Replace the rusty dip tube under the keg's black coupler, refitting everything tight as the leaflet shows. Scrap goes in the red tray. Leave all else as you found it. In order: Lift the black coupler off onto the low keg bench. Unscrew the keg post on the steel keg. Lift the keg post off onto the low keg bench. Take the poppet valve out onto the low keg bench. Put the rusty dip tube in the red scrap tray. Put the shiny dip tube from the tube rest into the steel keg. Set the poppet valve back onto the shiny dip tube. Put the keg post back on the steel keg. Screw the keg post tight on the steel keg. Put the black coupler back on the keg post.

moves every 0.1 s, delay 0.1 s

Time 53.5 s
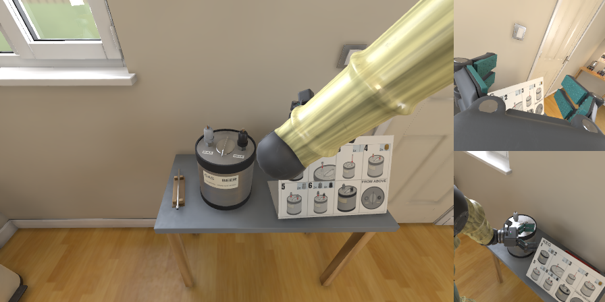C539 R561558359566506575575497434112e576455270

hold
R500499500
R500495500e500495500
R500489500e500489501
R499484500e499484501
R499481500e500481500
R500476500e502479497
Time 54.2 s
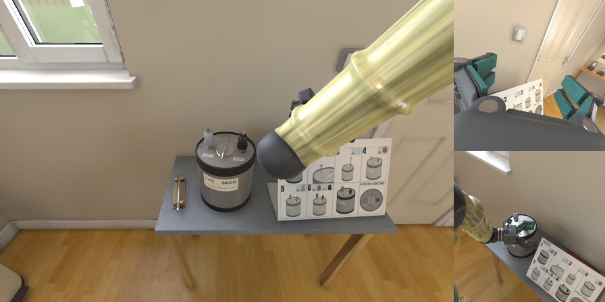C539 R561557359566506575575497434112e576454270

R500474500e503478494
R500477499e501479496
R499479500e500480499
R499481500e499480502
R500481500e499480502
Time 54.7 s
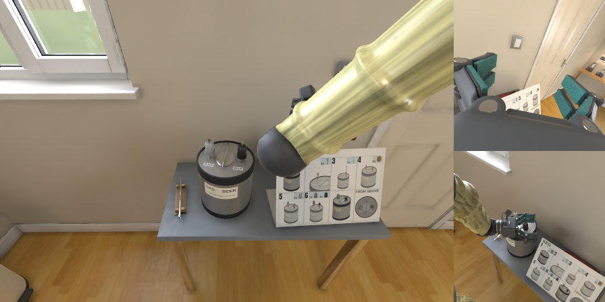C538 R561556359566507575575497434112e576454268

R500479500e500480500
R500478500e501480499
R500480500e500480501
R500480500e499480501
R499479500e500479500
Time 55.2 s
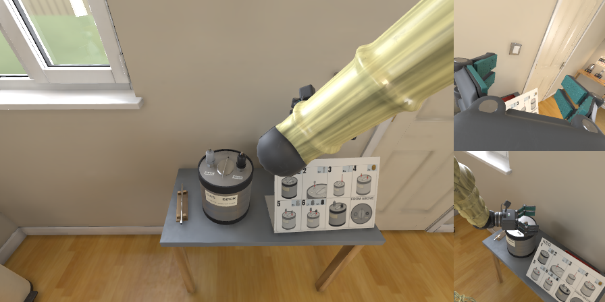C538 R561556359566507575575497434112e576455268

R499479500e500479500
R500481500e499480501
R500481500e499480501
R499479500e500480500
R499479499e500479499
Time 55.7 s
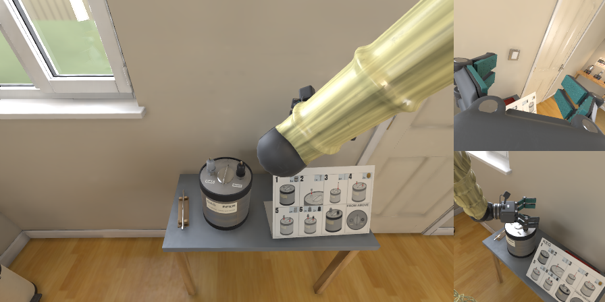C539 R561556359566507575575497434112e576455268

R500480499e500480500
R500481500e500480501
R500480501e500480501
R500482500e499480503
R500486499e497482507
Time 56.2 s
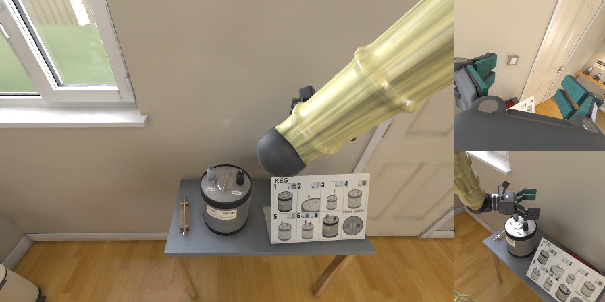C539 R561556359566507575575497434112e576455268

R499491500e497488505
hold
hold
hold
hold
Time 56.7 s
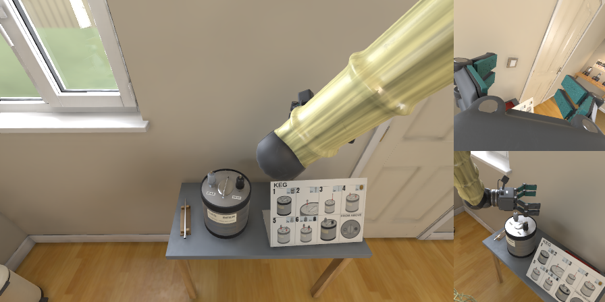C539 R561558359566507575575497434112e575455270

hold
hold
R499500501
R497502504499498501500
R494504509499496502500e500501503
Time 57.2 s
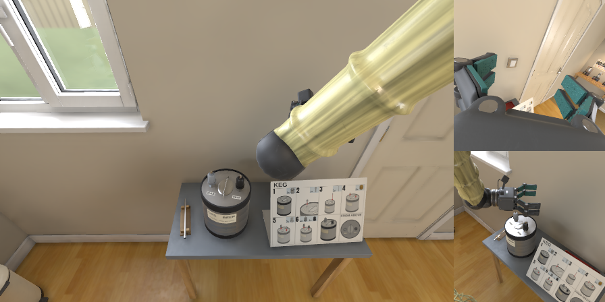C539 R561558360566507575575497434112e575455270

R491506514498494503500e498501504
R486509519497492503500e499502505
R483511522497490504500e499503507
R480513525496488505500e499503507
R476514527495486505500e500503509
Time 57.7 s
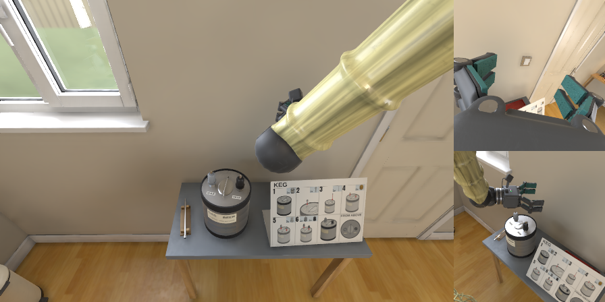C539 R554563369554514583584499446112e575456273

R473516528494484505500e501504510
R470518529493483505500e501505511
R467520528492482505500e501506512
R465522526491480504500e501506512
R464523524490479503500e501506512
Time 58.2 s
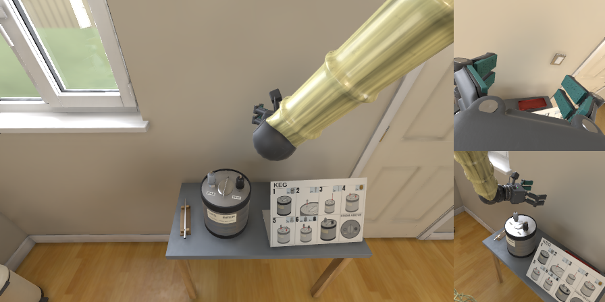C539 R538573385526529592596502473112e573458280

R464525520489479502500e502507514
R465526516488479501500e502507514
R467527512487478500500e502507514
R470529508486478499500e502508515
R475529504486479498500e502508515
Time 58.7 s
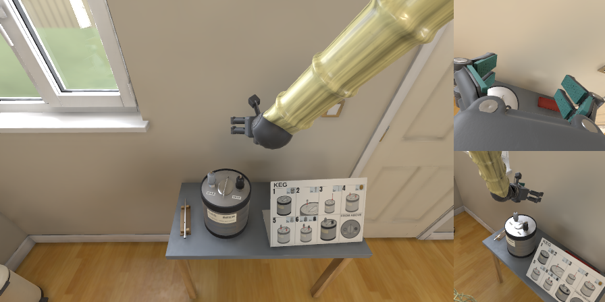C539 R519588394490550586599501511112e571462288

R480529500485480497500e502508515
R485530496485481495500e502509514
R490529494486482494500e501509514
R494528492486484493500e500509513
R499526491486486493500e500508513
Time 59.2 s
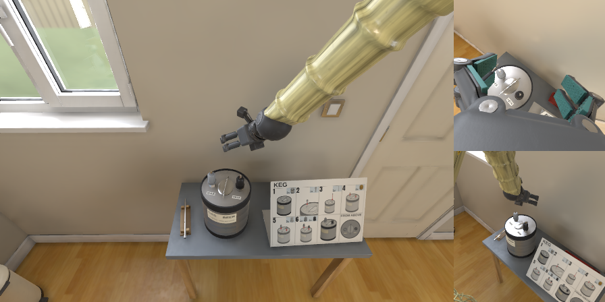C539 R510604393469572562590500544112e571467296

R503524490487487492500
R507521491488488492500
R509519490489489492500
R510516492490491493500e500506509
R510513493492493493500e500506508
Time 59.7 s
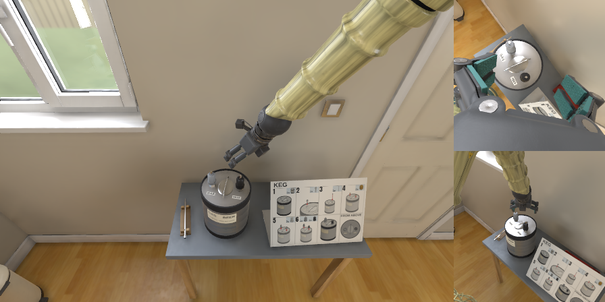C539 R514617388470588537577500564112e570471302

R510511494493494494500
R508508495494496495500
R506505497496497496500
R503503498
R501501499499499499500
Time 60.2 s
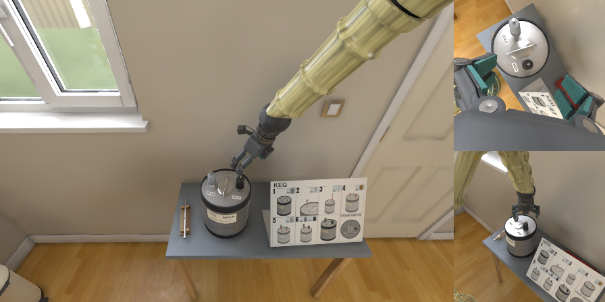C539 R518621386476594525571500570112e569473306

hold
hold
hold
R497513502500501500460
R494528505500501500460
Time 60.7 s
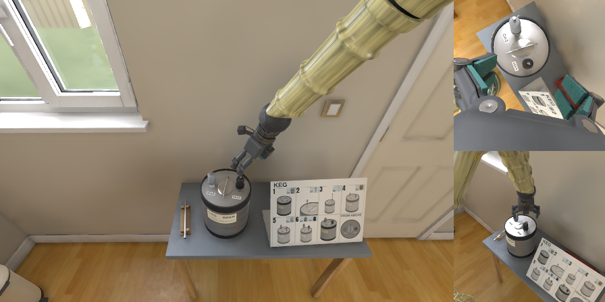C538 R518622386476594524571500571112e569473306

R492537508500500500460
R491539509500500500460
R491536509501500500480
R492531508
R493527506
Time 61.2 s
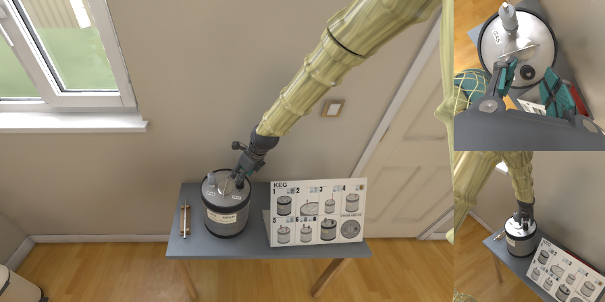C539 R514642390476594524571500571054e562484320

R495523506
R497513503
hold
R500499499
R500500499500501500466
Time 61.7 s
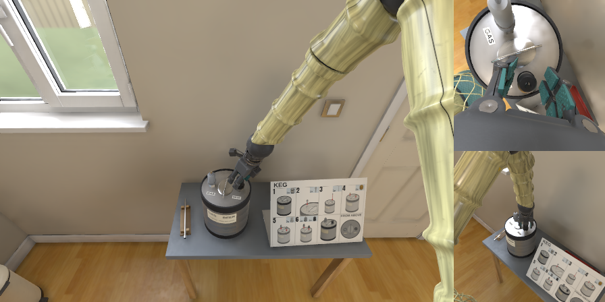C538 R512650392476594525571500570054e559491327

hold
hold
hold
R500499501
hold
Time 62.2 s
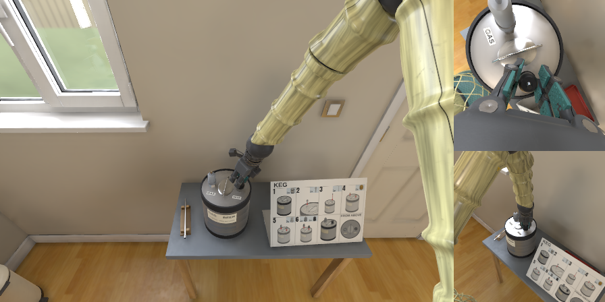C538 R512650392476594524572500570031e559491327

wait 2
R500498501
R500496501
R500494501
R500491501
R500490500
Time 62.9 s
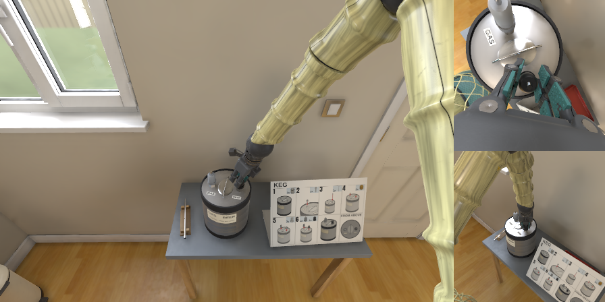C539 R512649392476594524572500570030e559491326

R500494500
R500496501
hold
R500499500
hold
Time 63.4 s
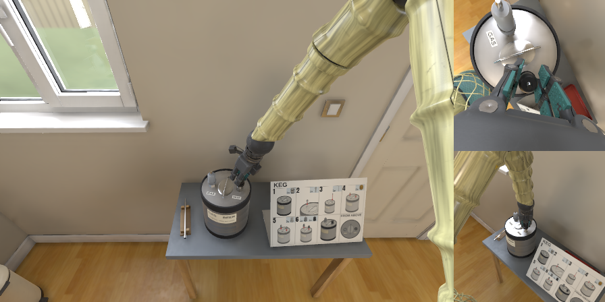C539 R512647392476594524572500570030e559489325

hold
R500493500
R500486500
R500482500
R500483500500499499500
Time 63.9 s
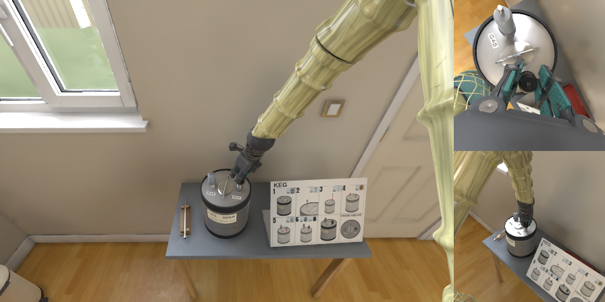C539 R512643392476594525572500570030e559487323

R503485506501499498500
R508491513501499496500
R516502523503499494500
R521513533505499491500
R523524536505498489500
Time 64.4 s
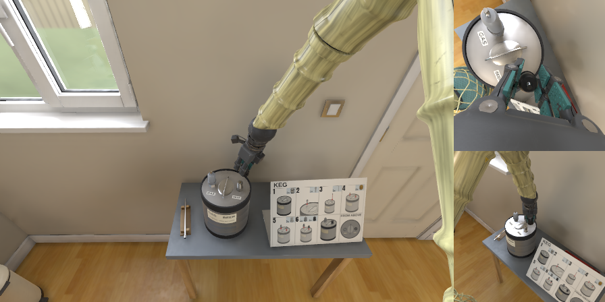C538 R517639400482595527570492571030e556484321

R523532536505498489500
R520538534504496492500
R516541531503494496500
R513544529501494497500e510542531
R511546529501493497500e511545530
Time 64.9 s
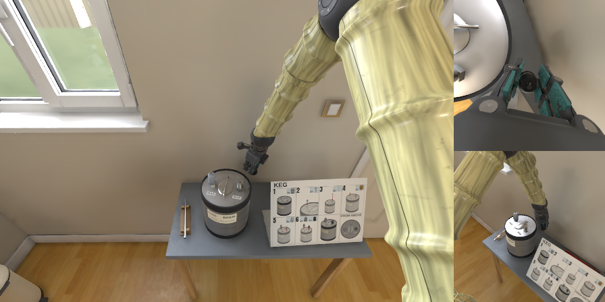C539 R528661420493595532561479576030e548505337

R507547528502493498500
R504548525501492499500
R501550518498490502500
R499552510496489505500
R499550501494488508500
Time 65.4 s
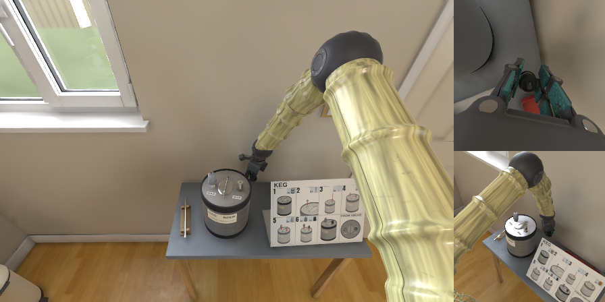C539 R530685431489595528549481585030e556527349

R498545495492487510500
R498539493492488511500
R499535494494490510500e550556501
R500530497497494506500e530544500
R500524498
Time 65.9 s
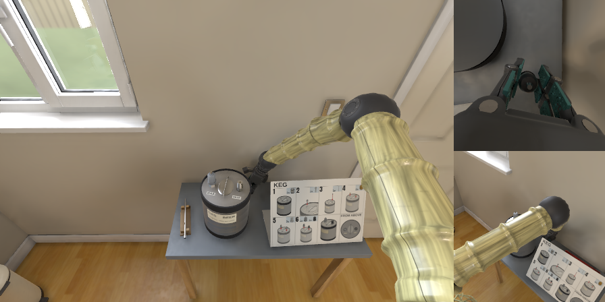C539 R529707429469594511532499595030e583558354

R499514498
hold
hold
hold
R500502500
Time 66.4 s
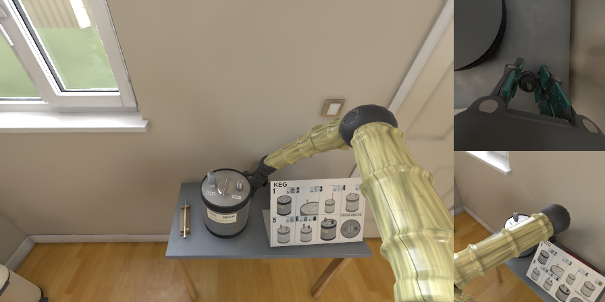C539 R529712429468594511531500595030e586565355

R500503500
hold
hold
hold
R499501500
R499503500
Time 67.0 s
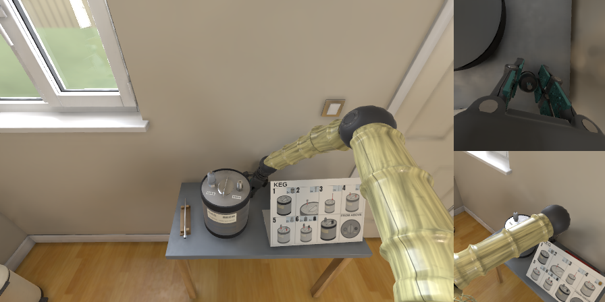C539 R529713429468594511531500595030e586566355

R500504499
R500500500
hold
hold
hold
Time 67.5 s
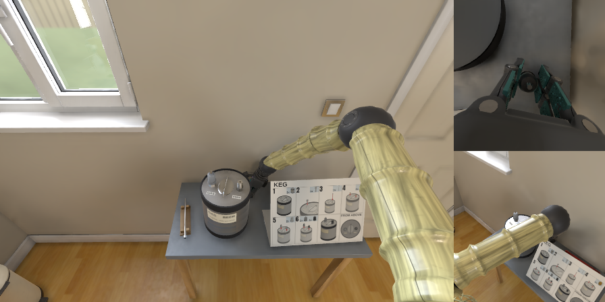C539 R529713429468594511531500595030e586567355

hold
hold
R500500499500500500523
hold
hold
hold
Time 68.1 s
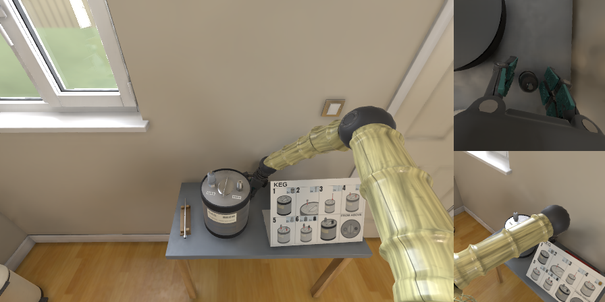C539 R529713429468594511531500595054e586567355

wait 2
R502492499
R505483498
R507477498
R508475497
R509474497
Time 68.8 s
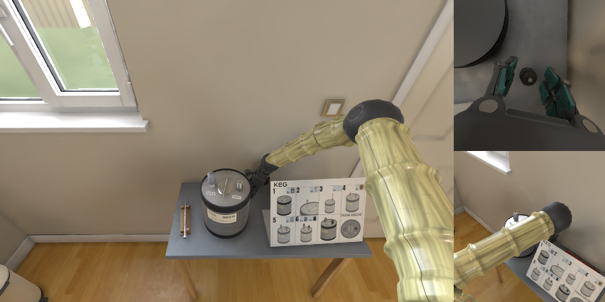C539 R531707428468594511531499595054e588561354

R508474497
R507474497503503495500
R505473496506506490488
R503469494509508488500
R502465492510509487500
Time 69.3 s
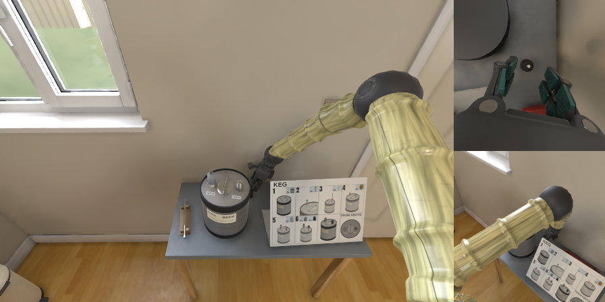C539 R535691426477595519536490593044e576535350

R502459490510510489500
R501454488510510491500
R500451485506509495500
R496450482501507499500
R492452479498506502500
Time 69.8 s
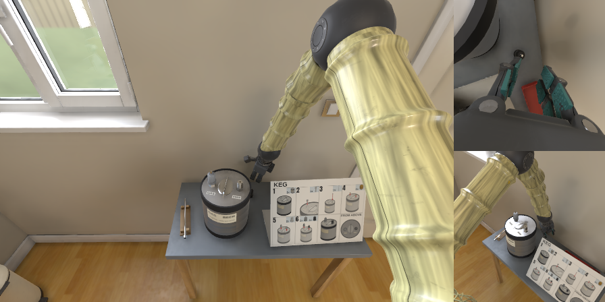C539 R537670421495593536548470583042e549511341

R487455476497506503500e498460471
R479460471496506503500e497463471
R474465468494506503500e494468473
R471475467488506502500e493478479
R471484469483505501500e493488487
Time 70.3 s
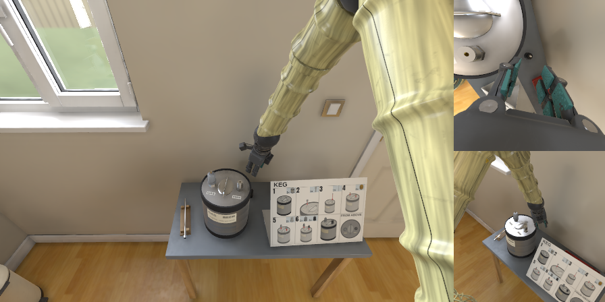C538 R527645405495595530560479577042e545488323

R472494472482504499500e488497495
R474500476483503498500e484503501
R480504482486503498500e485507504
R487504489490502498500e488507505
R494503494e494504504
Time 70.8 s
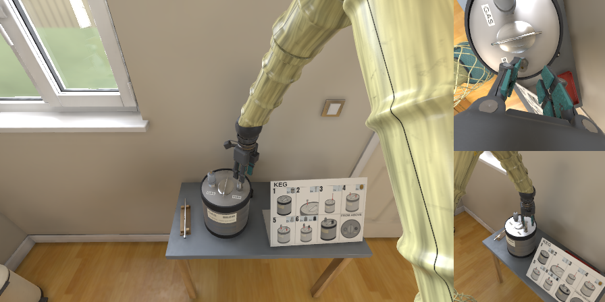C539 R515643392499600504565497576042e538487322

Re499502502
hold
hold
R499509499
R499519499
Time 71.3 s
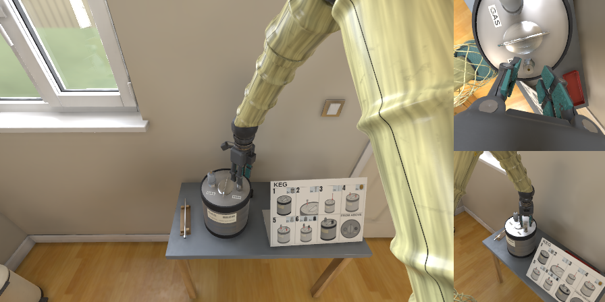C539 R513644391500600500565500576042e536489323

R500525499
R500525500e497516513
R500521500e498514511
R500516500500500499500e498511508
R500509499e498506505
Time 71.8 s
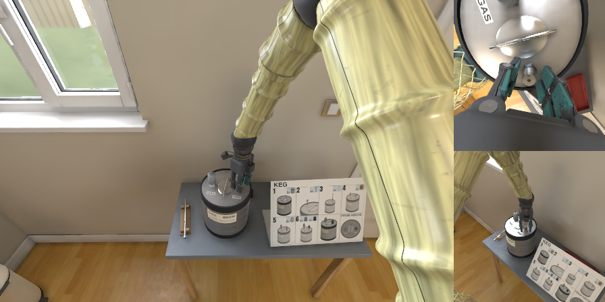C539 R513655390500600500565500576042e535496329

R499503499500500500500e499501501
hold
R500499500
R500499500500500500473
hold
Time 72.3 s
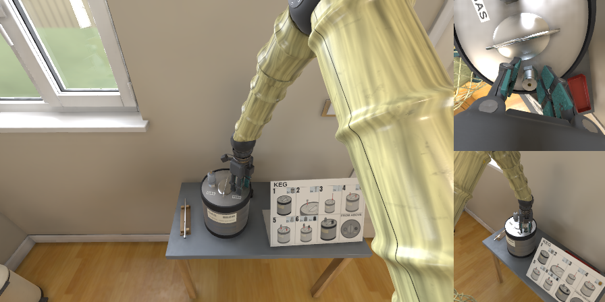C539 R513658390500600500565500576042e534498330

R500500500
hold
hold
hold
R500500500500493500500
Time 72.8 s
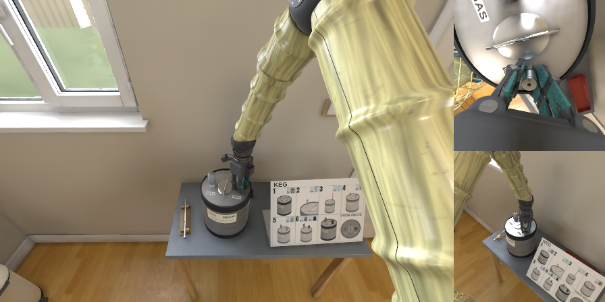C539 R513658390500600500565500576026e534498330

R500500500500480500500
R500500500500471500500
R500500500500467500500
R500500500500465500500
R500500500500465500500
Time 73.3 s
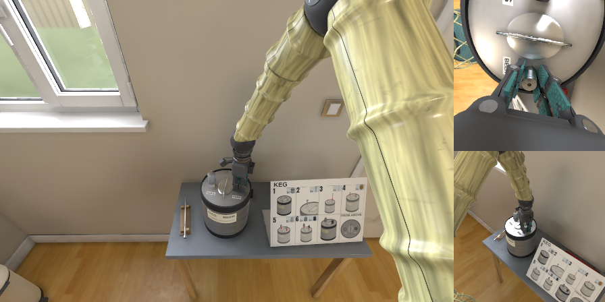C539 R513658390501600499519500598026e542499332

R500500500500466500500
R500500500500466500500
R500500500500466500500
R500500499500467500500
R500500499500467500500
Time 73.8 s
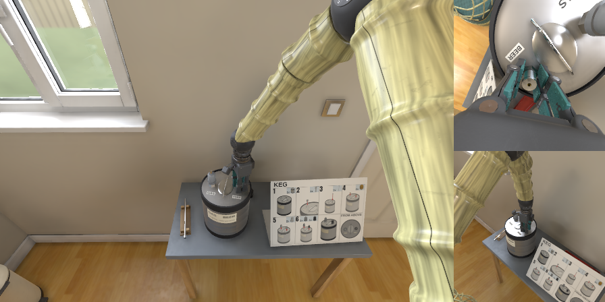C539 R513658390501600500461501592026e551500334

R500500499500466499500
R500500499500466499500
R500500500500466499500
R500500500500466499500
R500500500500467499500
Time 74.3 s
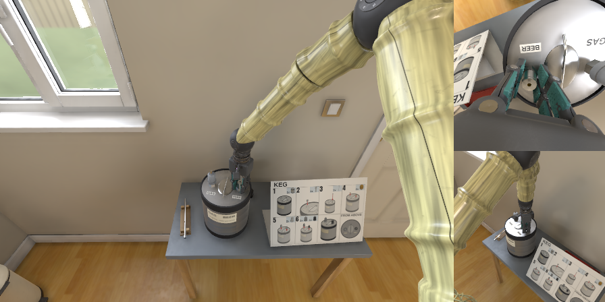C539 R513658390502600500413501549026e561504336

R500500500500467499500
R500500500500466499500
R500500500500466500500
R500500500499466500500
R500500500499466500500
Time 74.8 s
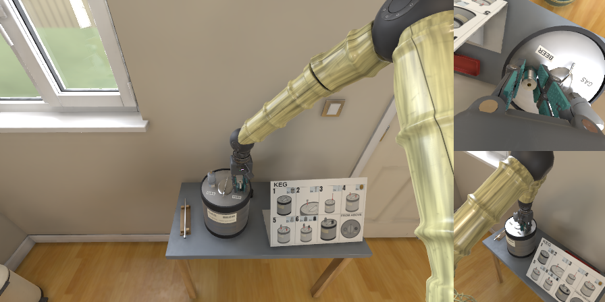C539 R513658390501600501401502486026e572508338

R500500500499467500500
R500500500499467500500
R500500500499466500500
R500500500499466500500
R501500501499466500500
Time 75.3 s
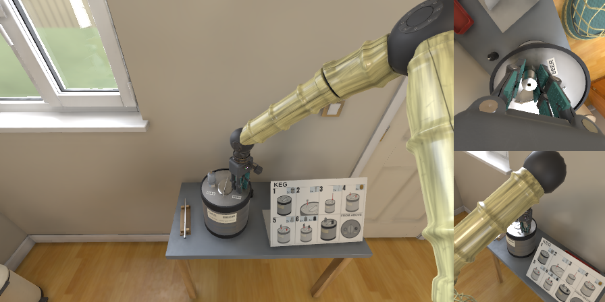C539 R513657390501600501435501424026e584515340

R501500501499466501500
R501500501498466501500
R501500501498467501500
R501500501498467501500
R501499501498466501500
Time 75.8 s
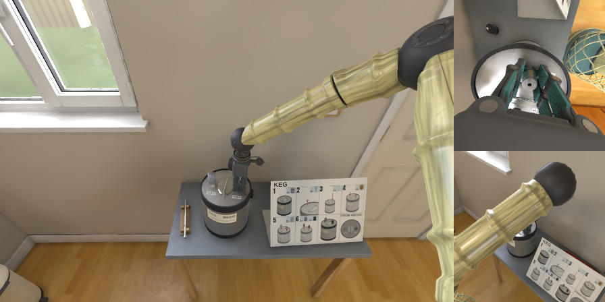C539 R513657390500600499494499400026e592522341

R501499501498466502500
R501499501498466502500
R501499501499466502500
R501499500499467502500
R501500500499467502500
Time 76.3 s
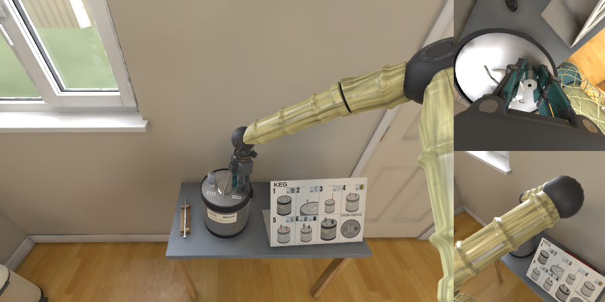C539 R513657390499600497556498417026e599529342

R501500500499466502500
R500500500498466502500
R500500500498466502500
R501500500499466502500
R501500500499466501500
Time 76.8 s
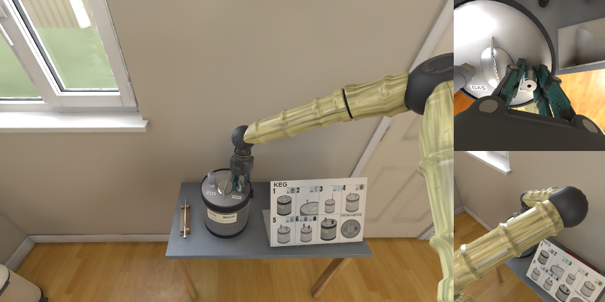C539 R513657390499600494593498463026e602534343

R501500500499468501500
R501500500499472502500
R501500500499480502500
R501500500500491502500
R500499500500498501512
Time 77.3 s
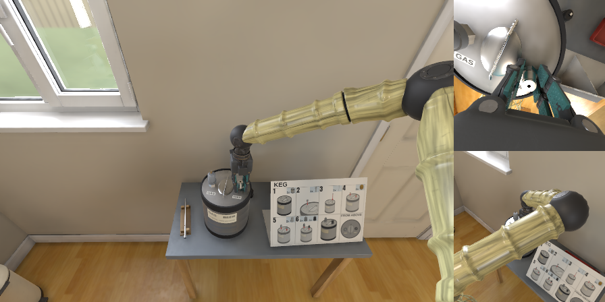C539 R513657390501600492599500512026e604538343

hold
hold
hold
R499500499500500501500
hold
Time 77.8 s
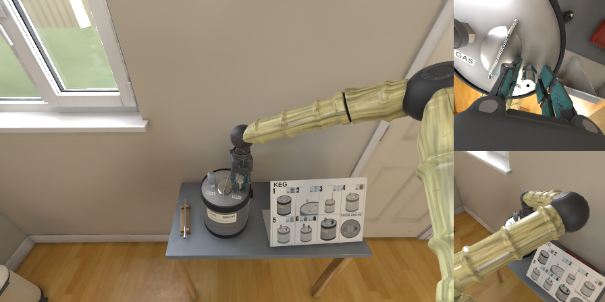C539 R513657390500600492599501512038e604538343

hold
hold
R500500500499514499500
R500500500499529498500
R499499500500541496500e490486499
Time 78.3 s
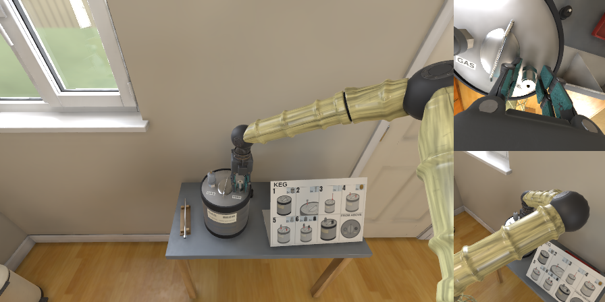C539 R513657390500600492600500490038e603536343

R499499499500549495500
R499500499500553496500
R499499500500554496500e484481498
R500499500499553496500
R500500500499553496500
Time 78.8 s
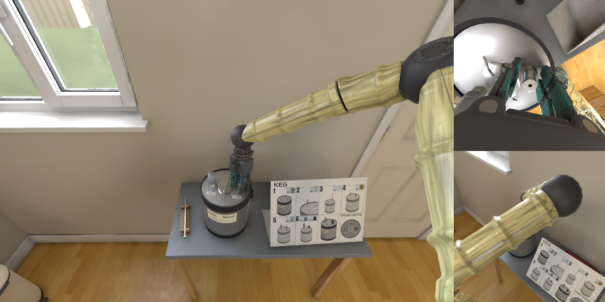C539 R513657390500600492555494417038e596528343

R500500500500554495500e476479498
R499499499499554495500
R499499500499553496500
R500500500500553495500
R500499500500553495500e468479495
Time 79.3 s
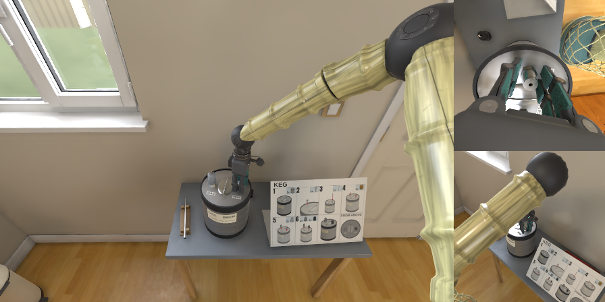C539 R513657390499600492456492410038e583517341

R499499500499553495500
R500500500499553496500
R500499500500553496500
R499499499500553495500e464485492
R499499499499553495500
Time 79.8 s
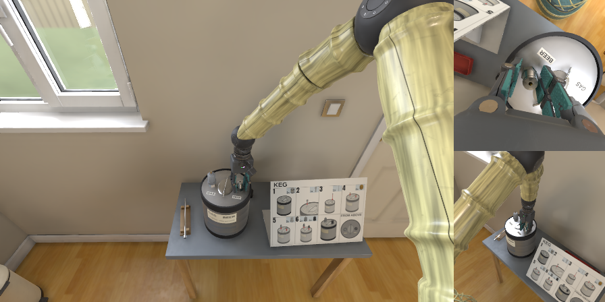C539 R513657390500600492400499491038e564506338

R500500500499553496500
R500500501500553496500
R500499500500553495500
R499499499499553495500e462494491
R499500499499553495500
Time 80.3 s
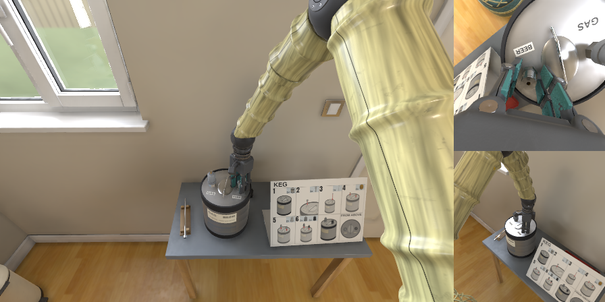C539 R513657390500600492441506581038e543500333

R501500500500552496500e467498492
R500500500500548496500e481499495
R500500500500543497500e493499498
R501500500504532498500e493496495
R501500499507520499500
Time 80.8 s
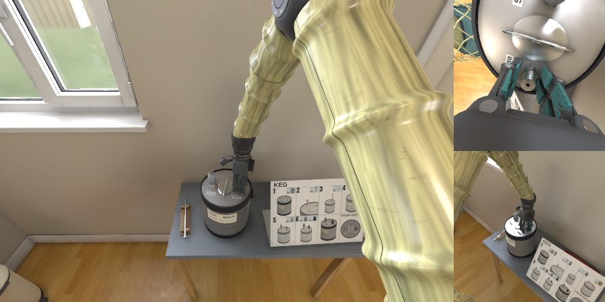C539 R513657390499600493528507596038e529499330

R500500499506509499500
hold
R499500500500500500500
hold
R500500500500500500476
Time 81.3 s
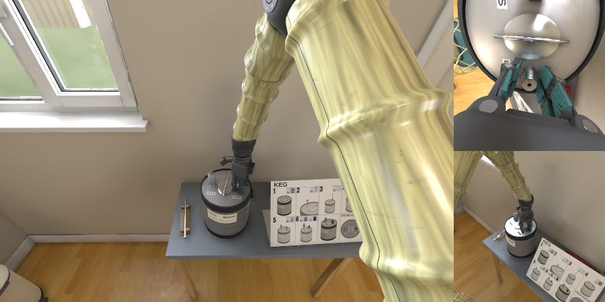C539 R513657390500600500540500592038e526498327

hold
hold
hold
hold
hold
hold
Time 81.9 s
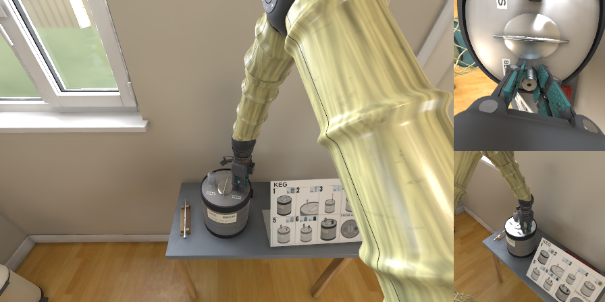C539 R513657390500600500540500592026e525498327

hold
R500500500500492500500
R500500500500480500500
R500500500500471500500
R500500500500467501500
R500500500500466501500
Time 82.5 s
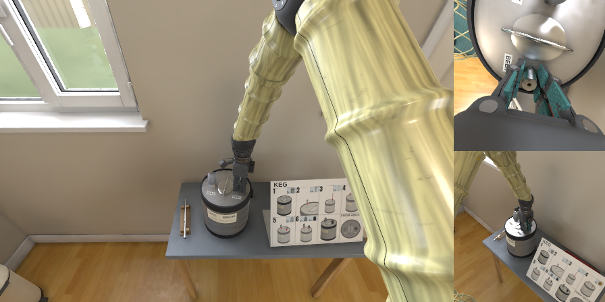C539 R513657390500600500508500600026e532497329

R500500500500465500500
R500500500500465500500
R500500500500466500500
R500500499500466500500
R500500499500466500500
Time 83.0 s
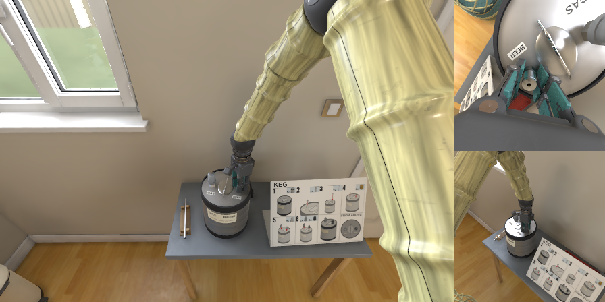C539 R513657390501600499445501583026e543498332

R500500500500466500500
R500500500500466500500
R500500500500465500500
R500500500500466500500
R500500500500466500500
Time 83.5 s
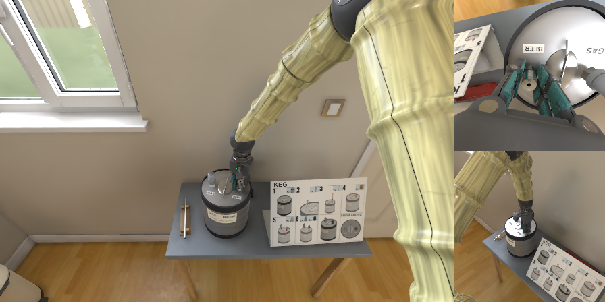C539 R513657390501600500405501531026e555501334

R500500500500466500500
R500500500500466500500
R500500500500466500500
R500500500500465500500
R500500500499466501500
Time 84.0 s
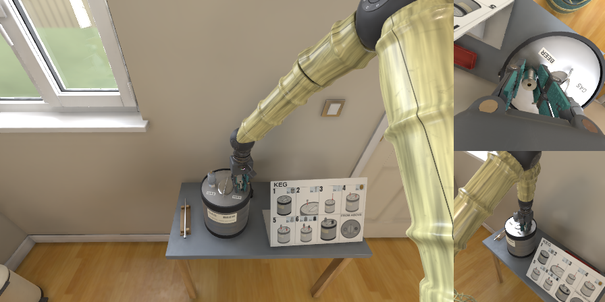C539 R513657390501600500404501472026e564504336

R501500500499466501500
R501499501499466501500
R501499501498466501500
R501499501498465501500
R501500500498465502500
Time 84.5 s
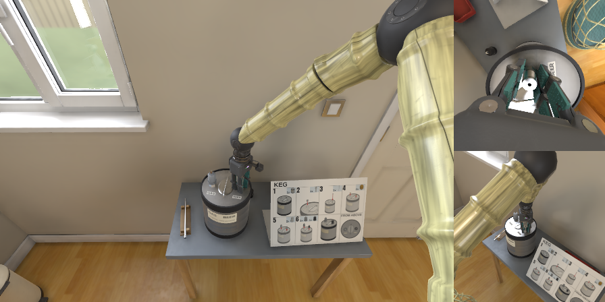C539 R513657390502600499442500419026e576510339

R501499500498466502500
R501499500498466502500
R501499500498466501500
R501499500498466501500
R501499500498466502500
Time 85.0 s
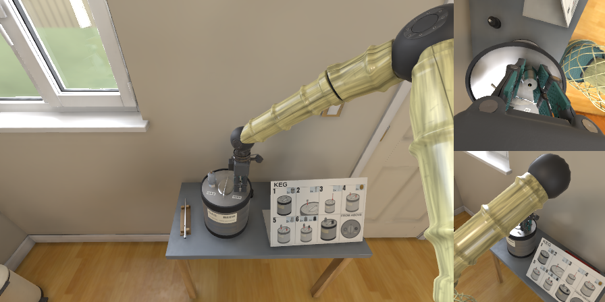C539 R513657390501600498504498400026e586518341

R501499500498465502500
R501499500499466502500
R501499500499466502500
R501500500498466502500
R501500500498466502500
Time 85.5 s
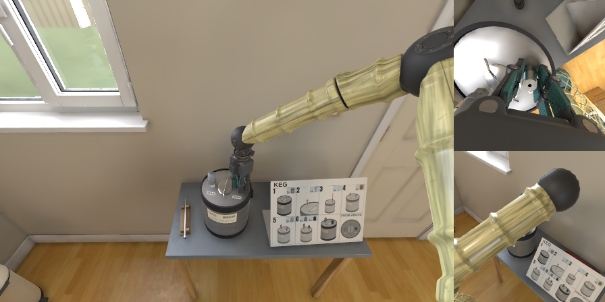C539 R513657390500600496565497424026e594525342

R501499500499465502500
R501499500499466502500
R501499500499466502500
R501499500499468502500
R502499500499471503500
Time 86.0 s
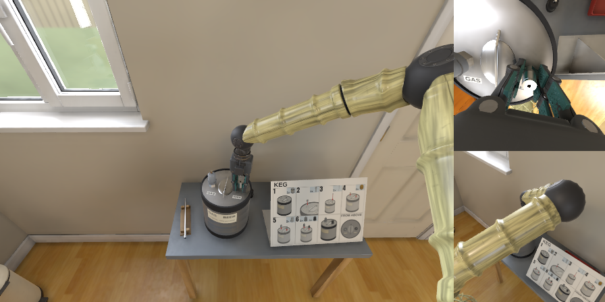C539 R513657390501600494598498481026e600531343

R502499500499479503500
R501499500499491502500
R501499500499498502512
hold
hold
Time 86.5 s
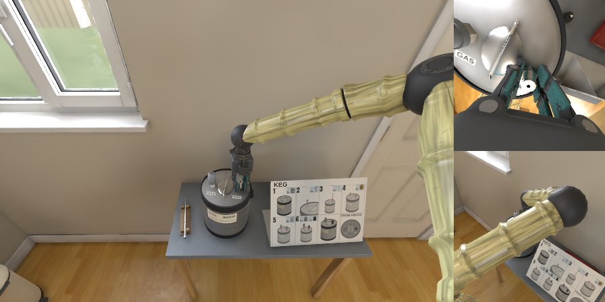C539 R513657391500600493599501512037e603535343

R499500499499501501500
hold
hold
hold
R500500499500513499500
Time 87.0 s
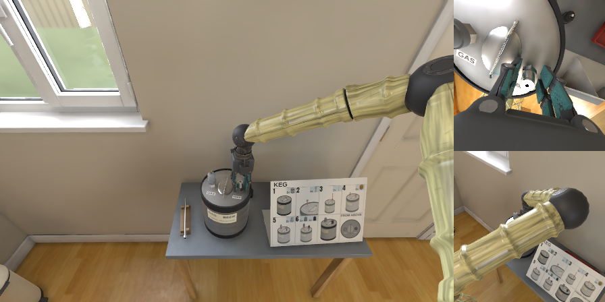C539 R513657391498600492599503511038e603535343

R499500500500527498500
R499499500499539497500e489487499
R499499500499547496500
R500500500499550496500e483480498
R500499500499551496500
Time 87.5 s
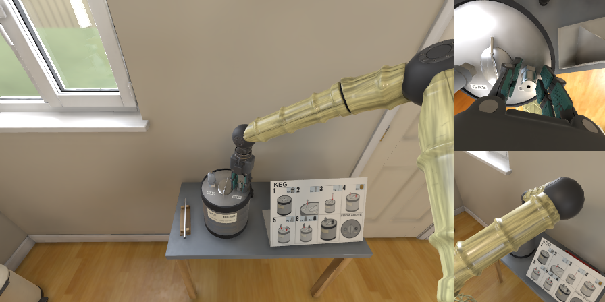C539 R513657391498600492586498449038e598529342

R500499499498551496500e480481498
R499499499498550496500
R499500500499550496500
R499500500499551496500e473480496
R499499500499551496500
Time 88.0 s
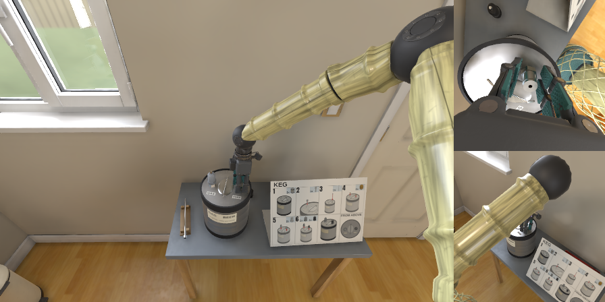C539 R513657390498600492495492400038e583516340

R500499500498550495500
R500499500498550495500e469482496
R499499500499550496500
R500500500499550496500
R500500500499551496500
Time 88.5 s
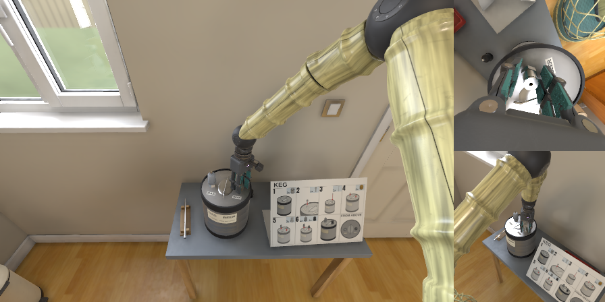C539 R513657391498600492415494448038e565506338

R499499500499551496500
R500499500499550496500e466490493
R500500499498550496500
R500500500498550496500
R500499500499546496500
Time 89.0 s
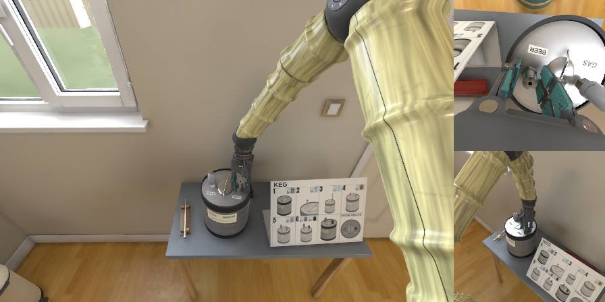C539 R513657390498600492406500533038e549501334

R499499499500540496500
R499500499504530497500
R500501499507519498500
R500501499506509498500
R500500499
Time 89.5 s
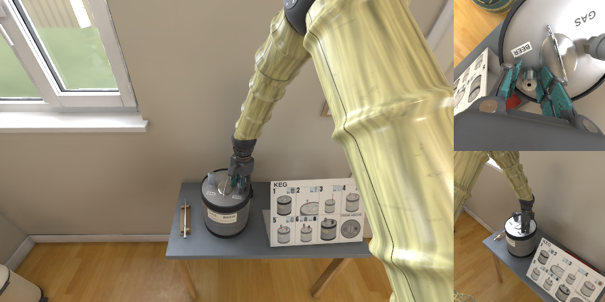C538 R513657390500600500441500580038e530497329

R500500500500500500500
R500500500
hold
R499500499500500500476
hold
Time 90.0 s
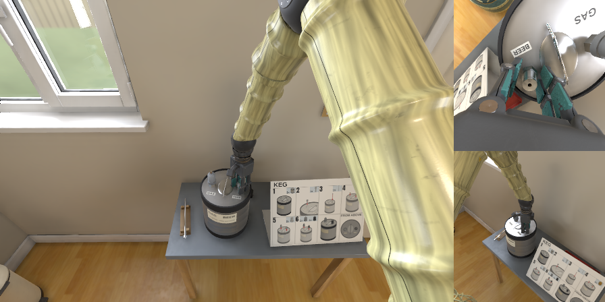C539 R513657390500600500441500581038e530497329

R500500500
hold
hold
hold
R500500500500492500500
R500500500500479500500
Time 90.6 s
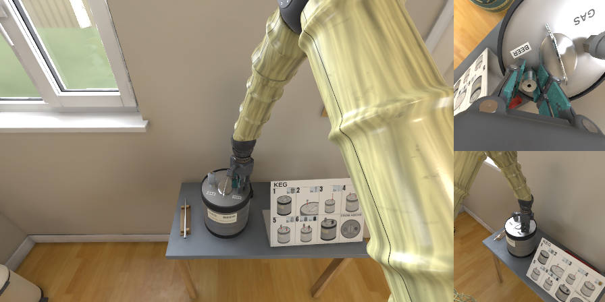C539 R513657390500600500439500580026e531497329

R500500500500470500500
R500500500501466500500
R500500500501465500500
R500500500500466500500
R500500500500466500500
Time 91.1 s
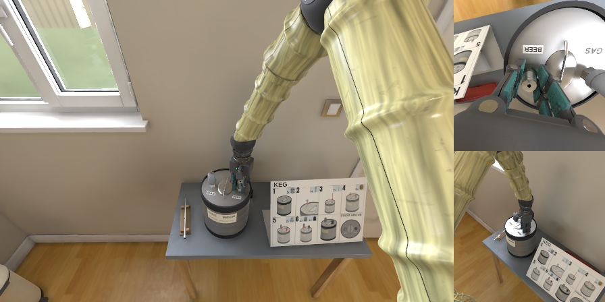C539 R513657390500600500407500538026e540498331

R500500500500465501500
R500500500500465501500
R500500500500466501500
R500500500500466501500
R500500500499466501500
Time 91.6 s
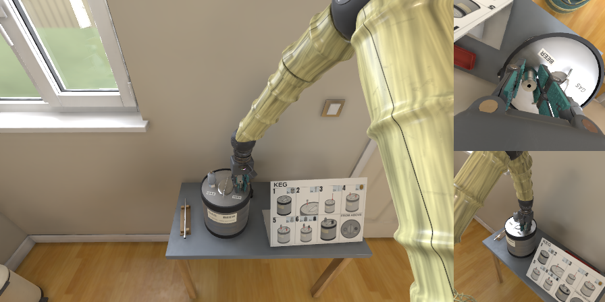C539 R513657390500600499406500466026e555501334

R500500500499466501500
R500500500499465501500
R500500501499465501500
R501500501499466501500
R501499500499466502500
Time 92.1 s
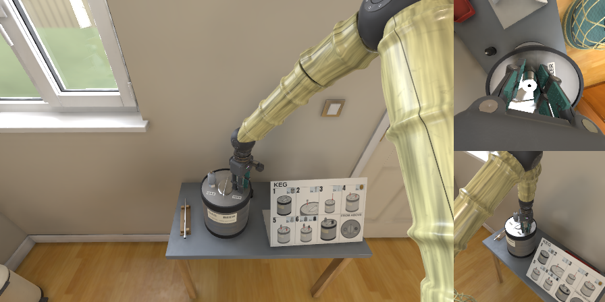C539 R513657390501600499442499419026e565504337

R501499500499466502500
R501499500498466502500
R501499500498465502500
R501499500498465502500
R501499500499466502500
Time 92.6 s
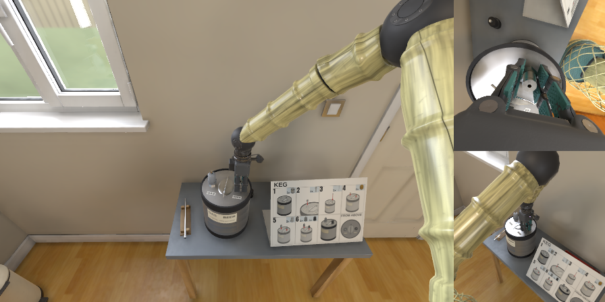C539 R514657390500600498505498400026e578511339

R502500500499466502500
R502500500499466502500
R502500499499466503500
R502500499498465503500
R502500499498465502500
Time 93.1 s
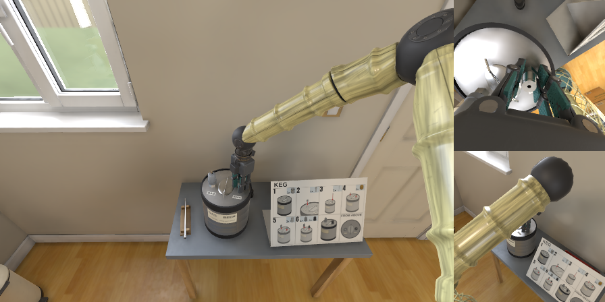C539 R514657391499600496570498429026e592521341

R502500499499466502500
R502500499499466502500
R502499499499466503500
R502499499499467503500
R502500499500470503500
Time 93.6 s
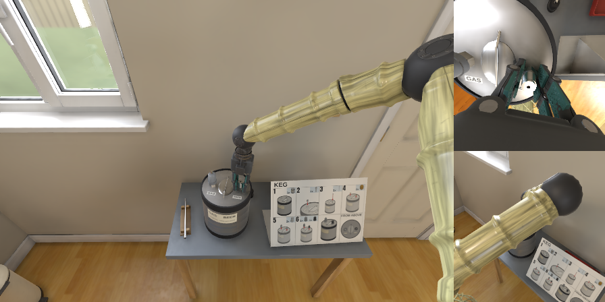C539 R514657391499600493599500487026e598529342

R502500499500480503500
R502500499499492502512
R501500499
R501499499499500502500
R499499499500501502500
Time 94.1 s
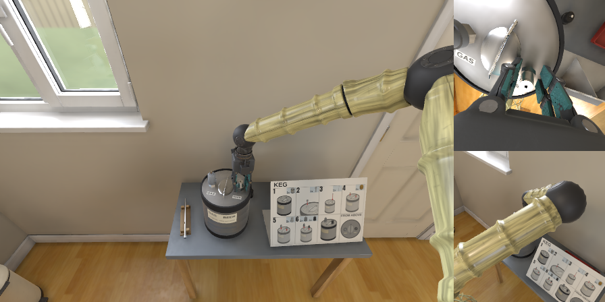C539 R514657391498600492599503512038e600531342

R499500500500501502500
hold
hold
hold
R498500498504506498500
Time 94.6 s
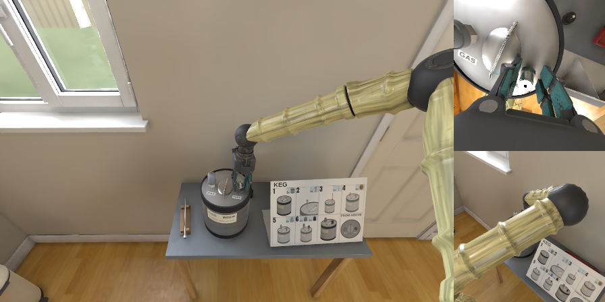C539 R514657391495600492599506511038e602532342

R497501497508512495500
R497500497506520495500
R497499498502530498500e484486499
R500499500500541500500
R501500500499548500500
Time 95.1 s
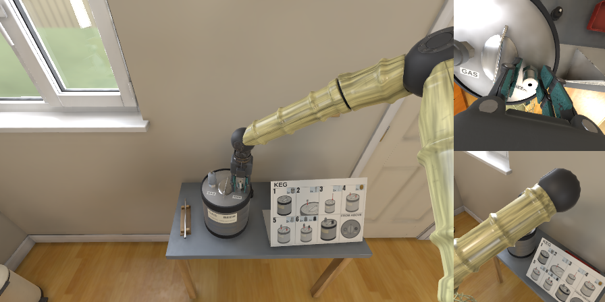C538 R513657390500600500598500480038e595524341

R500499500499551500500
R498499499500553500500e476481496
R499499500500553500500
R501500500499552500500
R500500500499553500500
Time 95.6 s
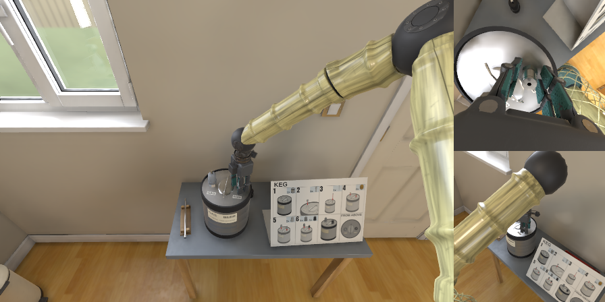C539 R513657390499600500539501408038e582513339

R499499500499553499500
R499499500499552499500e467483494
R500499500500552500500
R501500500500552500500
R500500500499553500500
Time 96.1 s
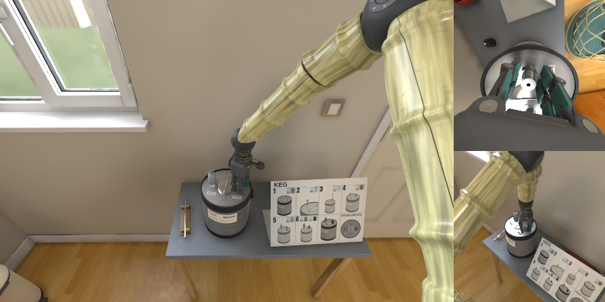C539 R513657390500600500442500418038e563503336

R499499500499553500500
R499499500500552499500e466492492
R500500499500552499500
R500500500499552500500
R500500500499552500500
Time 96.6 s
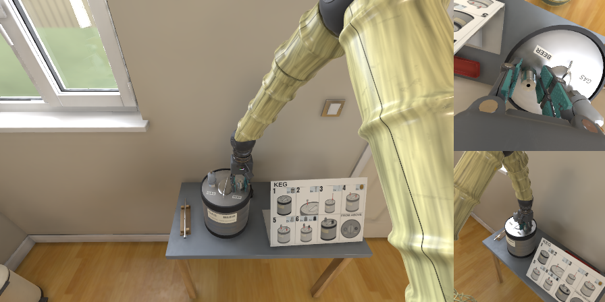C539 R513657390500600500401500516038e540498331

R500500500500551500500
R500499500500541500500
R500499499500529500500
R500500500500515500500
hold
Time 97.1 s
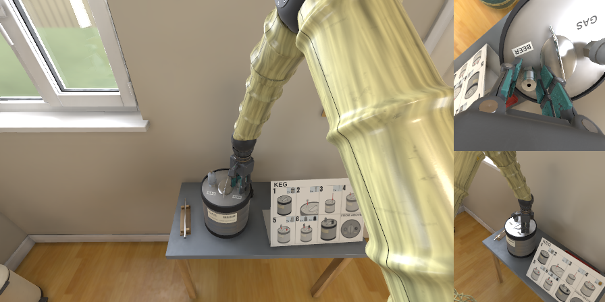C539 R513657390500600500438500578038e528497328

hold
R500500499500500500476
hold
hold
hold
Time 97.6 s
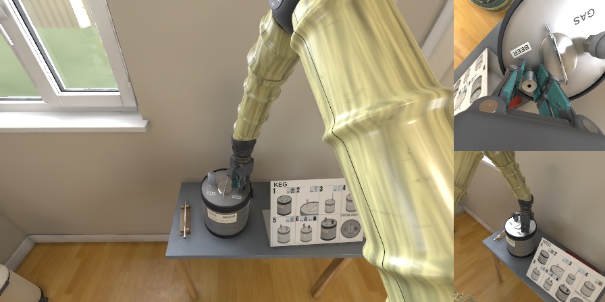C539 R513657390500600500441500581026e527497327

hold
hold
R500500500500492500500
R500500500500479500500
R500500500500471500500
R500500500500467500500
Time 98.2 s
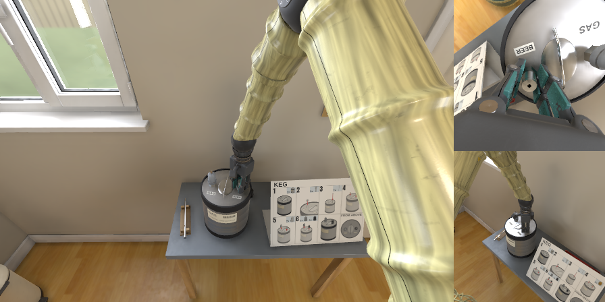C539 R513657390500600500422500562026e532497329

R500500500500466500500
R500500500501466500500
R499500500501466500500
R499500500500466500500
R500499500500466500500
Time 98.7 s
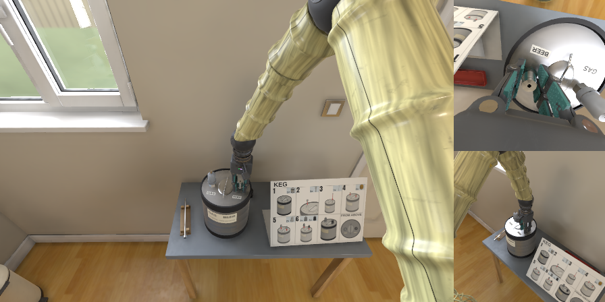C539 R513657390500600500400500508026e541498331

R500499500500466501500
R500499500500466501500
R499499500500466501500
R500499500499466501500
R500499501499466501500
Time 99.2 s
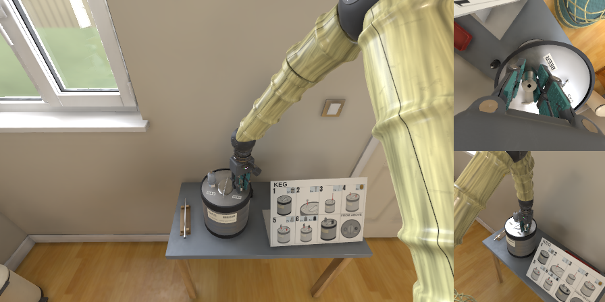C539 R513657390500600499421500439026e556501334

R500499501499466501500
R500499500499467501500
R501499500499467501500
R501499500499466502500
R501499500499466502500
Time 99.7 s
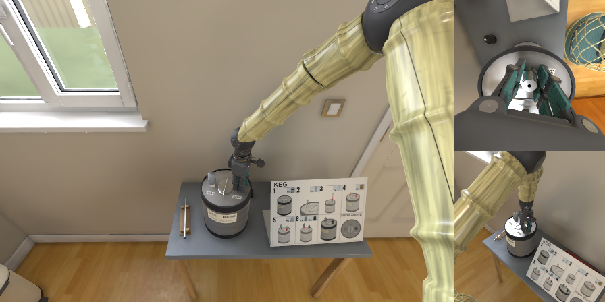C539 R514657390501600499468499405026e566505337

R501499500498466502500
R502499500498466502500
R502499500498467502500
R502499500498467502500
R502499500499466502500
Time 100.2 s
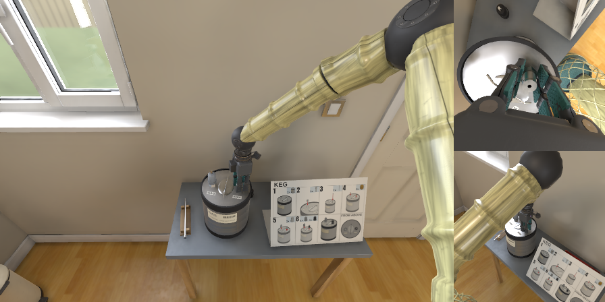C539 R514657390500600498532498405026e579512339

R502499499499466502500
R502499499499466502500
R502499499499466502500
R502499499499466503500
R502499499499466503500
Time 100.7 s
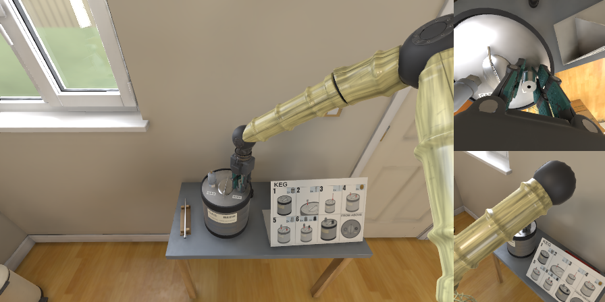C539 R514657391499600496584499445026e590520341

R502499499499466502500
R502499499499468502500
R502499499499472503500
R502498499499481502500
R502497499499492501500
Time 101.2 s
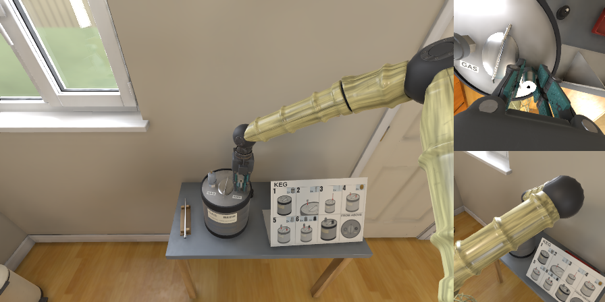C539 R513656391497600493600503503026e599529342

R501497499
R500498499499500501500
hold
hold
R500499499501501498500
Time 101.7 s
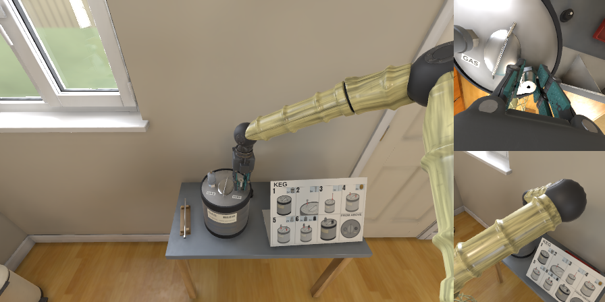C539 R513655391496600492600504505026e600529341

R499496499502501496500
R499489499502501496500
R499481500
R500475500500500500500
R501473500
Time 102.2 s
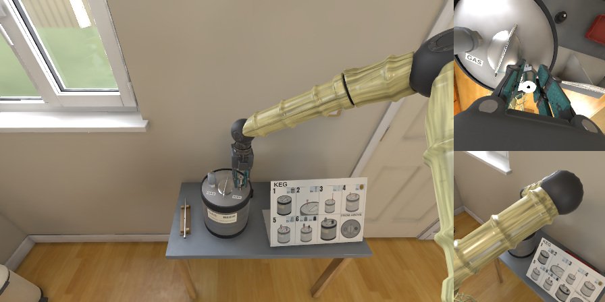C539 R513648391500600495600500504026e598522339

R503478503503504501500
R506486507507508502500e509487490
R511495512509510502500
R515504516511512503500
R516509518512513503500
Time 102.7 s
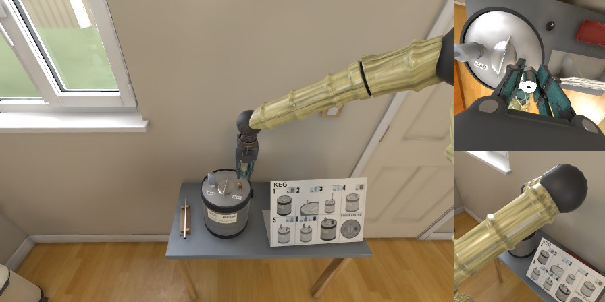C538 R517642395497600505600503492026e601517335

R517511518511514503500
R516512517511515504500
R516513517510515504500e494493498
R516514516509515504500e492496501
R516516516508515504500e490498503
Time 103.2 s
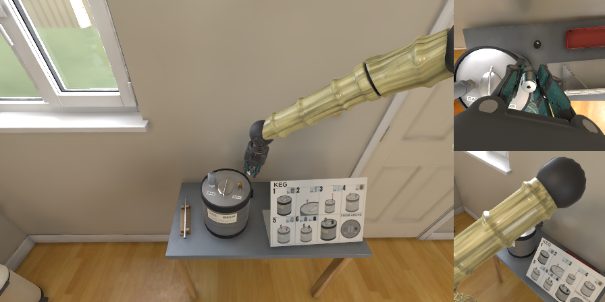C539 R526649405495596526593514467026e600512333

R515518517505516504500
R516520517501517504500
R516521516500517505500
R515522516500517505500
R513523514500518505500e499518510
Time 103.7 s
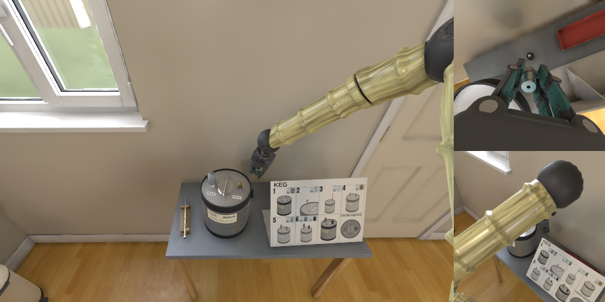C539 R535660414496594533577524441026e597516336

R511524513500517505500e499519510
R511525511500517505500e497518510
R511525510500517505500e496518510
R511526509500517505500e496518509
R511527508500517505500e496519509
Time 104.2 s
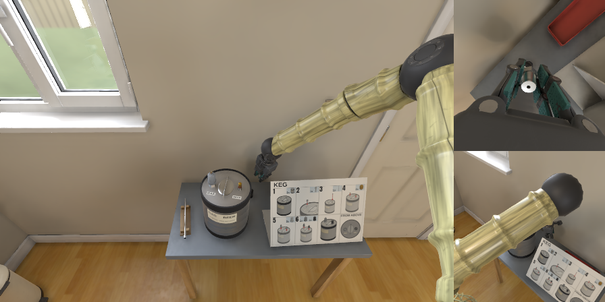C539 R542675421498594533547530417026e596529343

R510528507499517505500e500523509
R509528506497516505500
R508528505494515505500
R507526504492515505500
R506527503491514505500
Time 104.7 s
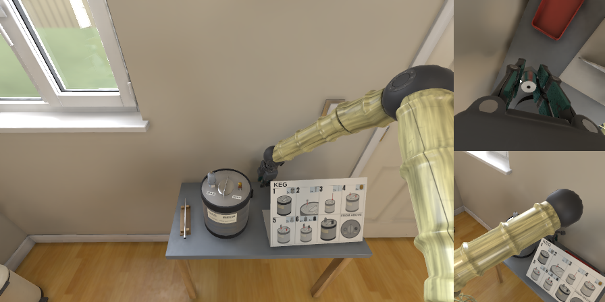C539 R547689425498596527520527406026e597541347

R505527502490514505500e514539504
R504528502489514504500e510540504
R503528502489513503500e504538504
R502526500490511502500
R501524499491510502500
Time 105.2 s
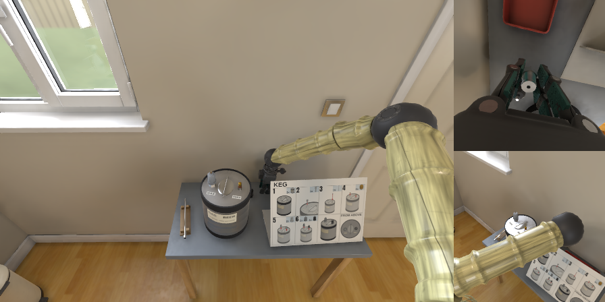C539 R549705426495600507493507400026e602562349

R500523500495506501500
R500523500
R500514500
hold
hold
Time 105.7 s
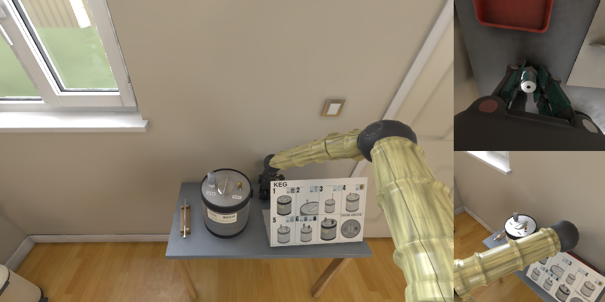C539 R549715425494600501486500401026e600574351

hold
R500500500
R499502501
R499503501
R499504500
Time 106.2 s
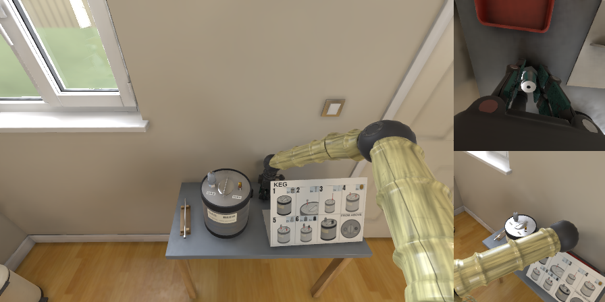C539 R549716426494600501486501401026e600574351

R500504500
R500504500
R500500500
hold
hold
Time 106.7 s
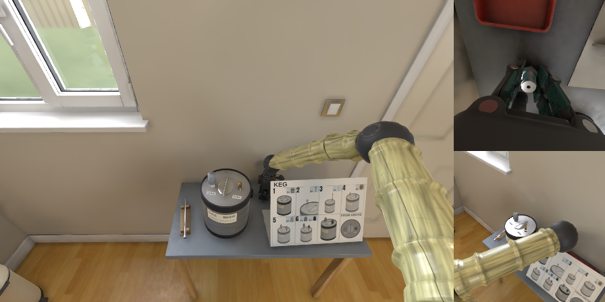C539 R549716426494600501486501401026e599575351

hold
hold
hold
R500500499499500500516
hold
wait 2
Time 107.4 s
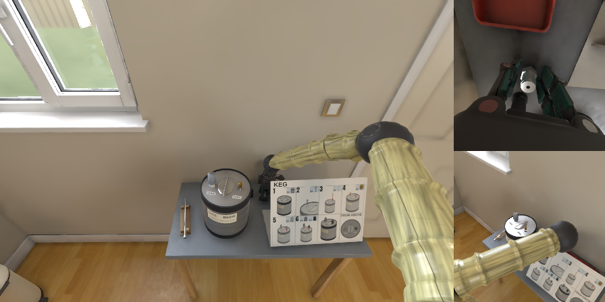C539 R549716426494600501486500401042e599575351

hold
hold
R500489500
R501478500
R501470500
R501469499501500500500
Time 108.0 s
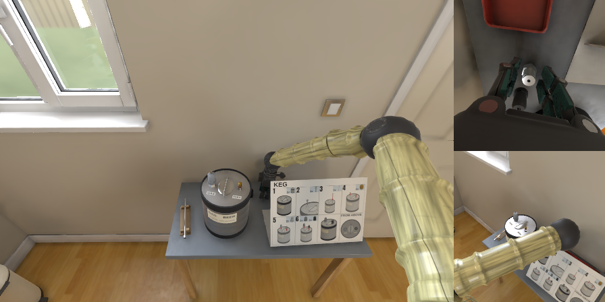C539 R549708426494600501486500401042e601568351

R499466500507499499500e505463494
R496463500513497498486e499454494
R492460498516495497500e487444494
R488458495516494496500e475437493
R485455492514494497500
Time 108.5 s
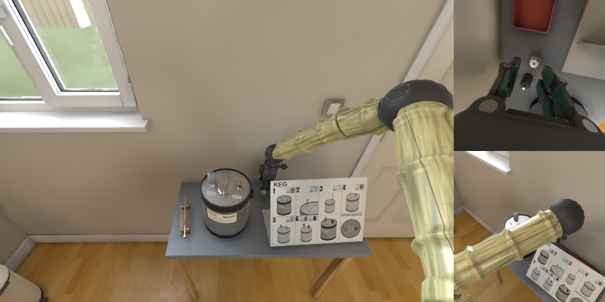C539 R547690425497598521492521403042e599548348

R483453489511493497500
R483452485506492497500
R482453481501491497500e500461481
R481456478499491498500
R480458475498491498500
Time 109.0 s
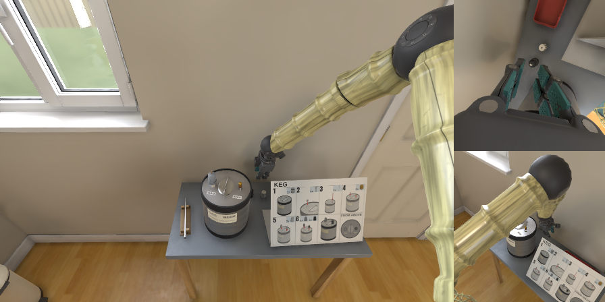C538 R539664417498594535507535406028e587517340

R476461472497490498500
R472466470495491498500e513482484
R470472470490492498500e519496491
R471478471485492498500
R472483473482492498500
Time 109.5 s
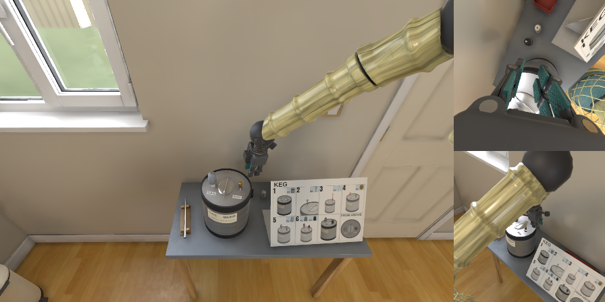C538 R523644400497598521526521406028e592505331

R473486475483493497500
R478488480487496497500
R484491486490497498500
R493496493
hold
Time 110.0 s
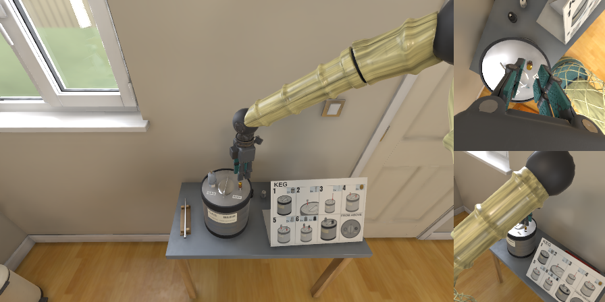C538 R514639391500600501533501406028e592507333

hold
R499500499
hold
hold
R499509500
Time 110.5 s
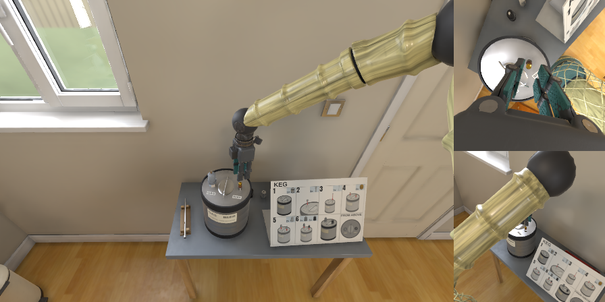C539 R514639390500600500533500406028e592508333

R498518500e498512508
R498523500e498514510
R499524500e496512509
R500521499e495511508
R500516499e496508506
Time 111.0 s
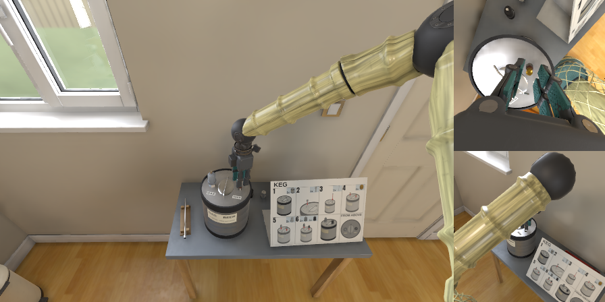C539 R513651390500600500533500406028e590515338

R500508500e497504503
Re499501500
hold
hold
R499500499499500500472
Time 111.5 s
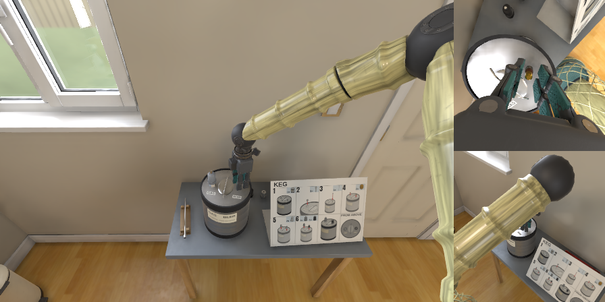C539 R513653390500600500533500406028e589515339

hold
R500500500500500500500
hold
hold
hold
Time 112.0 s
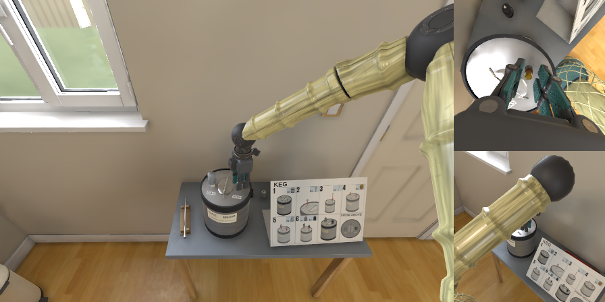C539 R513653390500600499533500406027e589516339

hold
hold
hold
hold
R500487500
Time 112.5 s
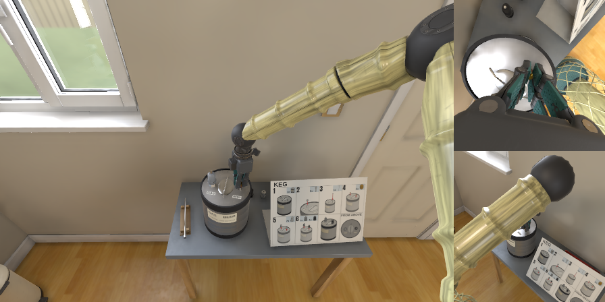C539 R513653390500600500533500406007e589516339

R500476500501500500500
R504478496504501501500
R509488492507502502500
R517498488510503503500
R524507484513505503500
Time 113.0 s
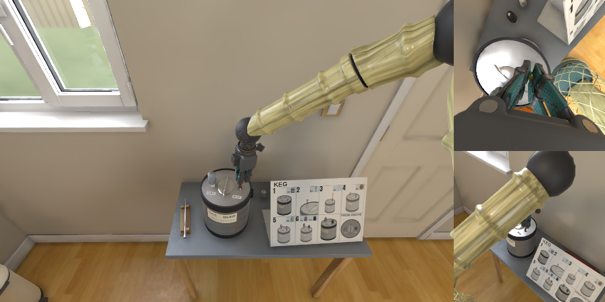C539 R518645387497599510531510405007e592505331

R523511482512505503500e487472484
R518511483509504502500e479476489
R516512486508504501500e469478491
R517518485507505501500e475489497
R519528479504506501500e507512508
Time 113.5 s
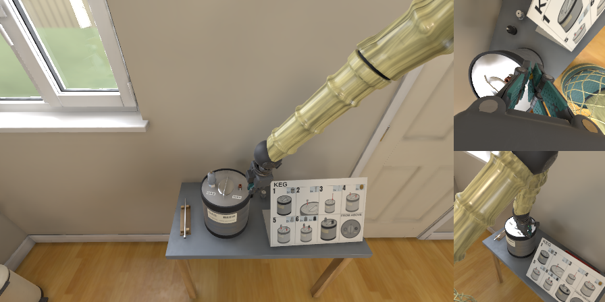C539 R529653379495596529521529407007e581493325

R516537478501507502500
R510545483500508502500
R502548486499508502500
R496548488499508503500
R495547488498508502500
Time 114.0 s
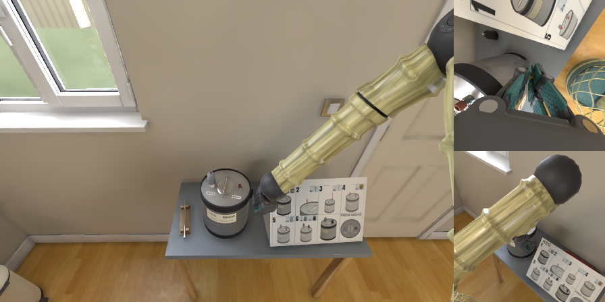C539 R533677369495596529507529405007e598519337

R498548486494508501500
R501547486489507500500
R502543486486507499500
R502539488485506498500
R502534491486505498500e465516515
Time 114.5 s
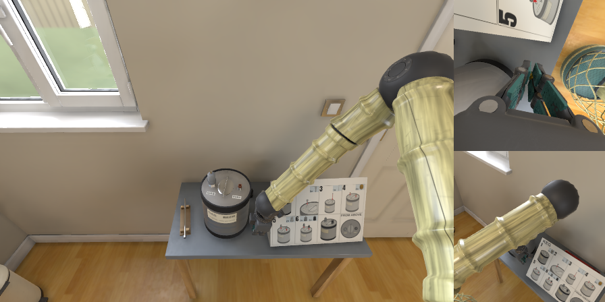C539 R533700362498599512494512401007e592535346

R501530496489504499500e477521512
R501527498e488522509
R500520499499500500500e494518506
R500508500
R500501500
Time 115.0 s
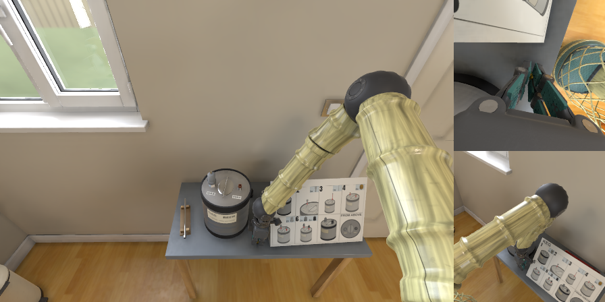C539 R533714360500600499490499401007e581545352

hold
hold
R501501500
R501502500
R501504500
R501505500
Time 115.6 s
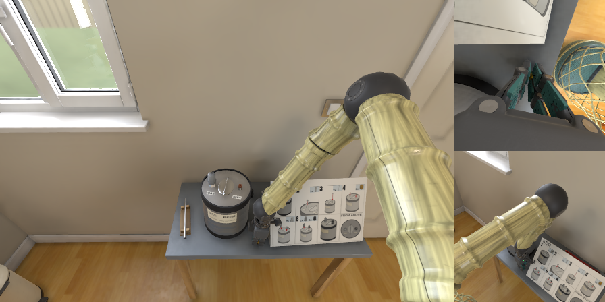C539 R534715361500600500490500400007e581546353

R500505500
R500504501
R500500500
hold
hold
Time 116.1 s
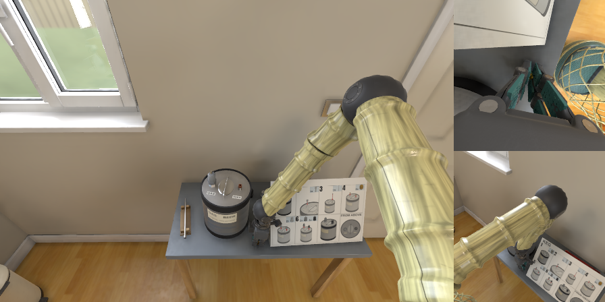C538 R534717361500600500490500401007e581548353

hold
hold
hold
R499500500500500500521
hold
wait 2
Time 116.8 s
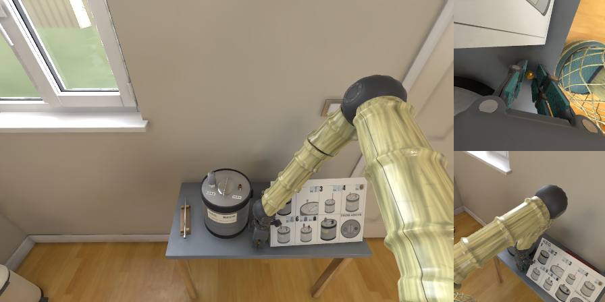C539 R534717361500600500490500401028e580548353

hold
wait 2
Re486493501
Re471489502
Re467488502
Re467489501
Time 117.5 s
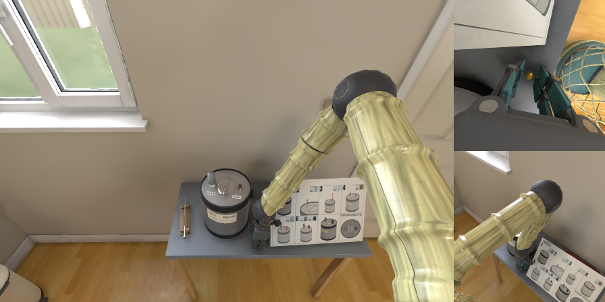C539 R534716361499600500490500400028e574545354

Re467490500
Re467492500
Re467492499
Re466493498
Re469496498
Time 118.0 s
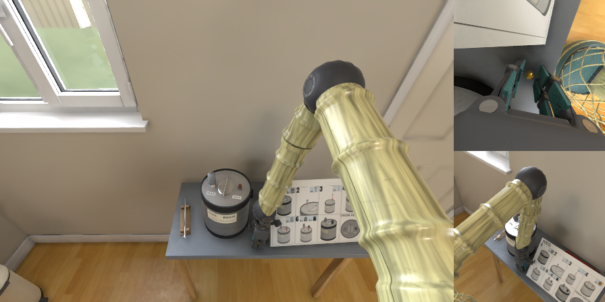C539 R534716361499600500490500400028e553540353

R500498500e475496498
R500488501e501490497
R500476500e524480494
R500471499501503504500
R499472500501508510500e517475491
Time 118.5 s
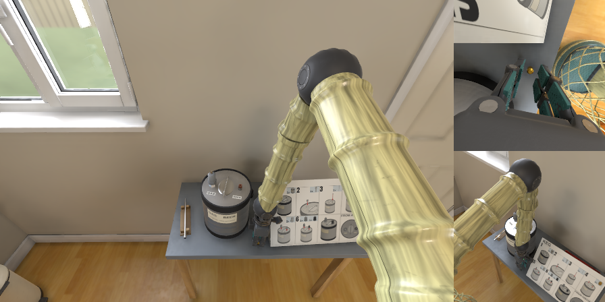C539 R533708361497600501488500401028e551531350

R497474501502510513500e496475490
R497476502503510514500e485477490
R497476502503510514500e498481491
R498475504504511515500e513482492
R499476504505511515500
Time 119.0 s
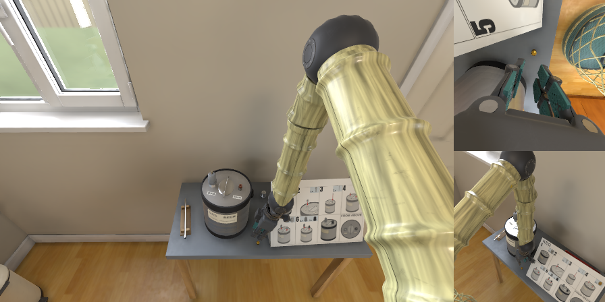C539 R533695362475597508471500404028e550521346

R498476504505511514500
R496476504506510514500
R496476504506511514500
R498477504507511514500
R498477504508511513500
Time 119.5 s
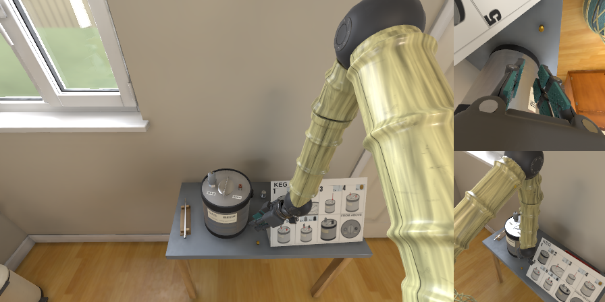C539 R531681365452583527450500414028e563512342

R498477504508511513500
R497477504509511513500
R498477504510511512500
R498477504510511512500
R497477504510511511500
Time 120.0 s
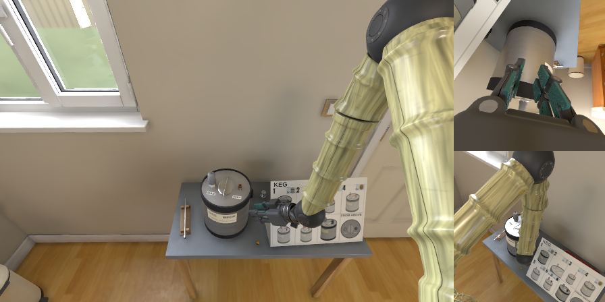C539 R530669367444566549434500425028e571511340

R497477504511511511500
R496477505511511510500
R495477506512511510500
R492478508512511510500
R489480510513511509500
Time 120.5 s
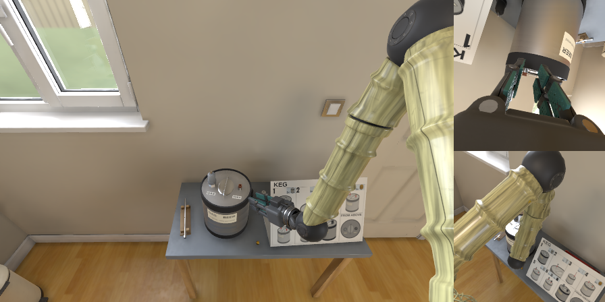C539 R528656370446543572420500440028e581513339

R486483512513511508500
R483486513513510507500
R484490512511509506500
R487495508508507504500
R491498505505504502500
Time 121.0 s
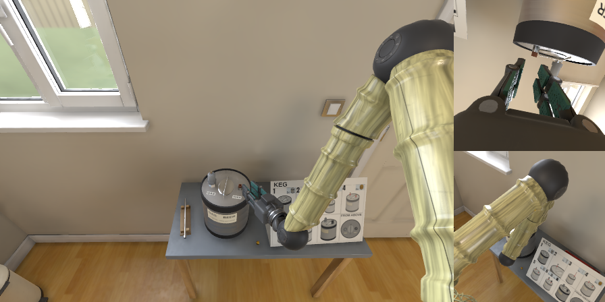C539 R521648376457519588410500456028e582522344

hold
hold
R500500499
hold
R499502501
R495509507
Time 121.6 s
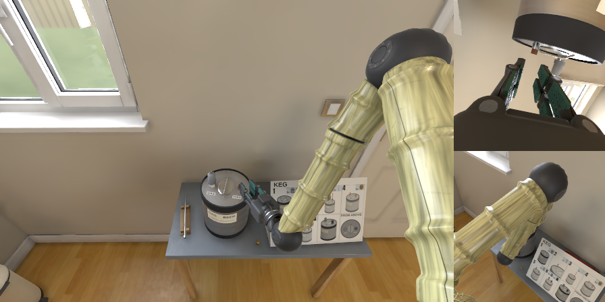C539 R519648377459516590409500458028e581526346

R492514513
R491511518
R491505519
R492502516
R493502512
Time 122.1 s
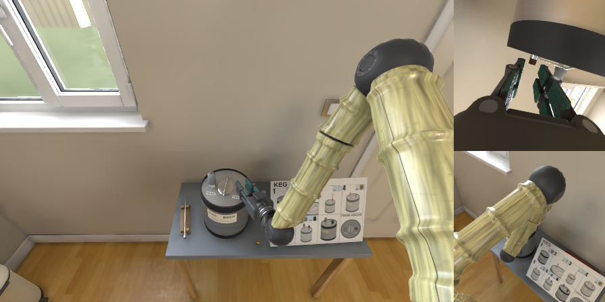C539 R515652384459516590409500458028e578530348

R496501507
R499500502500500500500
hold
R500499500500500500478
hold
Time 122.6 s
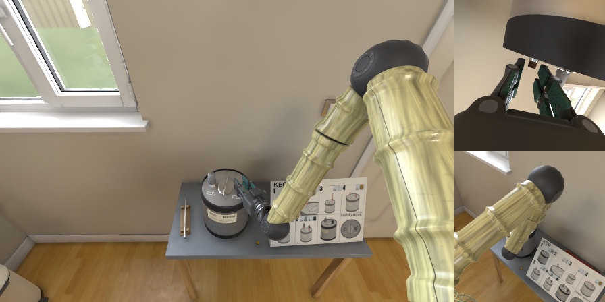C539 R514653388459516590409500458028e577530348

R500500500
hold
hold
hold
R500488500
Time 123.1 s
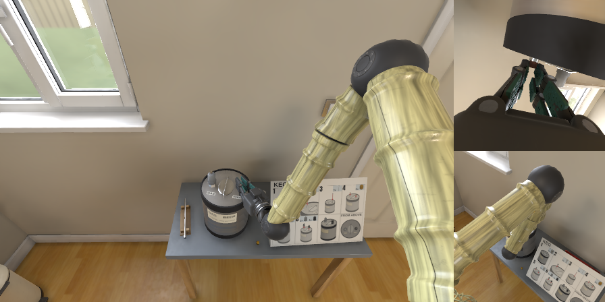C539 R514653388459516590409500458013e577530348

R500474500
R499462499
R499454499
R499451499
R499452500
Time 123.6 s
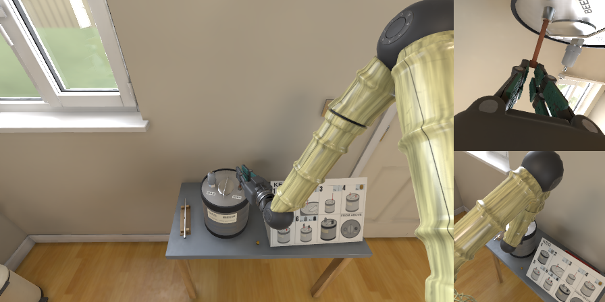C539 R514635388459516590409500458013e579515341

R499452500501500501500
R500451500
R500451500
R499452499500499500500
R499456499
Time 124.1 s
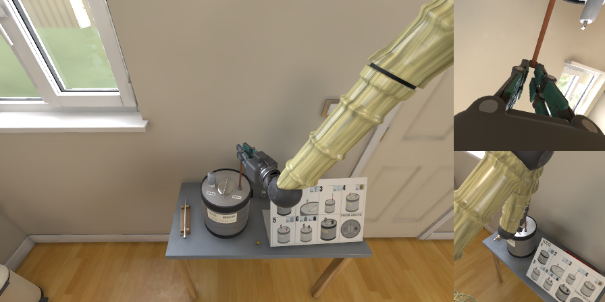C539 R514606388459516590409500458013e583486318

R500462501
R503473505499498499500
R508485511498496498500
R516497522496494496500
R523508531493492494500
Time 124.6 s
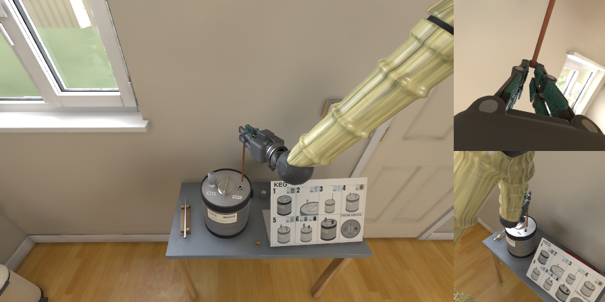C538 R518594393454520587412502453013e590477305

R526517535491490493500
R526524536491489491500
R524529533490489490500
R522531529489490489500
R520533525490490488500
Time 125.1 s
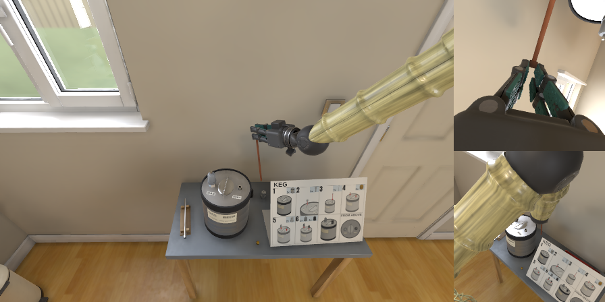C539 R529605410445540573422505438013e606486307

R517534521490490488500
R515532516491491490500
R515528513493492491500
R515527512494492490500e556574504
R516531511493492489500
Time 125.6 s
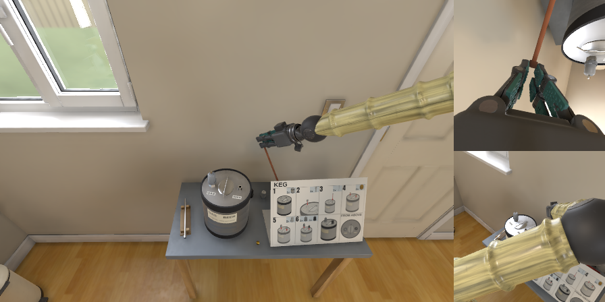C539 R538623420445563555435509424013e632513313

R514536509492491488500
R512537508492490487500
R511537507492490486500
R511537506493491486500
R511537506494491486500e481511521
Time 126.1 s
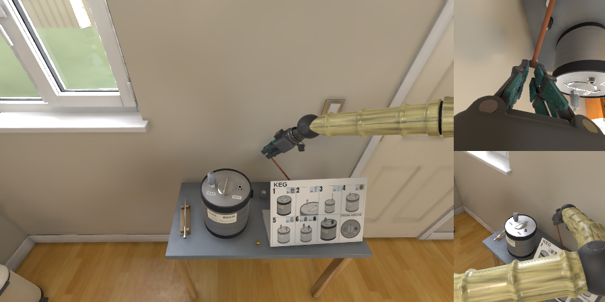C539 R546642425454582534453510412013e641540320

R510537505494491485500e479512522
R510538504494491485500e476511523
R510538504495491485500
R510539504496490485500
R510539504497490484500
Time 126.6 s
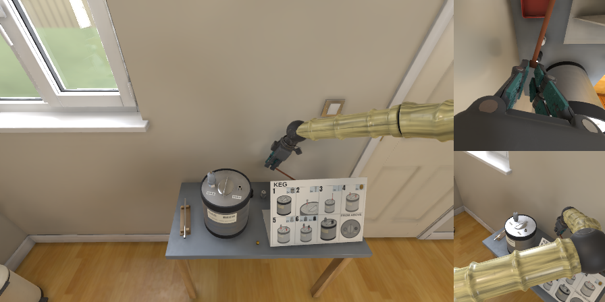C539 R553666428476596517475510404013e627548334

R510540503497491484500e469510522
R510540504497491484500e468514522
R510541504498491485500e468516521
R510541504499491485500e466515520
R510537503499491487500e469516518
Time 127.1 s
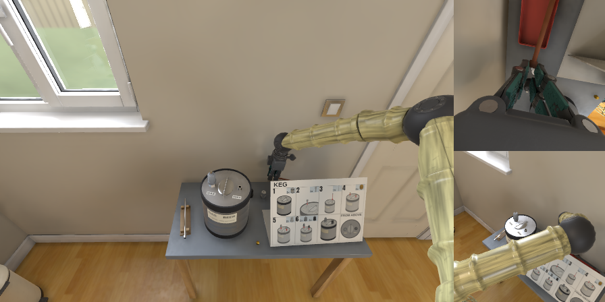C539 R559689430501600509495509401013e610556345

R507528503500493490500e476513513
R504518502500496493500e483508508
R502507500e492504504
R500501500e498501501
hold
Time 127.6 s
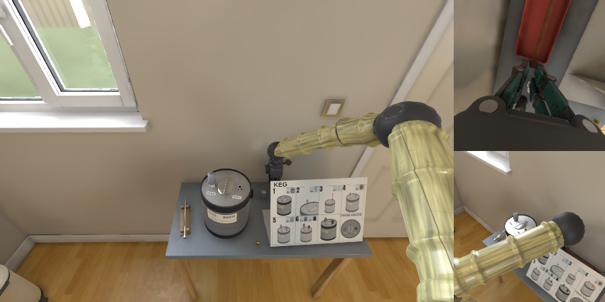C539 R561698432511599509503509400013e603561349

hold
R507503500
R516506501
R522510503
R523514503500500499500e509514498
R518518502
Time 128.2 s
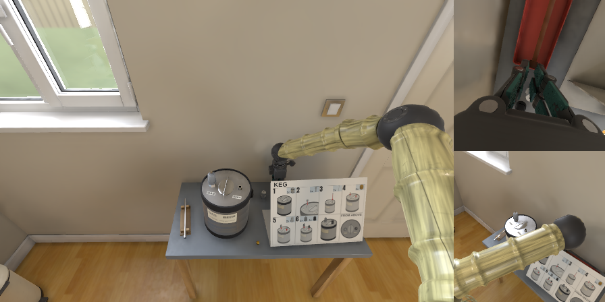C539 R568701432511599509503508400013e607565348

R512519502
R507519502
R504519501
R503518500
R503516501
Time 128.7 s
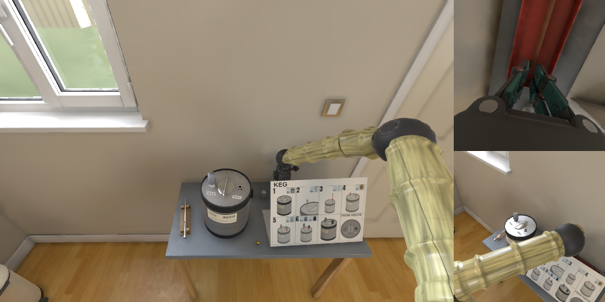C539 R574711433511599509503508400013e607572348

R501510500
R500502500
hold
hold
R500500500500500500513
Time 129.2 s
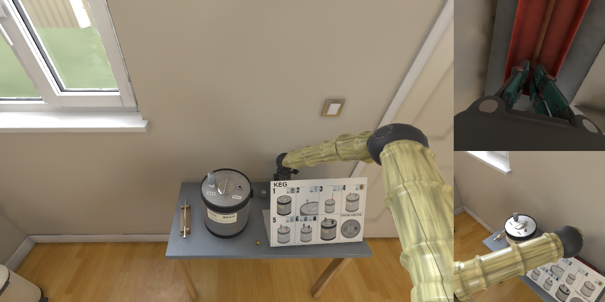C539 R574715434512599509503509400013e606575349

hold
hold
hold
hold
hold
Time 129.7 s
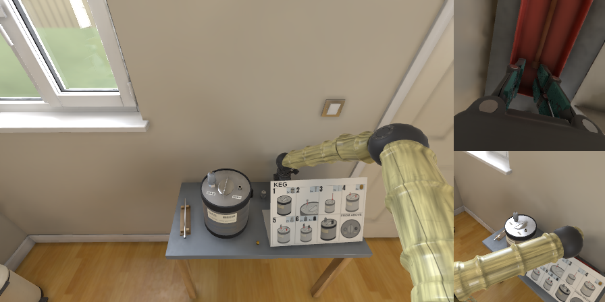C539 R574715434511599509503509400026e606575349

hold
hold
hold
hold
hold
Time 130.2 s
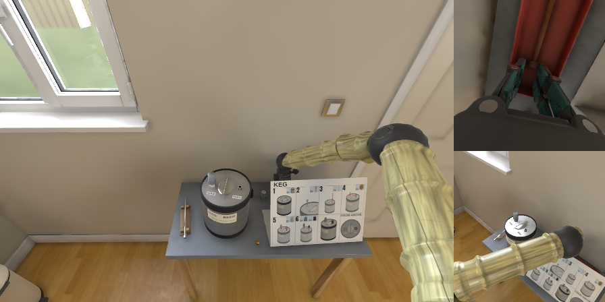C539 R574715434511599509503508400026e606575349

hold
R498491499e504494498
R496482499e504487498
R496474499e505481497
R494471498501499500500
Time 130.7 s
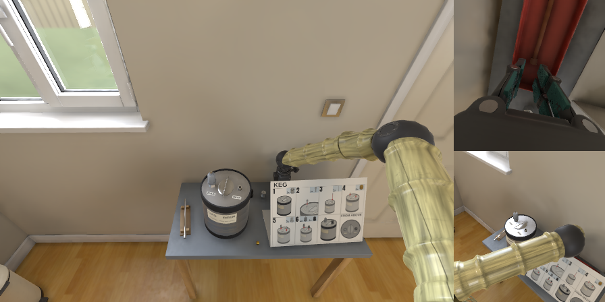C539 R573709433512599509503509400026e607570348

R490463497504495500500
R485457494506490501500e508458491
R480453491507487501500e510457488
R475453487507487501500e508457487
R471456484507487500500e503458488
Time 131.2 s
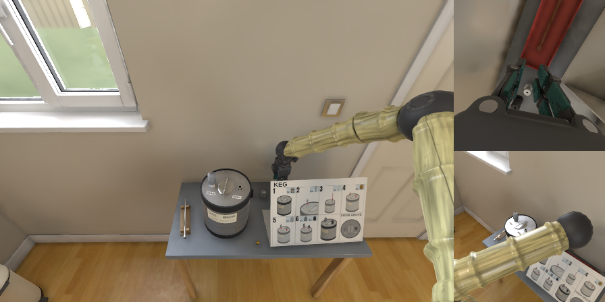C539 R564686429508597522521520404026e611548343

R469459482506486500500
R467462479505486500500
R466463477504486500500e498466488
R465466474503486500500e498470488
R466469472502487499500e496472489
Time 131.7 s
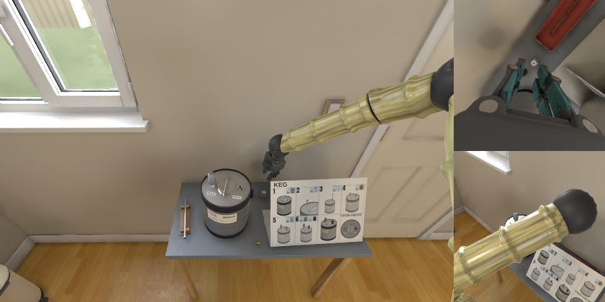C539 R549666419501594533543529415026e610531338

R465472470501487498500e493474490
R464473468499486498500e490476492
R463476466498486498500e489478493
R463480465499486497500e487480495
R463485464499486497500e483483497
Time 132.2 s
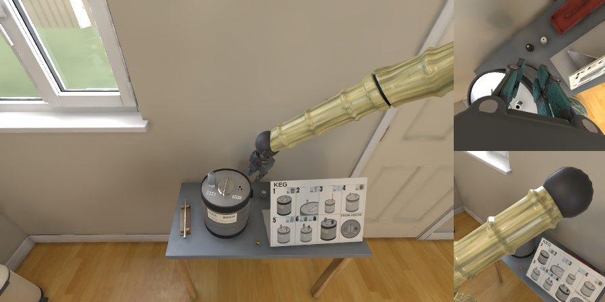C539 R529652401496594533565528429026e606516332

R462487464499486498500e483483497
R461491462498486498500e481487499
R461493462498486498500e479489501
R460498462499487499500e477492504
R460502463499486499500e474495506
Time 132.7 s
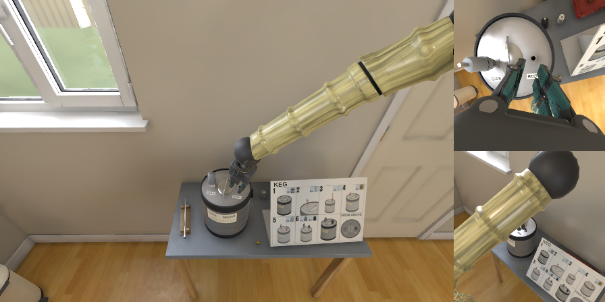C539 R508646380492595531582523448026e595507331

R460507465499486499500e471500509
R459511466500486499500e468504512
R459517469500486499500e464510515
R460523473500487498500e462516517
R463531479499487498500
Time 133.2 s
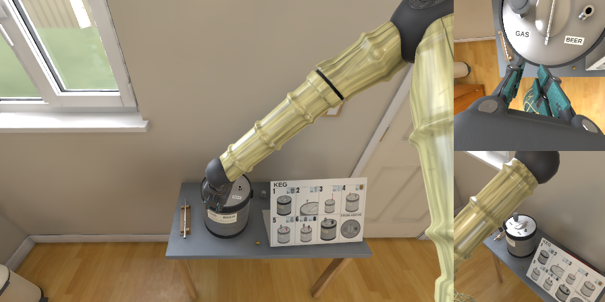C538 R484654360487595527595520474026e573509339

R465537485499487498500
R468542492500487498500e460533520
R471545496500488498500e462537519
R474547500500488498500e465538517
R476547503500488498500e468540515
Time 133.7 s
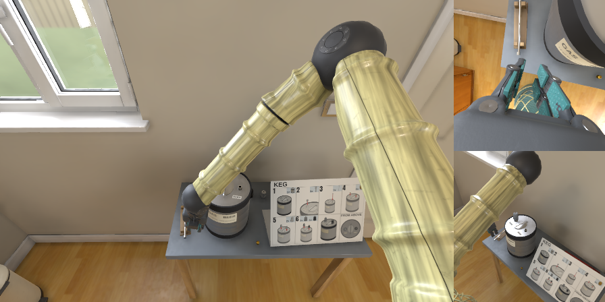C539 R468675355486596523599516495026e554523347

R478546504499489499500e471539512
R480543504499490500500e474537509
R485534504500492500500e482531507
R490523503500494500500
R496512502
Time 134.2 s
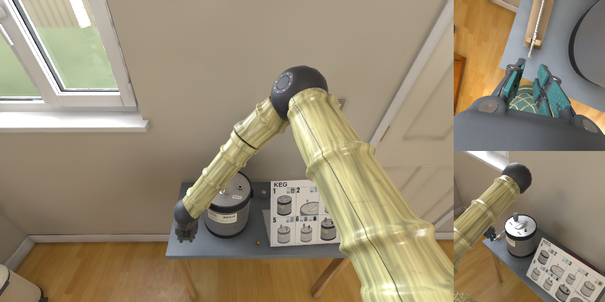C539 R457697356484597519598514514026e539543353

hold
hold
hold
R497510501500499500500
R495521502
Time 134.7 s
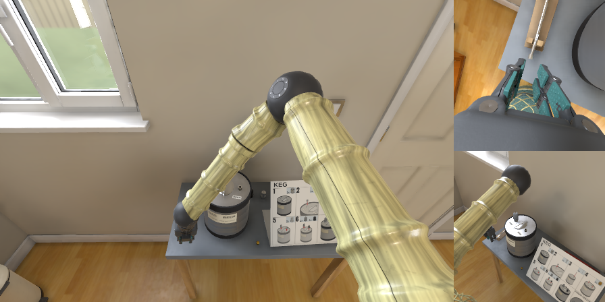C538 R456701357483597518598514516026e536547354

R495526504
R496526505e495526504
R497523504e498525504
R497518503
R498510502
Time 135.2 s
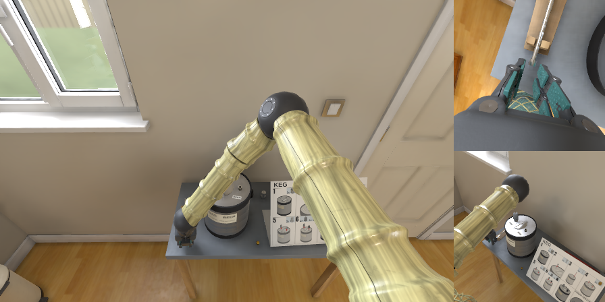C539 R453714359483597518598514516026e533560356

hold
R500500500
R500500500500500500480
hold
hold
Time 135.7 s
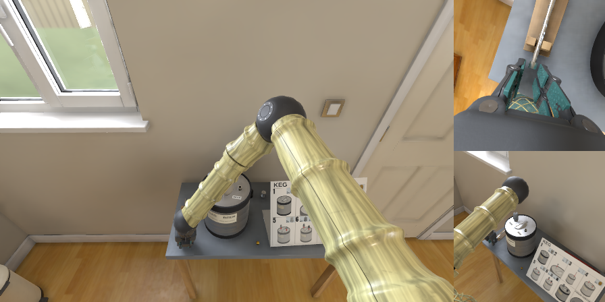C539 R453715360483597518598514516020e533560356

hold
hold
hold
R501486498
R502471497
R503459498502499499500e506463494
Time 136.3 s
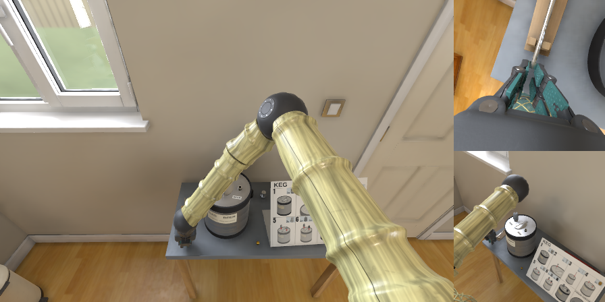C539 R454709359483597518598514516013e533554355

R503453499503499499500e508459492
R503449503503499499500e505453488
R501447506503499499500e504450485
R501446508502500498500e504451483
R501446511501503498500e508455483
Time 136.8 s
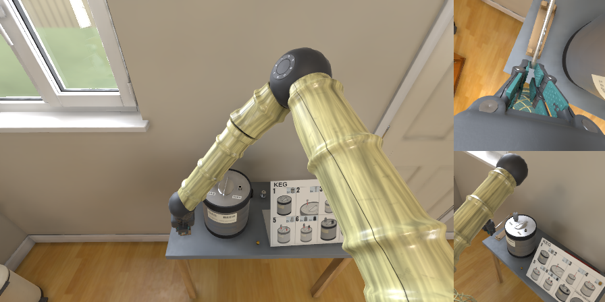C539 R455684360485596523598511518013e536534350

R502446513498507499500e514460484
R502447513496510499500e521469488
R502449513494514499500e527478492
R503452513493516500500e529485494
R504456511492517501500e530489495
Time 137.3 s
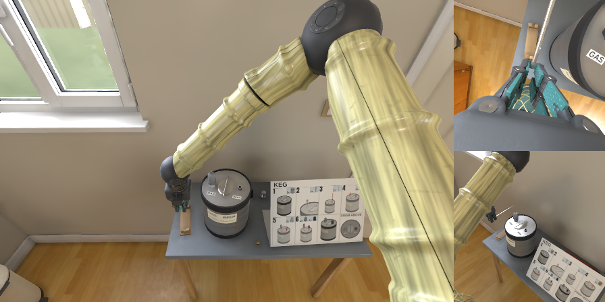C539 R456655367491598520600510499013e546514343

R504460510492517502500e529493497
R505464508491516503500
R506468507491516504500
R507471507492517504500
R507472507492517504500
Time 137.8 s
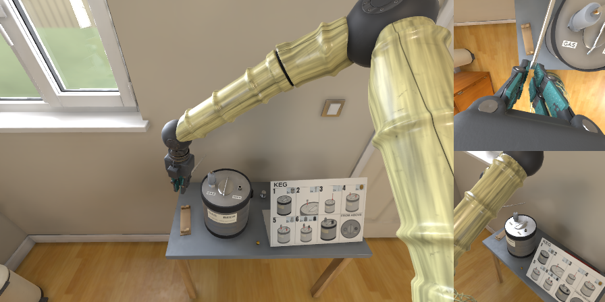C539 R459634371490599507593512466013e561510340

R508473506492516505500
R510475505492515506500
R511478505492515507500e532503497
R512480504493516507500e532504496
R513481504493516507500e532502494
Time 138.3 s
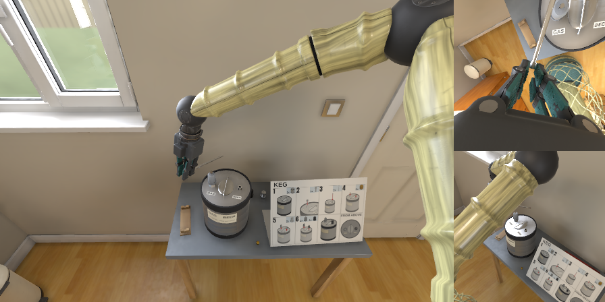C539 R465620375478597496575514435013e579509337

R513482503493515508500
R513483503494515509500
R514485503494515509500
R515486503494515509500
R515488503494515509500
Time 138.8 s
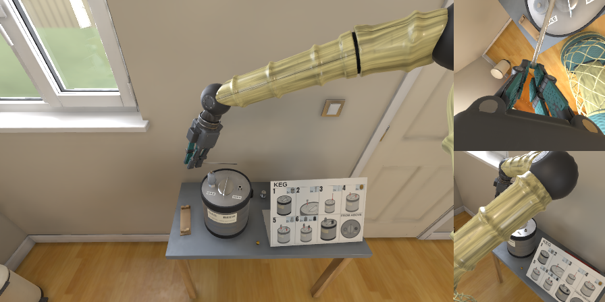C539 R473611376461592494550516415013e597510333

R515488503495515509500
R515488503496515510500
R514489502497515510500
R513491502497514509500
R510494502498510507500
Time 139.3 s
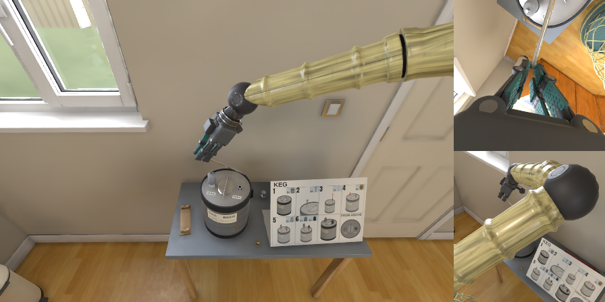C539 R480605378445584500523515404013e610511327

R507495502498507505500
hold
hold
R499500500
hold
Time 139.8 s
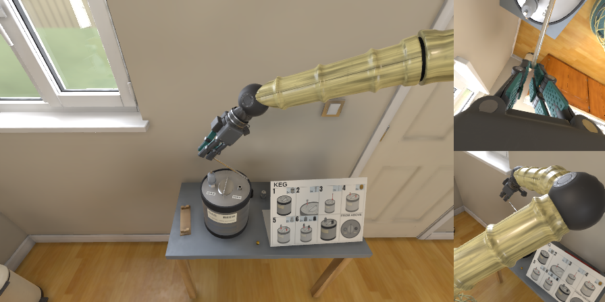C539 R483603379440580503514514402013e616511323

R500499500500501501500
R503498500500504503500
R507496501500507505500
R511494502499510507500
R513493502498513509500
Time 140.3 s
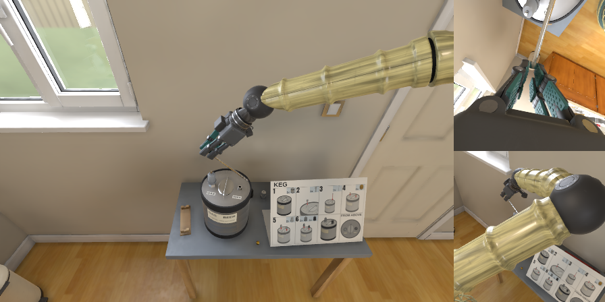C539 R486602379435576509503514401013e621511320

R513492503499515510500
R514492503500515509500
R513493503500514509500
R512493504501515510500
R513494504501515510500
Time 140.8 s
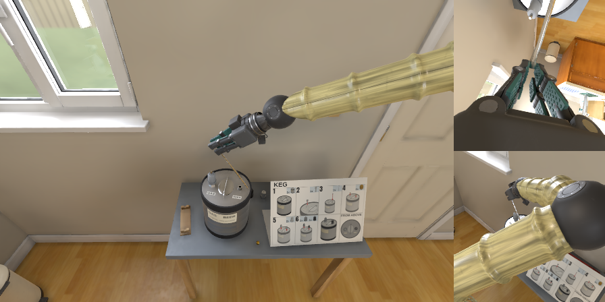C538 R493598381428564526476511404013e627507312

R513494503501515509500
R512493503502515509500
R512494504503515509500
R513495505503515508500
R513495505503516508500e476472490
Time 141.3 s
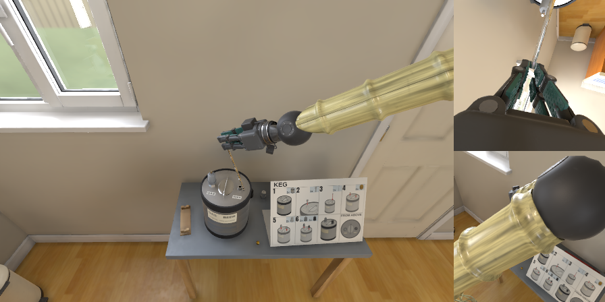C538 R500595383428549549448507415013e624495304

R513495504504516508500e474475493
R512496504504516508500e475480496
R513497505504516507500e476485500
R513498506505516506500
R513499505506516506500
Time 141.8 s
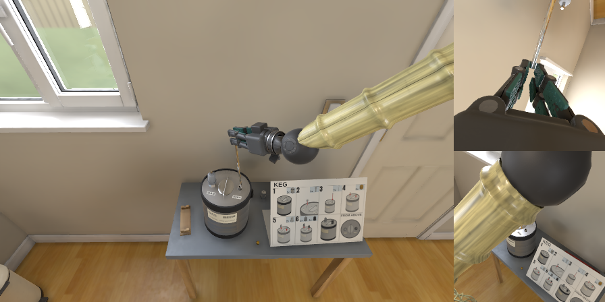C539 R508592386440534572424503435013e613485300

R512501504506516506500
R509504504505515505500
R506508503505513504500
R502512501503508502500
R499513500501503501500
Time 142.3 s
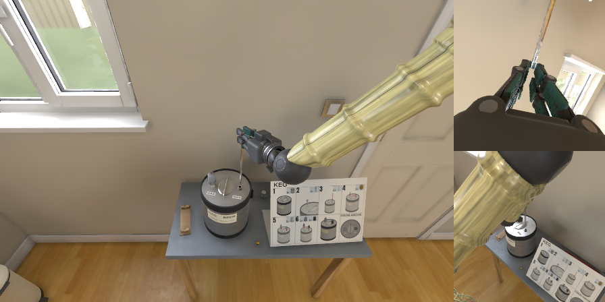C539 R514594388458521588410501457013e602484307

R499508499
hold
hold
hold
hold
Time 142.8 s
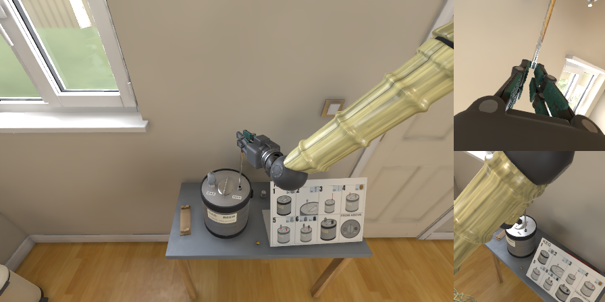C538 R513597388459521589409500458013e601486311

hold
R500501501
R500503502
R500504503
R500504502
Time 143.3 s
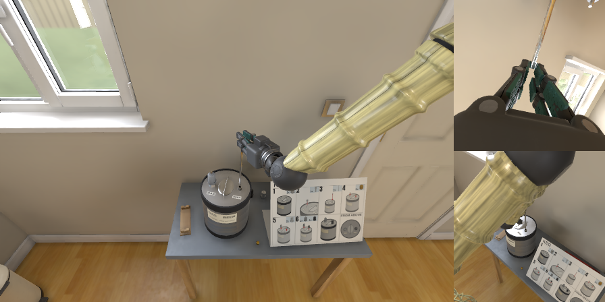C539 R514599389459521589409500458013e601487312

R500504500
R500504499
R500505500
R500505500
R500505500
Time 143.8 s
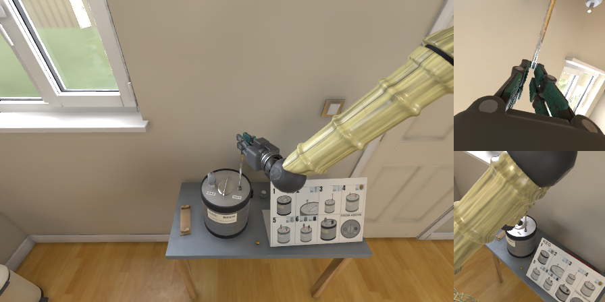C539 R514601389459521589409500458013e601489313

R500505500
R500504500
hold
hold
R499509499
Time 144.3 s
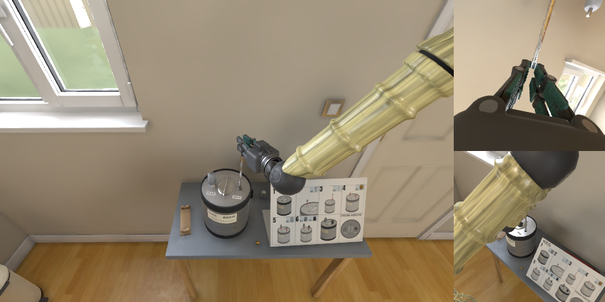C539 R514603389459521589409500458013e600490315

R499520500
R500530501
R500535501
R500536499
R500536499e497532525
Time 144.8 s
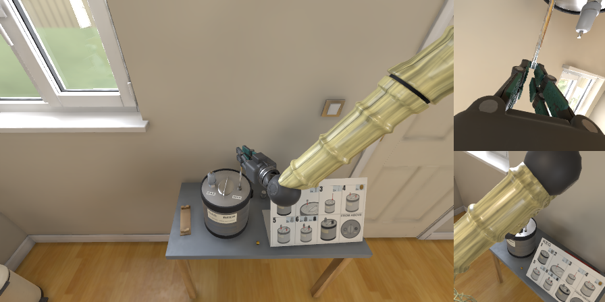C539 R514617389459521589409500458013e598499324

R500536500e497533524
R500536500e495533522
R500536500e494533521
R500536500500500499500e495533520
R500535499
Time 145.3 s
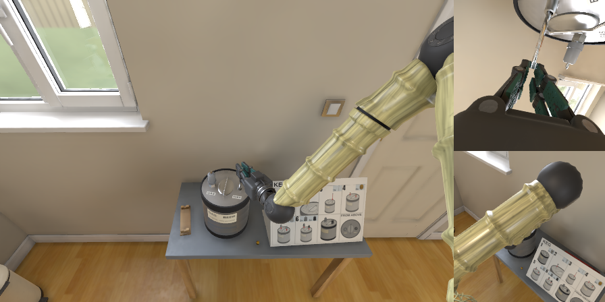C539 R514639389459520589409500458013e596521339

R501535500
R500529500
R500520500
R500510500
R500503500
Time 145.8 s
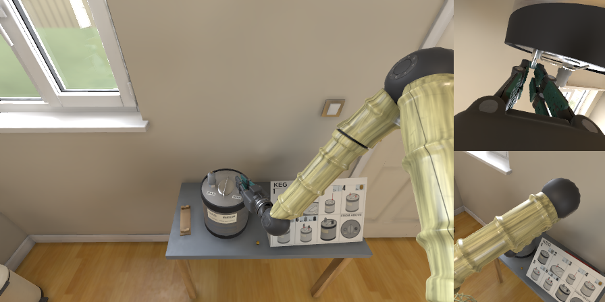C539 R514652389459520589409500458013e594533345

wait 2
R500501500
R500503500
R500504500
R501505500
R500500500
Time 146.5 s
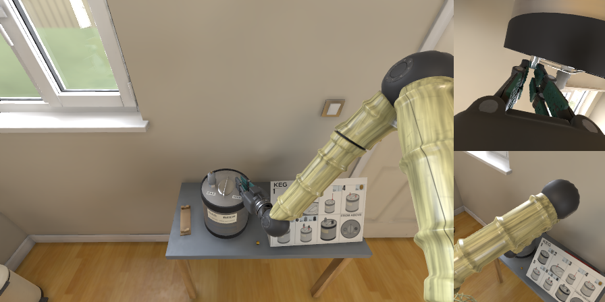C539 R514653389459520589409500458013e593535346

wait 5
R500500500500500500515
hold
hold
hold
hold
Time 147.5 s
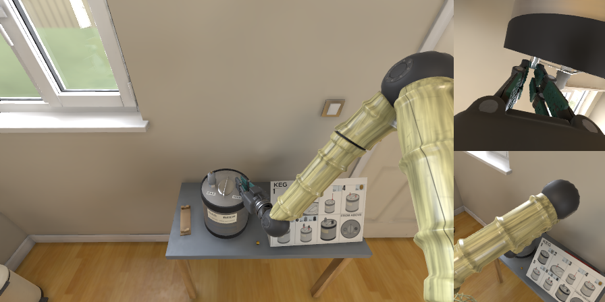C539 R514653389459520589409500458013e593535346

hold
hold
hold
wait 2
R504496492
R508493483
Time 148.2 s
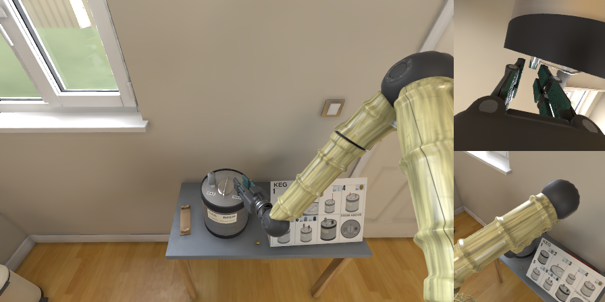C539 R514653388459521589409500458028e594534345

R510491477
R509491477499500500500
R507494483494499497500
R505497489488498494500
R504499491484497492500
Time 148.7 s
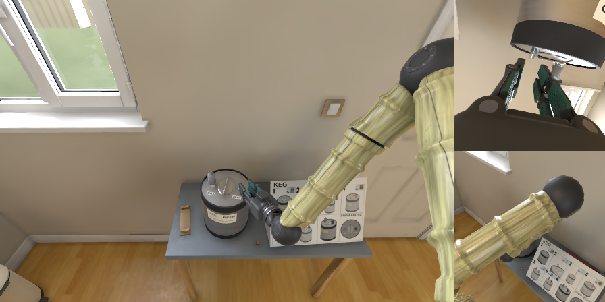C539 R519650378459528587410501457028e597528342

R505500492483496491500
R506502492483496491500
R507503492483496491500
R507504492484496490500
R507505493484497489500
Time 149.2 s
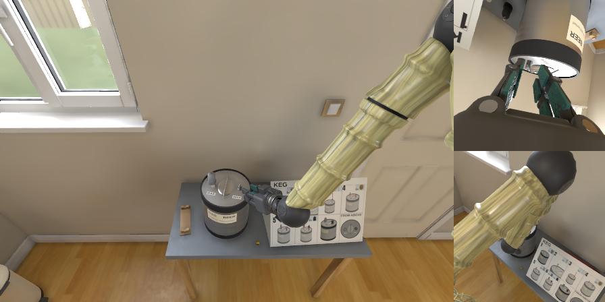C539 R523651373461561569414501450028e590503330

R508506493484497488500
R508507493485496488500
R508510493486496487500
R508512494487495487500
R506515494488494486500
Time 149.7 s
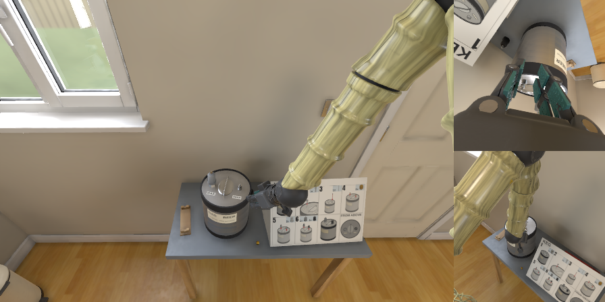C539 R527655370472583549418506443028e575492326

R507519493489493486500
R506525492493489488500
R505530493496485490500
R505534493497484490500
R503533495498484491500
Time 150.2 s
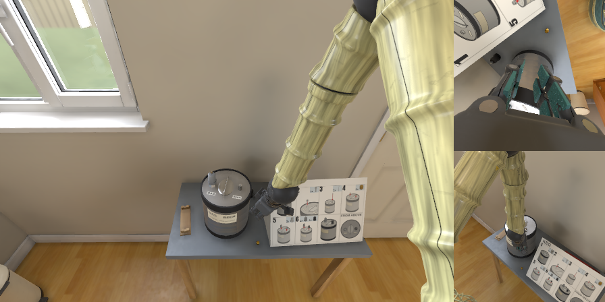C539 R531668366484593532433514427028e554494330

R502533495499483491500
R502533495500483492500
R503532496498483494500
R502531496496483496500
R502530496493484496500
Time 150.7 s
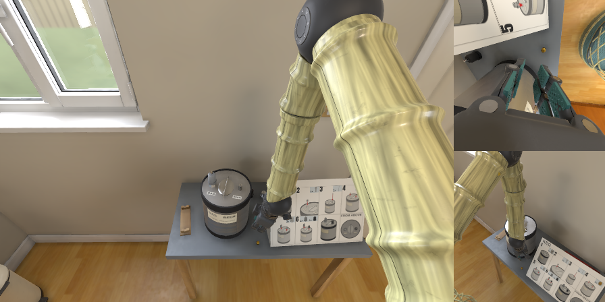C539 R533687363488596524463518409028e542510339

R503528495490486495500
R502525496489488493500
R502522497490490492500
R501516497492493493500
R500510498494495494500
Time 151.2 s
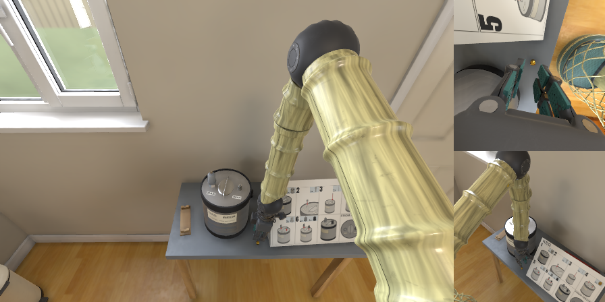C539 R534701361496600504487504401028e543523346

R500505499
hold
hold
R501508499
R502518498
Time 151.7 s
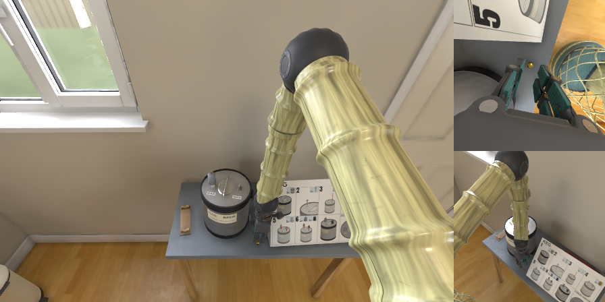C538 R534704361500600500490500400028e539527348

R501523498
R500523500
R500521499
R500516500
R500508500
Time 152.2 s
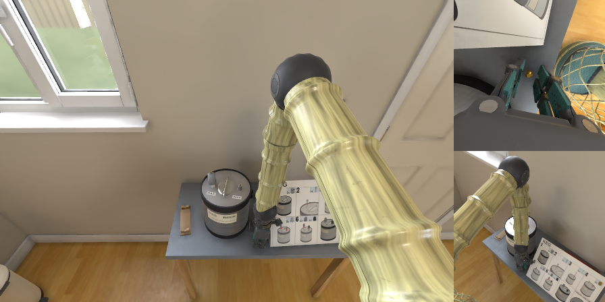C539 R534715360500600500490500400028e538537351

hold
hold
R500500500500500500472
hold
hold
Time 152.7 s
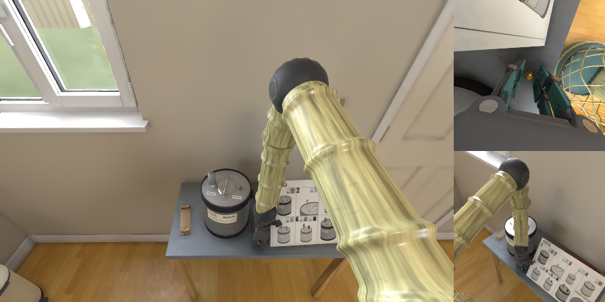C539 R534717360500600500490500400023e537539352

hold
hold
hold
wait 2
R500487499
R499474500501500500500
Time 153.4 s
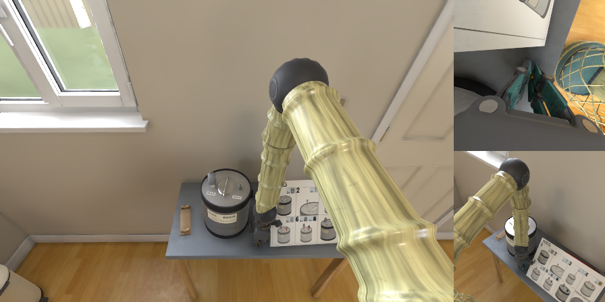C539 R534715360500600500490500400007e537537351

R499465501506498501500
R498461502512495501500
R497455504515494502500
R495451506515494502500e471459472
R496450507513493501500e488457473
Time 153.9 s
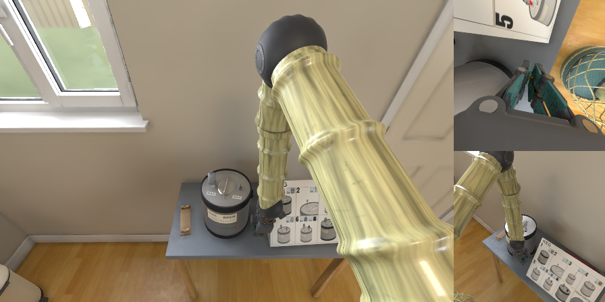C539 R533692362496598521498521402007e525516339

R497450507510493500500e505455474
R495449507505492499500e515453472
R493449508502492498500
R489450512500492498500
R486453516500492499500
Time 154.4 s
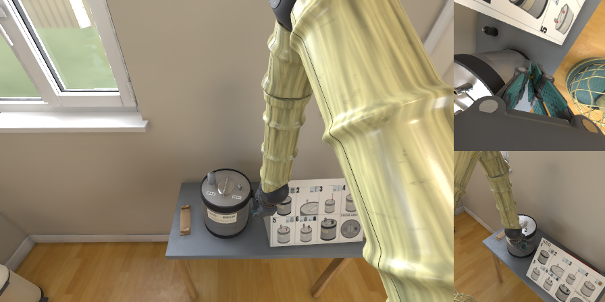C539 R531666366495595530512531406007e527496326

R482458521499492499500
R477462525497492499500
R473468528492493498500
R471472529488493497500
R473477528485493496500e537510515
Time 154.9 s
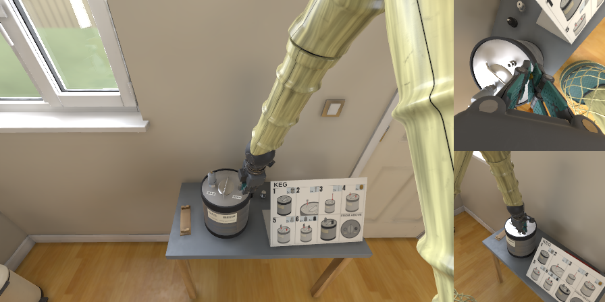C538 R519645379495598521526522406007e542481316

R477481525485495496500e525515518
R481486518489497497500
R487491512493498498500
R494495506496499499500
hold
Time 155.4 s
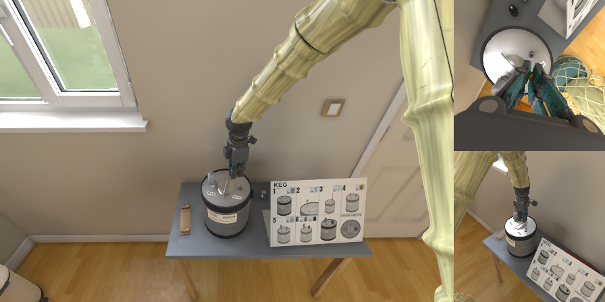C539 R508637389500600500534500406007e554488324

hold
hold
R499500499
hold
hold
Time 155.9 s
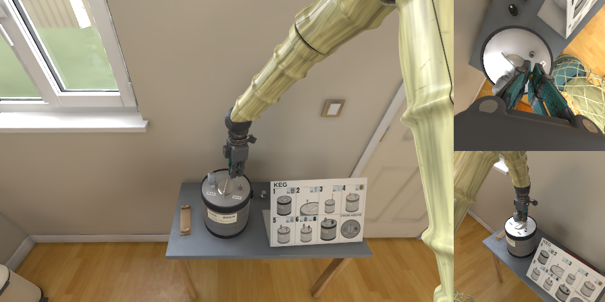C539 R508637389500600500534500406007e554488324

R499500500
hold
hold
R500500499
hold
R504504501
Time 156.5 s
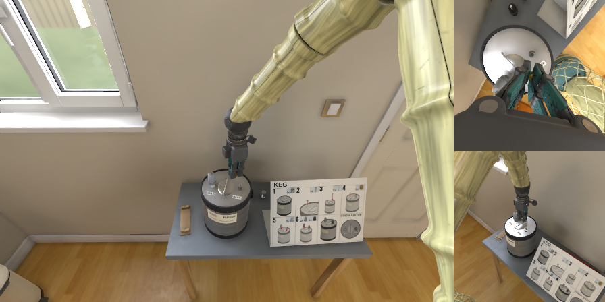C539 R508637389500600500534500406007e554488324

R510511503
R514519504
R513525504
R508525502
R502520500501499500500
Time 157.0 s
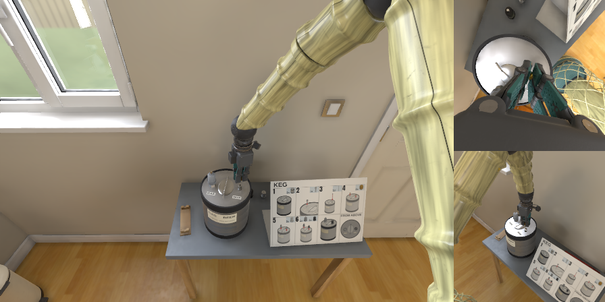C539 R514647390500600500534500406007e555494329

R500513499
hold
hold
hold
hold
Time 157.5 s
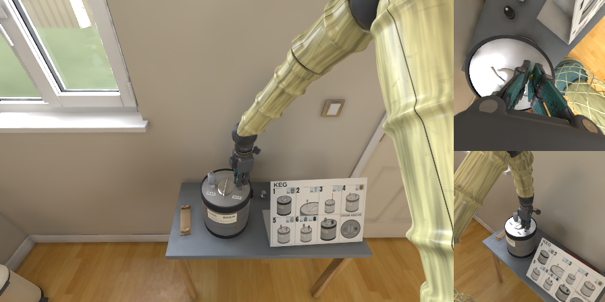C539 R514651390500600500535500406007e555496331

hold
hold
R500499500
hold
hold
R500500500
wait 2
R500502500
R500504500
R500505500
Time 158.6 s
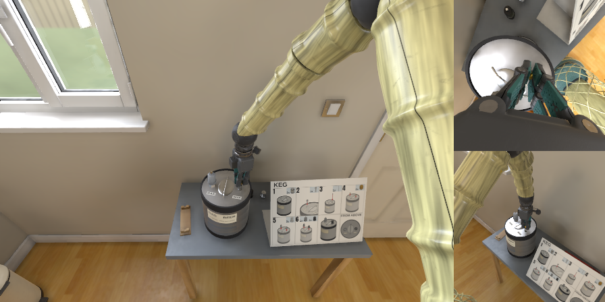C539 R514651390500600500535500406007e555496331

R500505500
R500500500
hold
hold
hold
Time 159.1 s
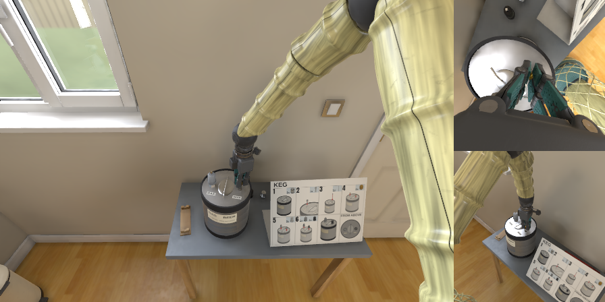C539 R514652390500600500535500406007e555497331

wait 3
R499501501
hold
R499501500
R499501499
R499501498
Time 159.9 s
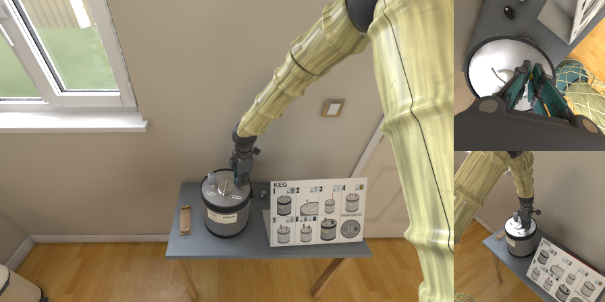C539 R514652391500600500535500406007e554497331

hold
R501500499
hold
R501499500
R501499501
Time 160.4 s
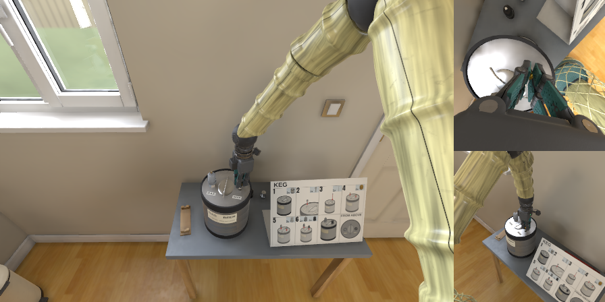C539 R514652390500600500535500406007e554497331

hold
R500500501
R499500501
hold
R499500499
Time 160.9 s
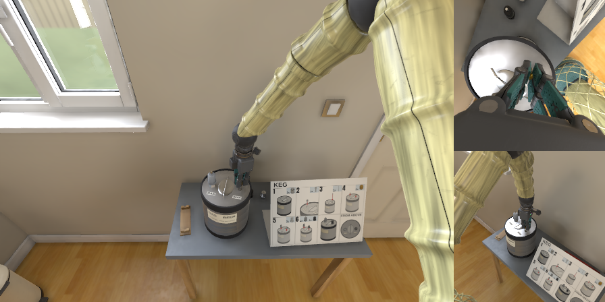C539 R514652391500600500535500406007e555497331

hold
hold
hold
hold
hold
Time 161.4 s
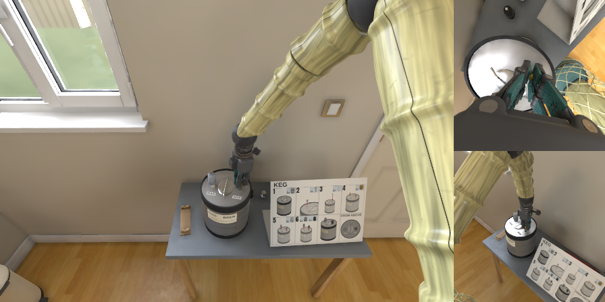C539 R514652390500600500535500406007e554497331

hold
R500501500
R500503500
R500505500
R500505500
R500499500
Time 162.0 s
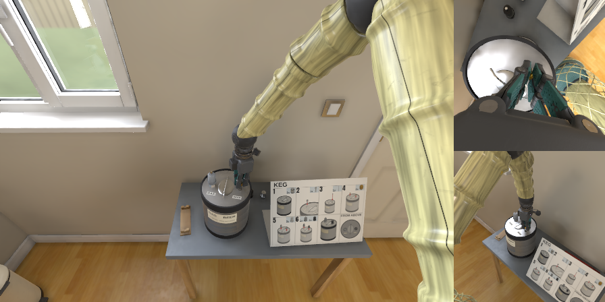C539 R514653390500600500535500406007e554498332

hold
hold
hold
hold
hold
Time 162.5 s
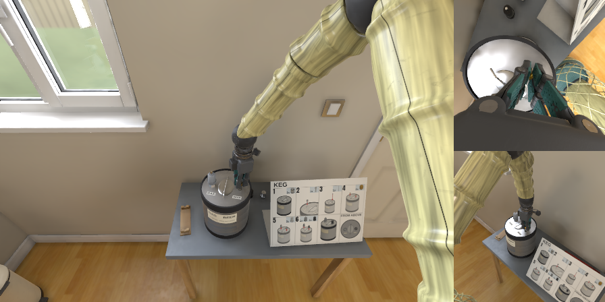C539 R514653390500600500535500406007e554497332

hold
hold
hold
R500500500500500500517
hold
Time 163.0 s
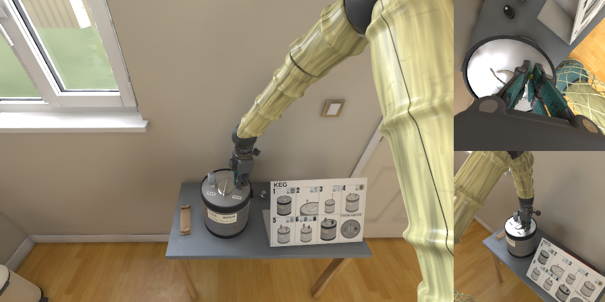C539 R514653390500600500535500406007e554497332

hold
hold
hold
hold
hold
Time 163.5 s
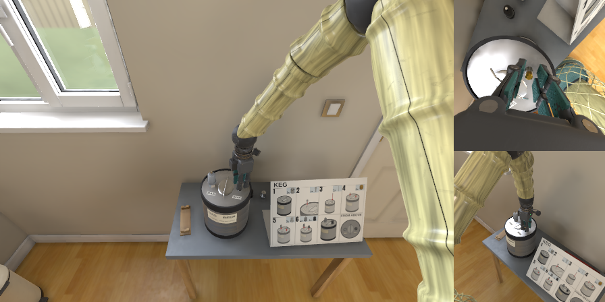C539 R514653391500600500535500406024e554498332

hold
hold
hold
hold
R500486499
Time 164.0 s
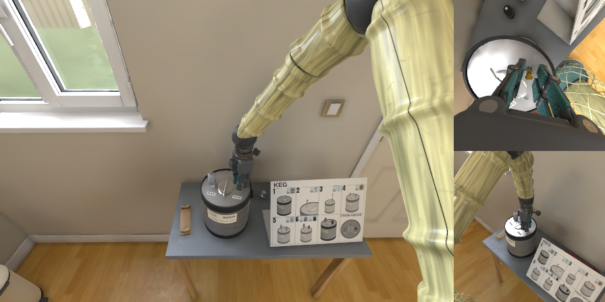C539 R514653391500600500535500406024e554498332

R501474500
R505476503503501501500
R510486508507503502518
R518496516511504502500
R524503521514505502500
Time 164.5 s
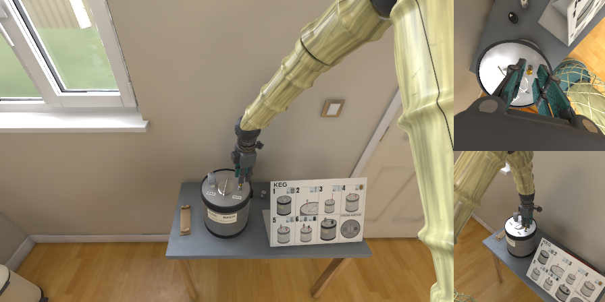C538 R517644393498600508532508406029e557490326

R528510523515506502500
R529516526515507502500
R528524527512508502500
R526531528507508501500
R521538526504509501500
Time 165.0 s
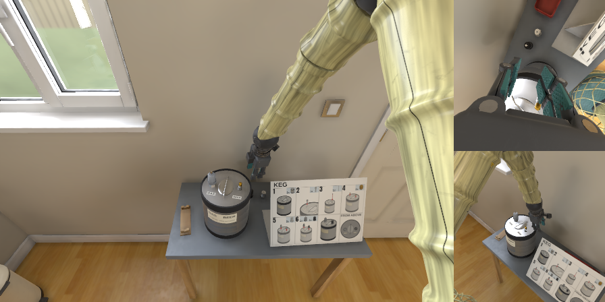C538 R531651406497595530521530407042e551493328

R515542524502509501500
R508545521501509502500
R504546520501509502500
R504547518498509502500
R506547515493508502500
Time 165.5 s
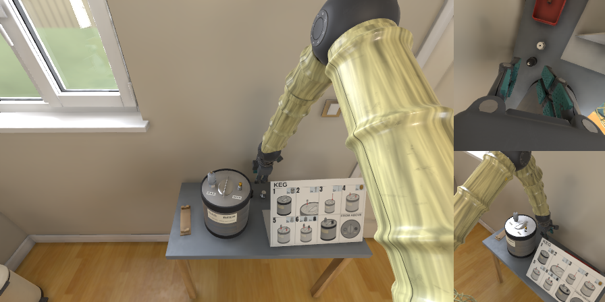C539 R538674418498594534504534406042e548513342

R511543512489508501500
R516538510486507500500
R516532508485506501500
R516527505486505501500
R513520504489503500500
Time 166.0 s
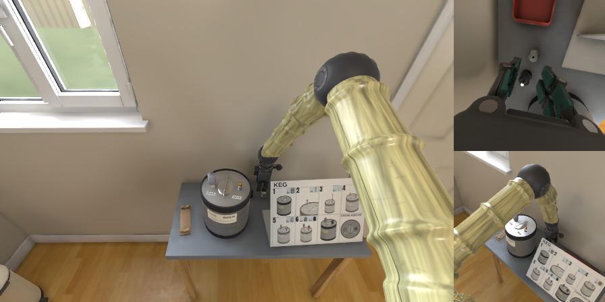C539 R545697425500600509489509401042e566543354

R508514503493502500500
R504507501
hold
R499499499500500500500
hold
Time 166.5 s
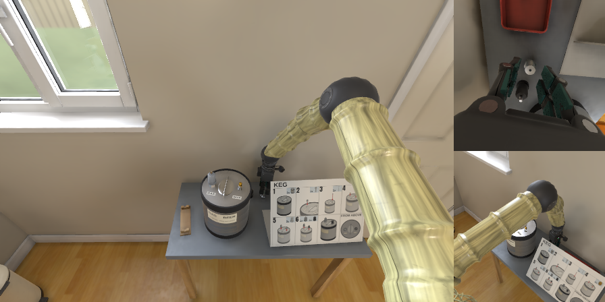C539 R548703426500600500486500401042e568549355

hold
R500509500
R500518499
R500523499
R501523500
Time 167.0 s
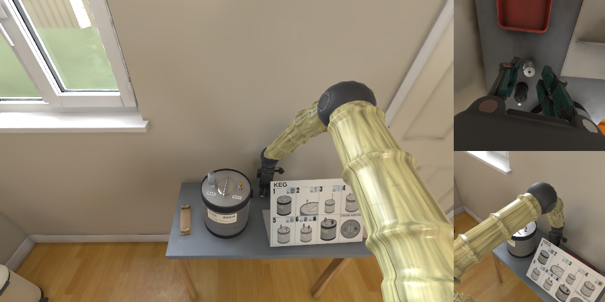C538 R548706426500600500486500401042e568553356

R500521500
R500516500
R500509500
hold
hold
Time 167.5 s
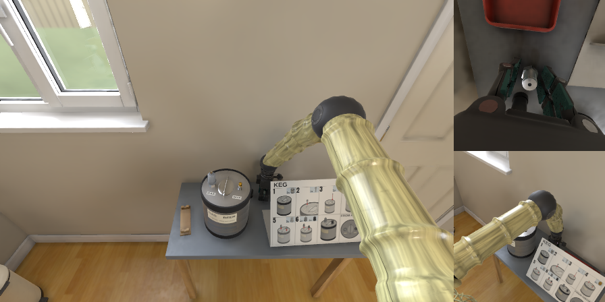C539 R548716426500600500486500401042e568561357

R500499499500500500472
hold
hold
hold
hold
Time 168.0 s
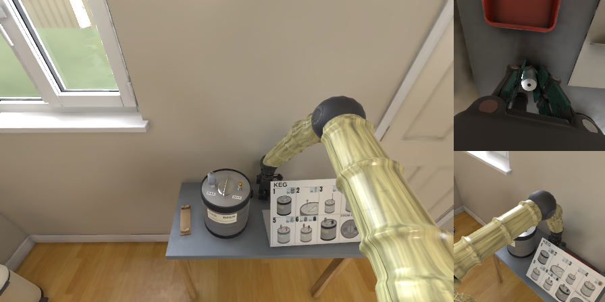C539 R548716426500600500486500401026e568561357

hold
R500487500
R499475500501499500500
R498469500505495500500
R497470500509490499500
R495469500511487499500
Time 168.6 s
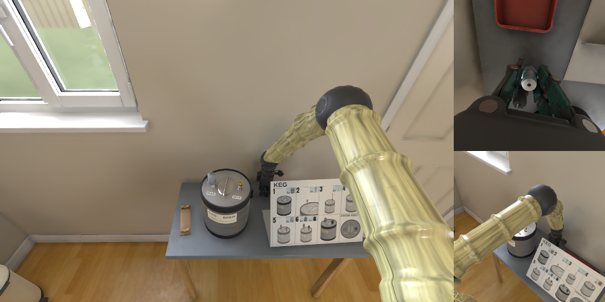C539 R548708426500600504490504401026e568552356

R493469498512486499500
R491469497512486498500
R490470496511486497500
R490470496510485496500
R490469495509484496500
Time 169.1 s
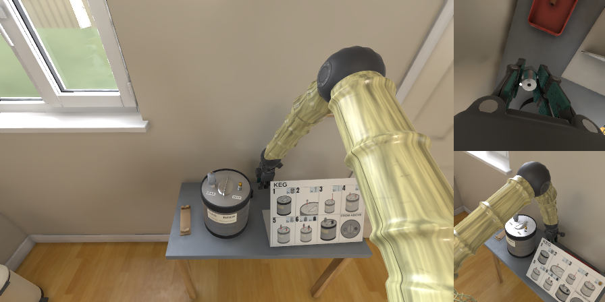C539 R544691425499597526516525405026e560532351

R490469493505483495500
R491468490502483494500
R492468489500483494500
R491469488500482495500
R491470486500482495500
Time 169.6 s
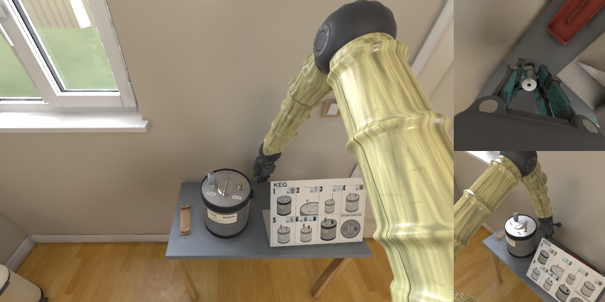C539 R539672420499594534551530419026e554512341

R492471484500482494500
R489472483499482494500
R488474482499482495500
R487476480500482495500
R486477479500482495500e503478483
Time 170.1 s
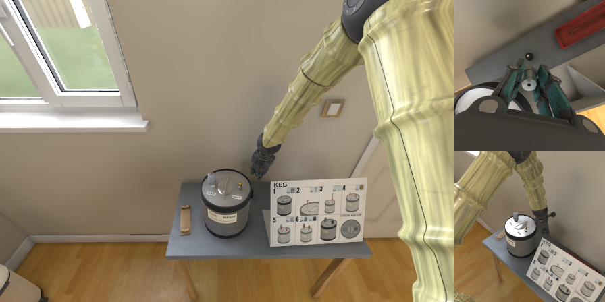C539 R534657411497594533578523442026e556498332

R484478479497483495500e516483486
R483480479494483495500e532490490
R483484479492483496500e542497495
R484485479491484496500e544503498
R483485479490485496500e540507500
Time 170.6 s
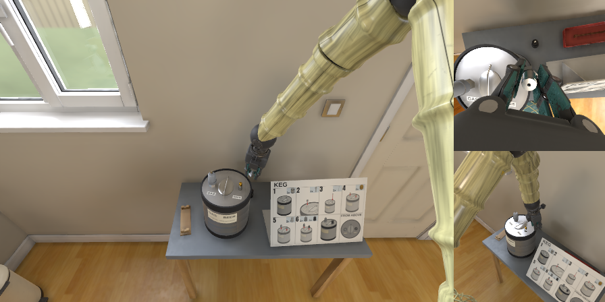C539 R526647400496597526594512467026e566492327

R481485479489485497500e532509502
R481486479488486497500e525510503
R482488480489487497500e518511504
R486491485491490498500e512509504
R490493490493493499500
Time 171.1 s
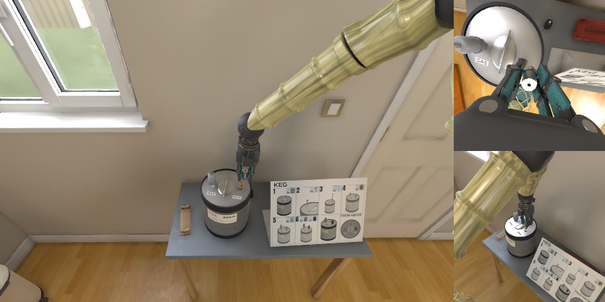C539 R515638387499600505600501495026e581496328

R495496494
hold
hold
hold
hold
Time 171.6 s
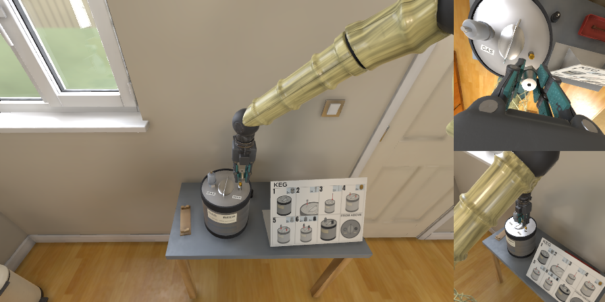C539 R514637385500600500600500499026e582497328

hold
R499501500
hold
hold
hold
R500505506
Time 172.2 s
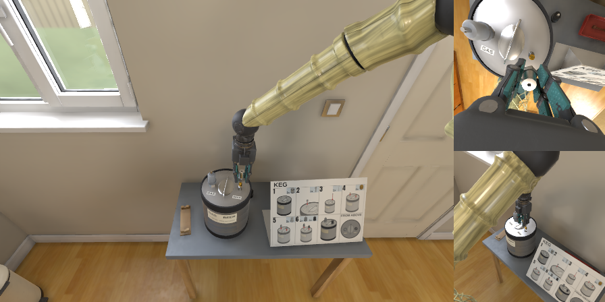C539 R514637385500600500600500499026e582497328

R500510511
R500516512
R500519510
R500521505
R499521501
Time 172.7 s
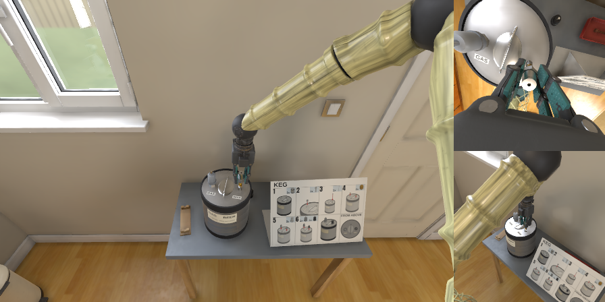C539 R514646391499600500600501499026e580504334

R499520499
R500516500
R501509499
R500503499
hold
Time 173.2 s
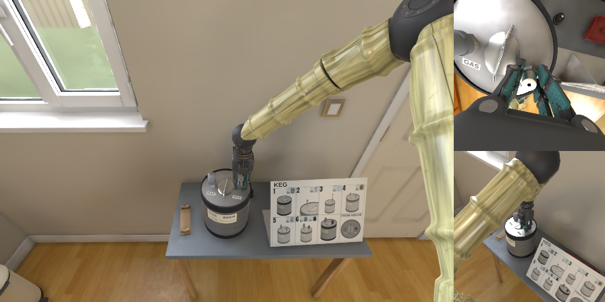C539 R514654390500600500600500499026e577508337

hold
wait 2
R500500500
R500502500
R500504500
R500505500
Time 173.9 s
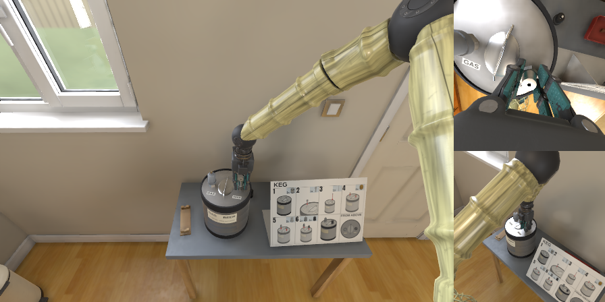C539 R514654390500600500600500499026e577508337

R500500500
hold
hold
hold
hold
hold
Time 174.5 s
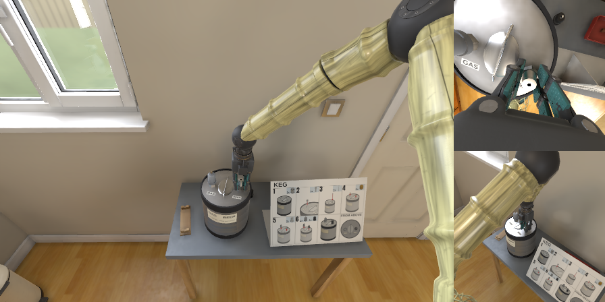C539 R514654391500600500600500499026e577508337

R499501501
hold
R499502501
hold
R498502500
R499502499
hold
R500500499
R501499499
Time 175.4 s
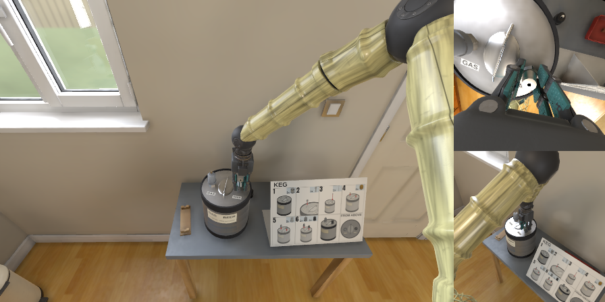C539 R513655390500600500600500499026e577508337

R502499500
R502500501500500499500
hold
R501500502
R500499502
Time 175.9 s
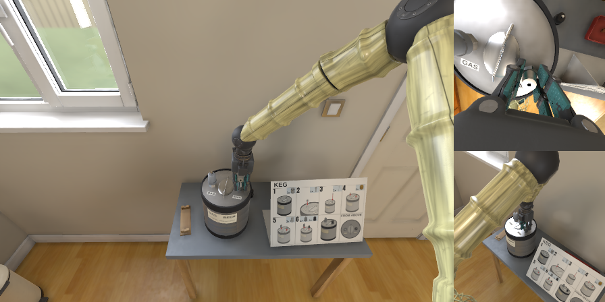C539 R514655390500600500600500499026e577508338

R500499500
hold
hold
R501501499
R501503499
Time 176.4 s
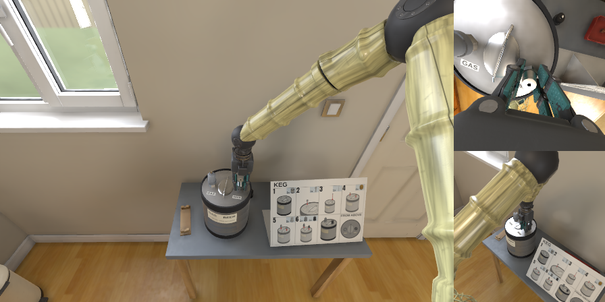C539 R513655391500600500600500499026e577508337

R501504500
R501505500
R500506500
R501505500
R500500500
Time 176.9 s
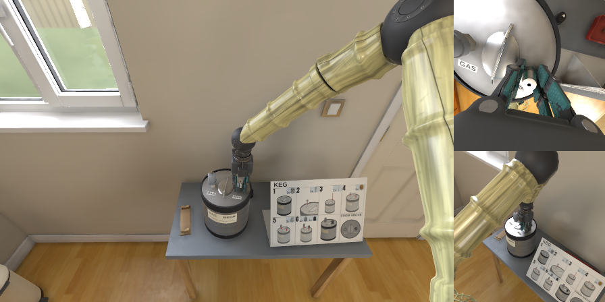C539 R513657390500600500600500499026e576509338

R501500500
hold
hold
hold
hold
R501500500500503500500
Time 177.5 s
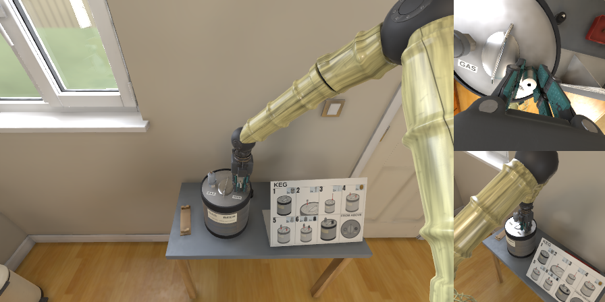C539 R513657390500600500600500499026e576509338

R501500500500514500500
R501500500500526500500
R501500500500533500500
R501500500500535500500
R501500500500535500500
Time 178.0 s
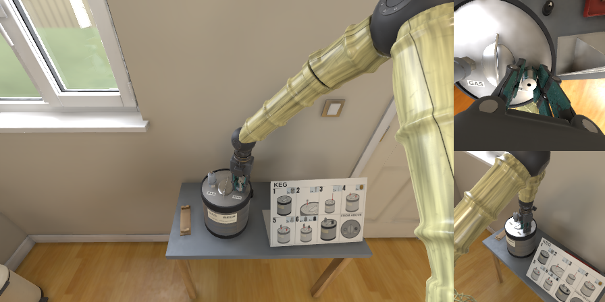C539 R513657390500600500592500460026e570506337

R501499500499535500500
R501499500499535500500
R501499500500535500500
R501499500500535500500
R501499500499535500500
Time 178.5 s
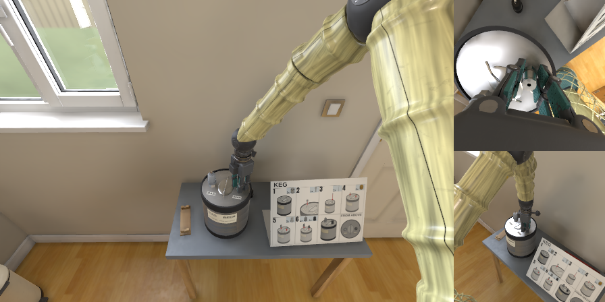C539 R513657390500600500548500412026e557501334

R501499500499535500500
R501499500499535500500
R501499500499535500500
R501499500499535500500
R501499501498535500500
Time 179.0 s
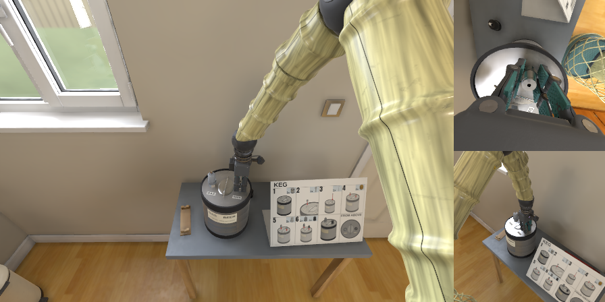C539 R513657390499600500477500403026e543498331

R501499501498535500500
R501499501499535500500
R501499501499535500500
R501499501499535500500
R501499501499535500500
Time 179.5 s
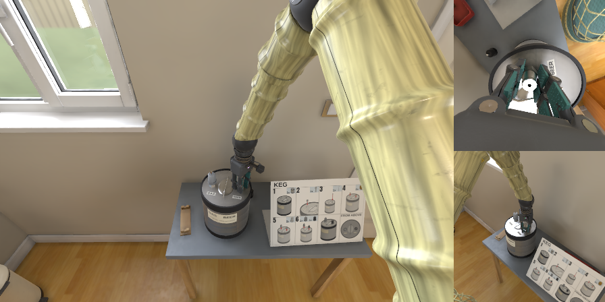C538 R513657390498600501426499432026e534497329

R501499501499535500500
R501499501499535500500
R501499501499534500500e489500497
R501499501499531500500e498500499
R501499501499525500500e500500500
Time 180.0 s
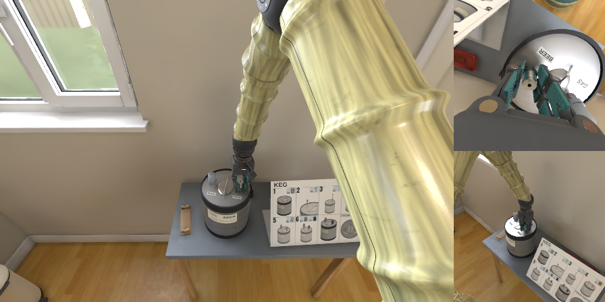C539 R513657390499600501400499496026e523497326

R501499501500515500500
R501499501500505499512e502499500
hold
R501499500499500499500
hold
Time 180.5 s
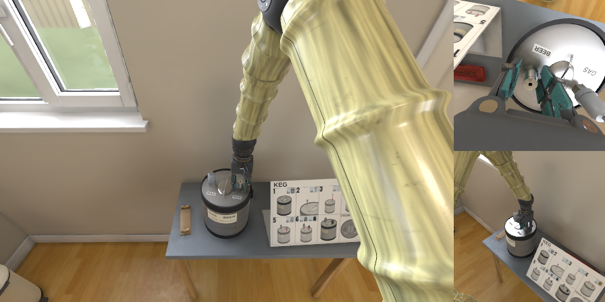C539 R514657390500600501400500509038e524497326

R499500500500500499500e499501500
hold
hold
R500500500500499500500
R499500499500493500500e513499504
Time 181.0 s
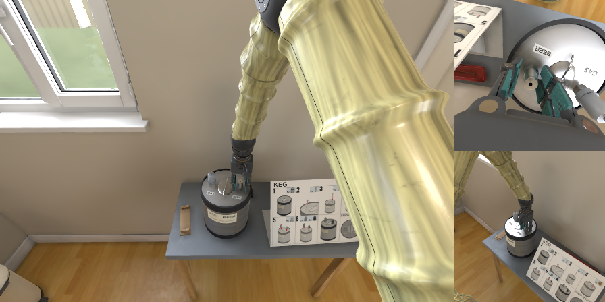C539 R514657390501600500400501509038e523497326

R498501499499486501500
R500501500499478501500e526500508
R500501500500472501500
R499500500500463501500
R499499499500456500500
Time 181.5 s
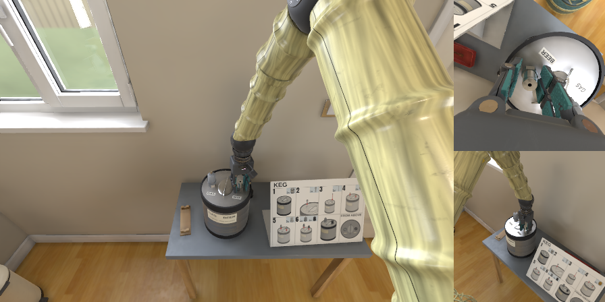C539 R513657390500600500405500470038e533497329

R500499500501453500500
R500500500500452500500
R500501500500452500500
R500500500500452501500
R500499499500452501500
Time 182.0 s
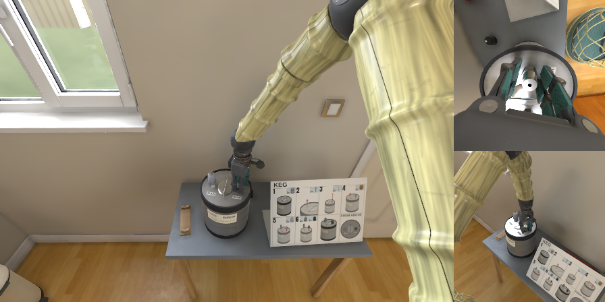C539 R513657390501600500466500406038e550500333

R500500500500452500500
R500500500501452500500
R499500500500452500500
R500500499500452500500
R500500500500452500500
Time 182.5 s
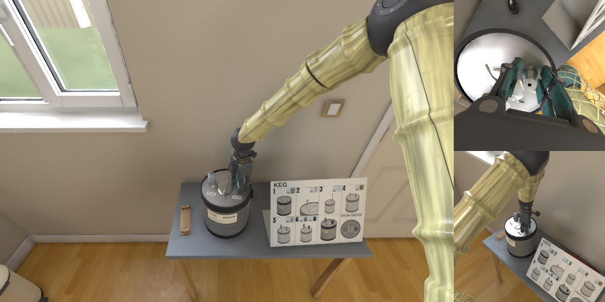C539 R513657390501600500563499422038e572508338

R500501500500452501500
R500500500500454501500
R500500500500462500500e515510502
R499500500500473500500
R499500499500486500500
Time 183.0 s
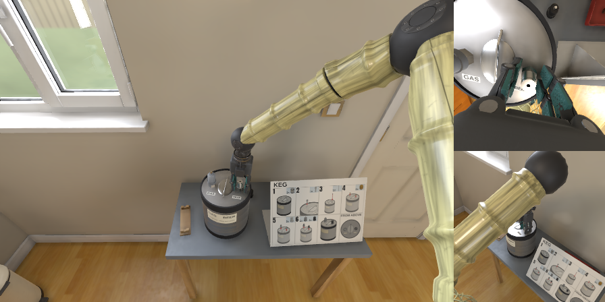C539 R513657390500600500599499483038e582514340

hold
hold
R500500500500500500476
hold
hold
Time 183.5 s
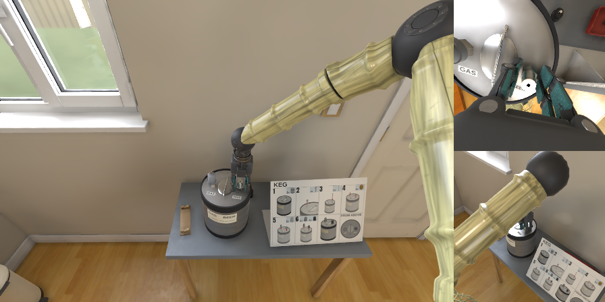C539 R513657390500600500600500491026e584515340

R500499500
hold
hold
R500499500500508500500
R500499500500521500500
R500499500500530500500
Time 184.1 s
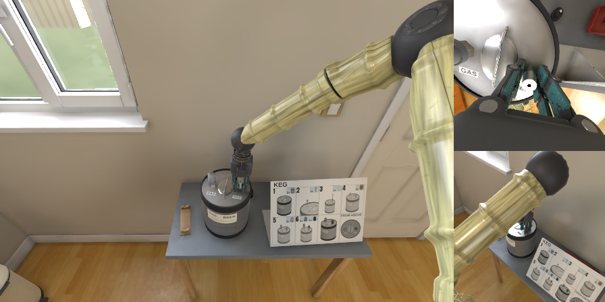C539 R513657390500600500598500482026e581514339

R500499500500533500500
R500499500500534500500
R500499500500535500500
R500499500500535500500
R500499500500534500500
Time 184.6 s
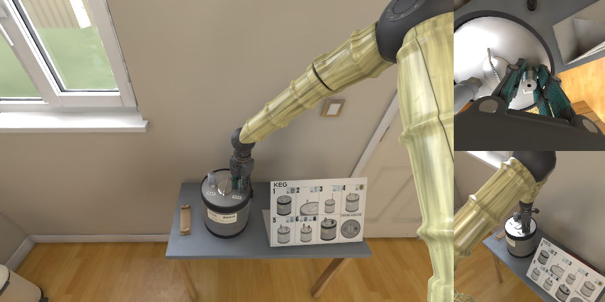C539 R513657390500600500568500426026e570507337

R500499500500534500500
R499499500499534500500
R499499500499534500500
R499499500499535500500
R499499500499535500500
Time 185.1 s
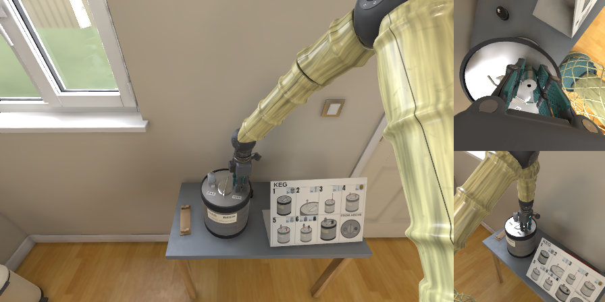C539 R513657390499600500508500400026e557501335

R499499500499534500500
R499499500498534500500
R499499500498534501500
R499499500499534501500
R499499500499534500500
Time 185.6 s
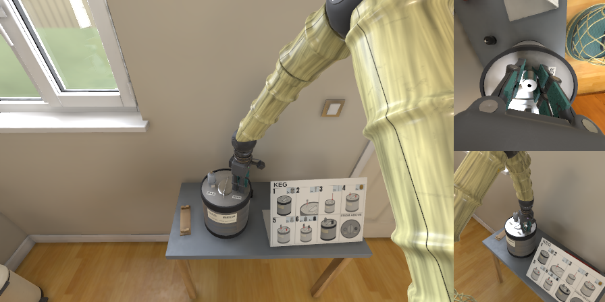C539 R513657390499600500445499417026e545498332

R499499500499534500500
R499499500499534500500
R499498500499534500500
R499498500499535501500
R499498500499535501500
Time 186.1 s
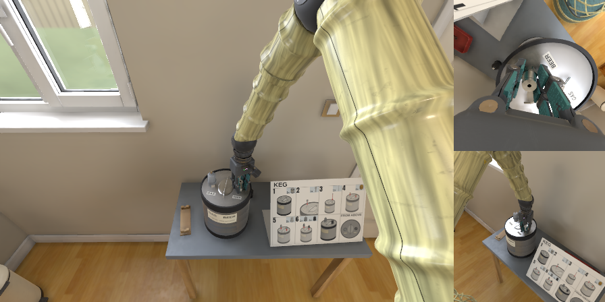C539 R513657390499600501407500462026e534497329

R500498500499534500500
R500498500499534500500
R499498500499525500500e490500497
R499498500499511500500e504499501
R500498500499514500500e501500500
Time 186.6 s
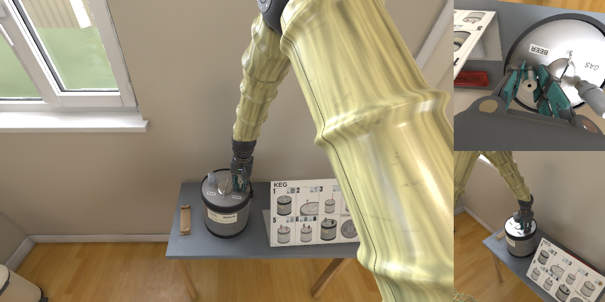C539 R513657390500600501403500522026e524497327

R500498500499521499500e496500499
R500498500500515499500e504500501
R500498500500511499500
R500498500500517499500e495500498
R500498500499521498500e496500499
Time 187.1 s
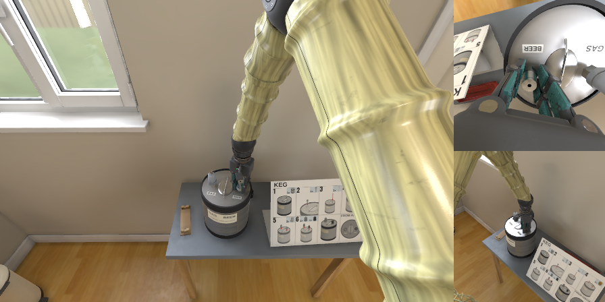C539 R513657390500600501412500548026e524497327

R499498500499513498500
R499498500500504498512
Re496500499
R499499499
R500501499500499498500
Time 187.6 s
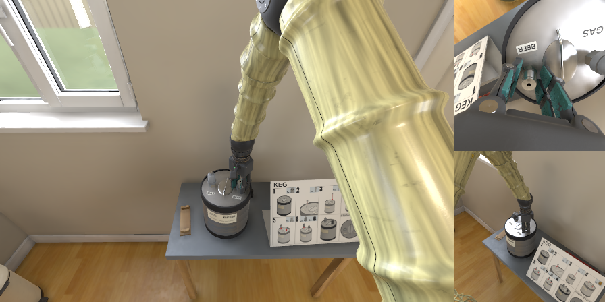C538 R513657390503600501424501565038e524497327

Re497501499
R499500500500500499500
hold
hold
R500500500499493502500
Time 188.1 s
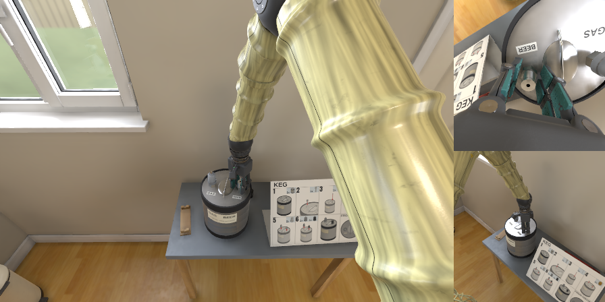C539 R513657390504600501424503564038e522497326

R500500500498485504500
R502500500499479504500
R502500500500473502500
R499500499500463500500
R498500500500455500500
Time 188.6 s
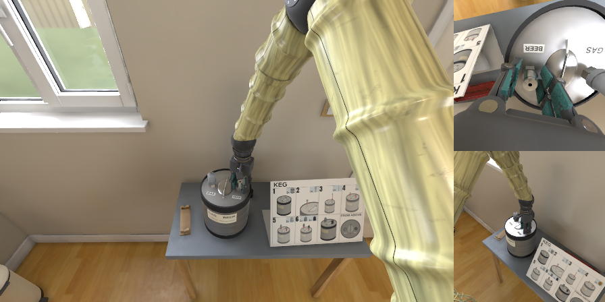C539 R513657390500600500407500538038e533497329

R499500500500452500500e535504509
R501500500500452500500
R501500500500452501500
R500499500500452501500
R500500500501452500500
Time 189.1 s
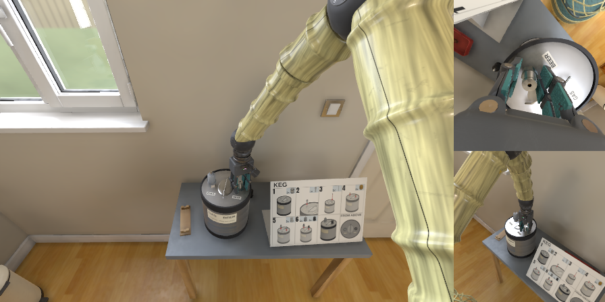C539 R513657390500600499413500450038e551500334

R500500499501452500500
R499500499500452500500
R500500500500452500500
R500500500500452501500
R500500500500452501500e535519506
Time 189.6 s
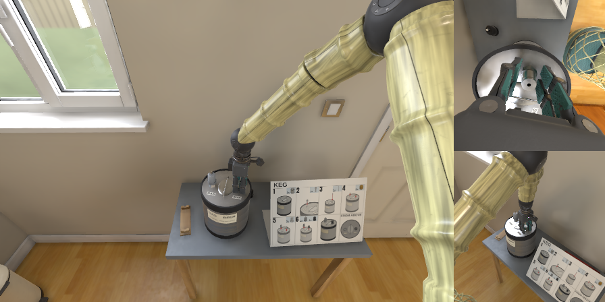C539 R513657390501600500497500400038e573508338

R500500500500452500500
R500500500500454500500
R500500500500463500500
R500501499501473500500e517512502
R499500500501485501500
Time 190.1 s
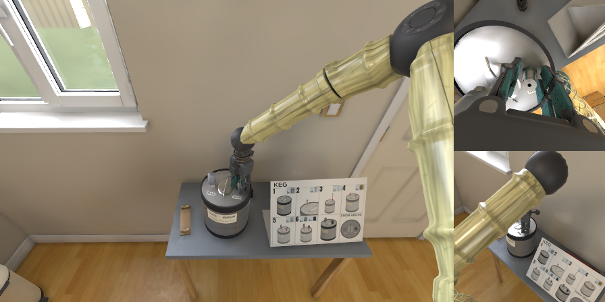C539 R513657390501600499571499430038e586517340

hold
hold
hold
R500500499500500500476
hold
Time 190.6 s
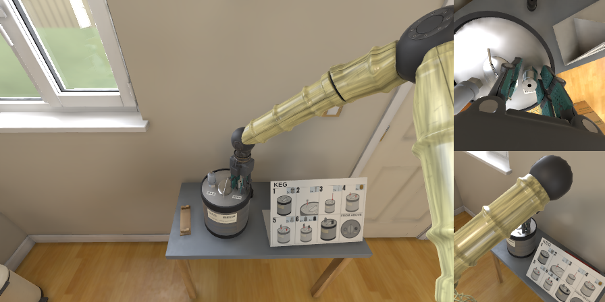C539 R513657390500600500577500436038e587517340

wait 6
R500499499
hold
hold
R500499499499507500500
R500499499499520500500
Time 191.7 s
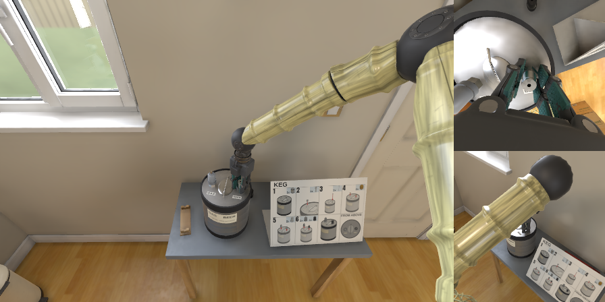C539 R513657390500600500576500435026e587517340

R500499499499529499500
R500499499499533499500
R499499499499535500500
R500499499499535499500
R500499499499535499500
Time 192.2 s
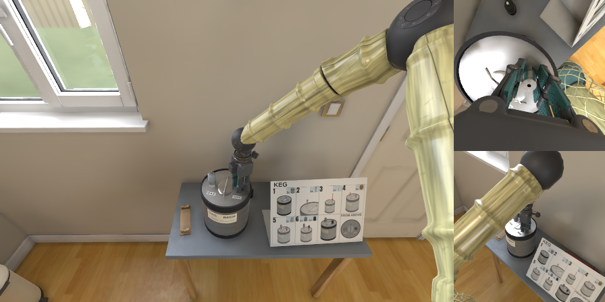C539 R513657390499600500534500406026e578511339

R499499500499535499500
R499499500499535500500
R499499500499535500500
R499498500499535500500
R499498500499535500500
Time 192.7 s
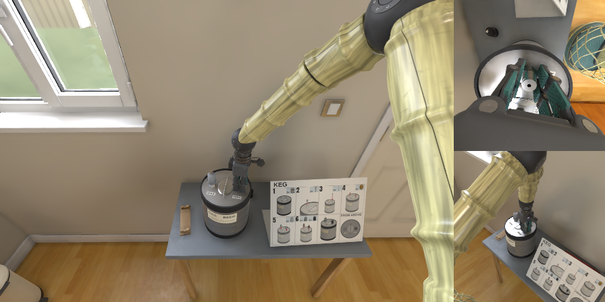C539 R513657390499600500468500405026e565504336

R499498500499535500500
R499498500499534499500
R499498500499534499500
R499498500499535500500
R500498500499535500500
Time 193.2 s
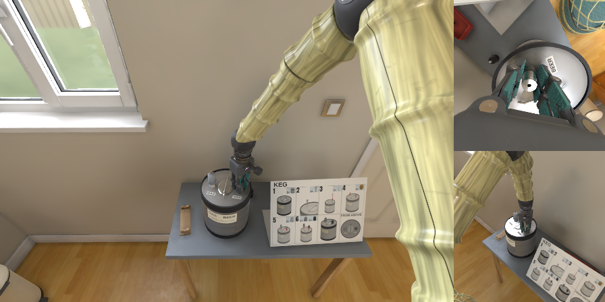C539 R513657390500600501413500451026e548499333

R500498500499534499500
R499498500499534499500
R499498500499535499500
R499498500499534498500
R500498500499534498500
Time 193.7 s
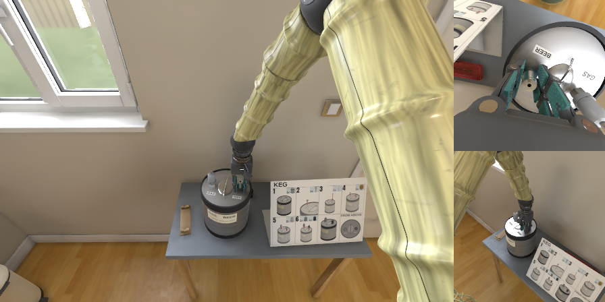C539 R513657390501600500401501510026e537498330

R500498500500535498500
R499498500500535497500
R499498500500534497500e477501495
R499498499499534497500e490501498
R499498499499534498500e495501499
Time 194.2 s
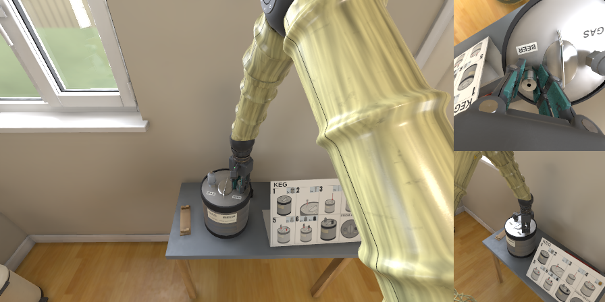C539 R513658390502600499433502574026e525498327

R499498499500535498500e497501499
R499498499500533498500e498501500
R499498499500529498500e497500500
R499498499500521497500e496500499
R499498499500509497500
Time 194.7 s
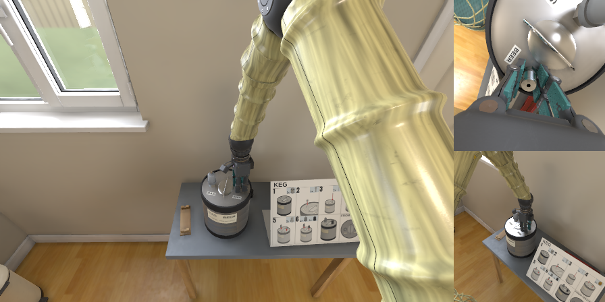C539 R513658390503600498483502599026e524498327

R499499499501502497512e496500498
R499499499501500497500e499499499
R499499499501499497500
R500501499e498500500
R500501499500499498500e501501501
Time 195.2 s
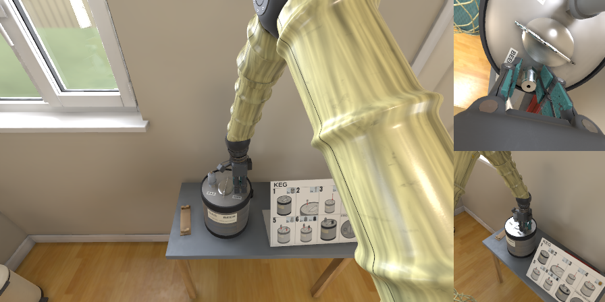C539 R513657390508600500492501600038e522498327

hold
hold
hold
hold
R500500501501495506500
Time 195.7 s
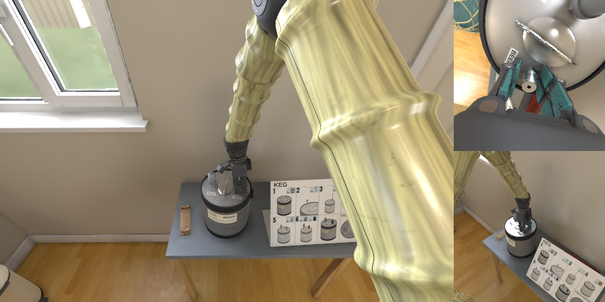C539 R513657390510599500491501600038e522498327

R501500501500489510500
R502500501499480508500
R502500500500470503500
R498499500501459500500
R497499499500452500500e534505508
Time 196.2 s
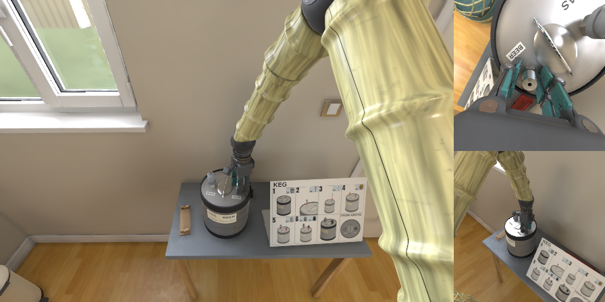C539 R513657390500600501446499584038e542498331

R500500500500448500500
R503501501500448500500e538509509
R500500500500448500500
R498500499500448500500
R499500499501448500500e537514507
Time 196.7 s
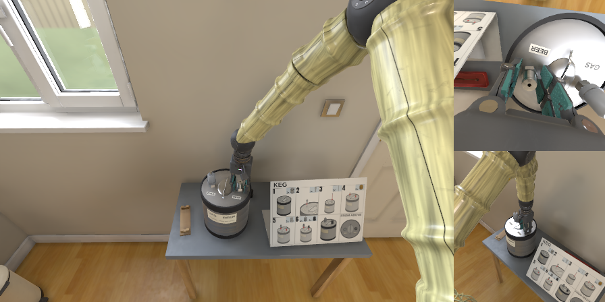C539 R513658390500600500400500500038e562503336

R500500500501447500500
R501500500500447500500
R500500500500448500500e535520506
R499500500500448500500
R500500499500448500500
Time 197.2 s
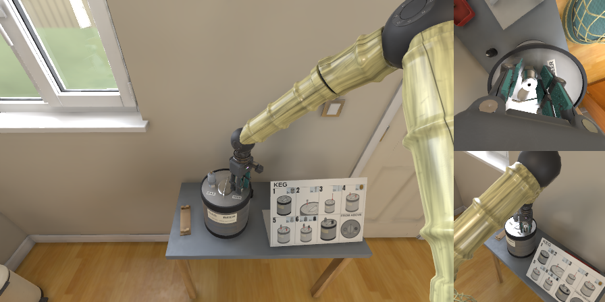C539 R513657390500600500447500415038e581513339

R500500500501448500500e528520504
R500500500501447500500
R500500500500447500500
R500500500500448500500e521520503
R500501499500448500500
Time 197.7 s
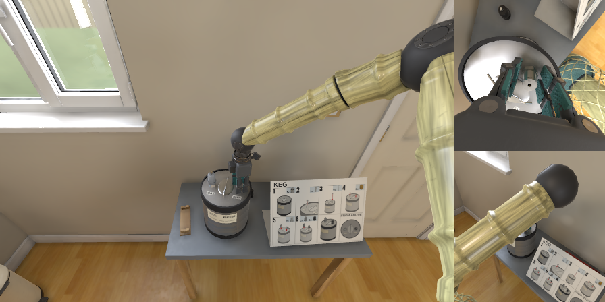C539 R513657390500600500535500406038e592522341

R500500500501449500500e517518502
R499500500501458500500
R500500500500471500500
R500500499500484500500
hold
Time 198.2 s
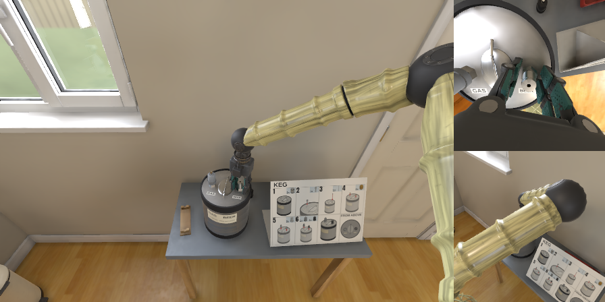C539 R513658390500600500591500458038e600530342

hold
R499500500500501500476
hold
R499500500500500500500
hold
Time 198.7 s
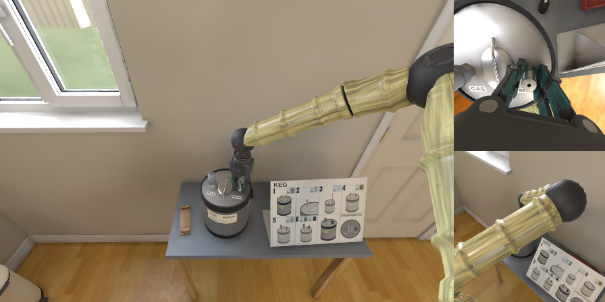C539 R513658390500600500591500458026e600530342

hold
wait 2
R500500500500502500500
R500500500500513500500
R499499500500525500500
R499499500500532500500
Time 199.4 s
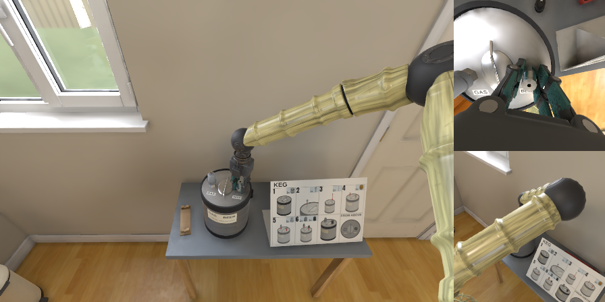C539 R513658390500600501584500446026e599529342

R499499500500534500500
R499499500499535500500
R499499500499535501500
R499499500499535501500
R499499500500534500500
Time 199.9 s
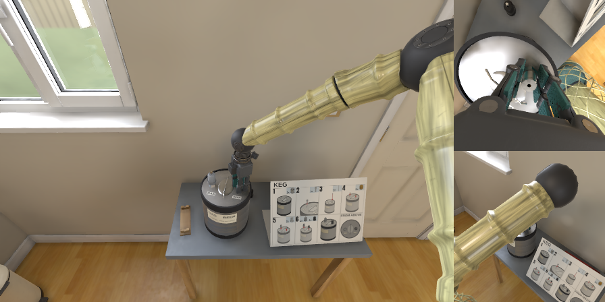C539 R513658390500600500533500406026e591522341

R499499500500534500500
R499499500500534501500
R499499500500535501500
R499499500499535501500
R499499500499534501500
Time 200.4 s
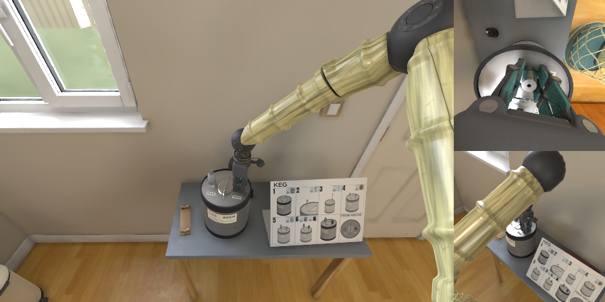C539 R513658390500600501461500408026e579512339

R499499500499534500500
R499499500499534500500
R499499500499535500500
R499499500498535501500
R499499500499534501500
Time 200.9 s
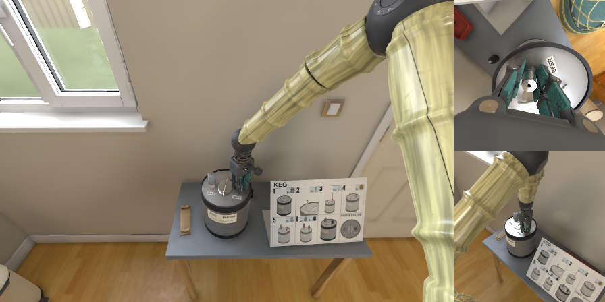C539 R513658390500600501416500446026e568506337

R499499500499534500500
R499499500499534500500
R499499500499534500500
R499499500499535500500
R499499500499535500500
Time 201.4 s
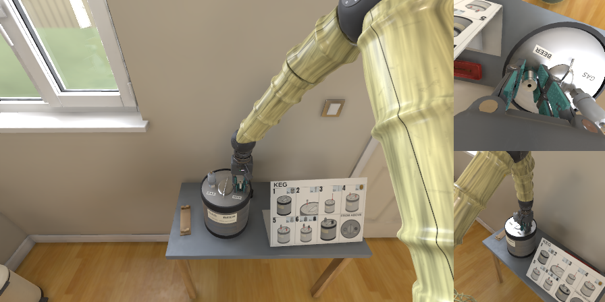C539 R513658390500600500400500509026e554501334

R499498500499534499500
R499498500499534499500
R499498500500534498500
R499498500500534498500
R499498500499535498500
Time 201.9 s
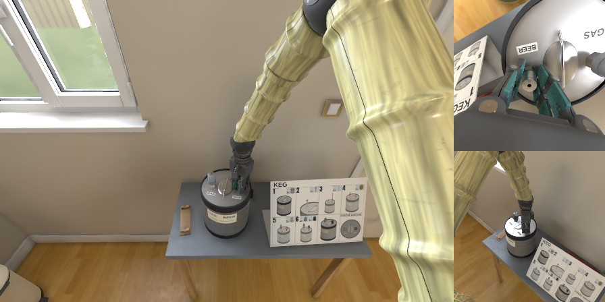C539 R513658390501600500427500568026e539498331

R499498500499534498500
R499498500499534498500
R499498499500535498500
R499498499500534498500e482501495
R499498499500534498500e494501498
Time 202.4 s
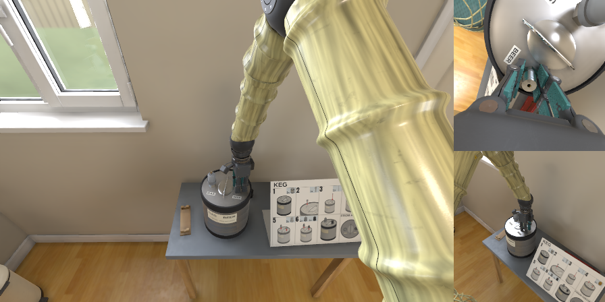C539 R513658390502600500485501599026e525498327

R499498499500534498500e496500499
R499498499500525499500e499500500
R499498499500512499500e504499501
R499498499500513499500
R499498499500521499500e494500498
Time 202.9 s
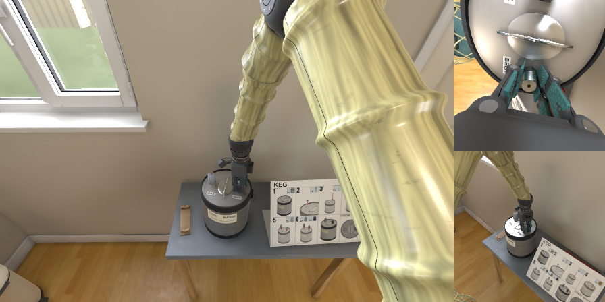C539 R513658390504600499531500595026e525498328

R499498499501521498500e495500498
R499498499501512498500
R499498499501504498512
R499499499e495499498
R499500499501499498500
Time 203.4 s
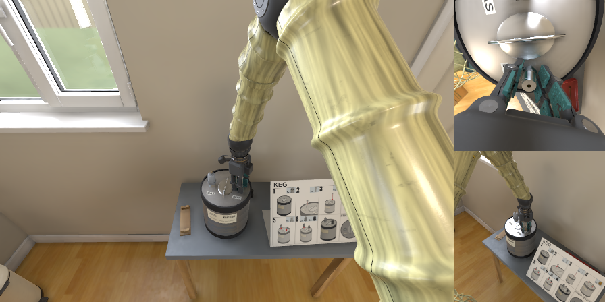C538 R513658390505600499553498584038e523498327

R500501499501499498500e499500500
hold
R501501500501500498500e500501500
R500501500
hold
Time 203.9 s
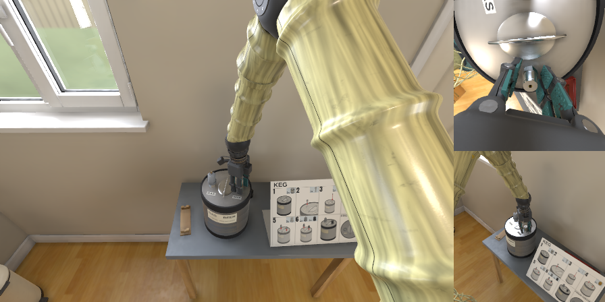C538 R513658390508600500553496585038e523498327

R499501500500499499500e499500500
hold
hold
R501501500500494504500
R502502501500487508500
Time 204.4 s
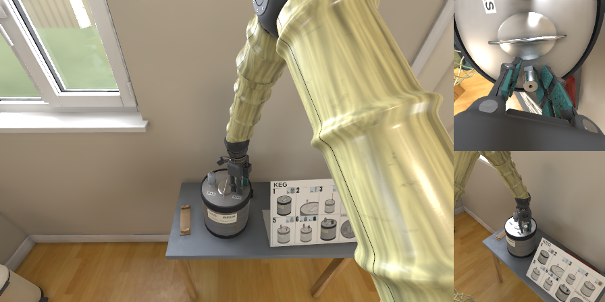C538 R513658390508600500551495586038e523498327

R503501501499479507500e544501511
R502500501499471503500
R499499500500460500500e530503507
R498500499500451500500
R500500500500448500500
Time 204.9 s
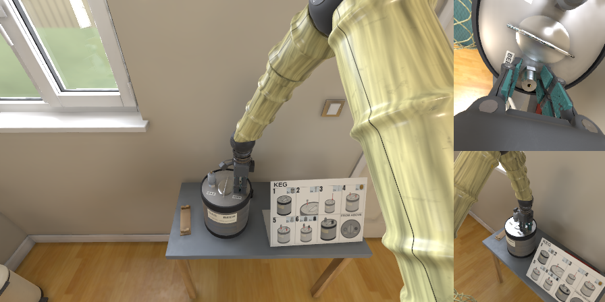C538 R513658390501600500487500599038e547499333

R501500501500448500500e535508508
R500500500500448500500
R499500499500448500500
R499500499500448500500e537514508
R500500500500448500500
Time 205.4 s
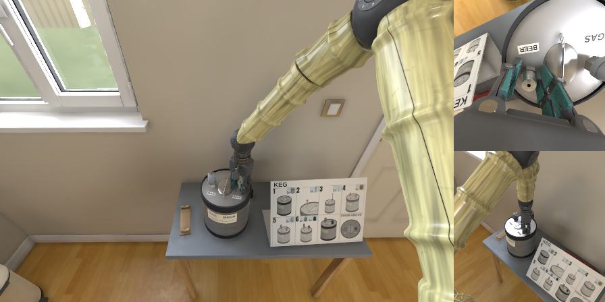C539 R513658390501600500414500551038e561503336

R501500501500447500500e537518507
R500501500500448500500
R500500499500448500500e532520505
R500500499500447500500
R500500500500448500500e528521504
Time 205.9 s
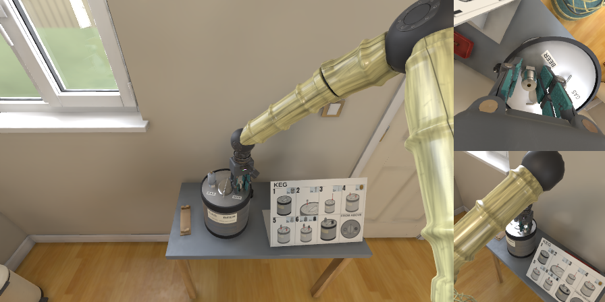C539 R513658390500600500417501445038e583515340

R500500500500448500500
R500500500500448500500e523521504
R500500500500448500500
R500501500500448500500e518519503
R500500500500449500500
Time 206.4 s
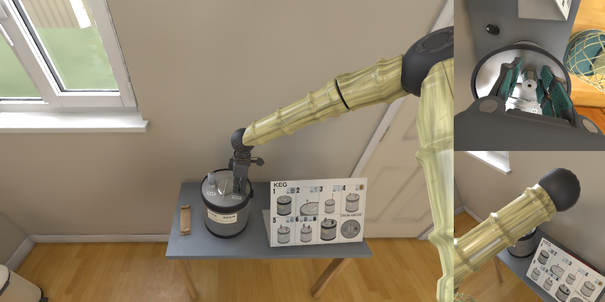C539 R513658390501600500492500400038e594524342

R500500499500458500500e513514501
R499500500501470500500
R499501499500485500500
R499500499
R499500500500500500500
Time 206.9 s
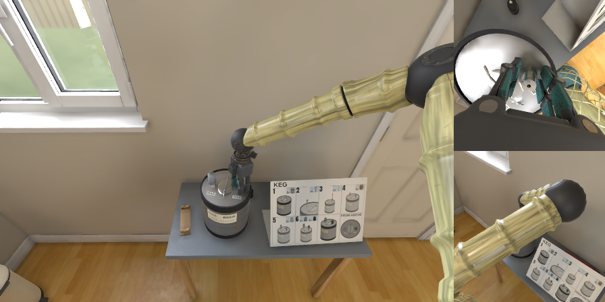C539 R513658390501600500547500412038e599530342

R500500500500500500476
R500500500
hold
hold
hold
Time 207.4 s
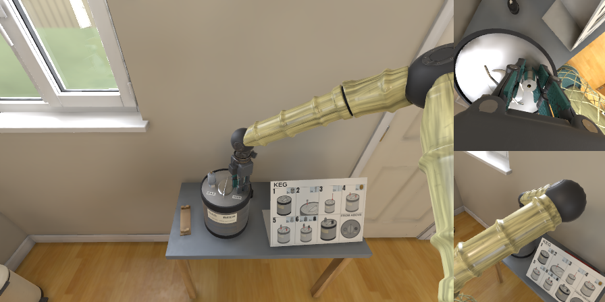C539 R513658390500600500548500412026e600530342

hold
R500500500500507500500
R500500500500519500500
R499500500500528500500
R499500500500532500500
R499500500500534500500
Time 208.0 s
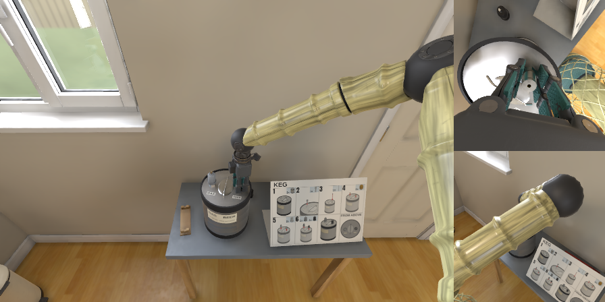C538 R513658390500600500518500402026e597527342

R499500500500534500500
R499500500500534500500
R499500500500534500500
R499500500500535500500
R499500500500535500500
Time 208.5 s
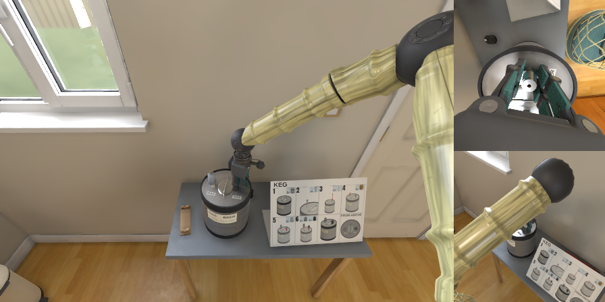C538 R513658390500600500454500411026e588519341

R499500500500534500500
R499500500500534500500
R499500500500535499500
R499500500500535499500
R499500501499535499500
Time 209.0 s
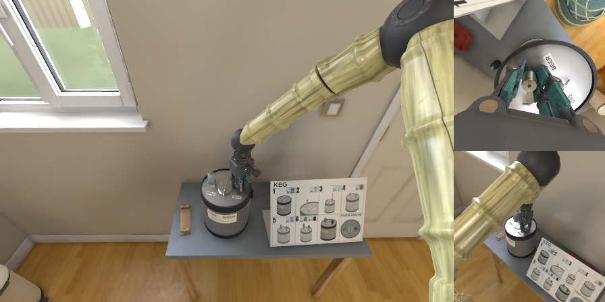C539 R513658390500600500406500465026e574509339

R499500501499535499500
R499500500500534499500
R499500500500534499500
R500500500500534499500
R499499500500534498500
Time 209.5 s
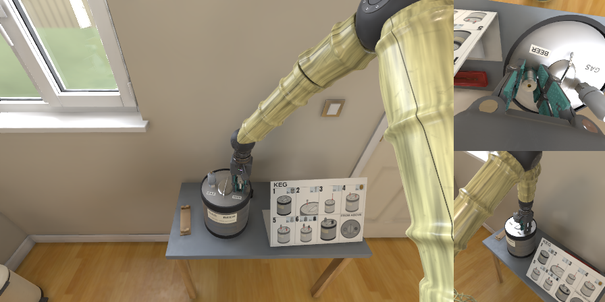C539 R513658390501600500403501524026e563504337

R499499500499534498500
R499499500499534498500
R499499500500528497500
R498499499500520497500
R500500500500499500500
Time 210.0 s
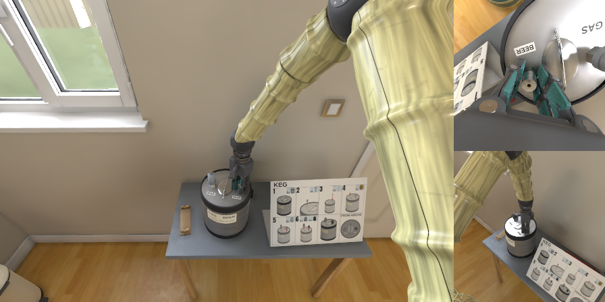C538 R513658390501600499431501573026e550500334

hold
hold
hold
hold
hold
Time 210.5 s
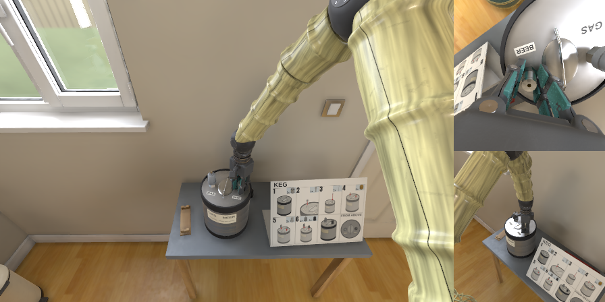C539 R513658390500600499429501571026e550500334

R500500501500506499500
R500500500500515499500
R500500500500519499500
R500500500500517499500
R500500500500494500500
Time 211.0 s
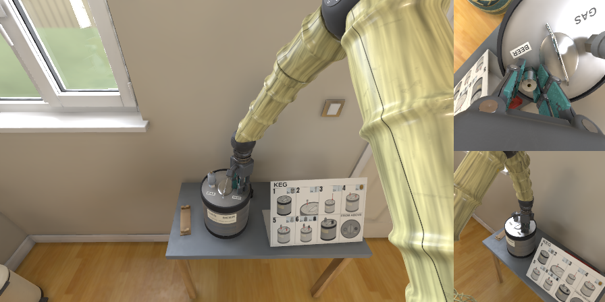C539 R513658390499600499444501583026e547500333

hold
hold
hold
hold
R500500500500500500500
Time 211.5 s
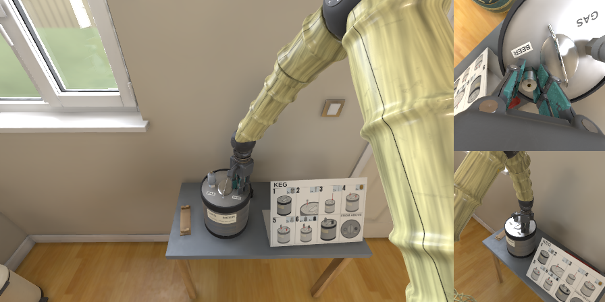C539 R513658390500600499438501579026e548500333

R500500500500502500500
R500500500500504500500
R500500500500506500500
R500500500500506500500
R500500500500506500500
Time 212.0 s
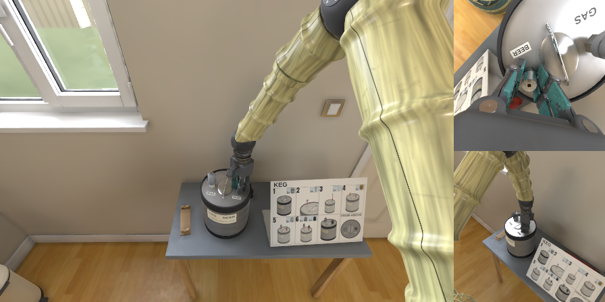C539 R513658390499600499443501582026e547499333

R500500500500505500500
R500500500500503500500
R500500500500503500500
hold
R500500500500503500500
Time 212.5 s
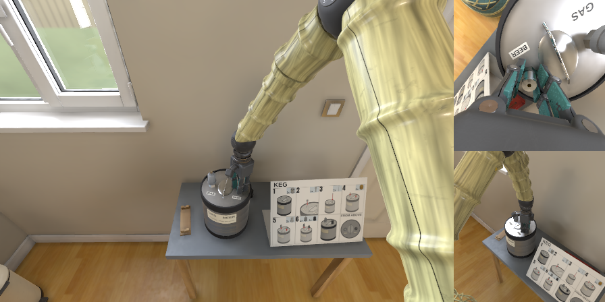C539 R513658390499600499447501585026e546499333

hold
R500500500500503499500
hold
R500500500500503500500
hold
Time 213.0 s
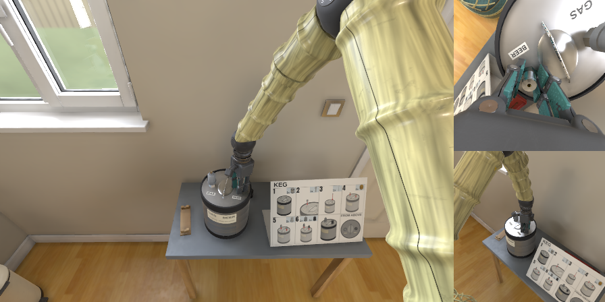C539 R513658390499600499450501587026e545499333

R500500500500503499500
hold
R500500500500503500500
R500500500500505500500
R500500500500505499500
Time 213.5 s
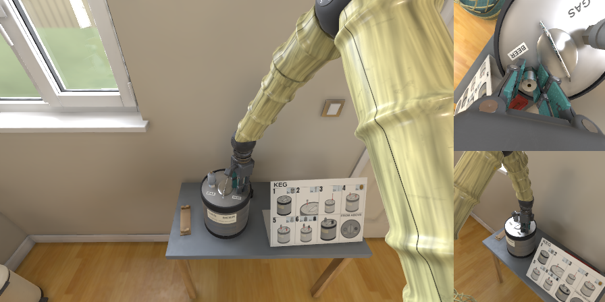C539 R513658390499600499453501588026e545499332

R500500500500504499500
R500500500500504500500
R500500500500500500500
hold
hold
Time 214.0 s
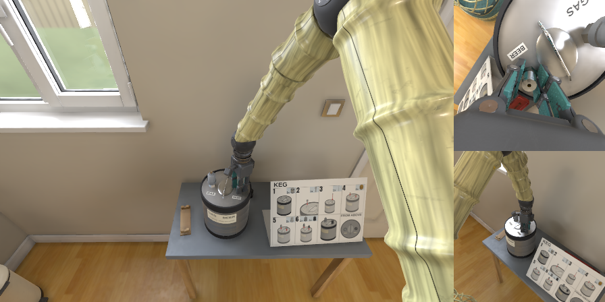C539 R513658390499600499455501589026e544499332

hold
hold
R500500500500499500514
hold
hold
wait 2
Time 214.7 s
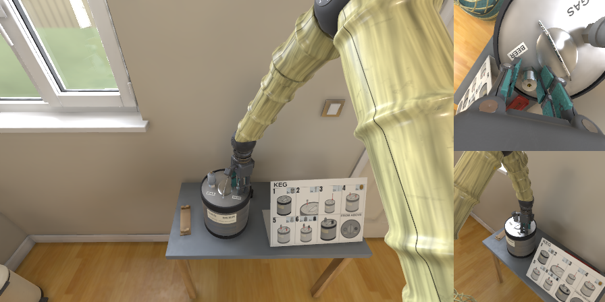C539 R513658390499600499454501589040e544499332

hold
R500489500
R499477500
R499470499
R501469499501501500500
R506477502504502501500
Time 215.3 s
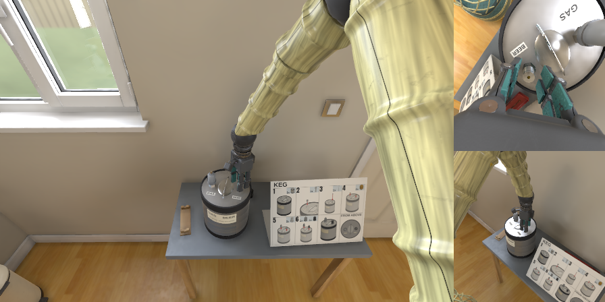C539 R513650390499600499454500589040e545493328

R512486506507504503514
R520496511510507504500
R526503514513508504500
R528508517514510503500
R527512520514511502500
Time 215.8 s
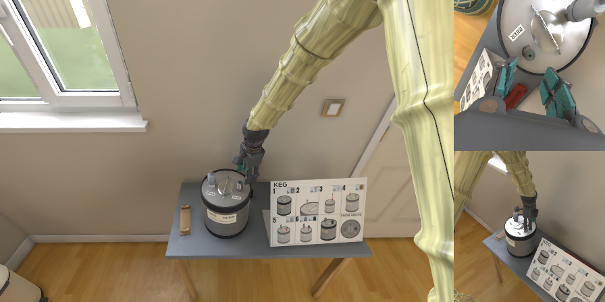C539 R521644394495599515463484592054e549487323

R525517526511513502500
R524523531507515503500
R519531534504516504500
R513537534502517504500
R505543530501517505500
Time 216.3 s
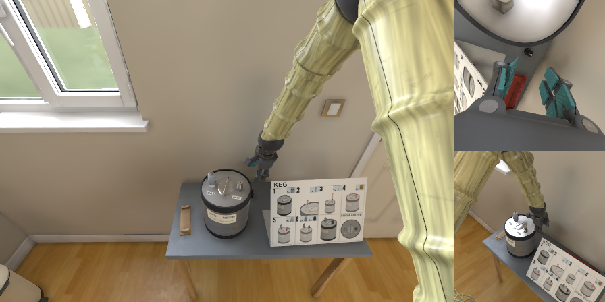C539 R534654409495594532489467594054e548496331

R499545525500516506500
R498544520497514508500
R499541516493511510500e534542524
R499537513490507512500
R499533512489505513500
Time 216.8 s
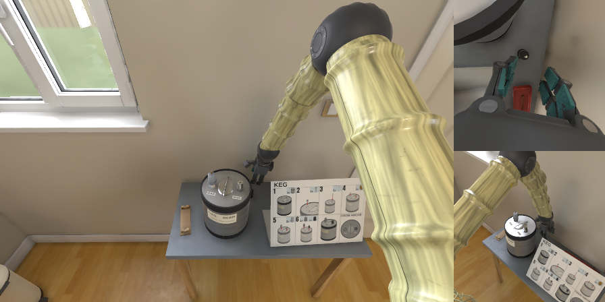C539 R535678422491595529519473594054e554519345

R498530510490504513500
R498528508491503513500
R498522505493502511500
R499515503495501508500
R499507501
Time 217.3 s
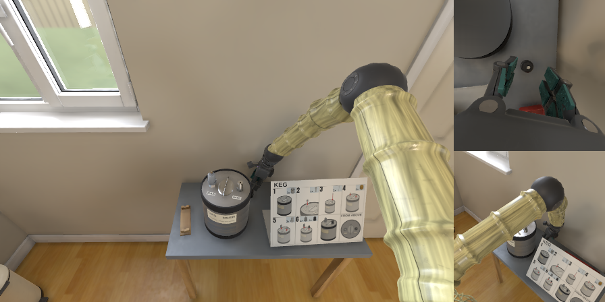C539 R534695427470595511530498595054e580545352

hold
R498499500500500501500
hold
hold
R498511500
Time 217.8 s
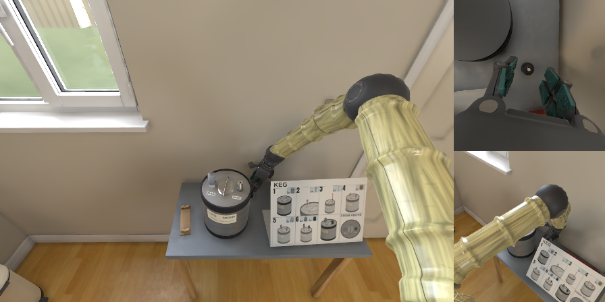C539 R534696428468594510530500595054e581547353

R494523501500501500500
R491529502
R491528504
R491525502
R493520502e497520503
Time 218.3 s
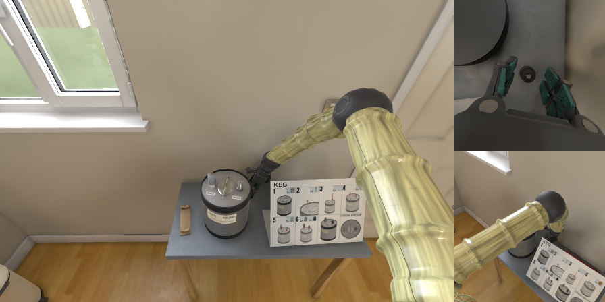C539 R531707429467594510531501595054e578557355

R496511501
R499504500
hold
R500499500501500500466
hold
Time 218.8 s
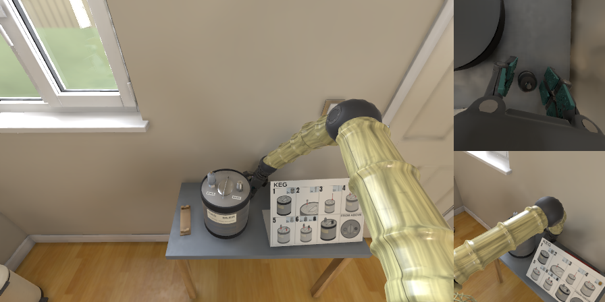C539 R529713429467594510531500595054e577563356

hold
hold
hold
hold
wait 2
R500488500
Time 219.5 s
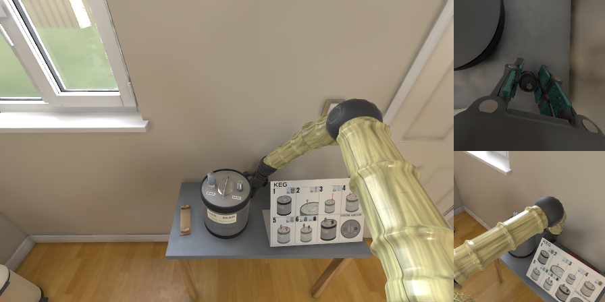C539 R529713430467594511530500595030e577562356

R500475500500501499500
R502466501503504495500
R504464502507508492500
R506461502509511490500
R509458500510512489500
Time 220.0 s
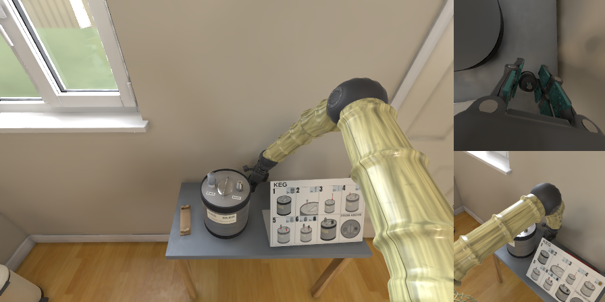C539 R530700430474595518537492593030e571547354

R509453495509512490500
R506450487507511492500
R501451480503510496500
R496453475500509500500
R494455471498508502500
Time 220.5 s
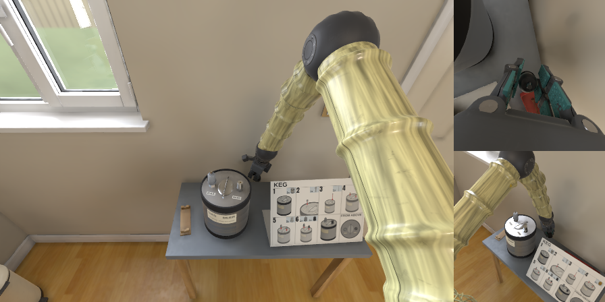C538 R534672424494593535554474580030e546512341

R492457468498507503500
R488458466498507503500
R485460464498506503500
R483464462496505506500
R481468461494503510500e529468474
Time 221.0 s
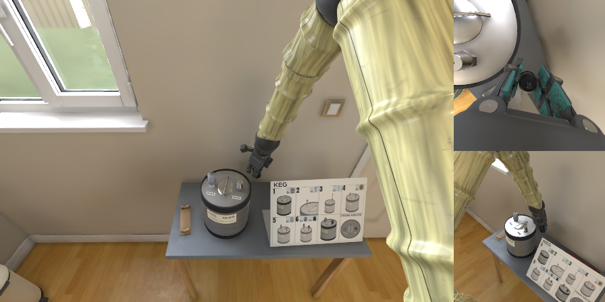C539 R529651408494594534565478573030e542493327

R480471461493502512500e540473477
R481474462493501511500e537478478
R483480470495501509500
R487486479497501506500
R493493489498500503500
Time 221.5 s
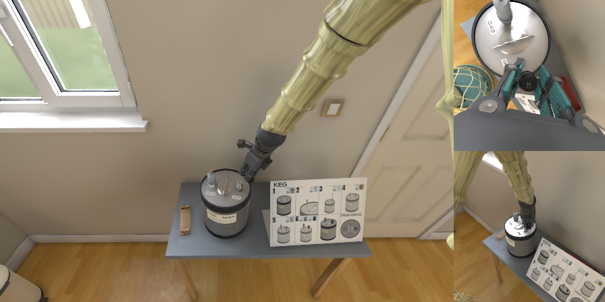C538 R519635387478594526571497570030e558478313

hold
hold
hold
hold
R492504507
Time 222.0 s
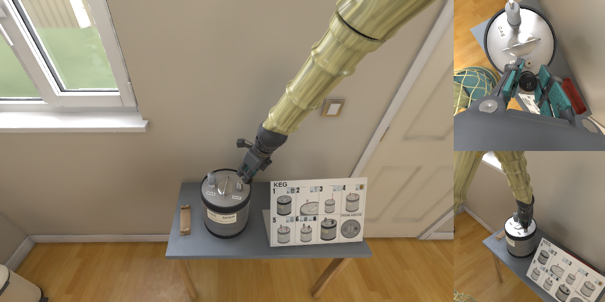C539 R518634385476594525571499570030e559477313

R485508515
R484513516499500500500
R487516512
R494514506
R499511501
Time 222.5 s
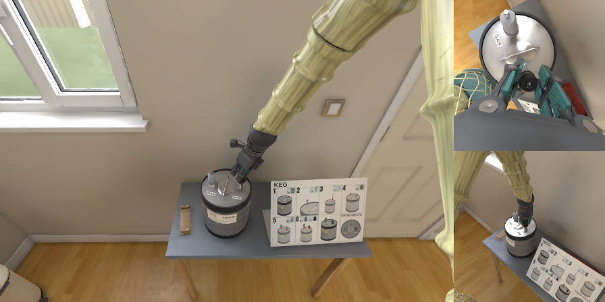C539 R512639391476594523571500571030e554483318

hold
hold
R500500500
R500500500
hold
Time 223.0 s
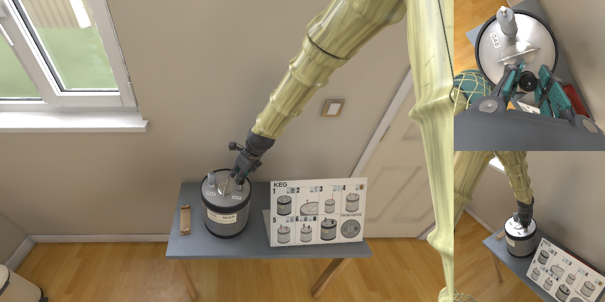C539 R512642391476594524571500570030e554485321

R500502500
R500504500
R500505500
R500505500
R500505500
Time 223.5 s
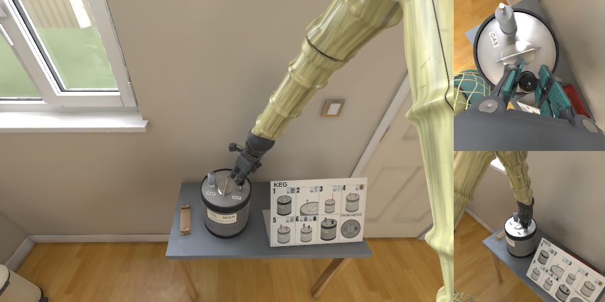C539 R512644391476594524571500571030e554486322

R500504500
R500504500
R500505499
R500505499
R499505500
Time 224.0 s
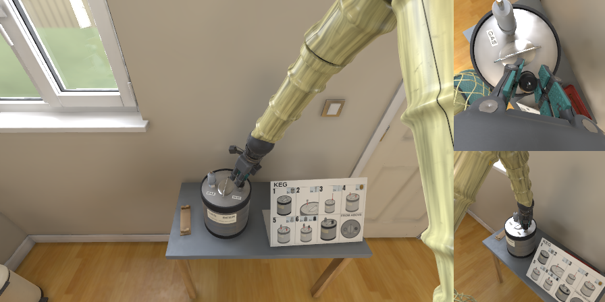C539 R512647391476594524571500570030e554488324

R499505500
R500505500
R500505500
R500506500
R500508500
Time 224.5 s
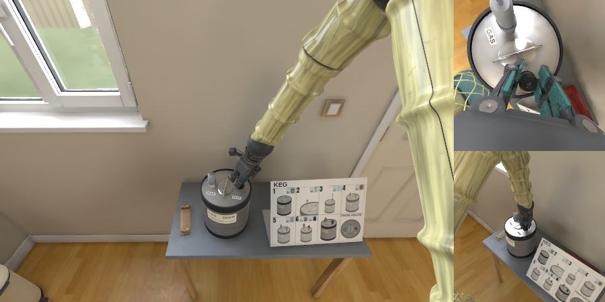C538 R512649392476594524571500571030e554490326

R500510500
R500500501
hold
R500500500
hold
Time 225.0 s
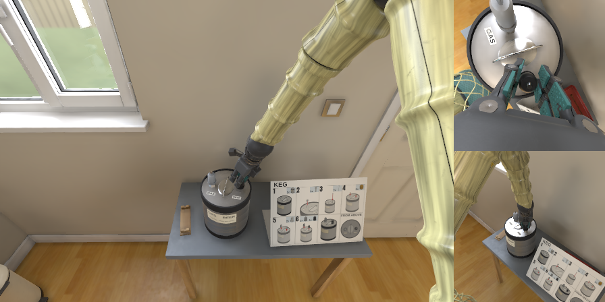C539 R512649391476594524571500571030e553489325

hold
hold
R500498500
R500497500
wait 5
R500498500
R500500500500500500525
hold
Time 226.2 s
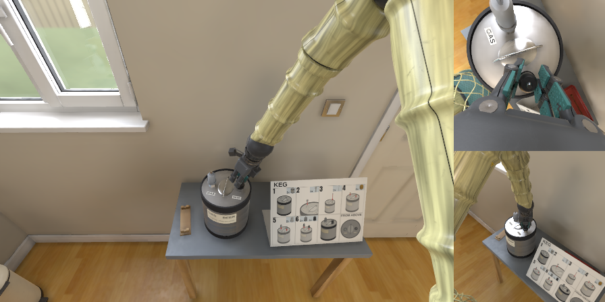C539 R512649391476594524571500571033e553490325

hold
hold
R500499499
R502492497
R504483495
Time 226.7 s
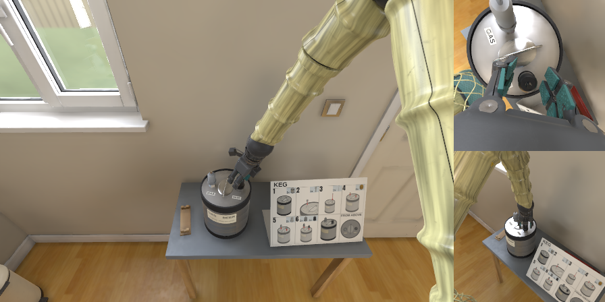C539 R512648391476594524571500571056e554489325

R506474493
R508467491
R509462490
R508461490
R507463492
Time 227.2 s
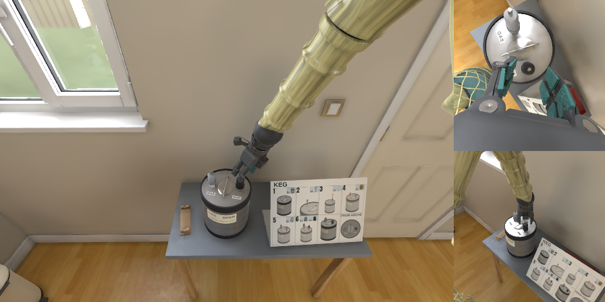C539 R517629387476594524571500570056e556475310

R507467492e506480474
R505475495e507485480
R504483497e503491486
R502492498e500495492
R500497500e499498498
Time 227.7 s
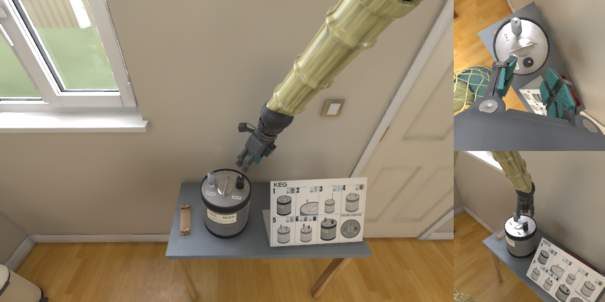C539 R519617384476594524571500570056e558468301

Re499500500
hold
hold
hold
hold
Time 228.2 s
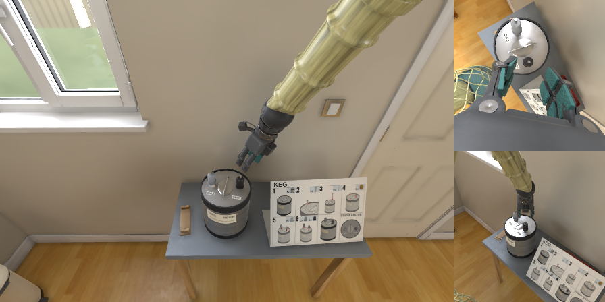C539 R519617384476594524571500570056e558468300

hold
hold
hold
hold
hold
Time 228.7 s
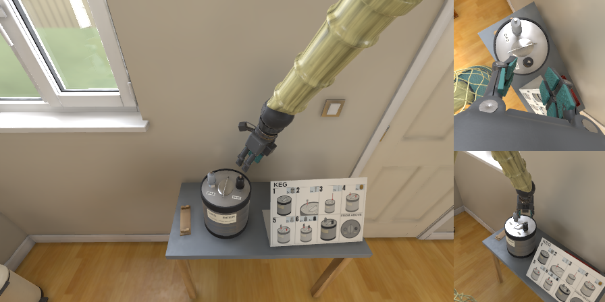C539 R519617384476594524571500570056e558468300

done
